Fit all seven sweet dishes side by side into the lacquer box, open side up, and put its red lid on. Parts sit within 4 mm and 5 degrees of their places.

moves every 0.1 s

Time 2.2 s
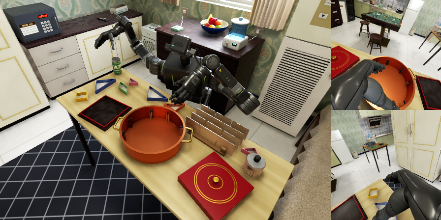C542 R400639563487566426401491509096t515488623i521606624m504606625r487607622l472604602e444676640 L512644448428566522520489597096t515512623i521394624m504394625r487393622l472396602e609665446

R501501500 L501501500
R501499501 L501499501
R502495502e501490502 L502495502e496494501
R502490502e503484505 L502489502e496490503
R503485503499500501500e503478507 L502484502499500501500e497484505
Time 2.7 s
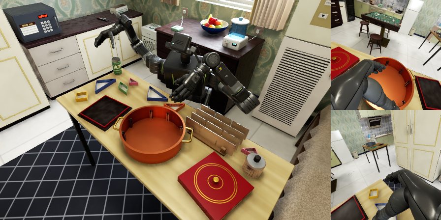C542 R400636563487566426401491509096t515488623i521606624m504606625r487607622l472604602e444674641 L512641448428566522520489597096t515512623i521394624m504394625r487393622l472396602e608663447

R502482502e502474508 L503480502e498480507
R502478502e501469508 L502477502e498477508
R502474501e500464507 L502474501e496473508
R501473500e498465506 L501474500e496473508
R501475499e498466505 L501475500e497474508
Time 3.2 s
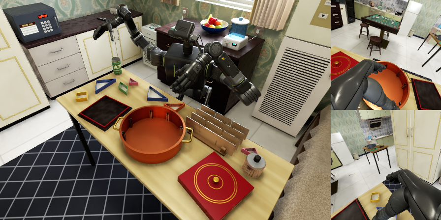C542 R401623564487565425401491509096t515488623i521606624m504606625r487607622l472604602e445660645 L513628449428566522520490597096t515512623i521394624m504394625r487393622l472396602e607653450

R501477499e498469505 L501478499e498475508
R501481500e499472505 L501481499e499477507
R501482500e499474505 L501483499e499478507
R501480499e499472505 L501481499e499477507
R501480499e498472504 L501481499e499477507
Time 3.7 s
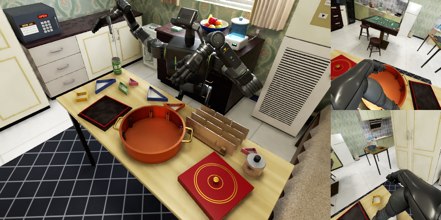C542 R401612564487565425401491509096t515488623i521606624m504606625r487607622l472604602e445646648 L513617449428566522520490597096t515512623i521394624m504394625r487393622l472396602e607642454

R501479499e498471503 L501480499e498476506
R500481499e498474503 L501482499e498478506
R500482498e498474503 L501483498e498479505
R501482498e498474503 L501482498e498478505
R501480498e498472502 L500480499e497476505
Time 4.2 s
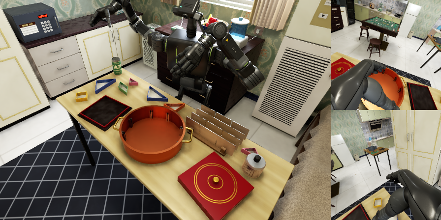C542 R401602564487565425401491509096t515488623i521606624m504606625r487607622l472604602e445634650 L513607449428566522520490597096t515512623i521394624m504394625r487393622l472396602e607633457

R501481499e498474502 L500482499e498478505
R500481499e498474502 L500482498e497478505
R500480498e498472502 L501481498e497477505
R500479497e498470502 L501479498e497475505
R501478498e498470501 L501479498e497475504
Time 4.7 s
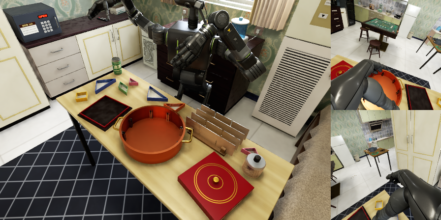C542 R401592564487565425401491509096t515488623i521606624m504606625r487607622l472604602e445621652 L513597449428566522520490597096t515512623i521394624m504394625r487393622l472396602e607622459

R501478498e498471501 L501480498e497475504
R501478498e498470501 L501479498e496475503
R500477498e499469501 L500478498e495474503
R500477498501500500500e499469500 L500478497e494474502
R500481498e499474500 L500483498501500500500e495478502
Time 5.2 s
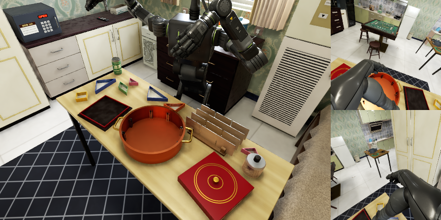C542 R400579563487566426401491509096t515488623i521606624m504606625r487607622l472604602e445607653 L512584448428566522520490597096t515512623i521394624m504394625r487393622l472396602e606611461

R501484498e499477500 L501484498e495481501
R501484498e500476501 L501484498e495481501
R501486498e503476503 L501486498e497482501
R501490498e503480503 L501491498e496487500
R501495499e502488501 L501497498e495493501
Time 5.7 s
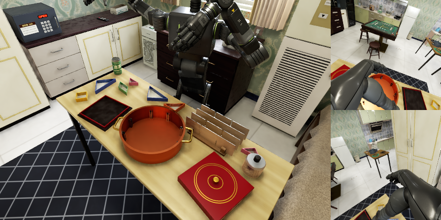C542 R400573563487566426401491509096t515488623i521606624m504606625r487607622l472604602e446597655 L512577448428566522520489597096t515512623i521394624m504394625r487393622l472396602e605605462

Le496495500
hold
hold
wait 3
Lr500502500
Li501500500m501500500r500520501l501508504
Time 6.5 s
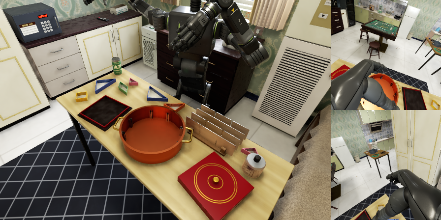C542 R400572563487566426401491509096t515488623i521606624m504606625r487607622l472604602e447595655 L512577448428566522520489597096t515512623i521394624m504394625r487393622l472396602e604605461

Li502500500r501552487l503537506
Lm502500500r502563458l507561486
Li502500500r502543447l506554460
Lr502515460l505528455
Lr501501486l501504473
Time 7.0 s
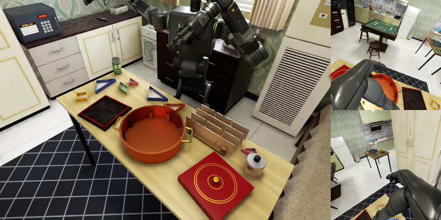C542 R400572563487566426401491509096t515488623i521606624m504606625r487607622l472604602e447595655 L512577448428566522520489597096t515512623i523395624m506394625r489460576l479461580e604605461

Lr500500498l500500491
Lr500500498
Rr500499500 Ll500500498
Ri501500500m501500500r500480501l501492504
Ri502500500m502500500r501448487l503463506 Lr500500498l500500498
Rr502437457l507439486 Ll500500498
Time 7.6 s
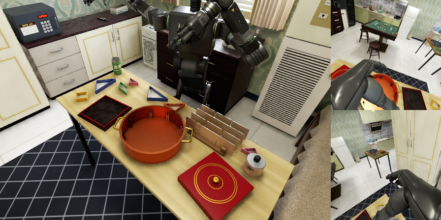C542 R400572563487566426401491509096t515488623i522605624m505606625r488583622l473592608e447595655 L512577448428566522520489597096t515512623i524395624m506394625r490460567l479461561e604604461

Ri502500500r502457447l506446460
Rr502485460l505472455
Rr501499486l501496473
Rr500500498l500500491
Rr500500498
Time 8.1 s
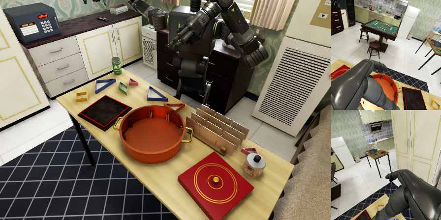C542 R400572563487566426401491509096t515488623i524605624m506606625r490540569l479539564e447595655 L512577448428566522520489597096t515512623i524395624m506394625r490460566l478461560e604604461

R501502498501499500500r500501497l500500498
R501504496502498500500r500500498
R501508493505496500500r500500498l500500498
R501512490507493501500r500500499l500500498
R501517486510490501500
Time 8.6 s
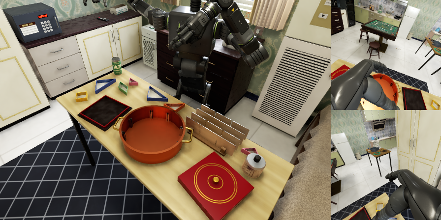C542 R401575561491570429401490503096t515488623i524605624m506606625r490540566l479539561e445595654 L512577448428566522520489597096t515512623i524395624m506394625r490460566l478461560e604605461

R501521484512488501500e485500488
R502525481515485502500e482500485
R504528479516482502500e481501484
R505531477518479503500
R507535477518476503500
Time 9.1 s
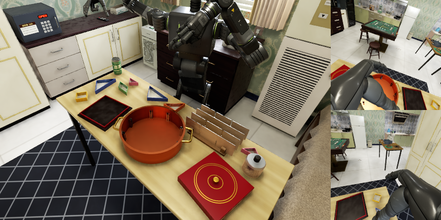C542 R402586554504584446403490477096t515488623i524605624m506606625r490540566l478539560e438595648 L512577448428566522520489597096t515512623i524395624m506394625r490460566l478461560e604605461

R509539476519473503500
R510541476519471503500
R512543476519468504500
R515544477519465504500
R517546478518461504500
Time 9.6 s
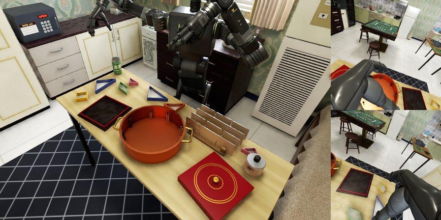C542 R408609542518598487432503427096t515488623i524605624m506606625r490540566l478539560e428597636 L512577448428566522520489597096t515512623i524395624m506394625r490460566l478461560e604605461

R518547479516459503500
R520547481514458502500
R523547483512456501500
R524547484510455501500
R526546485507454499500
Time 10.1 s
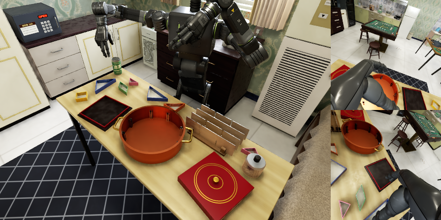C542 R417632534510597523499523403096t515488623i524605624m506606625r490540566l478539560e418603620 L512577447428566522520489597096t515512623i524395624m506394625r490460566l478461560e604605461

R527545486505454498500
R528544488503455496500
R529543489501455495500e491517468
R530540491499457493500
R531538492497458492500
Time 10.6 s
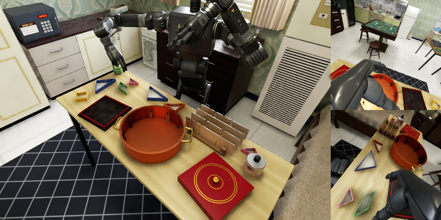C542 R430654528496595529570524433096t515488623i524605624m506606625r490540566l478539560e413613604 L512577447428566522520489597096t515512623i524395624m506394625r490460566l478461560e604605461

R532537494496460490500
R532534495494463489500
R532532495494466488500
R531529497493468488500e502516477
R530526498493471488500e502512480
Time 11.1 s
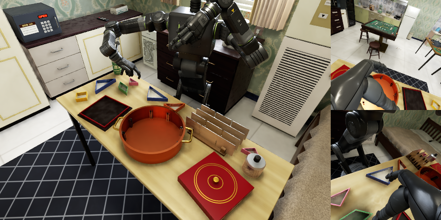C542 R446671525499598518599503488096t515488623i524605624m506606625r490540566l478539560e413623591 L512577447428566522520489597096t515512623i524395624m506394625r490460566l478461560e604605461

R528522499493475489500
R527519499494478489500
R524516500494481490500
R520514501495484491500e503509489
R517511501496487492500e502505491
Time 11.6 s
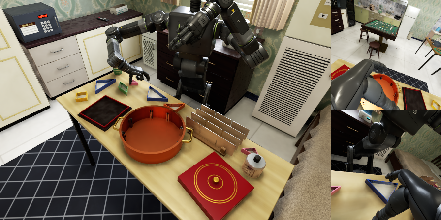C542 R458680524511599510596487523096t515488623i524605624m506606625r490540566l478539560e414630583 L512577447428566522520489597096t515512623i524395624m506394625r490460566l478461560e604605461

R514509501497490494500
R510506501497493496500
R505504501498497497500
hold
R501501501500500500500
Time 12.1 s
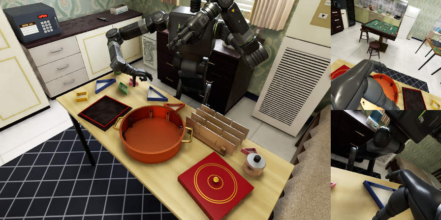C542 R463683524519598507591480536096t515488623i524605624m506606625r490540566l478539560e415632581 L512577447428566522520489597096t515512623i524395624m506394625r490460566l478461560e604605461

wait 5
R502501501
hold
hold
hold
hold
L502502499
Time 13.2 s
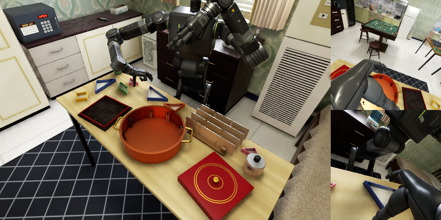C542 R463683524518598507591480536096t515488623i524605624m506606625r490540566l478539560e415632581 L512577447428566522520489597096t515512623i524395624m506394625r490460566l478461560e604605461

L505505495502498500500
L508509489504496501500e501507500
L512514484506494501500e502512500
L516520478507492502500e505516501
L520526472509490502500e509517502
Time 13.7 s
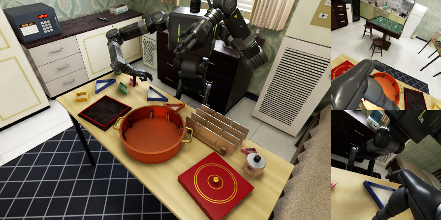C542 R463683524518598507591480536096t515488623i524605624m506606625r490540566l478539560e415633581 L515581442426564522515484598096t515512623i524395624m506394625r490460566l478461560e606610462

L525531468511488502500e513521504
L530538465512487502500e514524505
L536544463513484502500e518528508
L542552461514482501500e519530510
L548557462515480500500e521530513
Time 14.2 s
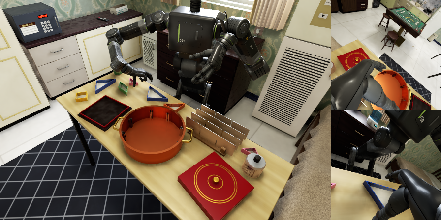C542 R463683524518598507591480536096t515488623i524605624m506606625r490540566l478539560e415632581 L529599424419557516493464593096t515512623i524395624m506394625r490460566l478461560e615625465

L554563464515479499500e525529516
L561568468515478497500e527528519
L568571474516476496500e527527521
L575573480516475495500e528525524
L581574486515474493500e530522527
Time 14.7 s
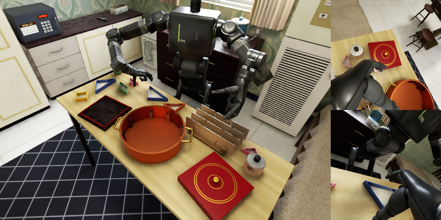C542 R464683524518598507591480536096t515488623i524605624m506606625r490540566l478539560e415632581 L563636406419558498456440567096t515512623i524395624m506394625r490460566l478461560e629640476

L585572493514474491500e531517529
L588568501514474490500e531512529
L590562509513475489500e531508530
L590555515512476487500e530504529
L590548521511477486500e529500529
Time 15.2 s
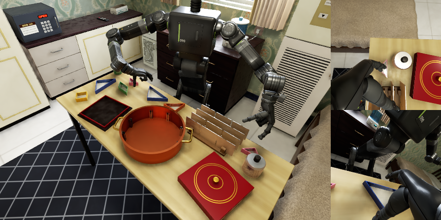C542 R464683524518598507591481536096t515488623i524605624m506606625r490540566l478539560e415632581 L608669406435574481424440525096t515512623i524395624m506394625r490460566l478461560e645647492

L587539524510478485500e527495527
L584531527509479485500e526491525
L580523528508481484500e524489523
L572515528506483484500
L565508527505485485500
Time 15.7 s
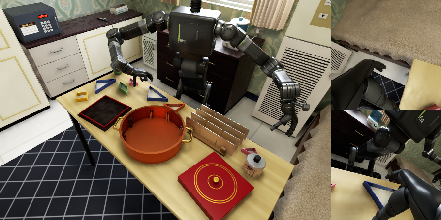C542 R464683524518598507591481536096t515488623i524605624m506606625r490540566l478539560e415632581 L652685418465590474409461488096t515512623i524395624m506394625r490460566l478461560e658644505

L559504525505487486500
L553500523505489487500
L545497520504490487500e512484509
L537495517503492489500e511484508
L531494514502493490500e509485506
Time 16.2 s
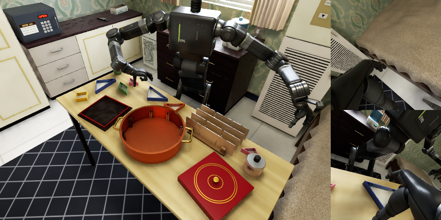C542 R464683524518598507591481536096t515488623i524605624m506606625r490540566l478539560e415632581 L679684429490597476407483468096t515512623i524395624m506394625r490460566l478461560e664637511

L524495511501495492500
L518495508501496494500
L511497505501497496500
L505498503
L501500501
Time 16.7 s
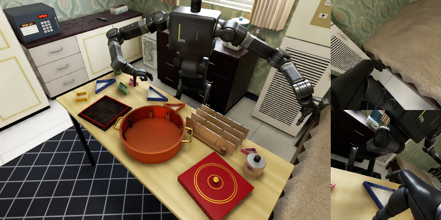C542 R464683524518598507591481536096t515488623i524605624m506606625r490540566l478539560e415632581 L688682433500597478408492462096t515512623i524395624m506394625r490460566l478461560e666635513

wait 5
L498501500
hold
hold
hold
B500499497
B502494486
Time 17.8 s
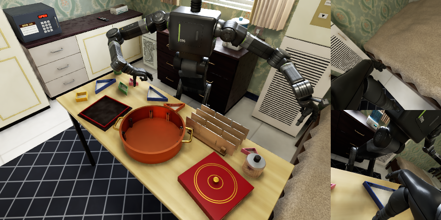C542 R464683525518598507591481536096t515488623i524605624m506606625r490540566l478539560e415632581 L687683432500598478408492462096t515512623i524395624m506394625r490460566l478461560e666635513

B504487469
L497499500500500499500 B507479452
B508474440
B509471434
B508472435
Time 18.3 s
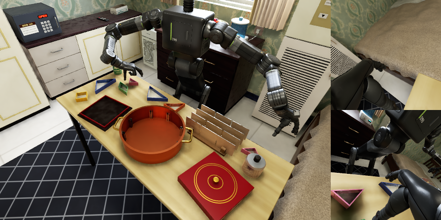C542 R446683541519598504596481520096t515488623i524605624m506606625r490540566l478539560e408632606 L650682412497598478403492479096t515512623i524395624m506394625r490460566l478461560e643635494

B507475441
B505480452
B504487467
B502494486
hold
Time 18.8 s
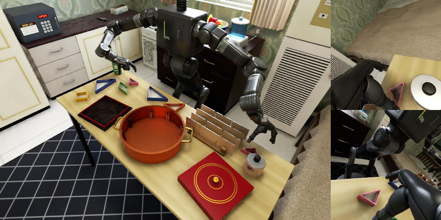C542 R433683558520598501598480505096t515488623i524605624m506606625r490540566l478539560e406632627 L616682400494598479400493493096t515512623i524395624m506394625r490460566l478461560e622635482

hold
hold
hold
hold
R497515503500501500500t500503501i500494501m500497500 L497512502t500497501i500506501m500503500
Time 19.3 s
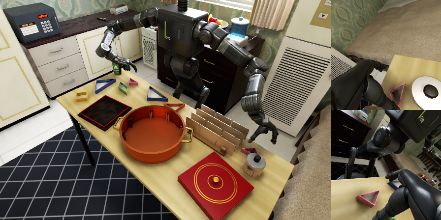C542 R434683557519598501598481505096t515488623i524605624m506606625r490540566l478539560e406632627 L617682400494598479401492493096t515512623i524395624m506394625r490460566l478461560e622635482

R497527504500502500500t500508501i500489501m500492500 L498525502t500492501i500511501m500508500
R498531504500502499500t500512501i500486501m500488500 L499530502t500488501i500514501m500512500
R498524502t500511500i500488500m500488500 L499522501t500489500i500512500m500512500
R498515502500501500500t500511500i500489500m500488500 L498513500t500489500i500511500m500512500
Rt500513500i500489500m500488500 Lt500487500i500511500m500512500
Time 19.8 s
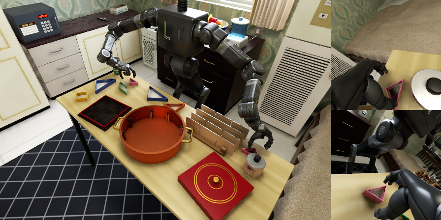C542 R433694558520598501598480502069t515504624i524586626m506589625r490540566l478539560e408636627 L616693400494598479401492493069t515496624i524414626m506411625r490460566l478461560e620640483

Rt500514500i500489500m500488500 L499500500t500486500i500511500m500512500
Rt500512500i500488500m501488500 Lt500488500i500512500m500512500
Rt500511500i500488500m501488500 Lt500489500i500512500m500512500
Rt500510500i500487500m500488500 Lt500490500i500513500m500512500
Rt500509500i500488500m500488500 Lt500491500i500512500m500512500
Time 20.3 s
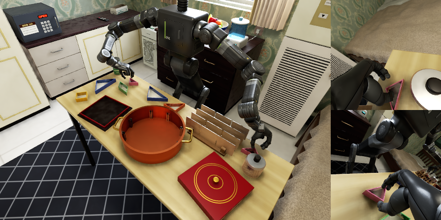C542 R433694558520598501598480502035t515520624i524569626m507572625r490540566l478539560e408636627 L616693400494598479401492493035t515480624i524431626m506428625r490460566l478461560e620640483

R498502500t500510500i500494500m500489500 Lt500490500i500506500m500511500
Rt500510500i500496500m500495500 Lt500490500i500504500m500505500
Rt500504500m500496500 Lt500496500m500504500
Rt500504500 Lt500496500
Rt500504499i499497499m500496499l501500499 Lt500496499i499503499m500504499
Rt500502500i500500499m500499500l501500500 Lt500498500i500500499m500501500
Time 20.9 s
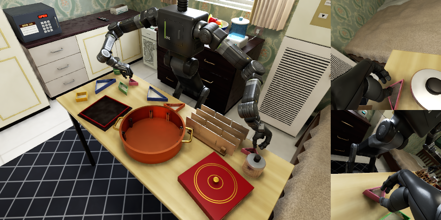C542 R433694558520598501598480502014t515532624i524561626m506561625r490540566l479539560e408636627 L616693400494598479401492493013t515468624i524439626m506439625r490460566l478461560e620640483

R500505501
R501511500i500501500 Li500499500
R502517500
R501520500
R500518500
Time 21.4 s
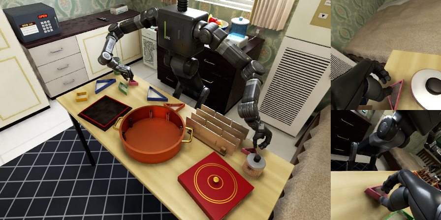C542 R434698558520598501598480502013t515533625i523561625m506561625r490540566l479539560e408638626 L616693400494598479401492493013t515467625i523439625m506440625r490460566l478461560e620640483

R499515500
R499510501
hold
hold
hold
R499502500t500506500i500496500m500495500
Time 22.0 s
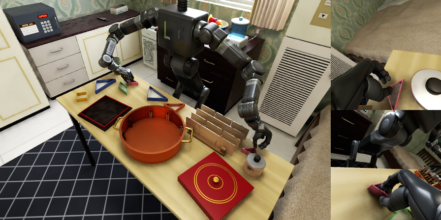C542 R434703558520598501598480502013t515533625i523560625m506560626r490540566l479539560e409640626 L616693400494598479401492493013t515467625i523439625m506440625r490460566l478461560e620640483

hold
Rt500506500i500496500m500494500
Rt500505500i500496500m500494500
Rt500505500i500496501m500495500
Rt500500499i500495500m500499499
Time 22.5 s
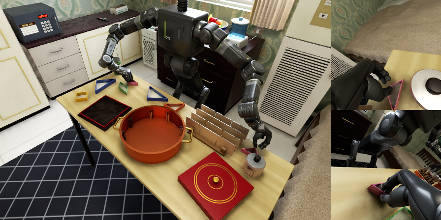C542 R434703558520598501598480502000t515539625i524555626m507554627r490540566l479539560e409640625 L616693400494598479401492493013t515467625i523439625m506440625r490460566l478461560e620640483

Rt500504498i500499499m499497498
Rt500509497i499498498m499495497r500500499l500501499
R499500501t501514496i499497498m499493497r500500497l500500497
R499497501t501514496i499495498
R499491500i499494498r500500497l501500497
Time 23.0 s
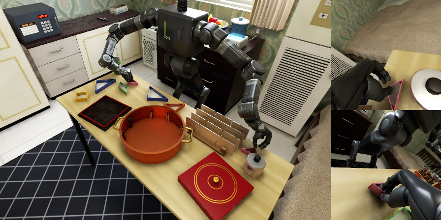C542 R434702558520598501598480502000t515541625i524555625m506554626r490540563l479539557e409640626 L616693400494598479401492493013t515467625i523439625m506440625r490460566l478461560e620640483

R499484499m500493497r500500497l501501497
R498475495500503500500
R497469487500506500500r500500497l500500498e494485500
R494473469500512500500r500500497l500500498
R490480452500518499500
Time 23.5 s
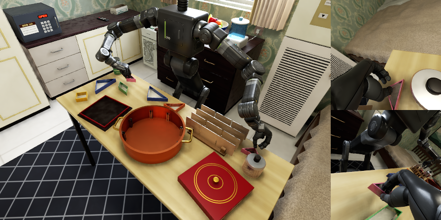C542 R432690550519598498598481491000t515541625i524555625m507554626r490540559l479540553e407635625 L617693400494597479401492493013t515467625i523439625m506440625r490460566l478461560e620639483

R488490441500523499500r500501498l500501498
R488496437499526500500
R489500437499528500500e499504471
R488500437499529500500r499501499l500501499
R487499438500530500500
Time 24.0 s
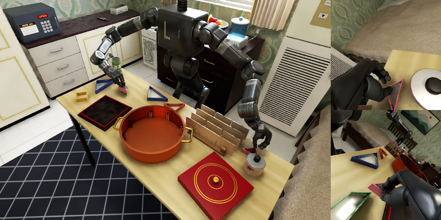C542 R426687518517598490583480448000t515541625i524555625m507554626r490541557l478541552e406639609 L616693400494598479401492493013t515467625i523439625m506440625r490460566l478461560e620640483

R488499438500531501500
R488500437499531501500r500501499
R489500437499530501500e503496466
R489500438499528501500e504493463
R488499437499527501500e507492458
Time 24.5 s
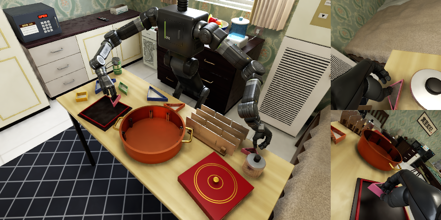C542 R421686489511598484551481416000t515541625i524555625m507554626r490542556l478541551e408639592 L616693400494598479401492493013t515467625i523439625m506440625r490460566l478461560e620639483

R489502439499525501500e511494455
R489505442499522501500e515494453
R491510455499516501500e515496462
R494513470499511501500
R496511486
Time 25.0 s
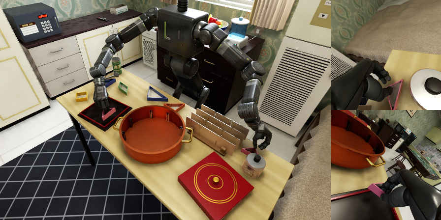C542 R416690463505598481521481404000t515541625i524555625m507554626r490542556l478541551e415638572 L616693400494598479401492493013t515467625i523439625m506440625r490460566l478461560e620640483

hold
hold
hold
hold
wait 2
R501501501
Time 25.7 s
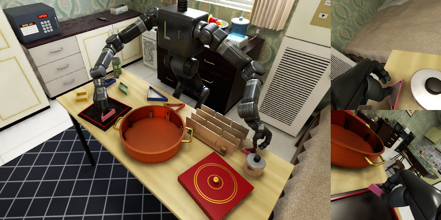C542 R416690462504598481521480404000t515541625i524555625m507554626r490542556l478541551e416638571 L616693400494598479401492493013t515467625i523439625m506440625r490460566l478461560e620640483

hold
hold
hold
R499505502499498502500 L501508501
R499510503498495503500 L502515501
R499513503499495503500 L502520502
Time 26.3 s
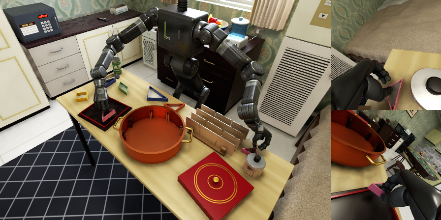C542 R416692463502598480524480405000t515541625i524555625m507554626r490542556l478541551e417640571 L617696400494598479401492493013t515467625i523439625m506440625r490460566l478461560e620641483

R500511502 L500519501
R500510501 L500516501
R499511501 L500511501e498500498
R499511501 L500506501
R499510501
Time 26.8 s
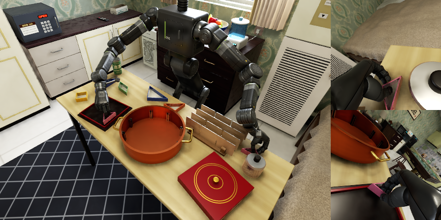C542 R416697463502598480526480406000t515541625i524555625m507554626r490542556l478541551e419642570 L617703400494598479401492493013t515467625i523439625m506440625r490460566l478461560e618643483

R500509501
R501508501 L500500502
R500507501
R500505501
hold
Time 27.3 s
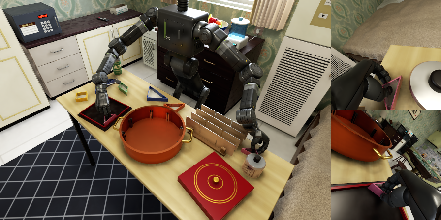C542 R416701463502598480526480406000t515541625i524555625m507554626r490542556l478541551e420644569 L617703400494598479401492493013t515467625i523439625m506440625r490460566l478461560e618643483

hold
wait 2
Rt501512496i498493497r500501499
L501500501
hold
hold
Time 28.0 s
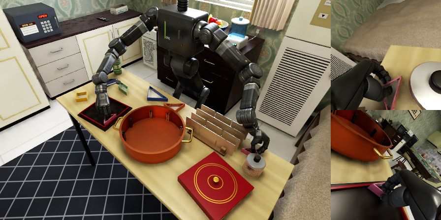C542 R416701463502598480526480406000t515540625i523554625m507553626r490543556l478541551e420644569 L617703400494598479401492493013t515467625i523439625m506440625r490460566l478461560e618643483

hold
Rt501506498i500497499m499496498 L500501502t500494500i500504500m500505500
R500500500t500501500i501500500m500499500
Rt500499500i500501500m500501500 Lt500494500i500504500m500506500
Rt500499500i499502500m500502500 Lt500495500i500504500m500506500
Rt500498500i499502500m500503500 Lt500495500i500504501m500505500
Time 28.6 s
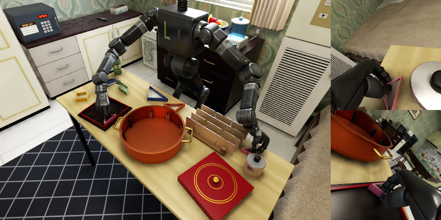C542 R416701463502598480526480406002t515538625i524556625m507555626r490543556l478541551e420644569 L617703400494598479401492493002t515462625i524444625m506445626r490460566l478461560e618643484

R499499501t500497500i500503500m500503500 Lt500500499i500504500m500500499
R499494501t500494499i500505500m500506499r500499504l500499502 Lt500496499i500501500m500503499
R499488500i500504500l500498505 Lt500491497i499502498m500505497r500499499l501500499
R500482501i500502500r500498507 L500499501t501486496i499503498m500507497r500500497l501500497
R500478503500501500500t500499500m500501500 L500496501t501485495i499505498
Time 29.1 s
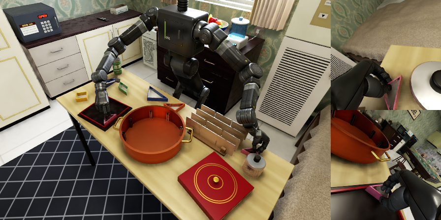C542 R416697463502598480526480406013t515533624i523561625m507561625r490542559l478540554e419642570 L617703400494598479401492493000t515461625i523446625m506447626r490460565l479461559e618643484

R501474511500503499500r500500503l501500502 L500489501m499507497r500500497l501500497
R503475522500507499500r500500502 L500482501i499506498r500500497l501500497
R505482539500512498500r500500502l500500502e473484544 L500471501r500500497
R509493553500517497500l500500502 L500461501
R510500561499520495500r500500502 L500449501r500500497l500500498
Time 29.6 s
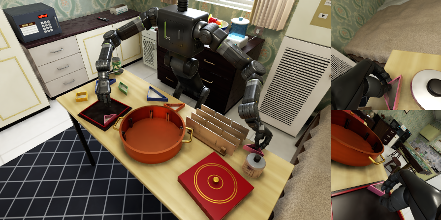C542 R418687476500598480511480403014t515533624i523561625m507561625r490541565l478539558e408636587 L617692400494598479401492493000t515460625i524446625m506447626r490460560l480461555e621639483

R512502562499522495500r500499501 L499440501
R511504562499524495500l501500501 L495436501500501500500e506472492
R511504560498525495500 L487441500500504500500r500499498l500499498e504473492
R510504559498525496500 L469459499500509500500
R510504558498524496500 L453478499500513500500
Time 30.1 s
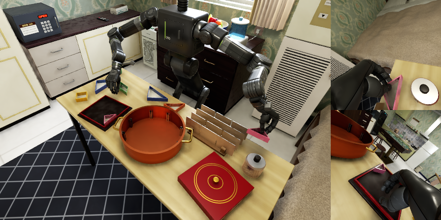C542 R423687507499597477470477407014t515533624i523561625m507561625r490540566l479539559e409643617 L612663400492597479400492499000t515460625i524446625m506447626r491460557l479460552e624627480

R508503547499520497500 L453492498500513500500r499499499l500499499
R505503534499514498500 L463499498500511500500e496477489
R504503526499510498500 L470502498500509500500e497471490
R503504525499509498500 L473503499500508500500r500498499l500499500e496471490
R504504527499510498500 L471502500500508500500e492495491
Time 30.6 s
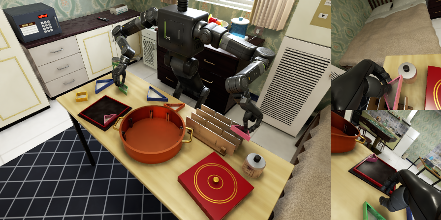C542 R427688524496597475448477418014t515533624i523561625m507561625r490540566l479539559e413644632 L594662400490598480402493516000t515460625i524446625m506447626r490459556l478459551e622615475

R505507535499512499500 L461503499500512501500e484525490
R506508542499513499500 L449503498500516501500e477536488
R506512539499512499500 L440504498500520500500e472533486
R504515528499509499500 L437503498500521500500
R502513515500505499500 L434503498500523500500
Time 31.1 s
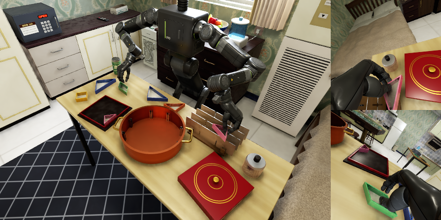C542 R430692542493596473432476431014t515533624i523561625m507561625r490540566l479539559e418642644 L568663399485598485410493544000t515460625i524446625m506447626r490457556l478459551e610630469

L434504499500524501500
R499503501 L435504501499525501500
L435504504500525500500
L436504506500526500500
L435504509500527501500
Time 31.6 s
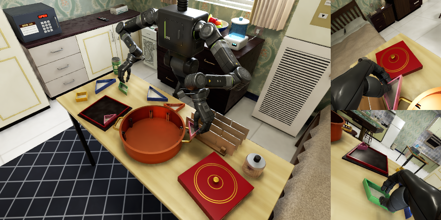C542 R430693544493596474430476432014t515533624i523561625m507561625r490540566l479539559e418642645 L535665400480598493438492578000t515460625i524446625m506447626r490457556l478459551e593639464

L436504511499527501500
R500501500 L437504513499527501500e470504492
L438505515500527501500e470503493
L439504518500527501500e469503494
L439504521500527501500e468504496
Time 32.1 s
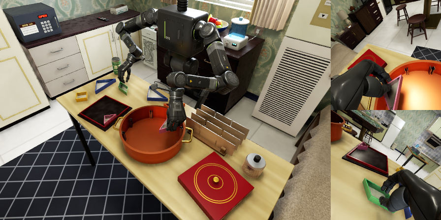C542 R430694544493596474430476432014t515533624i523561625m507561625r490540566l479539559e418643645 L503667408478598503480492598000t515460625i524446625m506447626r490457556l478459551e578643461

L440504524500527500500e468503497
L441504527500527500500e467502498
L442504530500527501500e467502500
L444504532500527501500e468501501
L446505535500527501500e467500502
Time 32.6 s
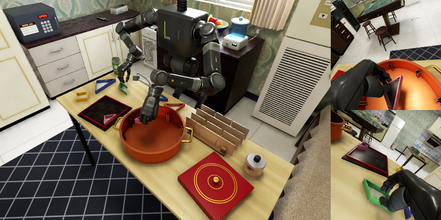C542 R430693544493596474430476432014t515533624i523561625m507561625r490540566l479539559e418643645 L476668420482598512523492597000t515460625i524446625m506447626r490457556l478459551e561645461

L448504537500526501500e467500503
L449503540500526501500e466499504
L451504543500525500500
L454504545500524500500
L455504546500523501500
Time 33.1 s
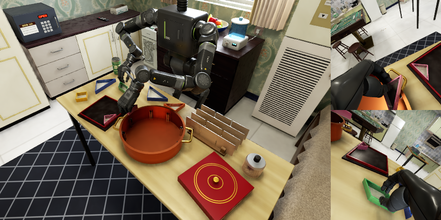C542 R430694544493596474430477432014t515533624i523561625m507561625r490540566l479539559e418643645 L448670443490598520566492574000t515460625i524446625m506447626r490457556l478459551e544645464

L455503546500523501500
L455503546500522501500
L455504546500521500500
L455504546500520500500
L455504546500519501500
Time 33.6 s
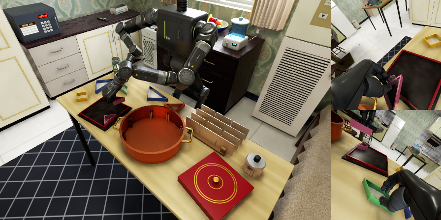C542 R429694544493596474430477432014t515533624i523561625m507561625r490540566l479539559e418643645 L424672466498598522589492544000t515460625i524446625m506447626r490457556l478459551e524643472

L456506546500517501500
L458512544500516501500e459483526
L468525535500512501500e469483519
L481540520500507501500e482489512
L493541508e492496506
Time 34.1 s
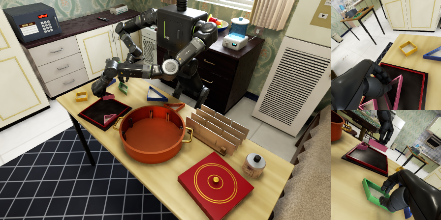C542 R429694544493596474430476432014t515533624i523561625m507561625r490540566l479539559e418643645 L406682485503598522597492521000t515460625i524446625m506447626r490457556l478459551e507637483

L499531501e497498502
L502517499
hold
hold
hold
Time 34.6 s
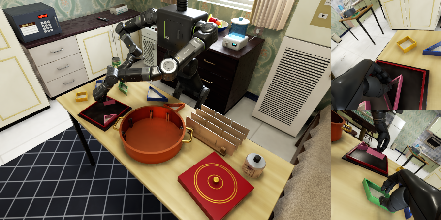C542 R429694544493596474430476432014t515533624i523561625m507561625r490540566l479539559e418643645 L405690486502597522598493521000t515460625i524446625m506447626r490457556l478459551e506638484

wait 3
R502501499 L502501499
hold
L502500499
hold
hold
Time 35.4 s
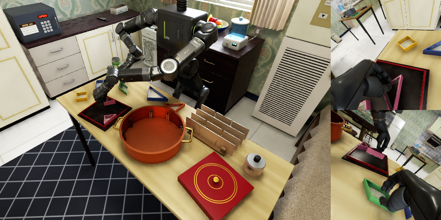C542 R430694544493596474430477432014t515533624i523561625m507561625r490540566l479539559e418643645 L406690485502597522598493521000t515460625i524446625m506447626r490457556l478459551e506638484

hold
L501504499499504500500
L502506498499507500500e497495501
L502506498499507501500e497494499
L501505498499504501500e498494498
L501507499499502500500e498496501
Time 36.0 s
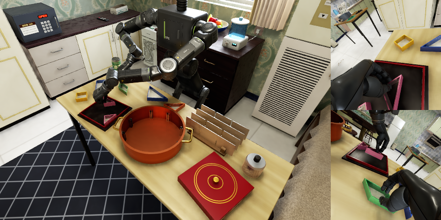C542 R430694544493596474430477432014t515533624i523561625m507561625r490540566l479539559e418643645 L406692485503598520599494513000t515460625i524446625m506447626r490457556l478459551e506637484

L501509500e498497502
L501509500e498497501
L501511500e499497501
L501510500e498498502
L501510500e498498502
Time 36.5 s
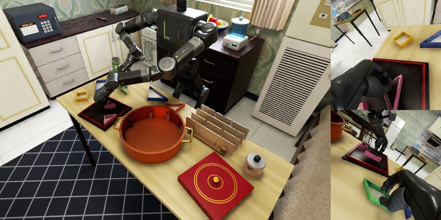C542 R430694544493596474430477432014t515533624i523561625m507561625r490540566l479539559e418643645 L406697485504598520599493512000t515460625i524446625m506447626r490457556l478458551e505636486

L501509500e498498502
L501508500e498498501
L501506500e499498501
L501504500
hold
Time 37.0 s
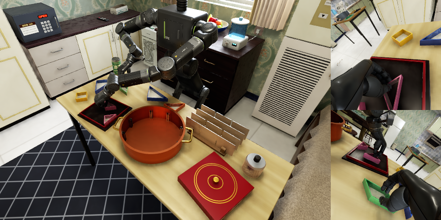C542 R430694544493596474430476432014t515533624i523561625m507561625r490540566l479539559e418643645 L406701485504598520599493512000t515460625i524446625m506447626r490457556l478459551e504637487

hold
R485499491503495500500 Lt501490497i499505498m500504498
R467497480507490501500 Lt500497499i500502499m500502499
R452495471510484503500 L500501499t500501500i500499500m500499500
R447495468512479504500 Lt500501500i500498500m500499500
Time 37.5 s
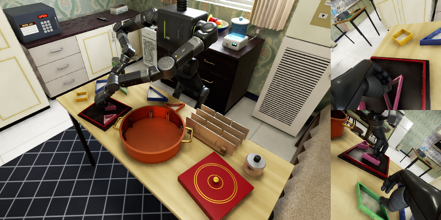C542 R421693539494598480437480425014t515533624i523561625m507561625r490540566l479539559e414639641 L406701485504598520599493512000t515461625i524446625m506447626r490457556l478458551e504637487

R445495467513476505500 Lt500501500i500497500m500498500
R447495468514474507500e480481465 L501499500t500502500i500497500m500497500
R448496468514473509500 L501493500t500505499i500494500m500494500r500501501l500501501
R450497469512473510500 L501487500t500505499i500496500m500494499r500503503l500501504
R450498469511473511500 L501480500r500502506l500501503e503486490
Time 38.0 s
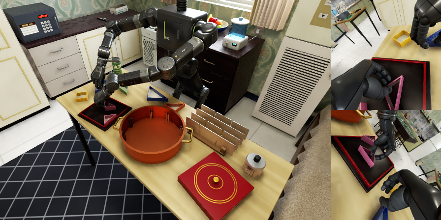C542 R393691523488599500476497403014t515533624i523561625m507561625r490540566l479539559e405632622 L406699484504598520599493512009t515465625i524440625m506442626r490458556l478459552e504636485

R450499470510473512500 L502477502l501501506e504483488
R449501471509474512500 L506474511500497502500r500500503l501501504
R452505472507476511500 L512476523499493503500r500500502l501501504
R463509479504482509500 L519484538498489505500r500500502l500500502e522496476
R476512486502488507500 L523494549498486506500r500500502e519505485
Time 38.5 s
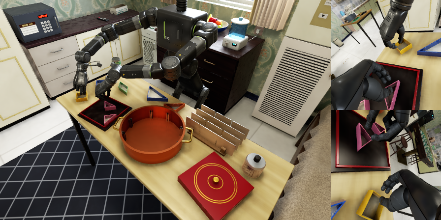C542 R365692507468595505521512403014t515533624i523561625m507561625r490540566l479539559e404631598 L409687492499598518598498521014t515468624i524439625m506439625r490460563l479461559e511630475

R487511495501494504500 L526501559497483507500r500500502l500500501
L527503563496481508500r500500502
R499502501500500501500 L527505565495479509500r500500502
L526505563494478509500e485526528
L526506563494479508500e481530540
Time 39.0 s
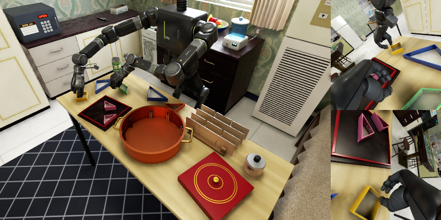C542 R361695506464593504526514404014t515533624i523561625m507561625r490540566l479539559e405632594 L421688522481598507585513551014t515468624i524439625m506439625r490460566l478461560e513642480

L525508561494481506500e484538551
L521512551495485504500e492541552
R502501500 L516516536496489503500e498535544
L509514518e501520526
L504507507499498500500
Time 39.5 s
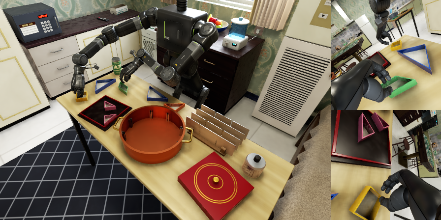C542 R361695506464593504526514404014t515533624i523561625m507561625r490540566l479539559e405632593 L430693543473596494570524567014t515468624i524439625m506439625r490460566l478461560e510659501

hold
L501501500
hold
hold
hold
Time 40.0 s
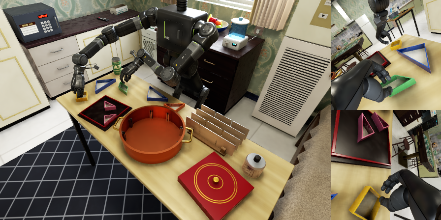C542 R361695506464593504526514404014t515533624i523561625m507561625r490540566l479539559e405632593 L430694544474596493570524568014t515468624i524439625m506439625r490460566l478461560e510659501

R502499501
L501501501
hold
hold
hold
L501508499e504507504
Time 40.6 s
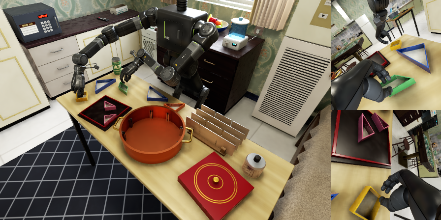C542 R362694506464593504526514404014t515533624i523561625m507561625r490540566l479539559e405632594 L430694544474596494570524568014t515468624i524439625m506439625r490460566l478461560e510659502

L501514499e509513507
L502519499
L501518500
L501516500
L501512500e505507505
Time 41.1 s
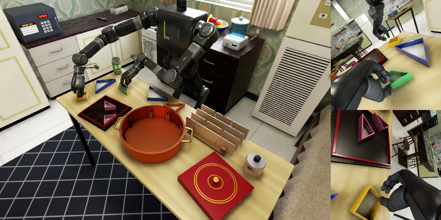C542 R362694506464593504525514404014t515533624i523561625m507561625r490540566l479539559e405632594 L430702544474596494570524568014t515468624i524439625m506439625r490460566l478461560e514665504

hold
L502503500
hold
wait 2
L501501500t500496500i500505500m500504500
hold
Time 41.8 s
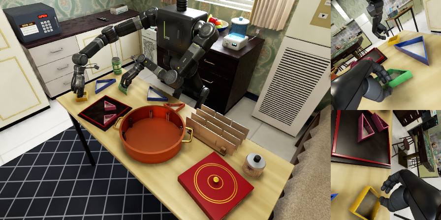C542 R362694506464593504525514404014t515533624i523561625m507561625r490540566l479539559e405632594 L430703543474596494570524568014t515468624i524439625m506439625r490460566l478461560e515666505

Lt500496500i500505500m500504500
L501501500t500496500i500505500m500505500
Lt500496500i500505500
Lt500496500i500505500m500505500
Lt500499500i499502500m500501500
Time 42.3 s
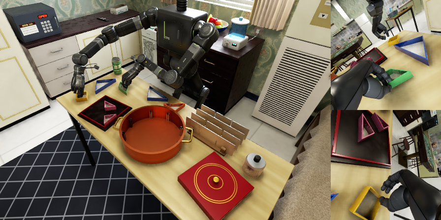C542 R362694506464593504525514404014t515533624i523561625m507561625r490540566l479539559e405632594 L430703543474596494570524568001t515462625i525446626m506446625r490460566l478461560e515666505

Lt500493497i498504498m500502498r500500499l500500499
L501499500t501487495i498507497m499505497r500500497l501500497
L501496500t502484493i498508496m499506496
L501490500t502485495r500500497
L501484500i498508497m500507497r500500497l501500498
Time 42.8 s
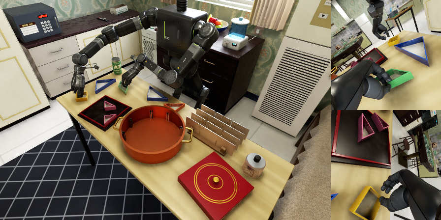C542 R362694506464593504525514404014t515533624i523561625m507561625r490540566l479539559e405632594 L430702543474596494570523568000t515460624i524447625m506446625r490460563l479461557e515666505

L500475496501499500500l500500498
L497470489500497500500r500500497l500500498
L491472473500495500500m499508496r500500497l500500498e490483486
L485479458500493500500e489474476
L481488447500491500500r500499498l500499498e489468470
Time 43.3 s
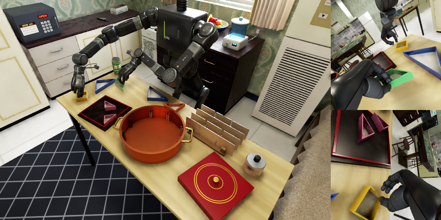C542 R362694506464593504525514404014t515533624i523561625m507561625r490540566l479539559e405632594 L426689534474596493566523572000t515460624i524447626m506446625r490460559l479461554e512660500

L480494444500491501500e491469473
L480499446500491501500e493472477
L482501449500492500500r499499498l500499499e494475482
L487506461500494500500e496485489
L492510474e498494495
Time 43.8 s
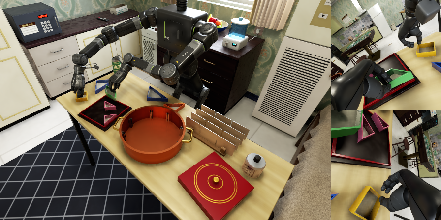C542 R362694506464593504525514404014t515533624i523561625m507561625r490540566l479539559e405632594 L416689508476596489555523581000t515460624i524447626m506446625r490459557l478459552e509648489

L497508488499498501500r500498499l500499499
L500503496
hold
hold
R501508500 L501505501498497501500
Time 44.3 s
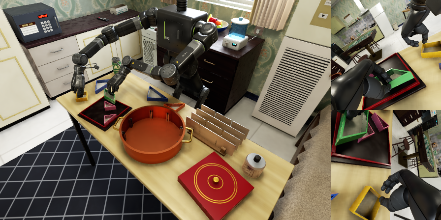C542 R362694506464593504525514404014t515533624i523561625m507561625r490540566l479539559e405632594 L415691505475596488553524581000t515460624i524447626m506446625r490457556l478458551e509648489

R501515499501500501500 L502509501495494502500
R501520500 L502512501
R501518499 L501511500498498501500
R501516500 L501511498
R502512499 L500511498
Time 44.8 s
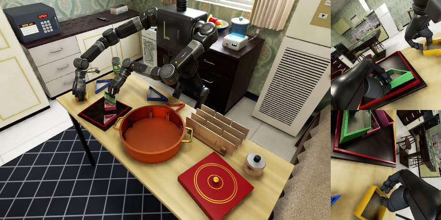C542 R361702506463593505525515404014t515533624i523561625m507561625r490540566l479539559e407636591 L415696504475595483548528583000t515460624i524447626m506446625r490457556l478458551e508651493

R501506500 L500510498
L501509499
L501508501
L502508501
L502507501
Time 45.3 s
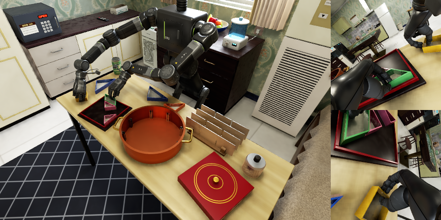C542 R361704506463593505525515404014t515533624i523561625m507561625r490540566l479539559e407637591 L415700504475595482548528583000t515460624i524447626m506446625r490457556l478458551e508652494

hold
L501502500
hold
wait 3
R501501499
hold
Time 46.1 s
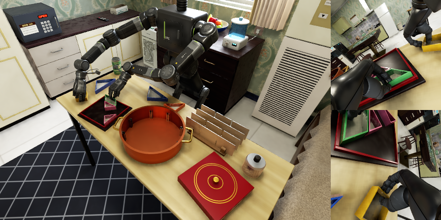C542 R361704506463593505525515404014t515533624i523561625m507561625r490540566l479539559e408637591 L415701504474595483548528583000t515460624i524447626m506446625r490457556l478458551e508653494

hold
hold
Lt501493497i499505498m500504498
Lt501500500i500501500m500501500
L501501499t500501500i500499500m500499500
Lt500502500i500498500m500498500
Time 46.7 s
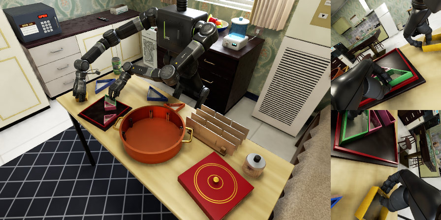C542 R361704506463593505525515404014t515533624i523561625m507561625r490540566l479539559e408637591 L415701504474595482548528583000t515461624i525446626m507445626r490457556l478458551e508653494

Lt500502500i499498499m500498499
L501500500t500503500i500497499m500497499
L501494500t500507501i499493500m500495500r500502504l500501503
L501488500t500508500i500495500r500501504e496490495
L501481500t500504500r500502507l501502506
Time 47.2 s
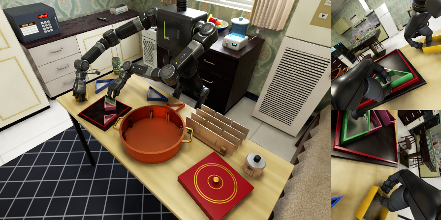C542 R361704506463593505525515404014t515533624i523561625m507561625r490540566l479539559e408637591 L415699504474595483548528583010t515465624i524440625m507440625r490458558l478459552e508651493

L502477500l500501503
L504468498500499500500t500499500r500500504l500500503
L508461493500498499500r500500502l500500502
L520461481500497499500r500500502e506477473
L533468470500497499500e519478462
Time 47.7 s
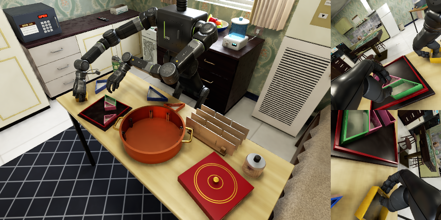C542 R361704506463593505525515404014t515533624i523561625m507561625r490540566l479539559e408637591 L417684502475595482547528584014t515467624i524439625m507439625r490459564l478460558e509645487

L544480460500497499500r500500502l501500501e532486459
L549492456501497498500e541495462
L549499455501496498500e544497466
L549501456500495498500l500501501e546495469
L549500456500495498500e548493472
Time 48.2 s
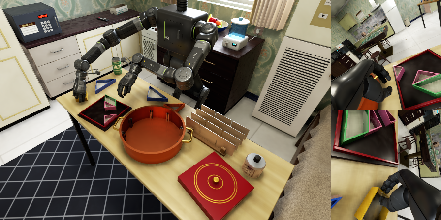C542 R361704506463593505525515404014t515533624i523561625m507561625r490540566l479539559e408636591 L439677482478596481542526587013t515467624i524439625m507439625r490459566l479460559e529642468

L549500456500496498500e550492475
L549501456500496498500e551491478
L549501456500495498500e552489482
L549500455501495498500e552487486
L548500456501495498500e552485489
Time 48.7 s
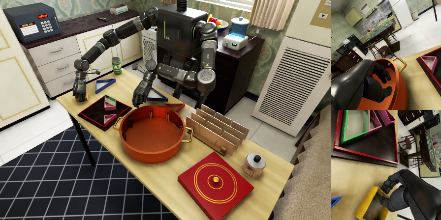C542 R361704506463593505525515404014t515533624i523561625m507561625r490540566l479539559e408636591 L465676457483597480535525590013t515467624i524439625m507439625r490459566l478461560e556637458

L549501455500495498500e553483492
L548500456500495498500
L548500456500495498500
L549500456501495498500
L548500457501495498500e544481505
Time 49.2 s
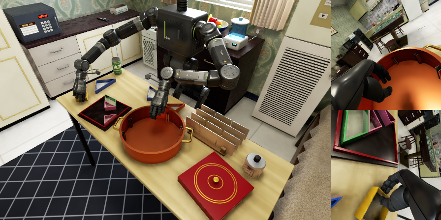C542 R361704506463593505525515404014t515533624i523561625m507561625r490540566l479539559e408637591 L490676434489597480529523593013t515467624i524439625m507439625r490459566l478461560e582630456

L548500456500495498500e541479506
L548500456500495498500e538480508
L548501456500496498500e535483510
L548499456500496499500e532483511
L548500456500496499500e526484510
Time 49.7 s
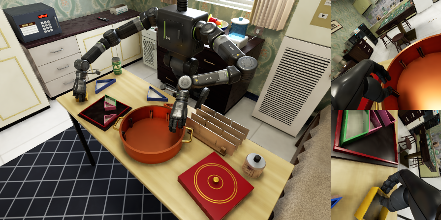C542 R362704506463593505525515404014t515533624i523561625m507561625r490540566l479539559e408637591 L512676414493598480523521595013t515467624i524439625m507439625r490459566l478461560e600621461

L549500456500496499500
L548501456501496499500
L547502458501496499500
L544504461500497499500
L536509469499498499500
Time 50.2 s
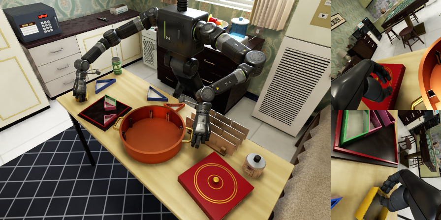C542 R362704506463593505525515404014t515533624i523561625m507561625r490540566l479539559e408637591 L538677389496598481516519597013t515467624i524439625m507439625r490459566l478461560e609617465

L524513479499498499500
L510510491
L503505498
hold
L500500502500500500500
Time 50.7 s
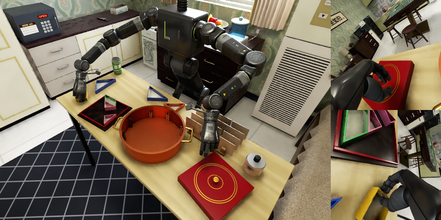C542 R362704506463593505525515404014t515533624i523561625m507561625r490540566l479539559e408637591 L544680383497598480515520597013t515467624i524439625m507439625r490459566l478461560e609617465

hold
hold
Rt500505500i500496500m500495500
R499502501
Rt500505500i500495500m500494500
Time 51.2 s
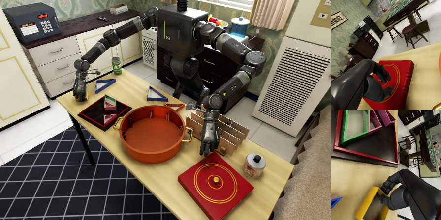C542 R361704506463593505525515404006t515537624i523558625m507557625r490540566l479539559e408637590 L545680383497598481515520597013t515467624i524439625m507439625r490459566l478461560e609617465

Rt500505500i500495500m500494500
Ri500495500m500494500
Ri500495500
Rt500505498i500498499m499498498
Rt501513495i499496498m499496497r500501498l500500498
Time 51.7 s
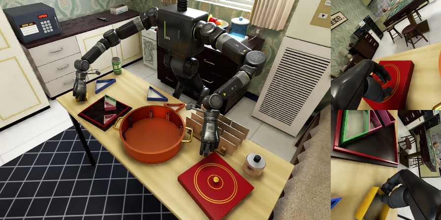C542 R362704506463593505525515404000t515538625i524554626m506553626r490540566l479539559e408637590 L544680383497598481515520597013t515467624i524439625m507439625r490459566l478461560e609617465

R500499501t502520492i498494496m499493495r500500497
R500496501i498492496m499492495l500500497
R500490501m499491496r500500497
R500483502500499500500i498491497r500500497l501501498
R503474501499495500500r500500497l501501498
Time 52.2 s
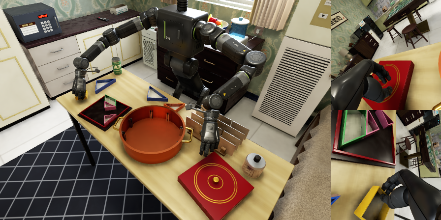C542 R362699506463593504526515405000t515540624i523554625m506552625r490540561l479540556e407635592 L544680383497598481515520597013t515467624i524439625m507439625r490459566l478461560e609617465

R509468501499488500500m500492496r500500497l501501498
R521470501500480500500l500500498
R532476500501473500500r500501497l500500498e495488509
R538486499500469499500e497493505
R538492499500468499500l500501498
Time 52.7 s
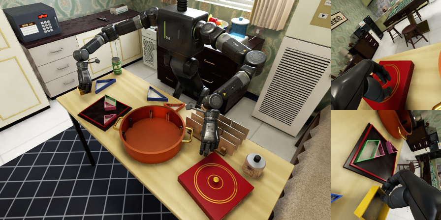C542 R373687505464593491558515420000t516540624i523554625m506552625r491541558l479540553e404630597 L544680383497598481515520597013t515467624i524439625m507439625r490459566l478461560e609617465

R536497500500469499500
R536498500500468500500t501518493r499501499
R535499500500468500500
R535498499500468500500
R536498499500469499500r500501499
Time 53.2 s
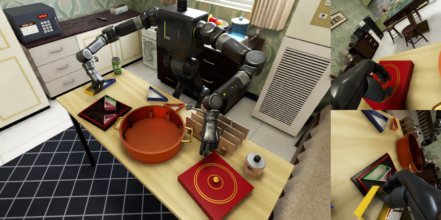C542 R394685503476593471593515468000t515540624i523554625m506552625r490542557l479541551e405632594 L544680383497598481515520597013t515467624i524439625m507439625r490459566l478461560e609617465

R536499499501469500500e502497484
R538501498501469500500e504498483
R539503498500471500500e504498482
R534508499500476499500
R524511500500483500500
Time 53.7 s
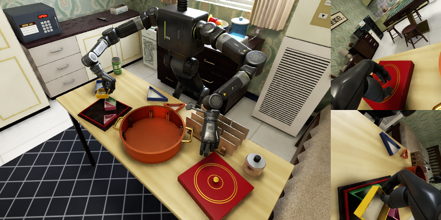C542 R412687501492593464598515515000t515540624i523554625m506552625r490542556l479541551e407633587 L545680383497598481515520597013t515467624i524439625m507439625r490459566l478461560e609617465

R512509501500491500500
hold
R500501502
hold
R500501501500500500500
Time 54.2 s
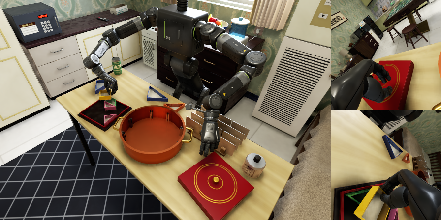C542 R414688501494593463597515520000t515540624i523554625m506552625r490542556l479541551e408634585 L544680383497598481515520597013t515467624i524439625m507439625r490459566l478461560e609617465

B501504500
B506514500
B512528500
B517539501
B520546501
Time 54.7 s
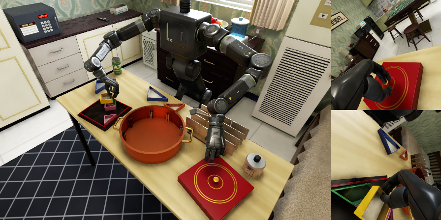C542 R418688493494593463597514520000t515540624i523554625m506552625r490542556l479541551e413634575 L548679375497598480515520597013t515467624i524439625m507439625r490459566l478461560e613617455

B520546501
B517539500
B511526500
hold
hold
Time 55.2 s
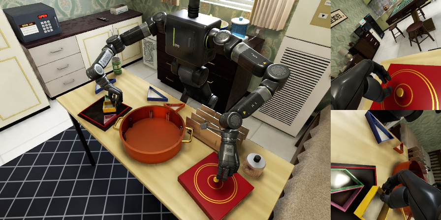C542 R427689474493593464597515520000t515540624i523554625m506552625r490542556l479541551e420634559 L557681356497598481514519597013t515467624i524439625m507439625r490459566l478461560e621617439

hold
hold
hold
hold
hold
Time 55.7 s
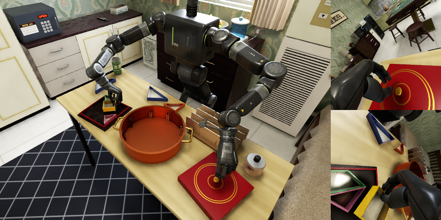C542 R427689474494593464597514520000t515540624i523554625m506552625r490542556l479541551e420634558 L557681357497598481515519597013t515467624i524439625m507439625r490459566l478461560e621617439

hold
hold
hold
hold
L498508501t500506500i500494500m500494500
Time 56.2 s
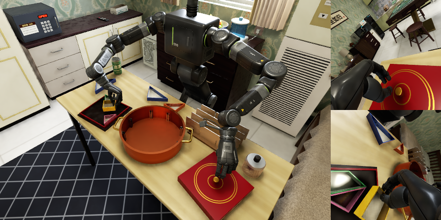C542 R426689475494593463597514520000t515540624i523554625m506552625r490542556l479541551e420634559 L557680357497598480515520597013t515467624i524439625m507439625r490459566l478461560e621617439

L496515502t500511500i500490500m500490500
L496517503
Rt500518493i498491496m499493497r500501500 L497512503
L498507503500501500500
hold
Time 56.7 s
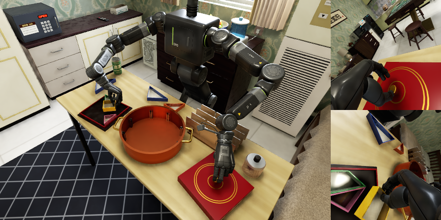C542 R426689475494593463597515520000t515540624i523554625m506552626r490543556l479541551e420634558 L555686358497598481515519597034t515478624i524429625m507429625r490459566l478461560e619620438

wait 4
L499499501
L498499501
hold
hold
L500500502
hold
R500502501 Li499499500m500499500
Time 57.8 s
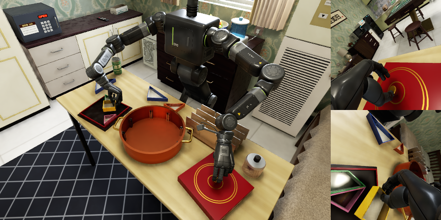C542 R426689475494593464597515520000t515540624i523554625m506552626r490543556l479541551e420634558 L555686358497598481515519597034t515478624i524429625m507429625r490459566l478461560e619620438

R499507502499498499500
R498513502499496498500 Li500499500
R498514502499496498500 L500500501
R499511501
R499509501499499499500
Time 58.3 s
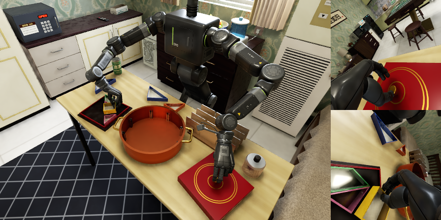C542 R426693475497593462596512524000t515540624i523554625m506552626r490543556l479541551e422636557 L555686358497598481515519597035t515478624i524428625m507428625r490459566l478461560e619620438

R499510501
R500511501
R500511501
R500510501
R500510501
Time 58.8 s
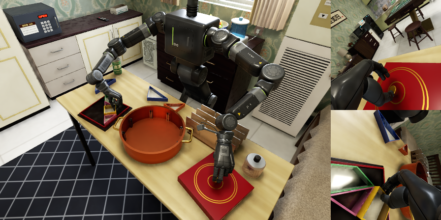C542 R426698475498592462596512525000t515540624i523554625m506552626r490543556l479541551e423638556 L555686358497598481515519597035t515478624i524428625m507428625r490459566l478461560e619620438

R500509501
R500509501
R500506501
R500504501
R499502501
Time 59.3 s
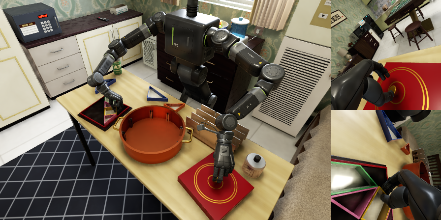C542 R426702475498592462596512525000t515540624i523554625m506552626r490543556l479541551e424640556 L555686358497598481515519597035t515478624i524428625m507428625r490459566l478461560e619620438

hold
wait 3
R499501502t500518493m500492496
hold
R499501502
hold
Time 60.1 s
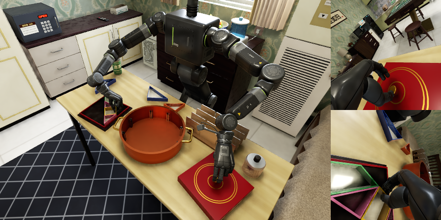C542 R426702475498592462596512525000t515540624i523554625m507552626r490543556l479541551e424640556 L555686358497598481515519597035t515478624i524428625m507428625r490459566l478461560e619620438

hold
Rt500509497i499496499m499496498
R500501502t501500500i500500501m500499500
Rt500499500i500501500m500501500
Rt500499500i500502500m500502500
R500500501t500499499i500502499m500503499
R500499501t500498500i500503500m500503500
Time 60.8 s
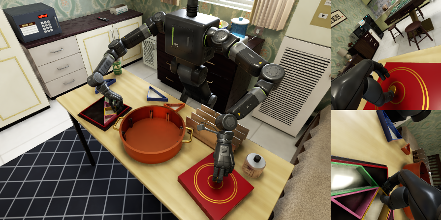C542 R426702475498592462596512524003t515537624i523556625m507555625r490543556l479541551e424640556 L555686358497598481515519597035t515478624i524428625m507428625r490459566l478461560e619620438

R500493501t500495500i500505500m500507500r500499502l500499502
R500487501t500496500m500505500r500498506l500498505
R500481501i501503500r500499505
R502478501r500499503
R509474501500502500500r500500502l500500502e492486507
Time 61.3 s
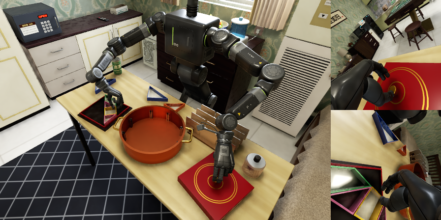C542 R426693475498592462596512524013t515533624i524561625m507561625r490541562l478539556e422638557 L555686358497598481515519597035t515478624i524428625m507428625r490459566l478461560e619620438

R519473502501505500500
R536477504502509501500r500500502l500500502
R551485506502512500500r500500502
R559491506502514500500l501500502
R560493506502516500500r500500502
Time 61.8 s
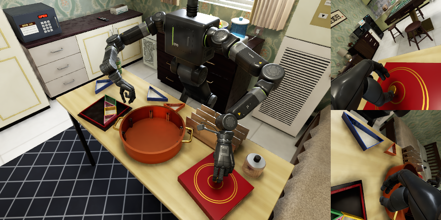C542 R448684477490593466599513506013t515533624i524561625m507561625r490541564l479539559e419635564 L555686358497598481515519597035t515478624i524428625m507428625r490459566l478461560e619620438

R562494505503518500500e499498499
R561494505503519499500r500499501
R561494505503519499500
R561494506503519499500
R561494506503520499500
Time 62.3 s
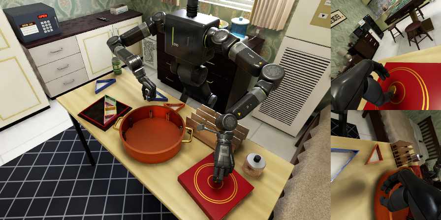C542 R478681479480595476596514475013t515533624i524561625m507561625r490540566l479539559e421636559 L555686358497598481515519597035t515478624i524428625m507428625r490459566l478461560e619620438

R561494506503520499500
R560495505503519499500
R560495505502519498500
R560499505502518498500
R557504505502517498500
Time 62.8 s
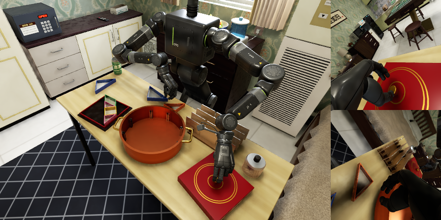C542 R509679481476596487583514447013t515533624i524561625m507561625r490540566l479539559e432642542 L555686358497598481515519597035t515478624i524428625m507428625r490459566l478461560e619620438

R549519505502515499500
R539531504502514499500
R524536503501510499500
R511531502500507499500
R502519502
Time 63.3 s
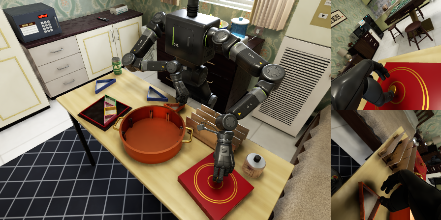C542 R523693483476597494572514432013t515533624i524561625m507561625r490540566l479539559e446654535 L555686358497598481515519597035t515478624i524428625m507428625r490459566l478461560e619620438

hold
R499502501500500500500
hold
hold
R499507500
R499514500500501499500
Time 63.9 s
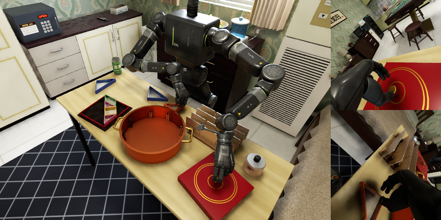C542 R523694483476597494572514432013t515533624i524561625m507561625r490540566l479539559e447655536 L555686358497598481515519597035t515478624i524428625m507428625r490459566l478461560e619620438

R499519500
R499519501
R500516501
R500512501
R500507500
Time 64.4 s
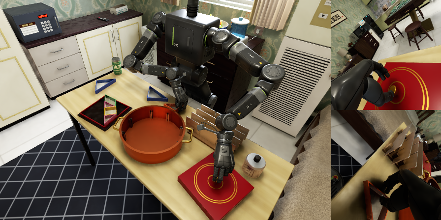C542 R523702482476597495572514432013t515533624i524561625m507561625r490540566l479539559e447659539 L555686358497598481515519597035t515478624i524428625m507428625r490459566l478461560e619620438

hold
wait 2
Rt500504500i500495500m500495500
R500502501
Rt500504500i500495500m500495500
Rt500504500i500495500m500495500
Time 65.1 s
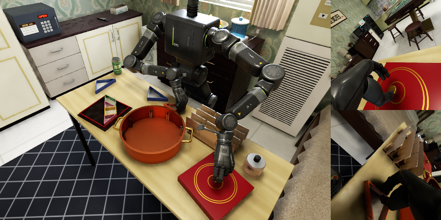C542 R523703482476597495572514432005t515537624i524556625m507556625r490540566l479539559e448659539 L555686358497598481515519597035t515478624i524428625m507428625r490459566l478461560e619620438

Ri500495500m500495500
Rt500504500i500495500
R499501501t501506498i499497498m499498498
Rt502513495i498495497m499495496r500500497l500500497
R499499501t502519492i497493496m499493495
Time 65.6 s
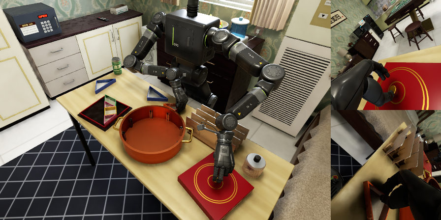C542 R523703482476597495572514432000t515538625i524553626m506553625r490540566l479539559e448659539 L555686358497598481515519597035t515478624i524428625m507428625r490459566l478461560e619620438

R500496501t502517493r500500497
R500490501t502517493i498491496m499492496r500500497l501501498
R499484501500499500500l501501498
R495475501500496500500i498491497r500500497l501501498
R488470502500492500500m500492497r500500497l500500498
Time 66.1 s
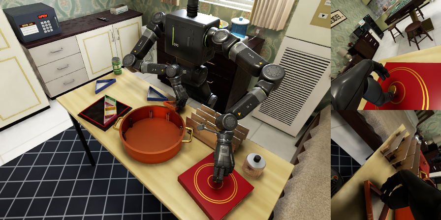C542 R522696482477597494573514433000t515540624i524553625m505553624r491540560l479540555e446656537 L555686358497598481515519597035t515478624i524428625m507428625r490459566l478461560e619620438

R471473505500484500500
R455480507500477500500r499501497l500500498
R445488507500473500500
R445494507500471500500
R448498507500471500500t501517493r500501499l500501499
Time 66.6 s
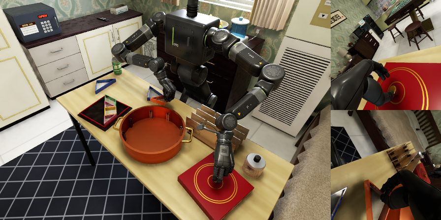C542 R504687485480597487591514461000t515539624i523553626m506552625r490541557l479541552e428642547 L555686358497598481515519597035t515478624i524428625m507428625r490459566l478461560e619620438

R451499506500470500500
R452500506501470500500
R453500506501470500500m499493496r500502499l500501499
R453500507500470500500
R452499506500469500500
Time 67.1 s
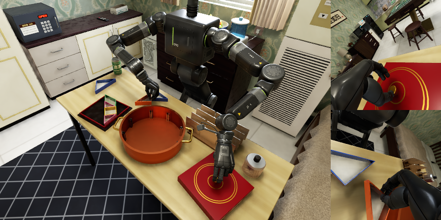C542 R478686487490597478598513515000t515539624i523553625m506552625r490543556l478542551e420634557 L555686358497598481515519597035t515478624i524428625m507428625r490459566l478461560e619620438

R452499506500469500500
R451499506500469500500
R449499507500470501500
R447500507500470501500e497484496
R446502506500472501500
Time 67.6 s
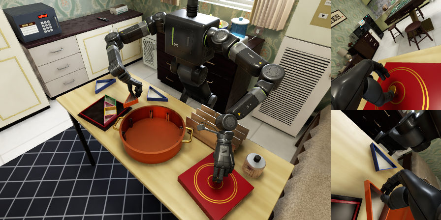C542 R453685490503597476577513562000t514539624i523553625m506552625r490543556l478542551e419629557 L555686358497598481515519597035t515478624i524428625m507428625r490459566l478461560e619620438

R446505506500474501500
R458510505500480501500
R472513504500486501500
R487510503
R495505502
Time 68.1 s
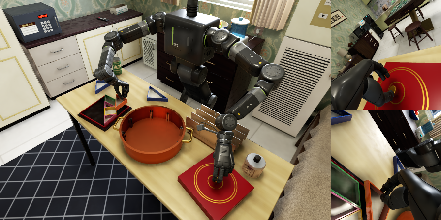C542 R435689492511597478555513583000t515539624i523553626m506552625r490543556l478542551e419628554 L555686358497598481515519597035t515478624i524428625m507428625r490459566l478461560e619620438

R499501501
hold
hold
R501506500500497502500
R502511500501496503500t500517493m500494497
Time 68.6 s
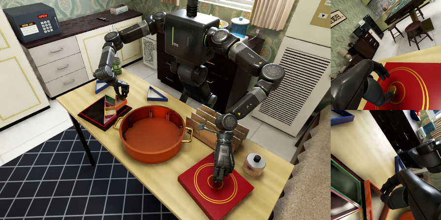C542 R435691492509597479553514584000t514539624i523553626m506552625r490543556l478542551e420628554 L555686358497598481515519597035t515478624i524428625m507428625r490459566l478461560e619620438

R502513500501497503500
R501511501
R499511501
R497512501
R497511501
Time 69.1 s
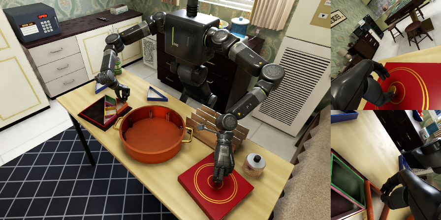C542 R434697491508598480551514585000t514540624i523553625m506553625r490543556l478542551e421630552 L555686358497598481515519597035t515478624i524428625m507428625r490459566l478461560e619620438

R499510501
R500509501
R501508501
R500506501501499499500
R500504501503499498500
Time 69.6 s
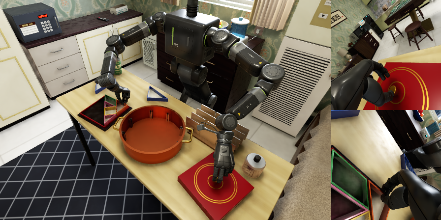C542 R434700491509598481551512585000t514540624i523553626m506553625r490543556l478542551e422632551 L555686358497598481515519597035t515478624i524428625m507428625r490459566l478461560e619620438

R500503501
hold
hold
hold
Rt500508497i499495498m500497498 Li500501500
R500500502t500501500i500499500m500499500
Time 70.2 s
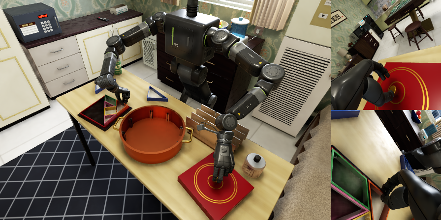C542 R434700492509598482551510586000t514539624i523553626m506553625r490543556l478542551e423633550 L555686358497598481515519597035t515478624i524428625m507428625r490459566l478461560e619620438

Rt500499500i500501500m500501500
Rt500499500i500502500m500502500
Rt500499500i500503500m500503500
R500499501t500498500i500503500m500503500
R500494501t500495500i500506500m500506500r500498504l501498502
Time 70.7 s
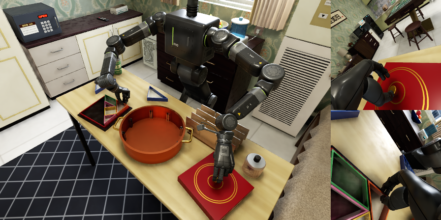C542 R434700492509598482551511586006t514536624i523557626m506556625r490543556l478542551e423632550 L555686358497598481515519597035t515478624i524429625m507428625r490459566l478461560e619620438

R500488501t501496500l500499502e496489501
R500482501t501498500r500498507l500499504e495486502
R501477502500501500500i501501500l500499503e494486503
R510475508500502501500l501498504e492487510
R522476515500503502500r500500502l501498503
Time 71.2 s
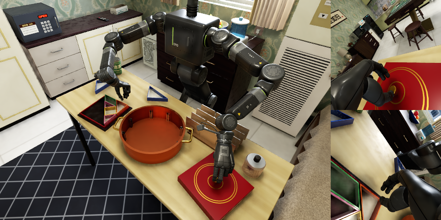C542 R436691492509598482552511585013t515533624i524561626m506560625r490541563l478540556e420627552 L555686358497598481515519597035t515478624i524429625m507428625r490459566l478461560e619620438

R538484524499506504500r500500502l501499504
R550494531499508505500r500500502l500500502
R557502536500510506500r500500502e494503521
R558504537500511506500l500500501e497503514
R558506536500511506500e499505508
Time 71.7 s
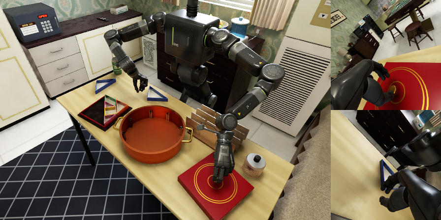C542 R462687509495598481563518576013t515533624i524561626m506560625r490540566l479539559e417628563 L555686358497598481515519597035t515478624i524429625m507428625r490459566l478461560e619620438

R558506535501511506500
R558508535501511506500
R553510533501510505500
R541514527500508503500
R527516518500505502500
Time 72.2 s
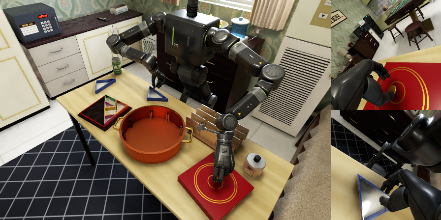C542 R487691524483597483572524565013t515533624i524561626m506560625r490540566l479539560e420635560 L555686358497598481515519597035t515478624i524429625m507428625r490459566l478461560e619620438

R513511509
hold
R500502501
hold
hold
hold
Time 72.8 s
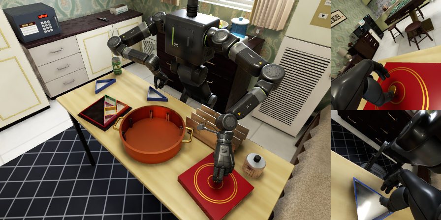C542 R489693525482597484573524564013t515533624i524561626m506560625r490540566l479539560e421638560 L555686358497598481515519597035t515478624i524429625m507428625r490459566l478461560e619620438

R499508501
R499516500
R499521500501500500500
R499519501
R500516501
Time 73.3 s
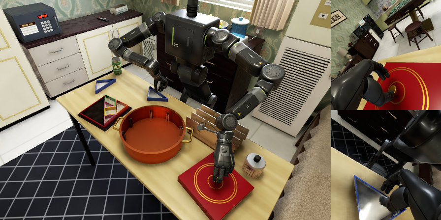C542 R489701525482597485573523564013t515533624i524561626m506560625r490540566l479539560e422641560 L555686358497598481515519597035t515478624i524429625m507428625r490459566l478461560e619620438

R500512501
R500507501
hold
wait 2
R500502501t500504500i500494500m500496500
hold
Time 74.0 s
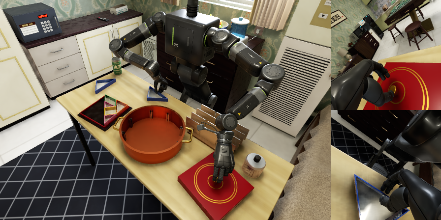C542 R489703525482597485573523564011t515534624i524560626m506560625r490540566l479539560e423642561 L555686358497598481515519597035t515478624i524429625m507428625r490459566l478461560e619620438

Rt500504500i500494499m500496500
Rt500504500i500494499m500496500
Rt500504500i500495500m500496500
Rt500501500i499500500m500496500
Rt500503499i499498499m500499500
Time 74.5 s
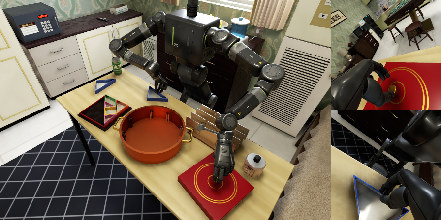C542 R489703525482597485573523564001t515537625i524553626m506554625r490540566l479539560e423642561 L555686358497598481515519597035t515478624i524429625m507428625r490459566l478461560e619620438

R499501500t501511496i498495498m500497498r500500498l500501498
R499500500t502518493i498492497m499494496r500500497l501500497
R500497501t502519493i498491497m499493496l501500497
R500491501i498491496m499492496r500500497l501501497
R499484500499501500500r500500497l501500497
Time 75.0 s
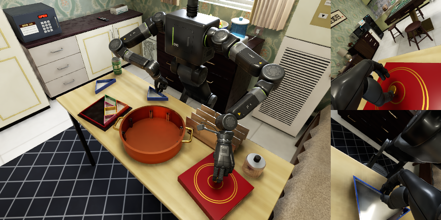C542 R489702525482597485573523564000t515539624i524553626m506553625r490540563l479539557e423642560 L555686358497598481515519597035t515478624i524429625m507428625r490459566l478461560e619620438

R495474498499506500500l500500498
R489468494500511500500r500500497l500500498
R476471484500520500500e487475511
R464479474500527500500r500500497l500501498
R457489470500532500500
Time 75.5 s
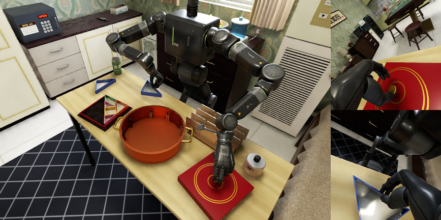C542 R481688519479597489587524544000t515539624i524553625m505553625r491540559l479540553e418633565 L555686358497598481515519597035t515478624i524429625m507428625r490459566l478461560e619620438

R457495470500532500500
R460499472500532500500r499501499l500501499
R463499474499532501500
R464500476499532501500
R465500476499532501500r500501499l500501499
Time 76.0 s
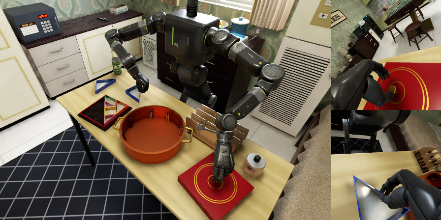C542 R462686506477597501597523496000t515539624i524552625m505553625r490541557l478541552e416630572 L555686358497598481515519597035t515478624i524429625m507428625r490459566l478461560e619620438

R466500476500531500500e497492504
R466500477500532500500
R466499477499532501500t501518493m500493497r500501499
R467499478499532501500
R467499478499531501500
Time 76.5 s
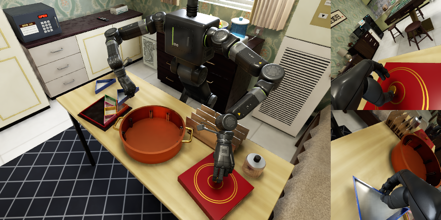C542 R443686493482597515577523440000t514539624i524552625m506554625r490542556l478542551e415629573 L555686358497598481515519597035t515478624i524429625m507428625r490459566l478461560e619620438

R466499478500531500500
R466499478500531500500
R466499477500532501500
R466499477500532501500
R465499477499532501500e501494486
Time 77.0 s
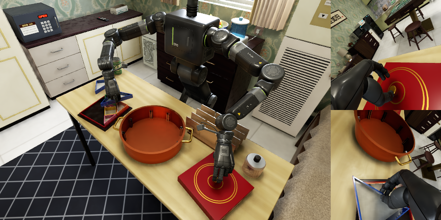C542 R426686482493597523533524409000t514539624i524552625m506554625r490542556l478542551e416628569 L555686358497598481515519597035t515478624i524429625m507428625r490459566l478461560e619620438

R464499477499532501500e501493484
R463500476500532501500e503493480
R461500475500532501500e505495475
R458499473500531501500e508495471
R456501472499531500500e510494465
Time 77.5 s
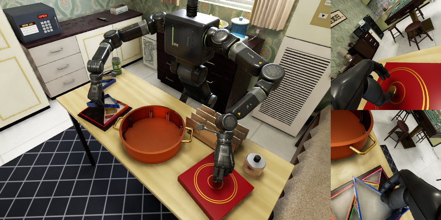C542 R407685469505597524480524405000t514539624i524552625m506554625r490542556l478542551e418627558 L555686358497598481515519597035t515478624i524429625m507428625r490459566l478461560e619620438

R456503471499530500500
R464508477500524501500
R475512484500517501500
R487510493500509501500
hold
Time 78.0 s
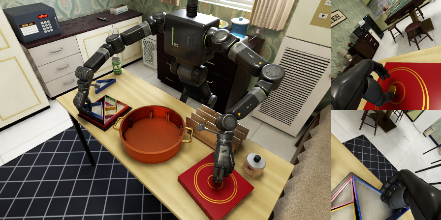C542 R392689458514597520446524419000t514539624i524552625m506554625r490542556l478542551e425626542 L555686358497598481515519597035t515478624i524429625m507428625r490459566l478461560e619620438

hold
hold
hold
hold
hold
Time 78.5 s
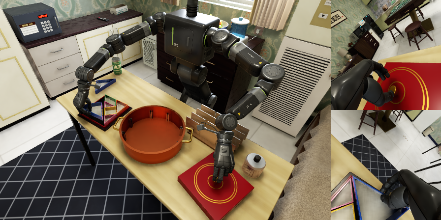C542 R392689458513597520446524419000t514539624i524552625m506554625r490542556l478542551e425626542 L555686358497598481515519597035t515478624i524429625m507428625r490459566l478461560e619620438

hold
R501500501t502517493i498492497m500492495
hold
R500500501
hold
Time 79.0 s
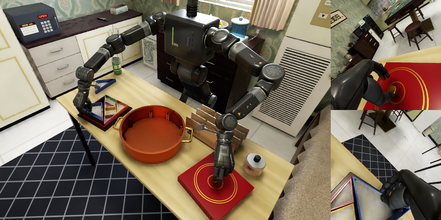C542 R392689458513597520446524419000t515539624i524553625m507553624r490542556l478542551e425626542 L555686358497598481515519597035t515478624i524429625m507428625r490459566l478461560e619620438

hold
R500506501500502499500
R500513501501505497500
R500516502
R500513502
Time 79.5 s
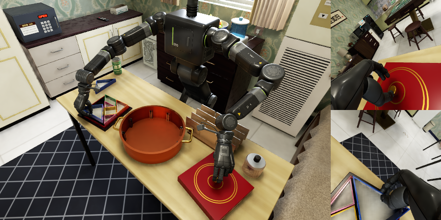C542 R392694458517597520443526422000t515539624i524553625m507553624r490542556l478542551e427628539 L555686358497598481515519597035t515478624i524429625m507428625r490459566l478461560e619620438

R501511502
R502510502
R502510502
R501509501
R500509501
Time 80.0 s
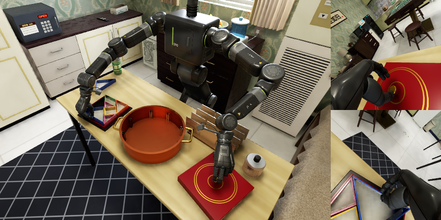C542 R393698458517597520444526422000t515539624i524553625m507553624r490542556l478542551e428631539 L555686358497598481515519597035t515478624i524429625m507428625r490459566l478461560e619620438

R500508500
R500507500
R500504500
hold
hold
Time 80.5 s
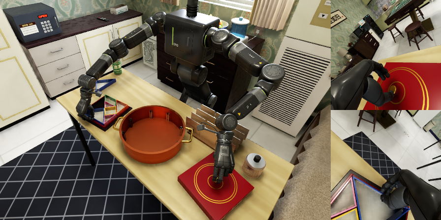C542 R393701458517597520443526422000t515539624i524552625m507553624r490542556l478542551e430632537 L555686358497598481515519597035t515478624i524429625m507428625r490459566l478461560e619620438

hold
hold
hold
R499500502
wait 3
Rt502513495i499494498m499495498
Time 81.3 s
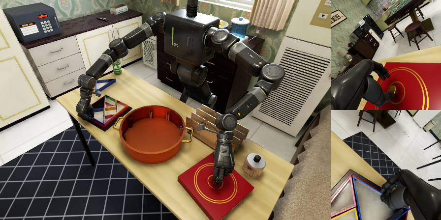C542 R392701458516597520443526422000t515539624i524552625m507553624r490542556l478542551e430632538 L555686358497598481515519597035t515478624i524429625m507428625r490459566l478461560e619620438

Rt501505498i500498499m500498499
Rt500499500i500501500m500501500
R499500500t500499500m500501500
Rt500499500i500502500m500502500
R500499501t500498500i500503500m500503500
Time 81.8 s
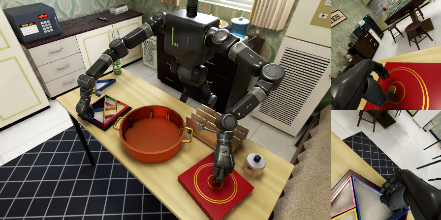C542 R392701458516597520444526422003t515537624i524554625m507555624r490542556l478542551e430632537 L555686358497598481515519597035t515478624i524429625m507428625r490459566l478461560e619620438

R500494502t500496500i500506500m500505500r500499501l500499501
R500487502i500506500r500497503
R500481501m500503501r500498506l501498505
R500478502499499500500l500499504
R500475512500495500500m499501501l501499506
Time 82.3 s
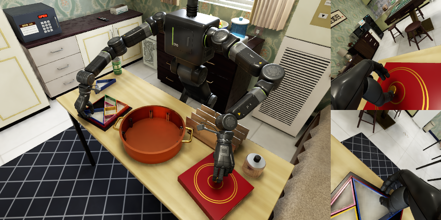C542 R392693458516597520444525421013t515533624i524561625m507560625r490540561l478540555e427629540 L555686358497598481515519597035t515478624i524429625m507428625r490459566l478461560e619620438

R500475523500490500500r500500502e479487532
R500483541500483500500r500500502l501499503e474490548
R501493554500476500500r500500502e476495559
R501500561500471500500r500500502l500500501
R502502559500470499500r500500502l500500501
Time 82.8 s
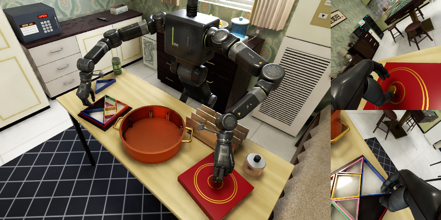C542 R392686475509597523466525409013t515533624i524561625m506561626r490540564l479539559e416626564 L555686358497598481515519597035t515478624i524429625m507428625r490459566l478461560e619619438

R502504556500469499500r500500502
R502504554500469500500
R501504552499469500500
R501504551499469499500
R501504553500469499500
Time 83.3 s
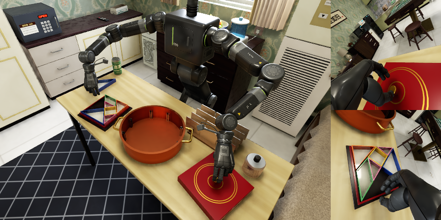C542 R393687502496597524517524404013t515533624i524561625m506561626r490540566l479539560e414627587 L555686358497598481515519597035t515478624i524429625m507428625r490459566l478461560e619619438

R501504554500469500500
R501504556500469500500
R501505558500470499500e505489536
R501506559500472499500
R501508557500474499500
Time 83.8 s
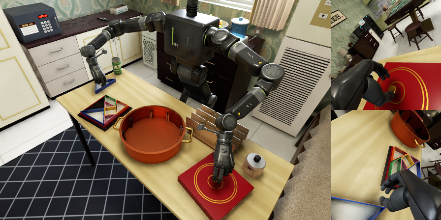C542 R393689532484597517567524429013t515533624i524561625m506561626r490540566l479539560e417623605 L555686358497598481515519597035t515478624i524429625m507428625r490459566l478461560e619620438

R501513545500480500500
R500515529500487500500
R500512514
hold
hold
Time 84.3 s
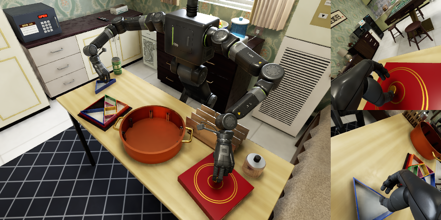C542 R393693546481597513580523444013t515533624i524561625m506561626r490540566l479539560e419622612 L555686358497598481515520597035t515478624i524429625m507428625r490459566l478461560e619620438

R500501500500499500500
hold
R500501501500500500500
R500505501
R500512501
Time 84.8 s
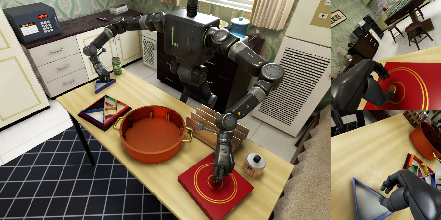C542 R393694546481597513580523445013t515533624i524561625m506561626r490540566l479539560e419622612 L555686358497598481515519597035t515478624i524429625m507428625r490459566l478461560e619620438

R500517500
R500519500
R500518500
R501515501
R501510500
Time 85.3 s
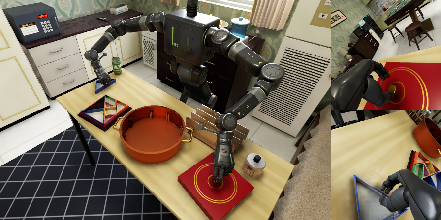C542 R393702546481597513580523445013t515533624i524561625m506561626r490540566l479539560e419626610 L555686358497598481515519597035t515478624i524429625m507428625r490459566l478461560e619620438

hold
hold
hold
R500501501t500505500i500495500m500494500
hold
R500502501t500505500i500495500m500494500
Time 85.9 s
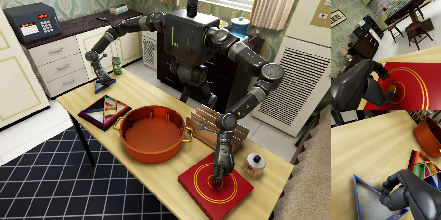C542 R393703545481597513580523445006t515536624i524557626m506556626r490540566l479539560e419626610 L555686358497598481515519597035t515478624i524429625m507428625r490459566l478461560e619620438

Rt500505500i500494500m500494500
Rt500504500i500495500m500498500
Rt500503498i499499499m500498498
Rt501511496i498497498m500496497r500501498l500500498
Rt502517493i498494497m500492496r500500497
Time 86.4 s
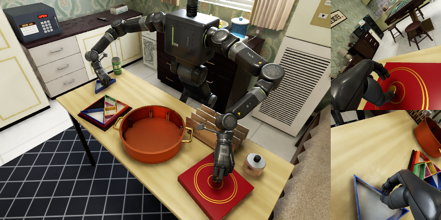C542 R393703546481597513580523445001t515538625i524554625m506554625r490540566l479539560e419626610 L555686358497598481515519597035t515478624i524429625m507428625r490459566l478461560e619620438

R500499500t502518493i498493497m499491496l501500497
R500496500i498492497r500500497
R500490500r500500497l501501497
R500484500r500500497
R500478499500506500500i499492497r500500497l500500498
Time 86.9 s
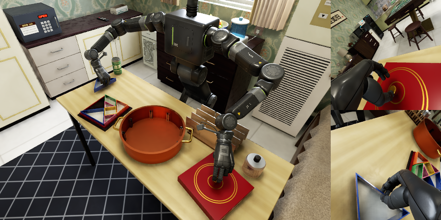C542 R393700545481597513580523445000t515539624i523553625m505552625r490540561l479540555e419625611 L555686358497598481515519597035t515478624i524429625m507428625r490459566l478461560e619620438

R499475496500513500500r500500497l500500498
R498477491501522500500
R497481485501528500500
R496486481500531500500r500501498l500501498e499490502
R496490481500531501500
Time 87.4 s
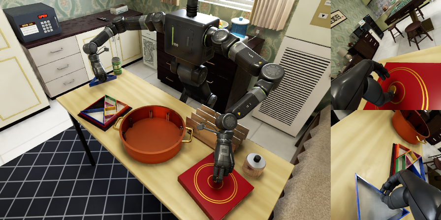C542 R392689540487597520554524419000t515539624i524553625m505553625r491540558l479540553e419621613 L555686358497598481515519597035t515478624i524429625m507428625r490459566l478461560e619620438

R496494481500532501500
R497496482500532500500i498493497r499501499l500501499
R496497482499532500500
R496498482500532500500
R496499482500532500500r500502500
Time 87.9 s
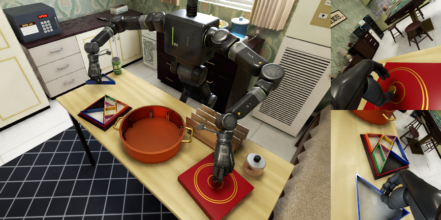C542 R391687532498597524508524403000t515539624i523553625m505552625r490541556l478542551e418620612 L555686358497598481515519597035t515478624i524429625m507428625r490459566l478461560e619620438

R497499483500532500500
R497499483500532500500
R497499484500532500500
R496499484500532500500
R496499484500532501500
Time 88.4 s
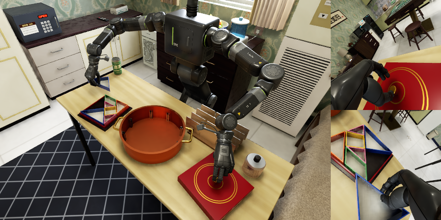C542 R389686522512597521452524416000t515539624i523553625m505552625r490543556l478542551e417622607 L555686358497598481515519597035t515478624i524429625m507428625r490459566l478461560e619620438

R497500484500533501500
R497500484500533500500t501517493i499493497e495501480
R497499484500532500500
R496499484500532500500
R497500485500532500500
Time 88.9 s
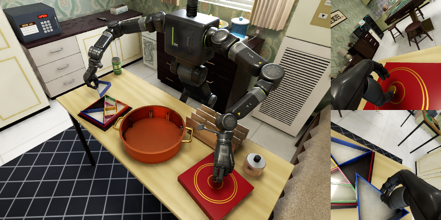C542 R387685513521597511414524455000t515539624i523553625m505553625r490543556l478542551e415624596 L555686358497598481515519597035t515478624i524429625m507428625r490459566l478461560e619620438

R497500484500532500500
R497499483500532500500
R497500482500532500500
R497501482500532500500
R497502482500532500500e502502464
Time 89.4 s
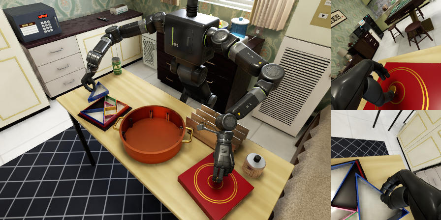C542 R386685504524597498403524508000t515539624i523553625m505553625r490543556l478542551e415628581 L555686358497598481515519597035t515478624i524429625m507428625r490459566l478461560e619620438

R497503480500531500500e504501462
R497505480500530501500e506502461
R498508484500525501500
R499509490500519500500
R499507496500510500500
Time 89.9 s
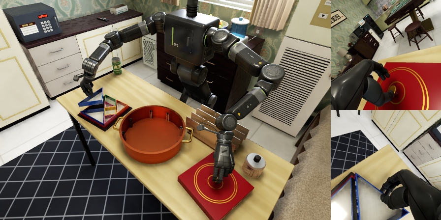C542 R384687495520597489416523548000t515539624i523553625m505553625r490543556l478542551e417631564 L555686358497598481515519597035t515478624i524429625m507428625r490459566l478461560e619620438

hold
hold
hold
hold
R500508500500497501500
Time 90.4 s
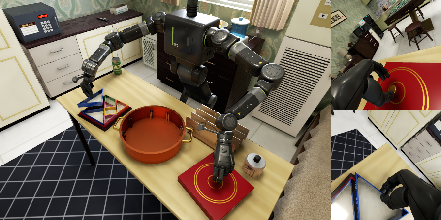C542 R384689494519597488418523553000t515539624i523553625m505553625r490543556l478542551e418631563 L555686358497598481515519597035t515478624i524429625m507428625r490459566l478461560e619620438

R501515499500495501500t500517493
R501517500501496501500
R500512500
R502510500
R503511500
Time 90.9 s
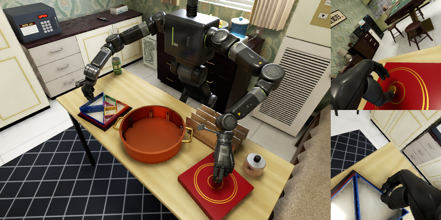C542 R385696493518598490416521550000t514540624i523553625m505553625r490543556l478542551e419634562 L555686358497598481515519597035t515478624i524429625m507428625r490459566l478461560e619620438

R503511501
R501510501
R500509501
R499508502
R500506502
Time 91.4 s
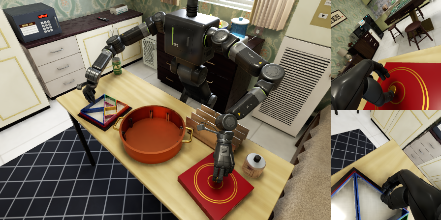C542 R385700493518598490416521550000t514540624i523553625m505553625r490543556l478542551e420636561 L555686358497598481515519597035t515478624i524429625m507428625r490459566l478461560e619620438

R500504501
R500502501
hold
hold
Rt500509497i499497499m500496498 L502508501499500500500i500499500
Rt500499500i500499500m500499500 L503515500
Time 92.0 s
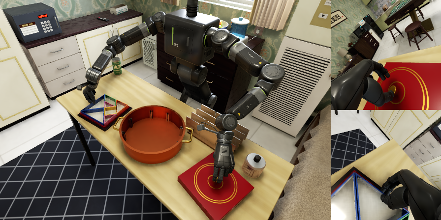C542 R385701493518598490416521550000t514539624i523554625m505553625r490543556l478542551e420636561 L555687358497598480515520597035t515478624i524429625m507428625r490459566l478461560e619620438

Ri500501500m500501500 L503520501
R499500501t500499500i500502500m500502500 L501518501
Rt500499500i500503500m500503500 L500515502
R499499502t500498500i500503500m500503500 L500512501
R500494502t500497500i500504500m500504500 L500506501
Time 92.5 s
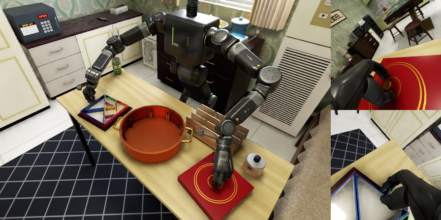C542 R385700493518598489416521550005t514536624i523557625m506556625r490543556l478542551e420636561 L556695358497598480515520597035t515478624i524428625m507428625r490459566l478461560e617623438

R500488501m500505500r500499502l500499501
R500482501r500500504l500498505
R500477503500499500500t501499500i500502500r500499504l500499504e493484504
R498470507500496501500t501499500m501501500r500499503l501498504e491482510
R497464514501493503500r500497504l501499504e490482519
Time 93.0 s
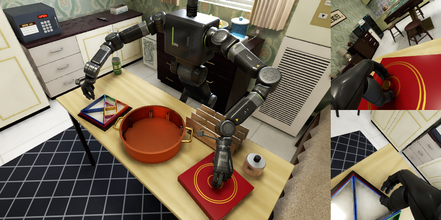C542 R385690494518598490415521548012t515534624i523560625m506561625r490542561l478540555e418631564 L556695357497598480515520597035t515478624i524428625m507428625r490459566l478461560e617623438

R493466530502487505500r500498504l501499504e488482537
R489473547503482506500e488481554
R486482560503479507500r500500502 L500500502
R486490563502478508500r500500502l500500501
R487496563502478508500
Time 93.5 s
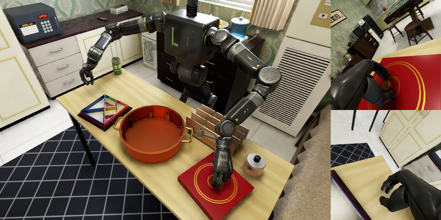C542 R379677517508600498403509521013t515533624i523561625m507561625r490540565l479539559e414624591 L556695358497598480515520597035t515478624i524428625m507428625r490459566l478461560e617623438

R488499559501480507500
R491505545500486505500
R493511531500491503500
R497510515
R498505505500499501500
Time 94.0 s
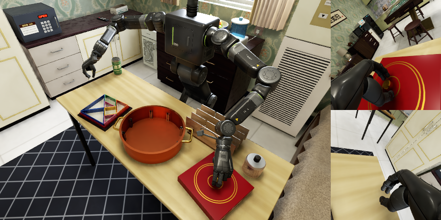C542 R375679537501600500400501498013t515533624i523561625m507561625r490540566l479539560e419619614 L556695358497598480515520597035t515478624i524428625m507428625r490459566l478461560e617623438

hold
R500501500
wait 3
R500501500 L500501500
L500502500
hold
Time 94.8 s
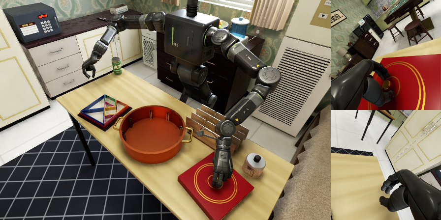C542 R375680537500600500400500498013t515533624i523561625m507561625r490540566l479539560e419619614 L556695358497598480515520597035t515478624i524428625m507428625r490459566l478461560e617623438

hold
hold
Lt500496501i500505500m500506500
Lt500490501i500511500m500511500
Lt500497500i500502500m499502500
L501502500t501487497i499507499m499506498r500500498l500500498
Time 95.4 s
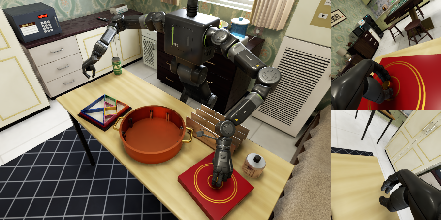C542 R375680537500600500400500498013t515533624i523561625m507561625r490540566l479539560e419619614 L556696358497598480515520597024t515473625i524434625m506434626r490459566l478461560e617623438

Lt502479493i498509497m499510496r500500497l501500497
Lt502473490i498513496m500513494
L500500501t502477491m500514494r500500497l501499497
Lt500484495i499507498m500512495r500500497
Lt500486495i499506498l501500498
Lr500500497l500500498
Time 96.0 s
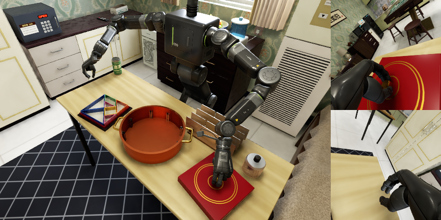C542 R375680537500600500400500498013t515533624i523561625m507561625r490540566l479539560e419619614 L556696358497598480515520597017t516468623i523438624m506434625r490459561l479460555e617623438

L500499500l500500498
L500496500
L500490501t499485495r500499497l500499498
L500482501t500482494i499507498m499513495
L500470501500501500500t500479493i499508498m499514495
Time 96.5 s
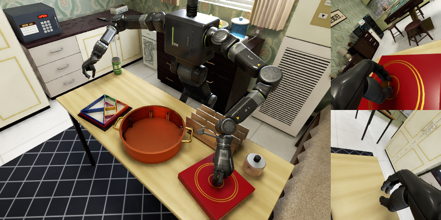C542 R375680537500600500400500498013t515533624i523561625m507561625r490540566l479539560e419619614 L556691358497598480515520597015t516468623i523441624m506435625r490459557l479459552e618622438

L498458502500502500500t500476491i499508497m499516493r499499499l500499499
L495448506500504500500t501480492i499507498m500513495
L488446512500507500500t502492497m500504499r499499499
L478452519500508500500t499515506i501495503m501492505r500502509l501502508
L480473517
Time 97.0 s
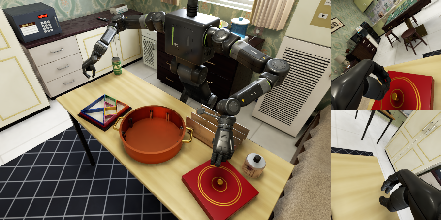C542 R375680537500600500400500498013t515533624i523561625m507561625r490540566l479539560e419619614 L549666363495598480524520595000t516458621i523443624m506444623r490460561l479460555e623615440

L489491509500502500500
Ll500500502
Li500499500l500500501
R501501500
hold
R500501501
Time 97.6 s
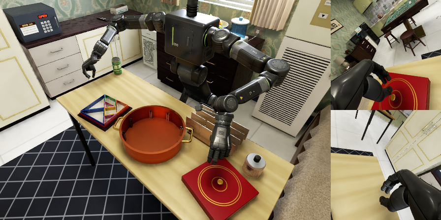C542 R375680537500600500400500498013t515533624i523561625m507561625r490540566l479539560e419619614 L548665364495598480525520595013t515467624i524439626m506439625r490460566l479461560e623614440

hold
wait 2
L508514495t500503500i500497500m500497500
L517528488500499500500t500509500i500491500m500491500
L524540483t500511500i500490500m500489500
L524541482500498500500m500492500
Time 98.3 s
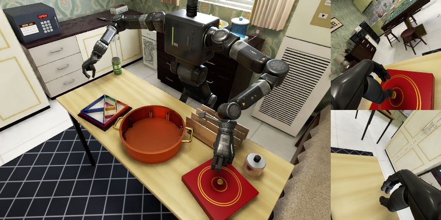C542 R375680537500600500400500498013t515533624i523561625m507561625r490540566l479539560e419619614 L552672361495598480524520595024t515472624i524434626m506434625r490460566l479461560e623616440

L520536486
L513527491
L506515496
hold
hold
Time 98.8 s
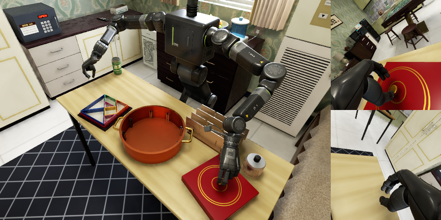C542 R375680537500600500400500498013t515533624i523561625m507561625r490540566l479539560e419619614 L559686355496598481523520595035t515478624i524428626m506428625r490460566l479461560e621619440

hold
hold
L501508500
L501515500500499501500
L500520500
L500519500
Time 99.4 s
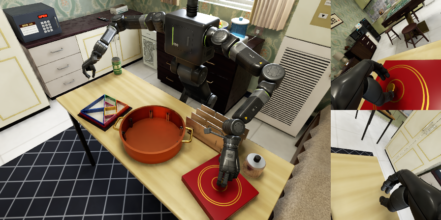C542 R375680537500600500400500498013t515533624i523561625m507561625r490540566l479539560e419619614 L560690355495598481522520595035t515478624i524428626m506428625r490460566l479461560e620621439

L500516501
L500512501
L500507501
hold
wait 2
Lt500494500i500506500m500506500
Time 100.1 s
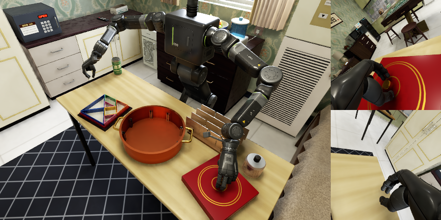C542 R375680537500600500400500498013t515533624i523561625m507561625r490540566l479539560e419619614 L560695355495598481522520595035t515478624i524428626m506428625r490460566l479461560e619623439

L500502500t500489500m500511500
Lt500494500i500506500m500505500
Lt500496500i500506500m500505500
L500501501t501495498i500503499m500503498
Lt502485495i499507497m500509496r500499498l500500498
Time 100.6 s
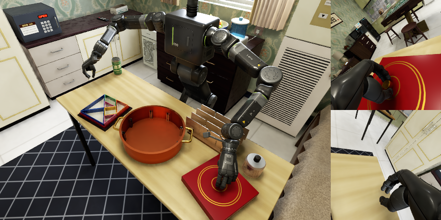C542 R375680537500600500400500498013t515533624i523561625m507561625r490540566l479539560e419619614 L560696355495598480522520595022t515472625i524437626m506435626r490460566l479461560e619623439

Lt503475491i498510496m499513494r500500497
Lt502474490i498511496m499514494l501500497
Lt501482495i499507498m499511496r500500497
Lt500484495r500500497l501499498
L500498500l500500498
L500496500m500512495r500500497l500500498
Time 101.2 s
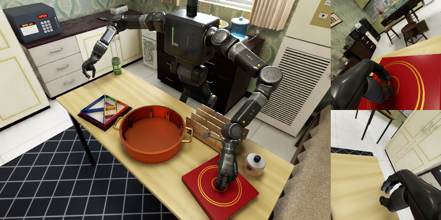C542 R375680537500600500400500498013t515533624i523561625m507561625r490540566l479539560e419619614 L560696355495598481522520595017t516469623i524439624m505435626r490460561l479460555e619623439

L500489500
L500482501i499505499r500499497l500499498
L499471501500501500500t499483494m500513494l500499498
L498461502500502500500t500481493i499506498m500514494r500499498l500499498
L494449505500504500500t500478492i499506498m500516493r500499498l500499498
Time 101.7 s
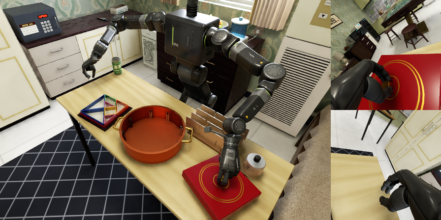C542 R375680537500600500400500498013t515533624i523561625m507561625r490540566l479539560e419619614 L559685355495598481523520595015t516468623i523441624m506435626r490459557l478459552e621619440

L488444509500506500500t500477491i499507497
L475447516500507500500t500476491i499507497m500518492r500499499l500499499
L463458523500508500500r500498499
L453476528500508500500e491496493
L448489531500508500500t500477491i499505499e483503489
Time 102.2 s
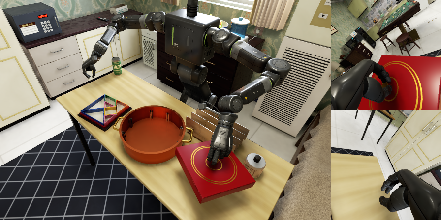C542 R375680537500600500400500498013t515533624i523561625m507561625r490540566l479539560e419619614 L545662364492598481534520592000t515455619i523446622m506445621r490457556l478458551e622614440

L445500533500509499500t502491496i499504499m500505499e480507488
L445503534500509500500t500514506i501494503m500491505r500502508l501502506e476509487
L456501527500508500500
L477501515
hold
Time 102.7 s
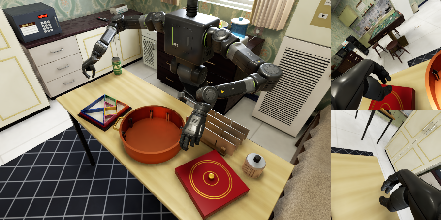C542 R374680537500600500400500498013t515533624i523561625m507561625r490540566l479539560e419619614 L522662377491598482546520586011t515466624i524440625m506439625r490459563l479460557e613618435

Lt500502500r500500502l500500502
L501501501
Lr500500502
Lr500501501l500500501
Lr500501501
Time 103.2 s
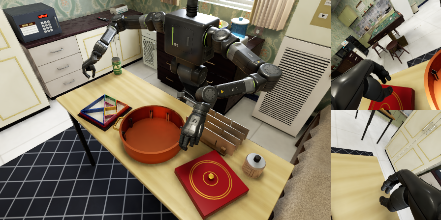C542 R374680537500600500400500498013t515533624i523561625m507561625r490540566l479539560e419619614 L522662378491598482546520587014t515468624i524439625m506439625r490460566l478460559e613618435

L501501500l500501501
hold
L506504497500498500500t500504500i500495500m500496500
L519514491500494500500t500510500i500490500m500490500
L532524483500488500500t500510500i500490500m500490500
L542532478500482500500
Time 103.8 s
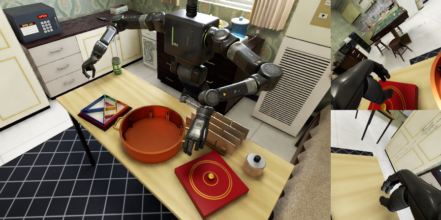C542 R374680537500600500400500498013t515533624i523561625m507561625r490540566l479539560e419619614 L529666374492598482539520590030t515475625i524431625m506431625r490460566l478461560e615618436

L545534476500479500500
L546536476499479500500
L539534478499481500500
L528530485500486500500
L516523491500492500500
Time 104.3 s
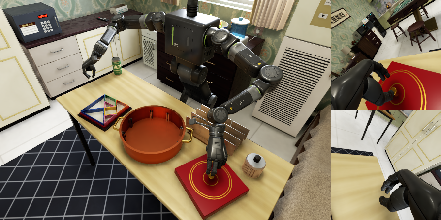C542 R375680537500600500400500498013t515533624i523561625m507561625r490540566l479539560e419619614 L548682363498598480510520598035t515478624i524428625m506428625r490460566l478461560e617622438

L508512496
hold
L500500501
L500501501500499500500
L500501501
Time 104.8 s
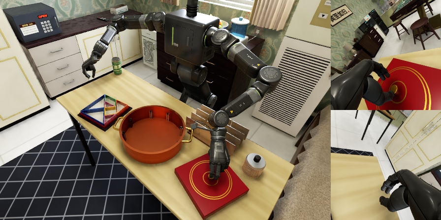C542 R375680537500600500400500498013t515533624i523561625m507561625r490540566l479539560e419619614 L551686362499598480505520598035t515478624i524428625m506428625r490460566l478461560e617623438

hold
hold
L499506500
L499513500
L499519500
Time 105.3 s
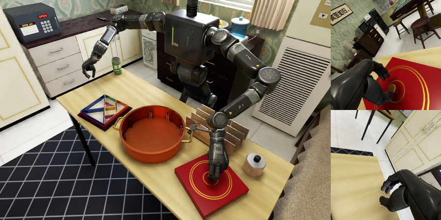C542 R375680537500600500400500498013t515533624i523561625m507561625r490540566l479539560e419619614 L551689361499598480504520598035t515478624i524428625m506428625r490460566l478461560e616624437

L500520500
L500517501e497502499
L500513501e498499499
L500507501499501500500
hold
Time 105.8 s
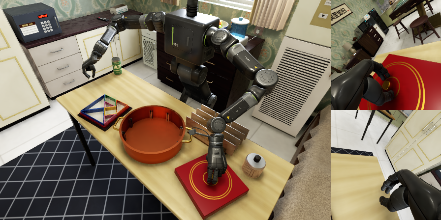C542 R375680537500600500400500498013t515533624i523561625m507561625r490540566l479539560e419619614 L551695362499598480505520598035t515478624i524428625m506428625r490460566l478461560e614626437

hold
hold
L500501500t500494500i500505500m500505500
L500502500i500510500m500510500
Lt500494500i500505500m500507500
Lt500495500i500506500m500505500
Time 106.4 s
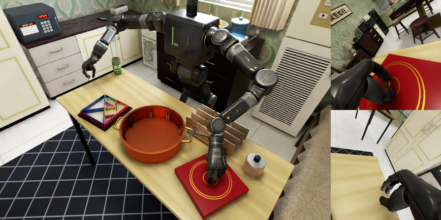C542 R375680537500600500400500498013t515533624i523561625m507561625r490540566l479539560e419619614 L551696361499598480505520598023t515473625i524436625m506435626r490460566l478461560e614626437

Lt500499500i499501500m500501500
Lt500489497i499506498m500506497r500500499l501500499
Lt502479493i498510497m500511495r500500497l501500497
Lt502473489i498512495m499515493
Lt501478492i499508497m499513494r500500497l501500497
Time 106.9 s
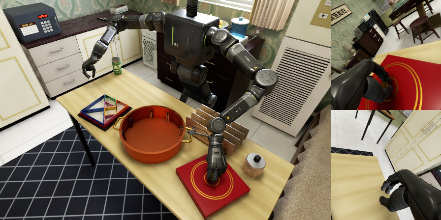C542 R375680537500600500400500498013t515533624i523561625m507561625r490540566l479539560e419619614 L551696361499598480505520598011t517466623i523444623m506435625r490460563l479461557e614626437

Lt499488496i500504499m500513495r500500497l501499497
L501499501t500501501i500501500m501499501
L501496501t500499501i500502500m500500502r500500497l500500498
L500493500t499512505i501494503m500492505r500500503l500501503
L500495500
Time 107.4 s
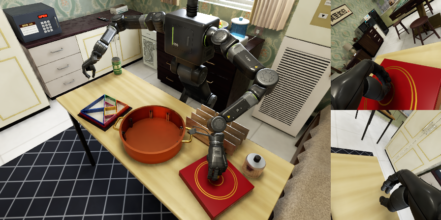C542 R375680537500600500400500498013t515533624i523561625m507561625r490540566l479539560e419619614 L551694361499598479505521598003t516461622i523442625m506443624r491460562l479461556e614625437

Lt499510503m501494502
Li500498500r499500502l500500502
Lr499500502
hold
Ll500500501
hold
L500500500
L501498500500499500500t500504500i500496500m500496500
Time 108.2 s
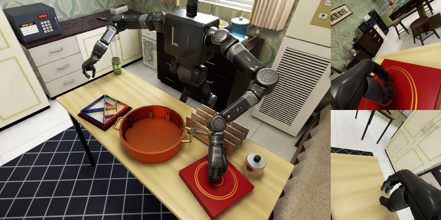C542 R375680537500600500400500498013t515533624i523561625m507561625r490540566l479539560e419619614 L551693361499598480505520598013t515467624i524439625m507439625r490460566l479461559e614625437

L506488500500497500500t500509500i500491500m500491500
L511480501500495500500t500510500i500490500m500490500
L515481501500494500500
L514488501500495500500t500504500
L509495501
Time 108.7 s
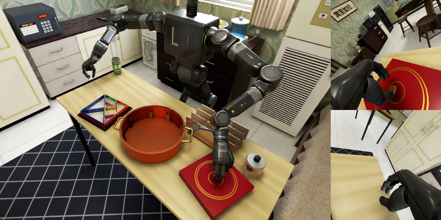C542 R375680537500600500400500498013t515533624i523561625m507561625r490540566l479539560e419619614 L556686362501598480497520598034t515478624i524428625m507429625r490460566l479461559e618622438

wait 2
L500501500
hold
L500502500
L500509500
L500516501501500500500
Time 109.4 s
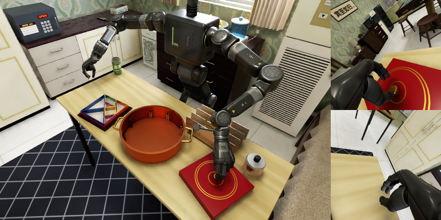C542 R375680537500600500400500498013t515533624i523561625m507561625r490540566l479539560e419619614 L557686361501598480497520598035t515478624i524428625m507428625r490460566l479461559e618622438

L500520501
L501519500
L501516500
L500511501
L500507501
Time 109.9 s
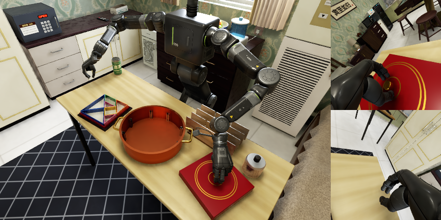C542 R375680537500600500400500498013t515533624i523561625m507561625r490540566l479539560e419619614 L557695361501598481497519598035t515478624i524428625m507428625r490460566l479461559e616625438

hold
hold
Lt500499500
Lt500493500i500506500m500506500
Lt500492500i500508500m500508500
L500501500t500493499i500503499m499503499
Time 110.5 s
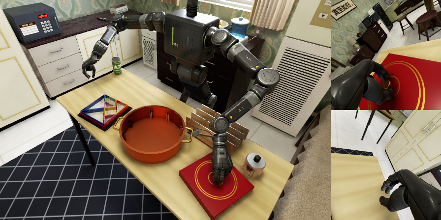C542 R375680537500600500400500498013t515533624i523561625m507561625r490540566l479539560e419619614 L557696362501598481497519598023t515472624i524434625m507434625r490460566l479461559e616625438

Lt500500501i500502500m499500500
Lt500501500i500502500m500501500
Lt501490497i499506499m500507498r500499499l500499499
Lt502478493i499511497m500512496r500500497l501500497
Lt502477492i499510496m499512495
Li499509497r500500497l501499497
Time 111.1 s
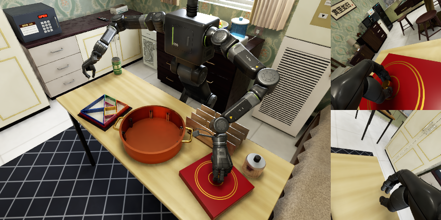C542 R375680537500600500400500498013t515533624i523561625m507561625r490540566l479539560e419619614 L557696362501598481497519598017t516468623i524439624m506434625r490460563l479461557e616625438

Lt500485495i499506498m500511496r500500497l501499497
L501499501i499505499m500512496
L501496501r500500497l500500498
L500490500r500499497l500500498
L499482500t499484495m500513495l500500498
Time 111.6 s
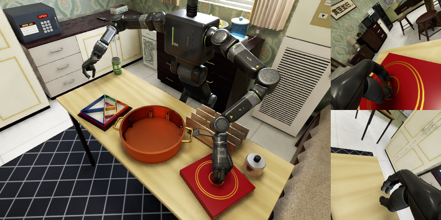C542 R375680537500600500400500498013t515533624i523561625m507561625r490540566l479539560e419619614 L557695362501598481497519598016t516468623i524440624m505434626r490460560l479460554e616625438

L499471501500501501500t500481494i498506498m500514494r500499498l500499498
L499460503500502500500t500479492i498507497m500515493r500499498
L495448506499504500500t500478491m500516492
L488445511500506500500t501489495i499506498m500506498r500499499l500499499
L476450519500508500500t501494498i500505499m500501501r500499499
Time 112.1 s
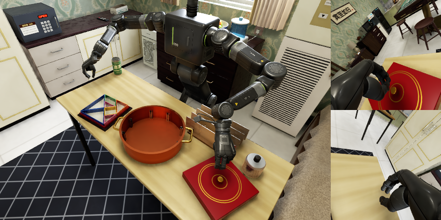C542 R375680537500600500400500498013t515533624i523561625m507561625r490540566l479539560e419619614 L555676363500598480501520598000t516453618i522444623m505447620r490459557l478459551e621617439

L473465522500507500500t499513505i501493502m501491505r500501509l501502508
L482484515t499514506i501494503m501492505
Li501495502
L500502500t500506502l500500502
L501501500r500500501l500500501
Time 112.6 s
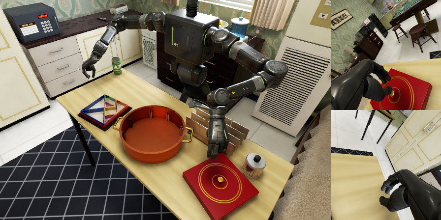C542 R374680537500600500400500498013t515533624i523561625m507561625r490540566l479539560e419619614 L547664369498598480508520598013t515467625i524439625m506439626r490460565l479461559e621616439

hold
hold
hold
hold
L502503499
L509516493500499500500t500506500i500494500m500494500
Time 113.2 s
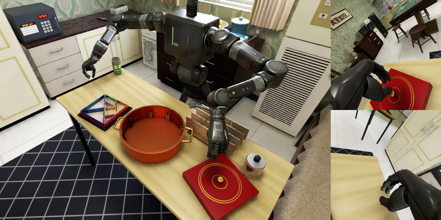C542 R375680537500600500400500498013t515533624i523561625m507561625r490540566l479539560e419619614 L548664369498598480508520598013t515467624i524439625m506439626r490460566l479461560e621616439

L518530485500498500500t500511500i500489500m500489500
L525542478500497500500
L528545477500496500500
L523541481500496500500
L516530487
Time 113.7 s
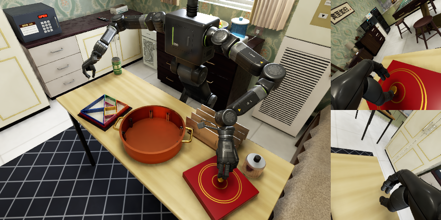C542 R375680537500600500400500498013t515533624i523561625m507561625r490540566l479539560e419619614 L559683359499598481502519598035t515478624i524428625m506428626r490460566l479461560e621620440

L507516494499499500500
L503507499
hold
hold
hold
L500507500
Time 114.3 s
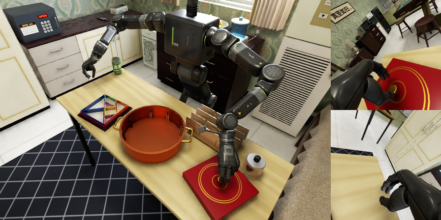C542 R375680537500600500400500498013t515533624i523561625m507561625r490540566l479539560e419619614 L560686358500598480502520598035t515478624i524428625m506428626r490460566l479461560e620621439

L500514500
L499519501
L500519501
L500516501
L500511500
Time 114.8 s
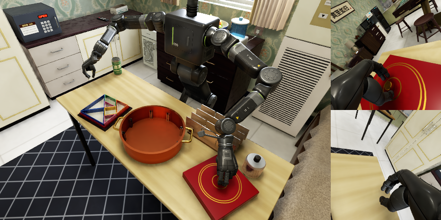C542 R375680537500600500400500498013t515533624i523561625m507561625r490540566l479539560e419619614 L560694358500598480502520598035t515478624i524428625m506428626r490460566l479461560e618625439

L500507501
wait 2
L500500500
hold
Lt500494500i500505500m500506500
L500501500i500511500
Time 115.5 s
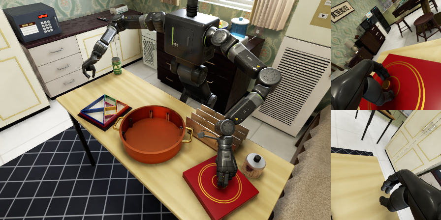C542 R375680537500600500400500498013t515533624i523561625m507561625r490540566l479539560e419619614 L560695358500598480502520598035t515478624i524428625m506428626r490460566l479461560e618625439

L500502500m500506500
Lt500495500i500505500m500506500
Lt500496500i500502500m500501499
Lt500496499i500502499m500503498
L500501501t501486495i499508497m500508496r500500498l500500498
Lt502477492i498512496m499514495r500500497
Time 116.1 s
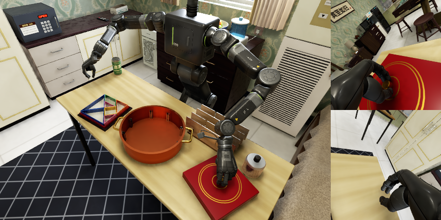C542 R375680537500600500400500498013t515533624i523561625m507561625r490540566l479539560e419619614 L560696358500598480502520598019t515471624i524440625m506434625r490460566l479461559e618625439

Lt501482494i498508498m499511496l501500497
Li499504499m499513495r500500497l501499497
L501500501t500498500m500504499r500500497
L501498501t500498500i500503500m500501501r500500497l500500498
L500493501t499511504i501493502m501493504r500500502l500500502
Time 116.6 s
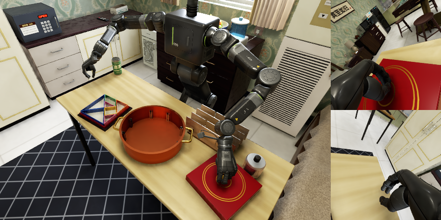C542 R375680537500600500400500498013t515533624i523561625m507561625r490540566l479539560e419619614 L560695358500598480502520598000t516457620i523446623m506445622r490460561l479460555e618625439

Lt499511504m501492504
L500497500m501494502l500500502
Lm500499500r500500502l500500502
Lr500500502
Ll500500502
Lr500500502
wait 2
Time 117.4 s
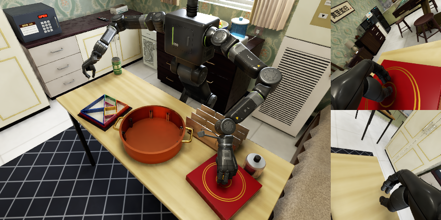C542 R375680537500600500400500498013t515533624i523561625m507561625r490540566l479539560e419619614 L560694358500598480502520598014t515468624i524439625m506439625r490460566l479460559e618625439

L501499501500499500500t500501500i500499500m500499500
L504490502500495500500t500506500i500494500m500494500
L508480504500491500500t500511500i500489500m500489500
L511480505500490500500t500509500
L511487505500492500500
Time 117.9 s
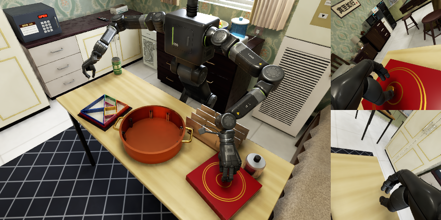C542 R375680537500600500400500498013t515533624i523561625m507561625r490540566l479539560e419619614 L564687359502598480491520598034t515477624i524429625m506429625r490460566l479460560e620622440

L508495503
hold
hold
hold
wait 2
L500507500
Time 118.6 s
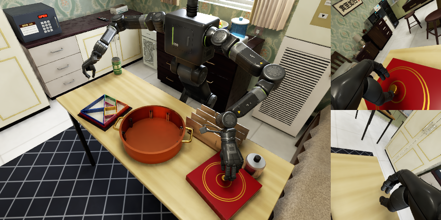C542 R375680537500600500400500498013t515533624i523561625m507561625r490540566l479539560e419619614 L565686360502598480489520597035t515478624i524428625m506428625r490460566l479460560e621621440

L500514500
L500520500
L500519501
L500516501
L500512501
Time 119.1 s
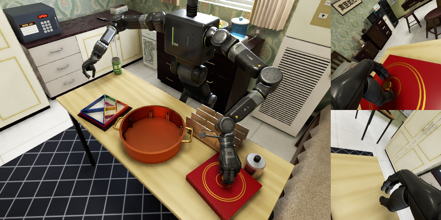C542 R375680537500600500400500498013t515533624i523561625m507561625r490540566l479539560e419619614 L565694360502598480489520597035t515478624i524428625m506428625r490460566l479460560e619624440

hold
L501503500
hold
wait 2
Lt500494500i500505500m500505500
L500501500i500511500m500511500
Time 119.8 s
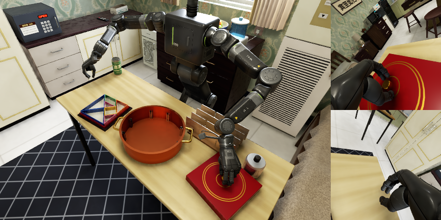C542 R375680537500600500400500498013t515533624i523561625m507561625r490540566l479539560e419619614 L565695360502598480489520597035t515478624i524428625m506428625r490460566l479460560e619625440

hold
Lt500495500i500505500m500505500
Lt500499500m500501500
L500501501t501488497i499504499m500505498r500500498l500500499
Lt502478493i499509497m499511495r500500497l500500497
Lt503473489i498512495m499514493
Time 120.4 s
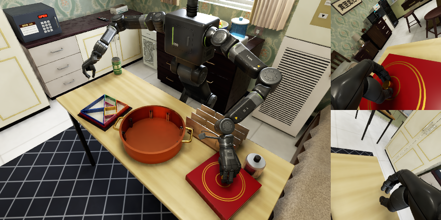C542 R375680537500600500400500498013t515533624i523561625m507561625r490540566l479539560e419619614 L565696360502598480489520597019t515471624i524438625m506436626r491460565l479460558e619625440

Lt501482494i499508497m499511495r500500497l501500497
Lt501484495i499506498r500500497l501499498
L500499500l501499498
L500496500r499500497l500500498
L500490501
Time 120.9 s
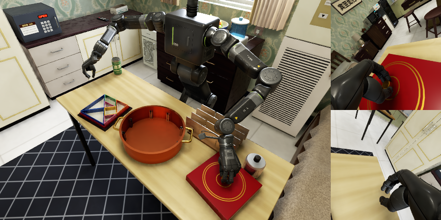C542 R375680537500600500400500498013t515533624i523561625m507561625r490540566l479539560e419619614 L565695360502598480489520597016t517469624i524440624m505435626r490460561l479460555e619625440

L500482501t499483494i498506498m501513494r500500497l500500498
L500472501t499480493i498507497m501514494r500499497l500499498
L498461502500502500500t499478492i498508497m500515493l500499498
L495449505500504500500t499482493
L488446510500506500500t502492497i500505499m500504500r500499499l500499499
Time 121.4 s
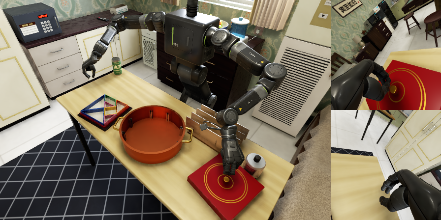C542 R375680537500600500400500498013t515533624i523561625m507561625r490540566l479539560e419619614 L564679360502598480491520598000t515454619i522445622m506447620r490459557l478459552e623619441

L478452517500507500500t500513505i502494503m501492505r500501509l501502508
L481473515501505500500r500501506l500502505
L490491508i501494502
L499501501500501500500r500500502l500500502
hold
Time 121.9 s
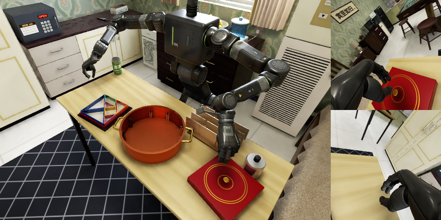C542 R374680537500600500400500498013t515533624i523561625m507561625r490540566l479539560e419619614 L558666365500598480498520598012t515467624i524439625m507440625r490460563l478461557e624616441

L501502500500500500500r500500502
Lr500500502l500500501
hold
hold
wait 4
L506514496500498500500t500504500i500496500m500496500
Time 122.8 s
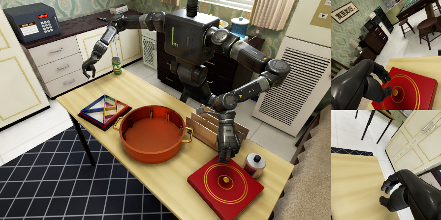C542 R375680537500600500400500498013t515533624i523561625m507561625r490540566l479539560e419619614 L558666365500598480498520598013t515467624i524439625m507439625r490460566l478461559e624616441

L513528490500496500500t500509500i500490500m500490500
L518540485500495500500t500510500i500490500m500489500
L518541484500494500500i500493500
L515535488499495500500
L510526492499496500500
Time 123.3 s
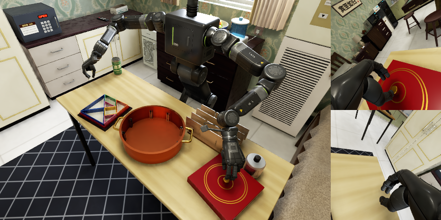C542 R375680537500600500400500498013t515533624i523561625m507561625r490540566l479539560e419619614 L566684358502598480490520597034t515478624i524429625m507428625r490460566l478461559e622621440

L505514497
L501505499
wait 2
L500501501
L500505501
L500512501
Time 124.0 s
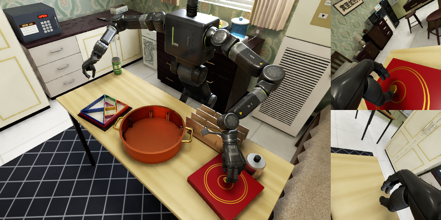C542 R375680537500600500400500498013t515533624i523561625m507561625r490540566l479539560e419619614 L566686358502598480488520597035t515478624i524428625m507428625r490460566l478461559e621623440

L500517501
L500519500
L500517500
L500515500
L500509501
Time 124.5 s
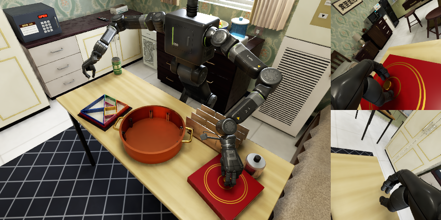C542 R375680537500600500400500498013t515533624i523561625m507561625r490540566l479539560e419619614 L566694357503598480488520597035t515478624i524428625m507428625r490460566l478461559e619626440

hold
L500501501
hold
L500501500
Lt500498500i500503500m500503500
Lt500492500i500508500m500509500
L500501500t500497500i500501500m500501500
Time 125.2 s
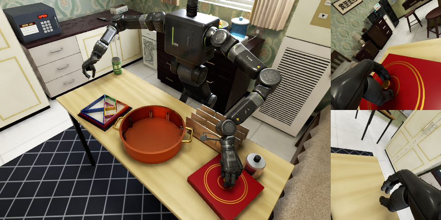C542 R375680537500600500400500498013t515533624i523561625m507561625r490540566l479539560e419619614 L566696358502598480488520597026t515474624i524433625m507433626r490460566l478461559e619627440

Lt501489498i499505499m499505498r500499498l501500499
Lt502479494i498510497m499510496r500500497l501500497
L500501501t503473491i498514496m499514495r500500497
Lt502477492m500514495r500500497
Lt500482494i499507498r500500497l501500498
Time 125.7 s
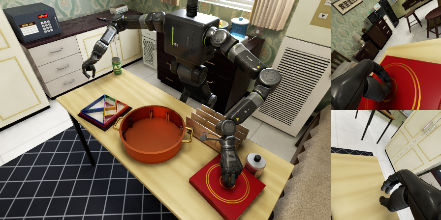C542 R375680537500600500400500498013t515533624i523561625m507561625r490540566l479539560e419619614 L566696357502598480488520597000t518454619i522444622m506440623r490460562l479461556e618627440

Lt499493497i500501500m500510496r500500497l501499498
Lt500494498i500505499m500504500r500500497l500500498
Lt500493497i500506498r500500497l500500498
L500500500t498515505i501496502m500494504r500500506l500501505
Lt498515505r499498505
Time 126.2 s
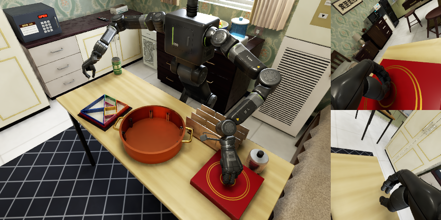C542 R375680537500600500400500498013t515533624i523561625m507561625r490540566l479539560e419619614 L566696357502598480488520597001t516458621i523442624m506443623r491461562l479461556e619627440

L500500500r499499505l499499504
Lt499507502r500500502l500500501
Lt499502501l500500501
hold
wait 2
L502486503500494500500t500503500i500496501m500496501
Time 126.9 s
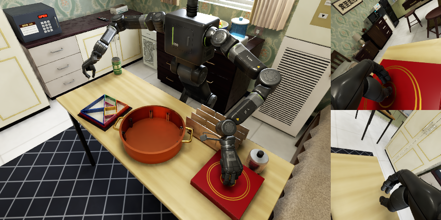C542 R375680537500600500400500498013t515533624i523561625m507561625r490540566l479539560e419619614 L566695358503598480488520597014t515468624i523439625m506439625r490460566l479461560e619627440

L505472505500489500500t500509500i500491501m500490501
L508473508500488500500t500510500i500490500m500490500
L510486509500491500500
L507495507500495500500
hold
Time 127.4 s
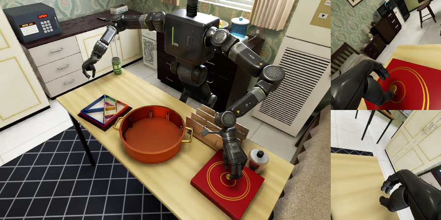C542 R375680537500600500400500498013t515533624i523561625m507561625r490540566l479539560e419619614 L570686361505598480473520594035t515478624i524428625m506428625r490460566l479461560e621623440

hold
hold
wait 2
L501508501501499500500
L501515500
L501520500
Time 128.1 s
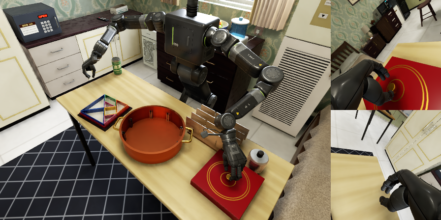C542 R375680537500600500400500498013t515533624i523561625m507561625r490540566l479539560e419619614 L570690361506598482472519594035t515478624i524428625m506428625r490460566l479461560e620624440

L500519500
L499516501
L500512501
L500507501
L500503500
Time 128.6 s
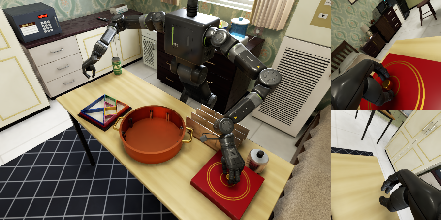C542 R375680537500600500400500498013t515533624i523561625m507561625r490540566l479539560e419619614 L570696361506598482472519594035t515478624i524428625m506428625r490460566l479461560e619627440

hold
hold
L500501500t500494500i500505500m500505500
Li500510500m500511500
Lt500494500i500510500m500507500
Lt500495500i500505500m500499500
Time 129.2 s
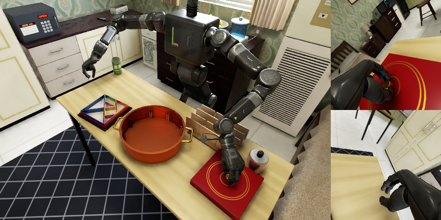C542 R375680537500600500400500498013t515533624i523561625m507561625r490540566l479539560e419619614 L570696361506598481472519594022t515473625i524437625m506435626r490460566l479461560e619627440

L500501501t501495499m500502499
Lt502485496i499505498m500508497r500499498l500500498
Lt502481494i499509497m500512496r500500497l501500497
hold
Lt502481494i499509497m499512496r500500497l501499497
Li498509497r500500497
L500499500l500500498
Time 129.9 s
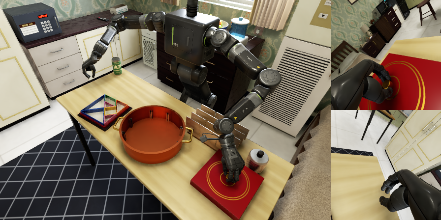C542 R375680537500600500400500498013t515533624i523561625m507561625r490540566l479539560e419619614 L570696361506598482472519594018t515470624i524439625m506435625r491460562l479460556e619627440

L500496500t502482494i498507498r499500497l500500498
L500490500t502480493i498508497m500512495l500500498
L500482500t502482494i499507498m500511496r500499497l500499498
L500471501499501500500t501480493i499509497m500512495l500499498
L499460503500503500500t501478492m500513494r500499498
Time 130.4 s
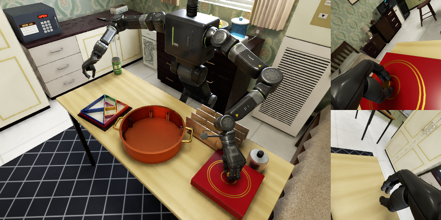C542 R375680537500600500400500498013t515533624i523561625m507561625r490540566l479539560e419619614 L570691361505598482473519594017t516469624i524439625m506436626r490459558l479460553e620624440

L494449506500505500500i498510497m500514494l500499499
L487443510500507500500i498509497r499499499l500499499
L476448518500508500500t501479493
L465458527500509500500
L455476534500510500500t501481494i498507498m500512495r500498499
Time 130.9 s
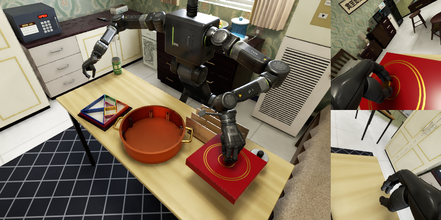C542 R375680537500600500400500498013t515533624i523561625m507561625r490540566l479539560e419619614 L561664367503598481484520597017t516469624i524440625m506436626r490458557l478458551e624617441

L449490537500510500500t500482494e484505490
L448499538500511500500t500483494m500511495
L447499538500511500500t500484495i498506498
L448500539500511500500m500510496
L448499538500512500500t500484495i499505498
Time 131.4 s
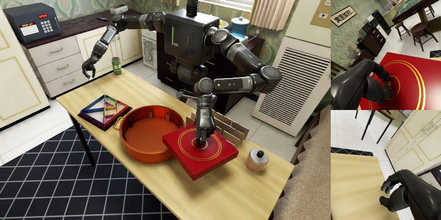C542 R375680537500600500400500498013t515533624i523561625m507561625r490540566l479539560e419619614 L535662386500598480502520598017t515470624i523440625m506436626r490457556l478458551e614623436

L448500539500512500500
L449500538500512500500m499511495e464514489
L448502539501513500500t502493498i500503499m499504499e460511489
L449501538501513500500t500512504i501494502m500494503r500503510l501503509
L458501531500511500500
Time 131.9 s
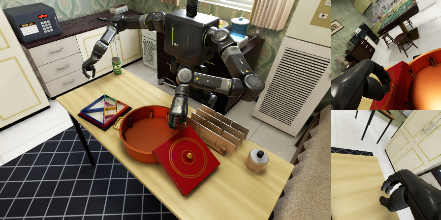C542 R374680537500600500400500498013t515533624i523561625m507561625r490540566l479539560e419619614 L508661406496598481524520595000t516457621i523444623m506445623r490458558l478459553e595631431

L478501517t499511504i501495502
Lm500498501r500500502l500500502
Lr500500501
L502501500
hold
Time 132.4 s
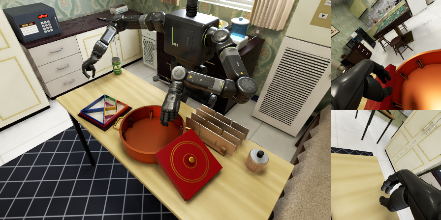C542 R374680537500600500400500498013t515533624i523561625m507561625r490540566l479539560e419619614 L502661410495598481529520594014t515468625i524439625m506439625r490460566l479461560e590632431

hold
hold
hold
L503501498500501500500
L512503488500507502500t500506500i500494500m500494500
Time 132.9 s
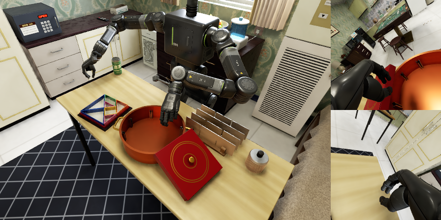C542 R374680537500600500400500498013t515533624i523561625m507561625r490540566l479539560e419619614 L502661410495598481529520594014t515468625i524439625m506439625r490460566l479461560e590632431

L522504476501513504500t500510500i500490500m500490500
L530505467502520507500
L532506465504525508500
L532506465504528509500i500498500m500498500
L529504468505527509500
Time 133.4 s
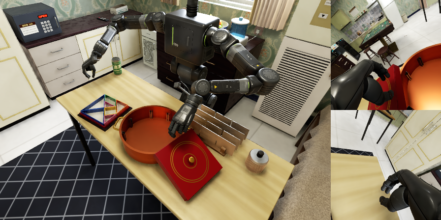C542 R375680537500600500400500498013t515533624i523561625m507561625r490540566l479539560e419619614 L514664396480597490558520579033t515477625i524429625m506429625r490460566l479461560e616623437

L525503471504524508500
L520502474504520506500
L518503476503518505500
L519504476504519505500
L520506475505521505500
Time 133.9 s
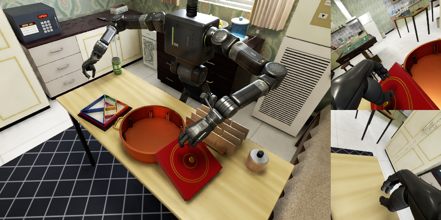C542 R375680537500600500400500498013t515533624i523561625m507561625r490540566l479539560e419619614 L525665383470595506580522556034t515478625i524429625m506429625r490460566l479461560e621619439

L519507475505521505500
L517512477505520504500
L516517479505519504500
L512520484505517503500
L505524492504514502500
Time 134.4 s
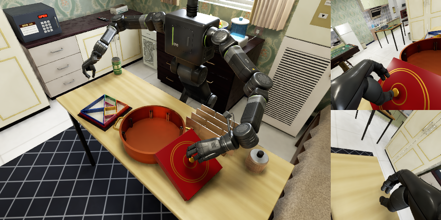C542 R375680537500600500400500498013t515533624i523561625m507561625r490540566l479539560e419619614 L533671372468591526593525529034t515478625i524429625m506429625r490460566l479461560e603629433

L501521499502510501500
L500513501501505500500
hold
hold
hold
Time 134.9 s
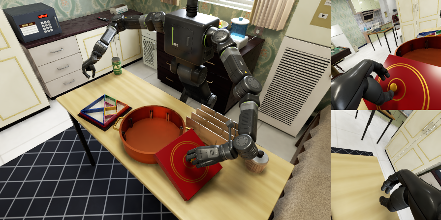C542 R375680537500600500400500498013t515533624i523561625m507561625r490540566l479539560e419619614 L533676372469590531595525520034t515478625i524429625m506429625r490460566l479461560e594631431

L499506503
L498511505
L498512505
L498509503
L497511504
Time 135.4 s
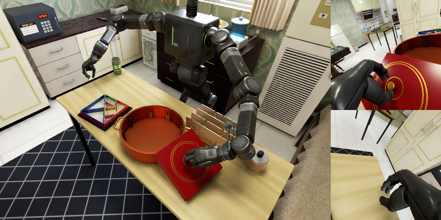C542 R374680537500600500400500498013t515533624i523561625m507561625r490540566l479539560e419619614 L532680373470590531595525521034t515478625i524429625m506429625r490460566l479461560e594633432

L496514505
L496514506
L497511504
L499506502
hold
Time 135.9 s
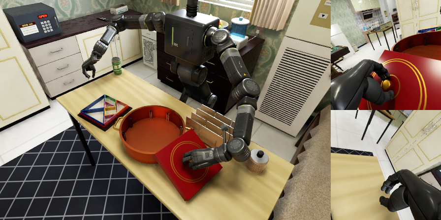C542 R374680537500600500400500498013t515533624i523561625m507561625r490540566l479539560e419619614 L530686375470590531595525521034t515478625i524429625m506429625r490460566l479461560e594636433

hold
hold
Lt500494500i500505500m500505500
hold
Lt500494500i500505500m500505500
Lt500499500i500505500m500505500
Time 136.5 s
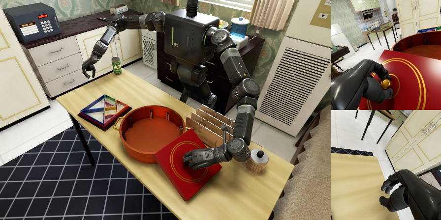C542 R374680537500600500400500498013t515533624i523561625m507561625r490540566l479539560e419619614 L531686375470590531595525521023t515472625i524434625m506434625r490460566l479461560e594636433

Lt501491498i499504499m500504499r500500499l500500499
Lt502480493i498509497m500508496r500500497l501500498
Lt503473490i498511496m500511495l501500497
Lt502478492i499510497m500510496r500500497
Lt502479493m499511496r500500497l501499497
Lt502480493r500500497
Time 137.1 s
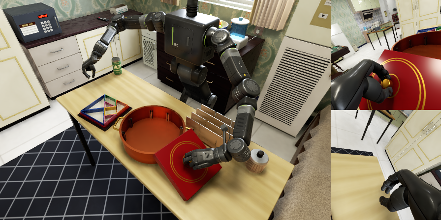C542 R375680537500600500400500498013t515533624i523561625m507561625r490540566l479539560e419619614 L531686375470590531595525521018t515469624i524437625m506435625r490460562l479461556e594636433

Lt502482494i498509497m499510496r500500497l501500498
Lt502483495i498508498m500509497r500500497l500500498
Lt502485495i499507498m500508497l500500498
Lr500499497l500500498
Lt501486496i499506498m500507497l500499498
Lt501487496
Lr499499499
Li499505499m500506498l500499499
Lr500498499
L501499501
L501497501
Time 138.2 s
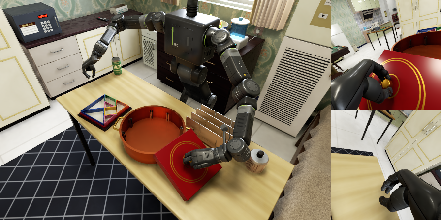C542 R374680537500600500400500498013t515533624i523561625m507561625r490540566l479539560e419619614 L531686375470590531595525521019t515469624i524436625m506435625r490458556l478459551e594636433

L500496500
L500495500
L500496501t501488497l500499500
hold
L500498500t501489497
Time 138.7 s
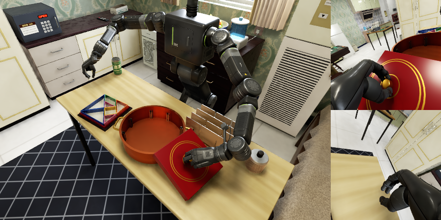C542 R375680537500600500400500498013t515533624i523561625m507561625r490540566l479539560e419619614 L531684375470590531595525521019t515469624i524437625m506435625r490457556l478458551e595635433

hold
Lt501489497
L501500501t501490498i499504499m500506498
hold
Lm500505498
Lt501491497i500503499
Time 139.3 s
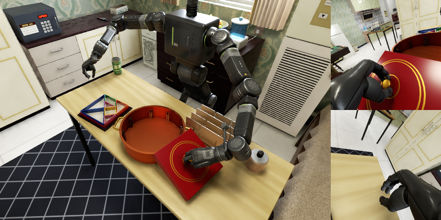C542 R375680537500600500400500498013t515533624i523561625m507561625r490540566l479539560e419619614 L531684375470590531595525521019t514470625i523437625m506435625r490457556l478458551e595635433

Lt501493498i500502499m500503499
Lt500494498
hold
Lt501486496i499504499m500508497r499500501l501501501
Lt502477492i499508497m500513494
Lt503473489i498511496m500515493
Lm500516493
Lt502474490i498510497r500500499
Lt502475490l500499499
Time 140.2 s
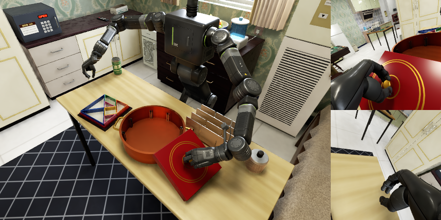C542 R375680537500600500400500498013t515533624i523561625m507561625r490540566l479539560e419619614 L531684375469590531595525521016t515468624i523439624m506435625r490457556l478459551e595635433

Li499509497
Lt502477492i499508498m499514494
Lt501479493i499507498m499513495
Lt501481493i498506498
Lt501482494i498505498m500511495
Lt501484495i499504499m501511496
Lt501485495m501512495
L500501501t501488497i499503499m500509497
Lt500496499i499501500m499503499
Lt500500499i500499500m499500500
Lt500501500i500498500m500499500
Lt500501500i500498500m500498500
Lt500502500i500498500m500497500
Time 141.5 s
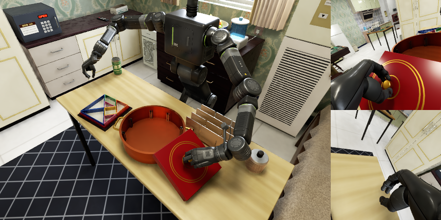C542 R374680537500600500400500498013t515533624i523561625m507561625r490540566l479539560e419619614 L531684375470590531595525521021t514471624i523437625m505432626r490457556l478458551e595635433

Lt500506500i500494500m500494500r500501501l500501501
Lt501507500i500493500r500502504
Lm501498499r500501504l501502505
Lr500501507l501501503
Li500498500m501501500l501501506
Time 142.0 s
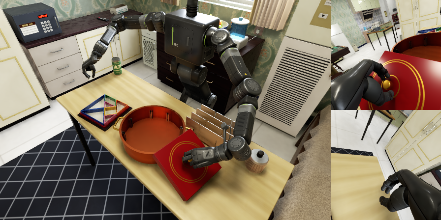C542 R374680537500600500400500498013t515533624i523561625m507561625r490540566l479539560e419619614 L531684375470590531595525521034t515478624i523430625m506428625r490459562l478460555e595635433

Lr500501505
Lr500500502l500501504
Lr500500502
hold
L501498499
L502495498
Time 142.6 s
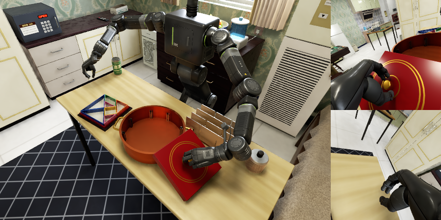C542 R374680537500600500400500498013t515533624i523561625m507561625r490540566l479539560e419619614 L531683375470590531595525521035t515478624i524428625m506428625r490460566l478461559e595635433

L504491497
L505488496
L505486496
L504488497
L503493498
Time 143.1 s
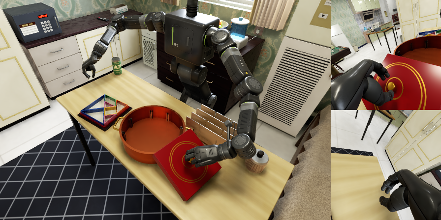C542 R375680537500600500400500498013t515533624i523561625m507561625r490540566l479539560e419619614 L532678373470590531595525521035t515478624i524428625m506428625r490460566l478461559e595632432

hold
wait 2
Lt500501500i500498501m500501499
Lt500508502i499490503m499510494
Lt500520502i496478502m499525477
Lt500529500i494473499m499525462
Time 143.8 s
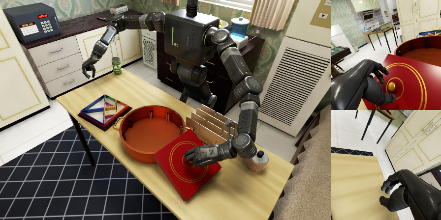C542 R374680537500600500400500498013t515533624i523561625m507561625r490540566l479539560e419619614 L533677373470590531595525521043t515486626i522417628m504440617r490460566l478461559e595632432

Lt500526497i494477496m502515462
Li495487496m502505476
Lm500502490
Lm500501494
Lm500500495
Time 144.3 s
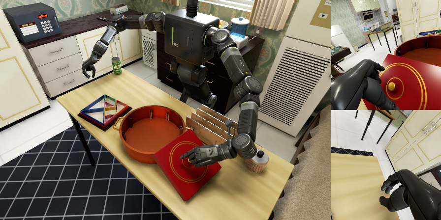C542 R374680537500600500400500498013t515533624i523561625m507561625r490540566l479539560e419619614 L533677373470590531595525521070t515512623i515397625m506457578r490460566l478461559e595632432

Lt501499500i500501500
Lt500494502i500507501
L499502501t500489501i500511500
L499503501t500485501
L499503501i500504498
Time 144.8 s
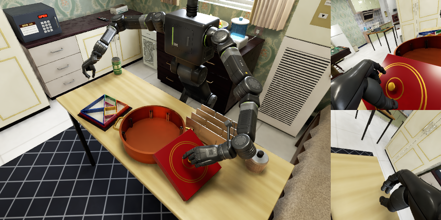C542 R374680537500600500400500498013t515533624i523561625m507561625r490540566l479539560e419619614 L532678373470590531595525521051t515499625i515410626m506456574r490460566l478461559e595632432

L499503500t500490499i500506499
L499503500t500489500i500511500
L499503500t500488500i500513500
Lt500488500i500512500
L499502501t500490500i500507500
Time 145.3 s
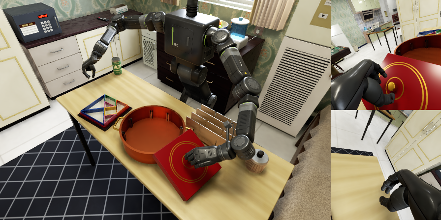C542 R374680537500600500400500498013t515533624i523561625m507561625r490540566l479539560e419619614 L532679373470590531595525521027t515482624i515425625m506456574r490460566l478461559e594633431

L499503501t500493500i500505500
Lt500499500i500504500
L500503501i500501500
L500503501t501491498i501510498m500500499r500500498l501500499
L499503501t500498500i500501500m499500500r500501500l501500500
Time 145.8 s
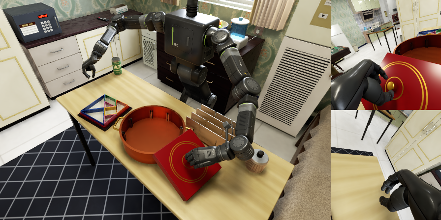C542 R374680537500600500400500498013t515533624i523561625m507561625r490540566l479539560e419619614 L531680373470590531595525521020t515478624i516430625m506457574r490460566l478461559e593633432

L499502500t500492499i500508499m500500499r500500499l501500499
L500502500t499503501i499496501m500500501r500500501l500500501
L499504501
L499507503
L498510504
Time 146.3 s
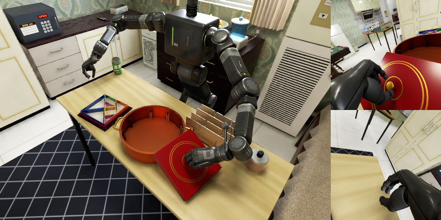C542 R374680537500600500400500498013t515533624i523561625m507561625r490540566l479539560e419619614 L530682374470590531595525521018t515476624i515430625m506457574r490460566l479461560e593634432

L498510504
L497509504500501500500
L498508503
L499506502
hold
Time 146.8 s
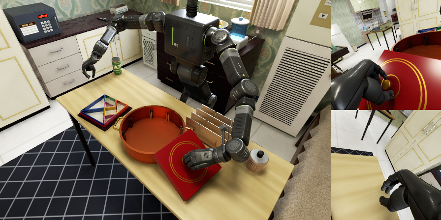C542 R374680537500600500400500498013t515533624i523561625m507561625r490540566l479539560e419619614 L529686375470590531595525520018t515477625i515430625m506457574r490460566l479461560e592636432

hold
Lt500498500i500501500
Lt500494500i500505500
hold
Lt500494500i500505500
Lt500501500i500505500
Lt501493498i501508498m500500499r500500499l500500499
Lt501483495i502516495m500500497r500500497l501500497
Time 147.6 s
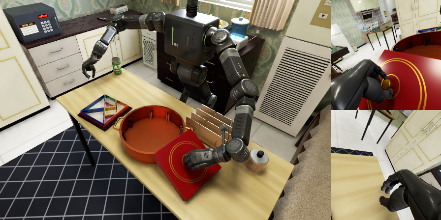C542 R374680537500600500400500498013t515533624i523561625m507561625r490540566l479539560e419619614 L529685375470590531595525520012t515473625i515435626m506457574r490460566l479461560e592636432

Lt503473491i504523491
Lt503474490m500500497r500500497l501499497
Lt503473490i504524490m500500497r500500497l501500497
Lm500500497
Lm500500497r500500497l500500498
hold
Li504524491m500500497r500499497l500500498
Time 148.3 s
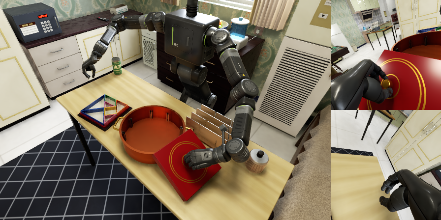C542 R374680537500600500400500498013t515533624i523561625m507561625r490540566l479539560e419619614 L529686375470590531595525520009t514470624i515436625m506456568r490460560l479460554e592636432

hold
Lm500500497r500499498l500499498
hold
Lm500499498r500499498
hold
Lm500499498r500499499l500499499
hold
L500499500r499499499
L500498500
L500497500
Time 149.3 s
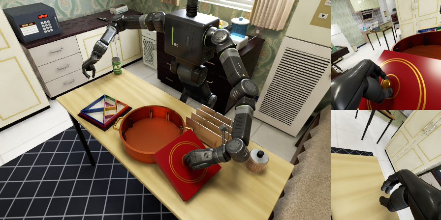C542 R374680537500600500400500498013t515533624i523561625m507561625r490540566l479539560e419619614 L529685375470590531595525520010t514470624i515436625m507455562r490458556l478459551e592636432

L501496501
L501495501
L501496501
L500497500
L500498500
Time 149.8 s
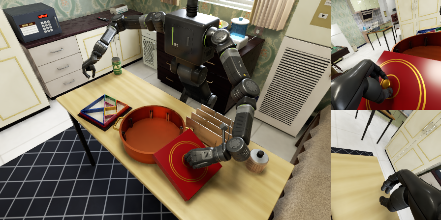C542 R375680537500600500400500498013t515533624i523561625m507561625r490540566l479539560e419619614 L529684375470590531595525520010t514470624i515436625m507455562r490458556l478459551e593635432

hold
hold
hold
hold
hold
L500496501499500499500
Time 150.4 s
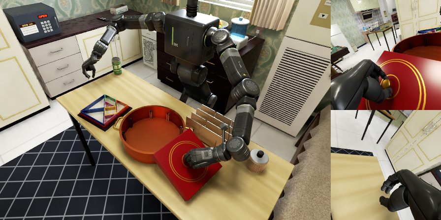C542 R375680537500600500400500498013t515533624i523561625m507561625r490540566l479539560e419619614 L529684375470590531595525520010t514470624i515436625m507455562r490458556l478459551e593635432

L499492502497499497500
L498487503495499495500
L498484505493499494500e522485501
L497482506492499493500e522482501
L496482506491499493500
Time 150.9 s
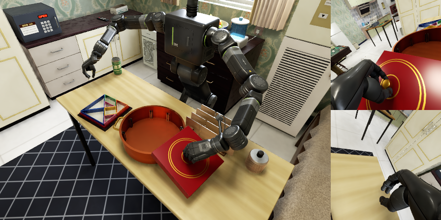C542 R375680537500600500400500498013t515533624i523561625m507561625r490540566l479539560e419619614 L528677376479595521597517519010t514470624i515436625m507455562r490458556l478459551e601630433

L496483505491499492500
L497483504490499492500
L496482504490499492500
L497483505491500492500
L497483505492500493500
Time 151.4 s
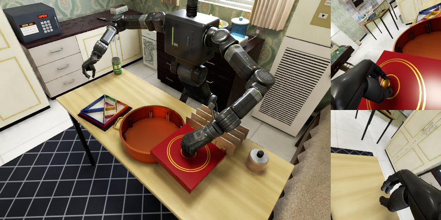C542 R374680537500600500400500498013t515533624i523561625m507561625r490540566l479539560e419619614 L527669377493600505598506518010t514470624i515436625m507455562r490458556l478459551e607624433

L498485504493500494500
L498489503
L499493502498500498500
hold
hold
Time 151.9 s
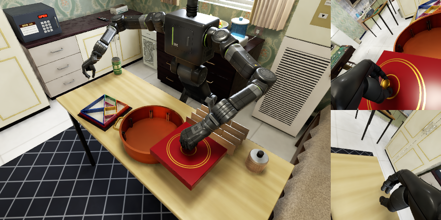C542 R374680537500600500400500498013t515533624i523561625m507561625r490540566l479539560e419619614 L526665378498600499598503518010t514470624i515436625m507455562r490458556l478459551e607622433

hold
L493499508
L484498515
L475498523
L469497527500499500500
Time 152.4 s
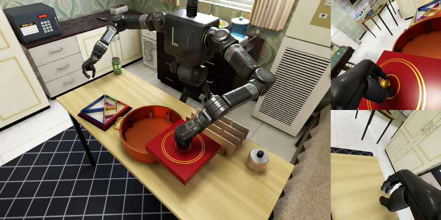C542 R375680537500600500400500498013t515533624i523561625m507561625r490540566l479539560e419619614 L519664384498600500598503518010t514470624i515436625m507455562r490458556l478459551e606622433

L464497532500498500500e490499496
L461497534e487498495
L460497536500498501500
L459497536
L460497535500498500500
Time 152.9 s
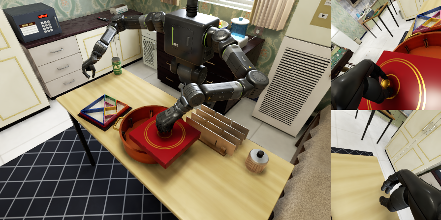C542 R374680537500600500400500498013t515533624i523561625m507561625r490540566l479539560e419619614 L499663401497600500598503521010t515470624i515436625m507455562r490458556l478459551e599623430

L461498535500498500500
L461498535500498500500
L461499535500498501500
L460500535500498501500
L461502535499497500500e462502498
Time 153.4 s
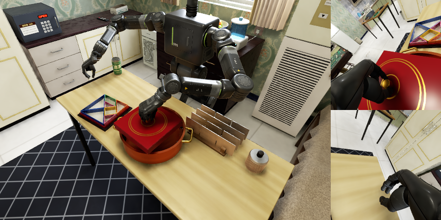C542 R374680537500600500400500498013t515533624i523561625m507561625r490540566l479539560e419619614 L478663419497600500597503525010t515470624i515436625m507455562r490458556l478459551e583627428

L460502535e459501499
L461501535500498501500e458503502
L461503535500498501500e458504504
L462502534500497501500e456502507
L461503535500497500500e455501509
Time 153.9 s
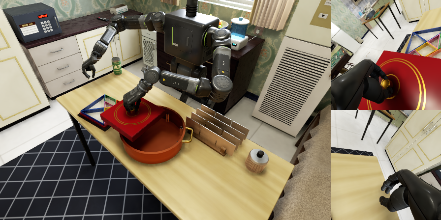C542 R374680537500600500400500498013t515533624i523561625m507561625r490540566l479539560e419619614 L460664435497600499596503529010t515470624i515436625m507455562r490458556l478459551e562629430

L462501534
L461503535500498500500
L461502534500498501500
L461502535500498501500
L462502534499498501500
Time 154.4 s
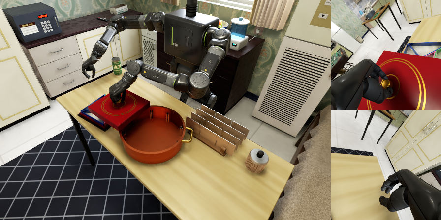C542 R374680537500600500400500498013t515533624i523561625m507561625r490540566l479539560e419619614 L439665452497600499595503532010t515470624i515436625m507455562r490458556l478459551e539631438

L462502534499497501500e457494525
L462502534e457492528
L462502534500498501500e458492532
L462505534500498501500e459488534
L463512534500498501500e462480533
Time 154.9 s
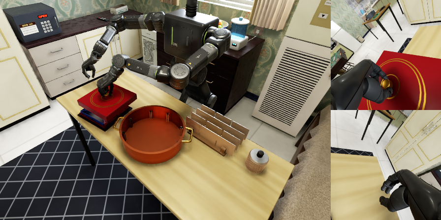C542 R374680537500600500400500498013t515533624i523561625m507561625r490540566l479539560e419619614 L417668471497600499593503536010t515470624i515436625m507455562r490458556l478459551e519628453

L466519530e464482535
L474526523500499501500e474496533
L483531516500498501500e482506529
L493531508
L498524503
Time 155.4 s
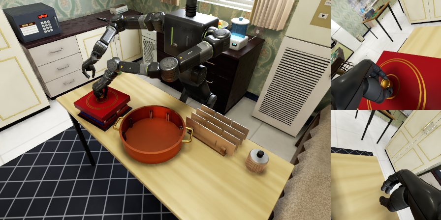C542 R374680537500600500400500498013t515533624i523561625m507561625r490540566l479539560e419619614 L406681480496600499592504539010t515470624i515436625m507455562r490458556l478459551e508628467

L501513500
hold
hold
hold
hold
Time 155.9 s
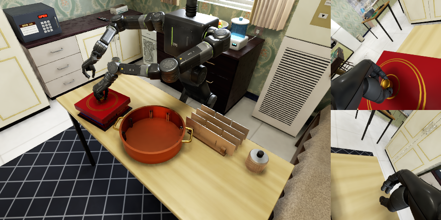C542 R374680537500600500400500498013t515533624i523561625m507561625r490540566l479539560e419619614 L406683480496600499592504539010t515470624i515436625m507455562r490458556l478459551e508629469

hold
L502499499
Lt503475491i504525490r500499500
hold
hold
L505506500500500501500
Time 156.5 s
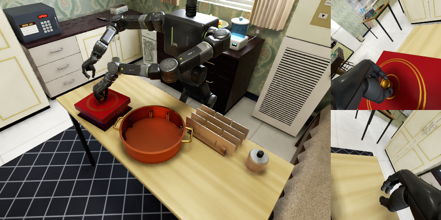C542 R374680537500600500400500498013t515533624i523561625m507561625r490540566l479539560e419619614 L406683480496600499592504539010t515470624i515436625m507455562r490457556l478459551e508629468

L507512500499501502500
L507515500499501503500
L504512500
L502509501
L501508500
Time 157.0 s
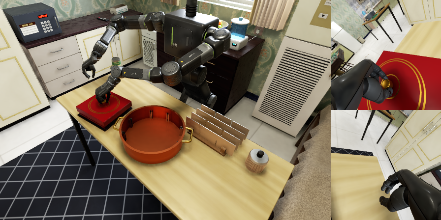C542 R374680537500600500400500498013t515533624i523561625m507561625r490540566l479539560e419619614 L408689480493600498592507538010t515470624i515436625m507455562r490457556l478459551e510633467

L499505500
L497502499
L498503500500500499500
L499506500
L501507500500499498500
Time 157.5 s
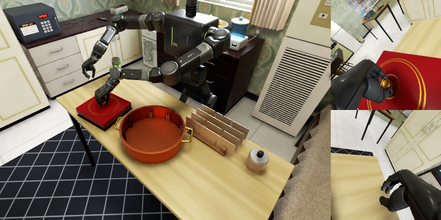C542 R374680537500600500400500498013t515533624i523561625m507561625r490540566l479539560e419619614 L407692480494600498592506538010t515470624i515436625m507455562r490457556l478459551e509634470

L501507500501499498500
L501505501501500498500
L501504499
L501501500
hold
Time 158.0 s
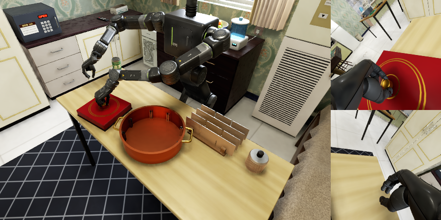C542 R374680537500600500400500498013t515533624i523561625m507561625r490540566l479539560e419619614 L407694480497600499592503538010t515470624i515436625m507455562r490457556l478459551e508635472

hold
L502501500t501487496i502513496
Lt499500500i500501500
Lt500501500i500499500
Lt500501500i500499500
Lt500502500i500498500
Lt500502500i500498500
L501500500t500509500i500491500m500501504r500502503l500501503
Li500492500m500501506r500501503
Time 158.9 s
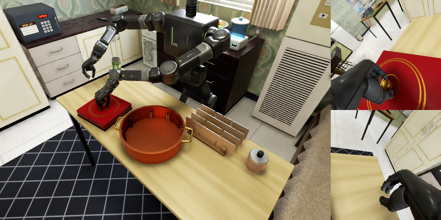C542 R374680537500600500400500498013t515533624i523561625m507561625r490540566l479539560e419619614 L407695480497600499592503538017t514475624i515431626m507455563r490457556l478459551e508635472

Lm500500507r500502506l501502506
Lm500500506r500500504
Lm500500506r500501503l500500503
Lr500500502l500500502
L501497500r500500502
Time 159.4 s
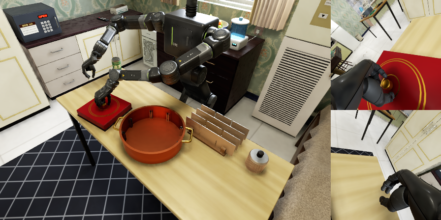C542 R374680537500600500400500498013t515533624i523561625m507561625r490540566l479539560e419619614 L407694480497600499592503538026t514482624i515425626m507456573r490459562l478460557e508635472

L501491500r500500502l501500502
L502484500r500500502
L502479500l501500501
L503475500r500501501e499483491
L506471500499500502500r500501501
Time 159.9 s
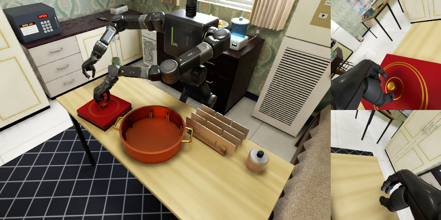C542 R374680537500600500400500498013t515533624i523561625m507561625r490540566l479539560e419619614 L407687480497600499592504538027t514482624i515424626m507456574r490459565l479461559e508631469

L515469500498500505500
L529469500497500508500
L541474499496500509500
L547483500496500509500
L543492500497500508500
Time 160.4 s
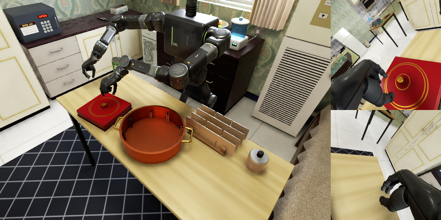C542 R374680537500600500400500498013t515533624i523561625m507561625r490540566l479539560e419619614 L421672480484598493591518537027t514482624i515424626m507456574r490460566l479461559e520629452

L532500501498500505500e521501481
L519503501499500502500e511499490
L509503501
hold
hold
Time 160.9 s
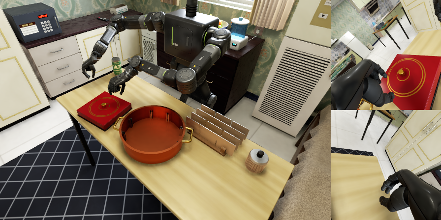C542 R374680537500600500400500498013t515533624i523561625m507561625r490540566l479539560e419619614 L429672480479597491590523537027t514482624i515424626m507456574r490460566l479461559e527630446

hold
hold
hold
hold
hold
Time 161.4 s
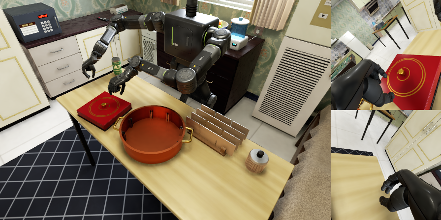C542 R374680537500600500400500498013t515533624i523561625m507561625r490540566l479539560e419619614 L429672480479597491590523537027t514482624i515424626m507456574r490460566l479461559e527630446

hold
hold
hold
hold
hold
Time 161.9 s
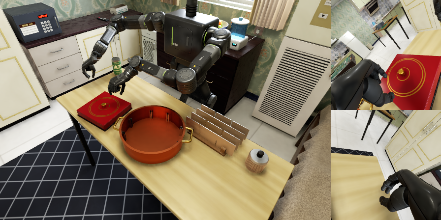C542 R374680537500600500400500498013t515533624i523561625m507561625r490540566l479539560e419619614 L429672480479597491590522537027t514482624i515424626m507456574r490460566l479461559e527630446

done
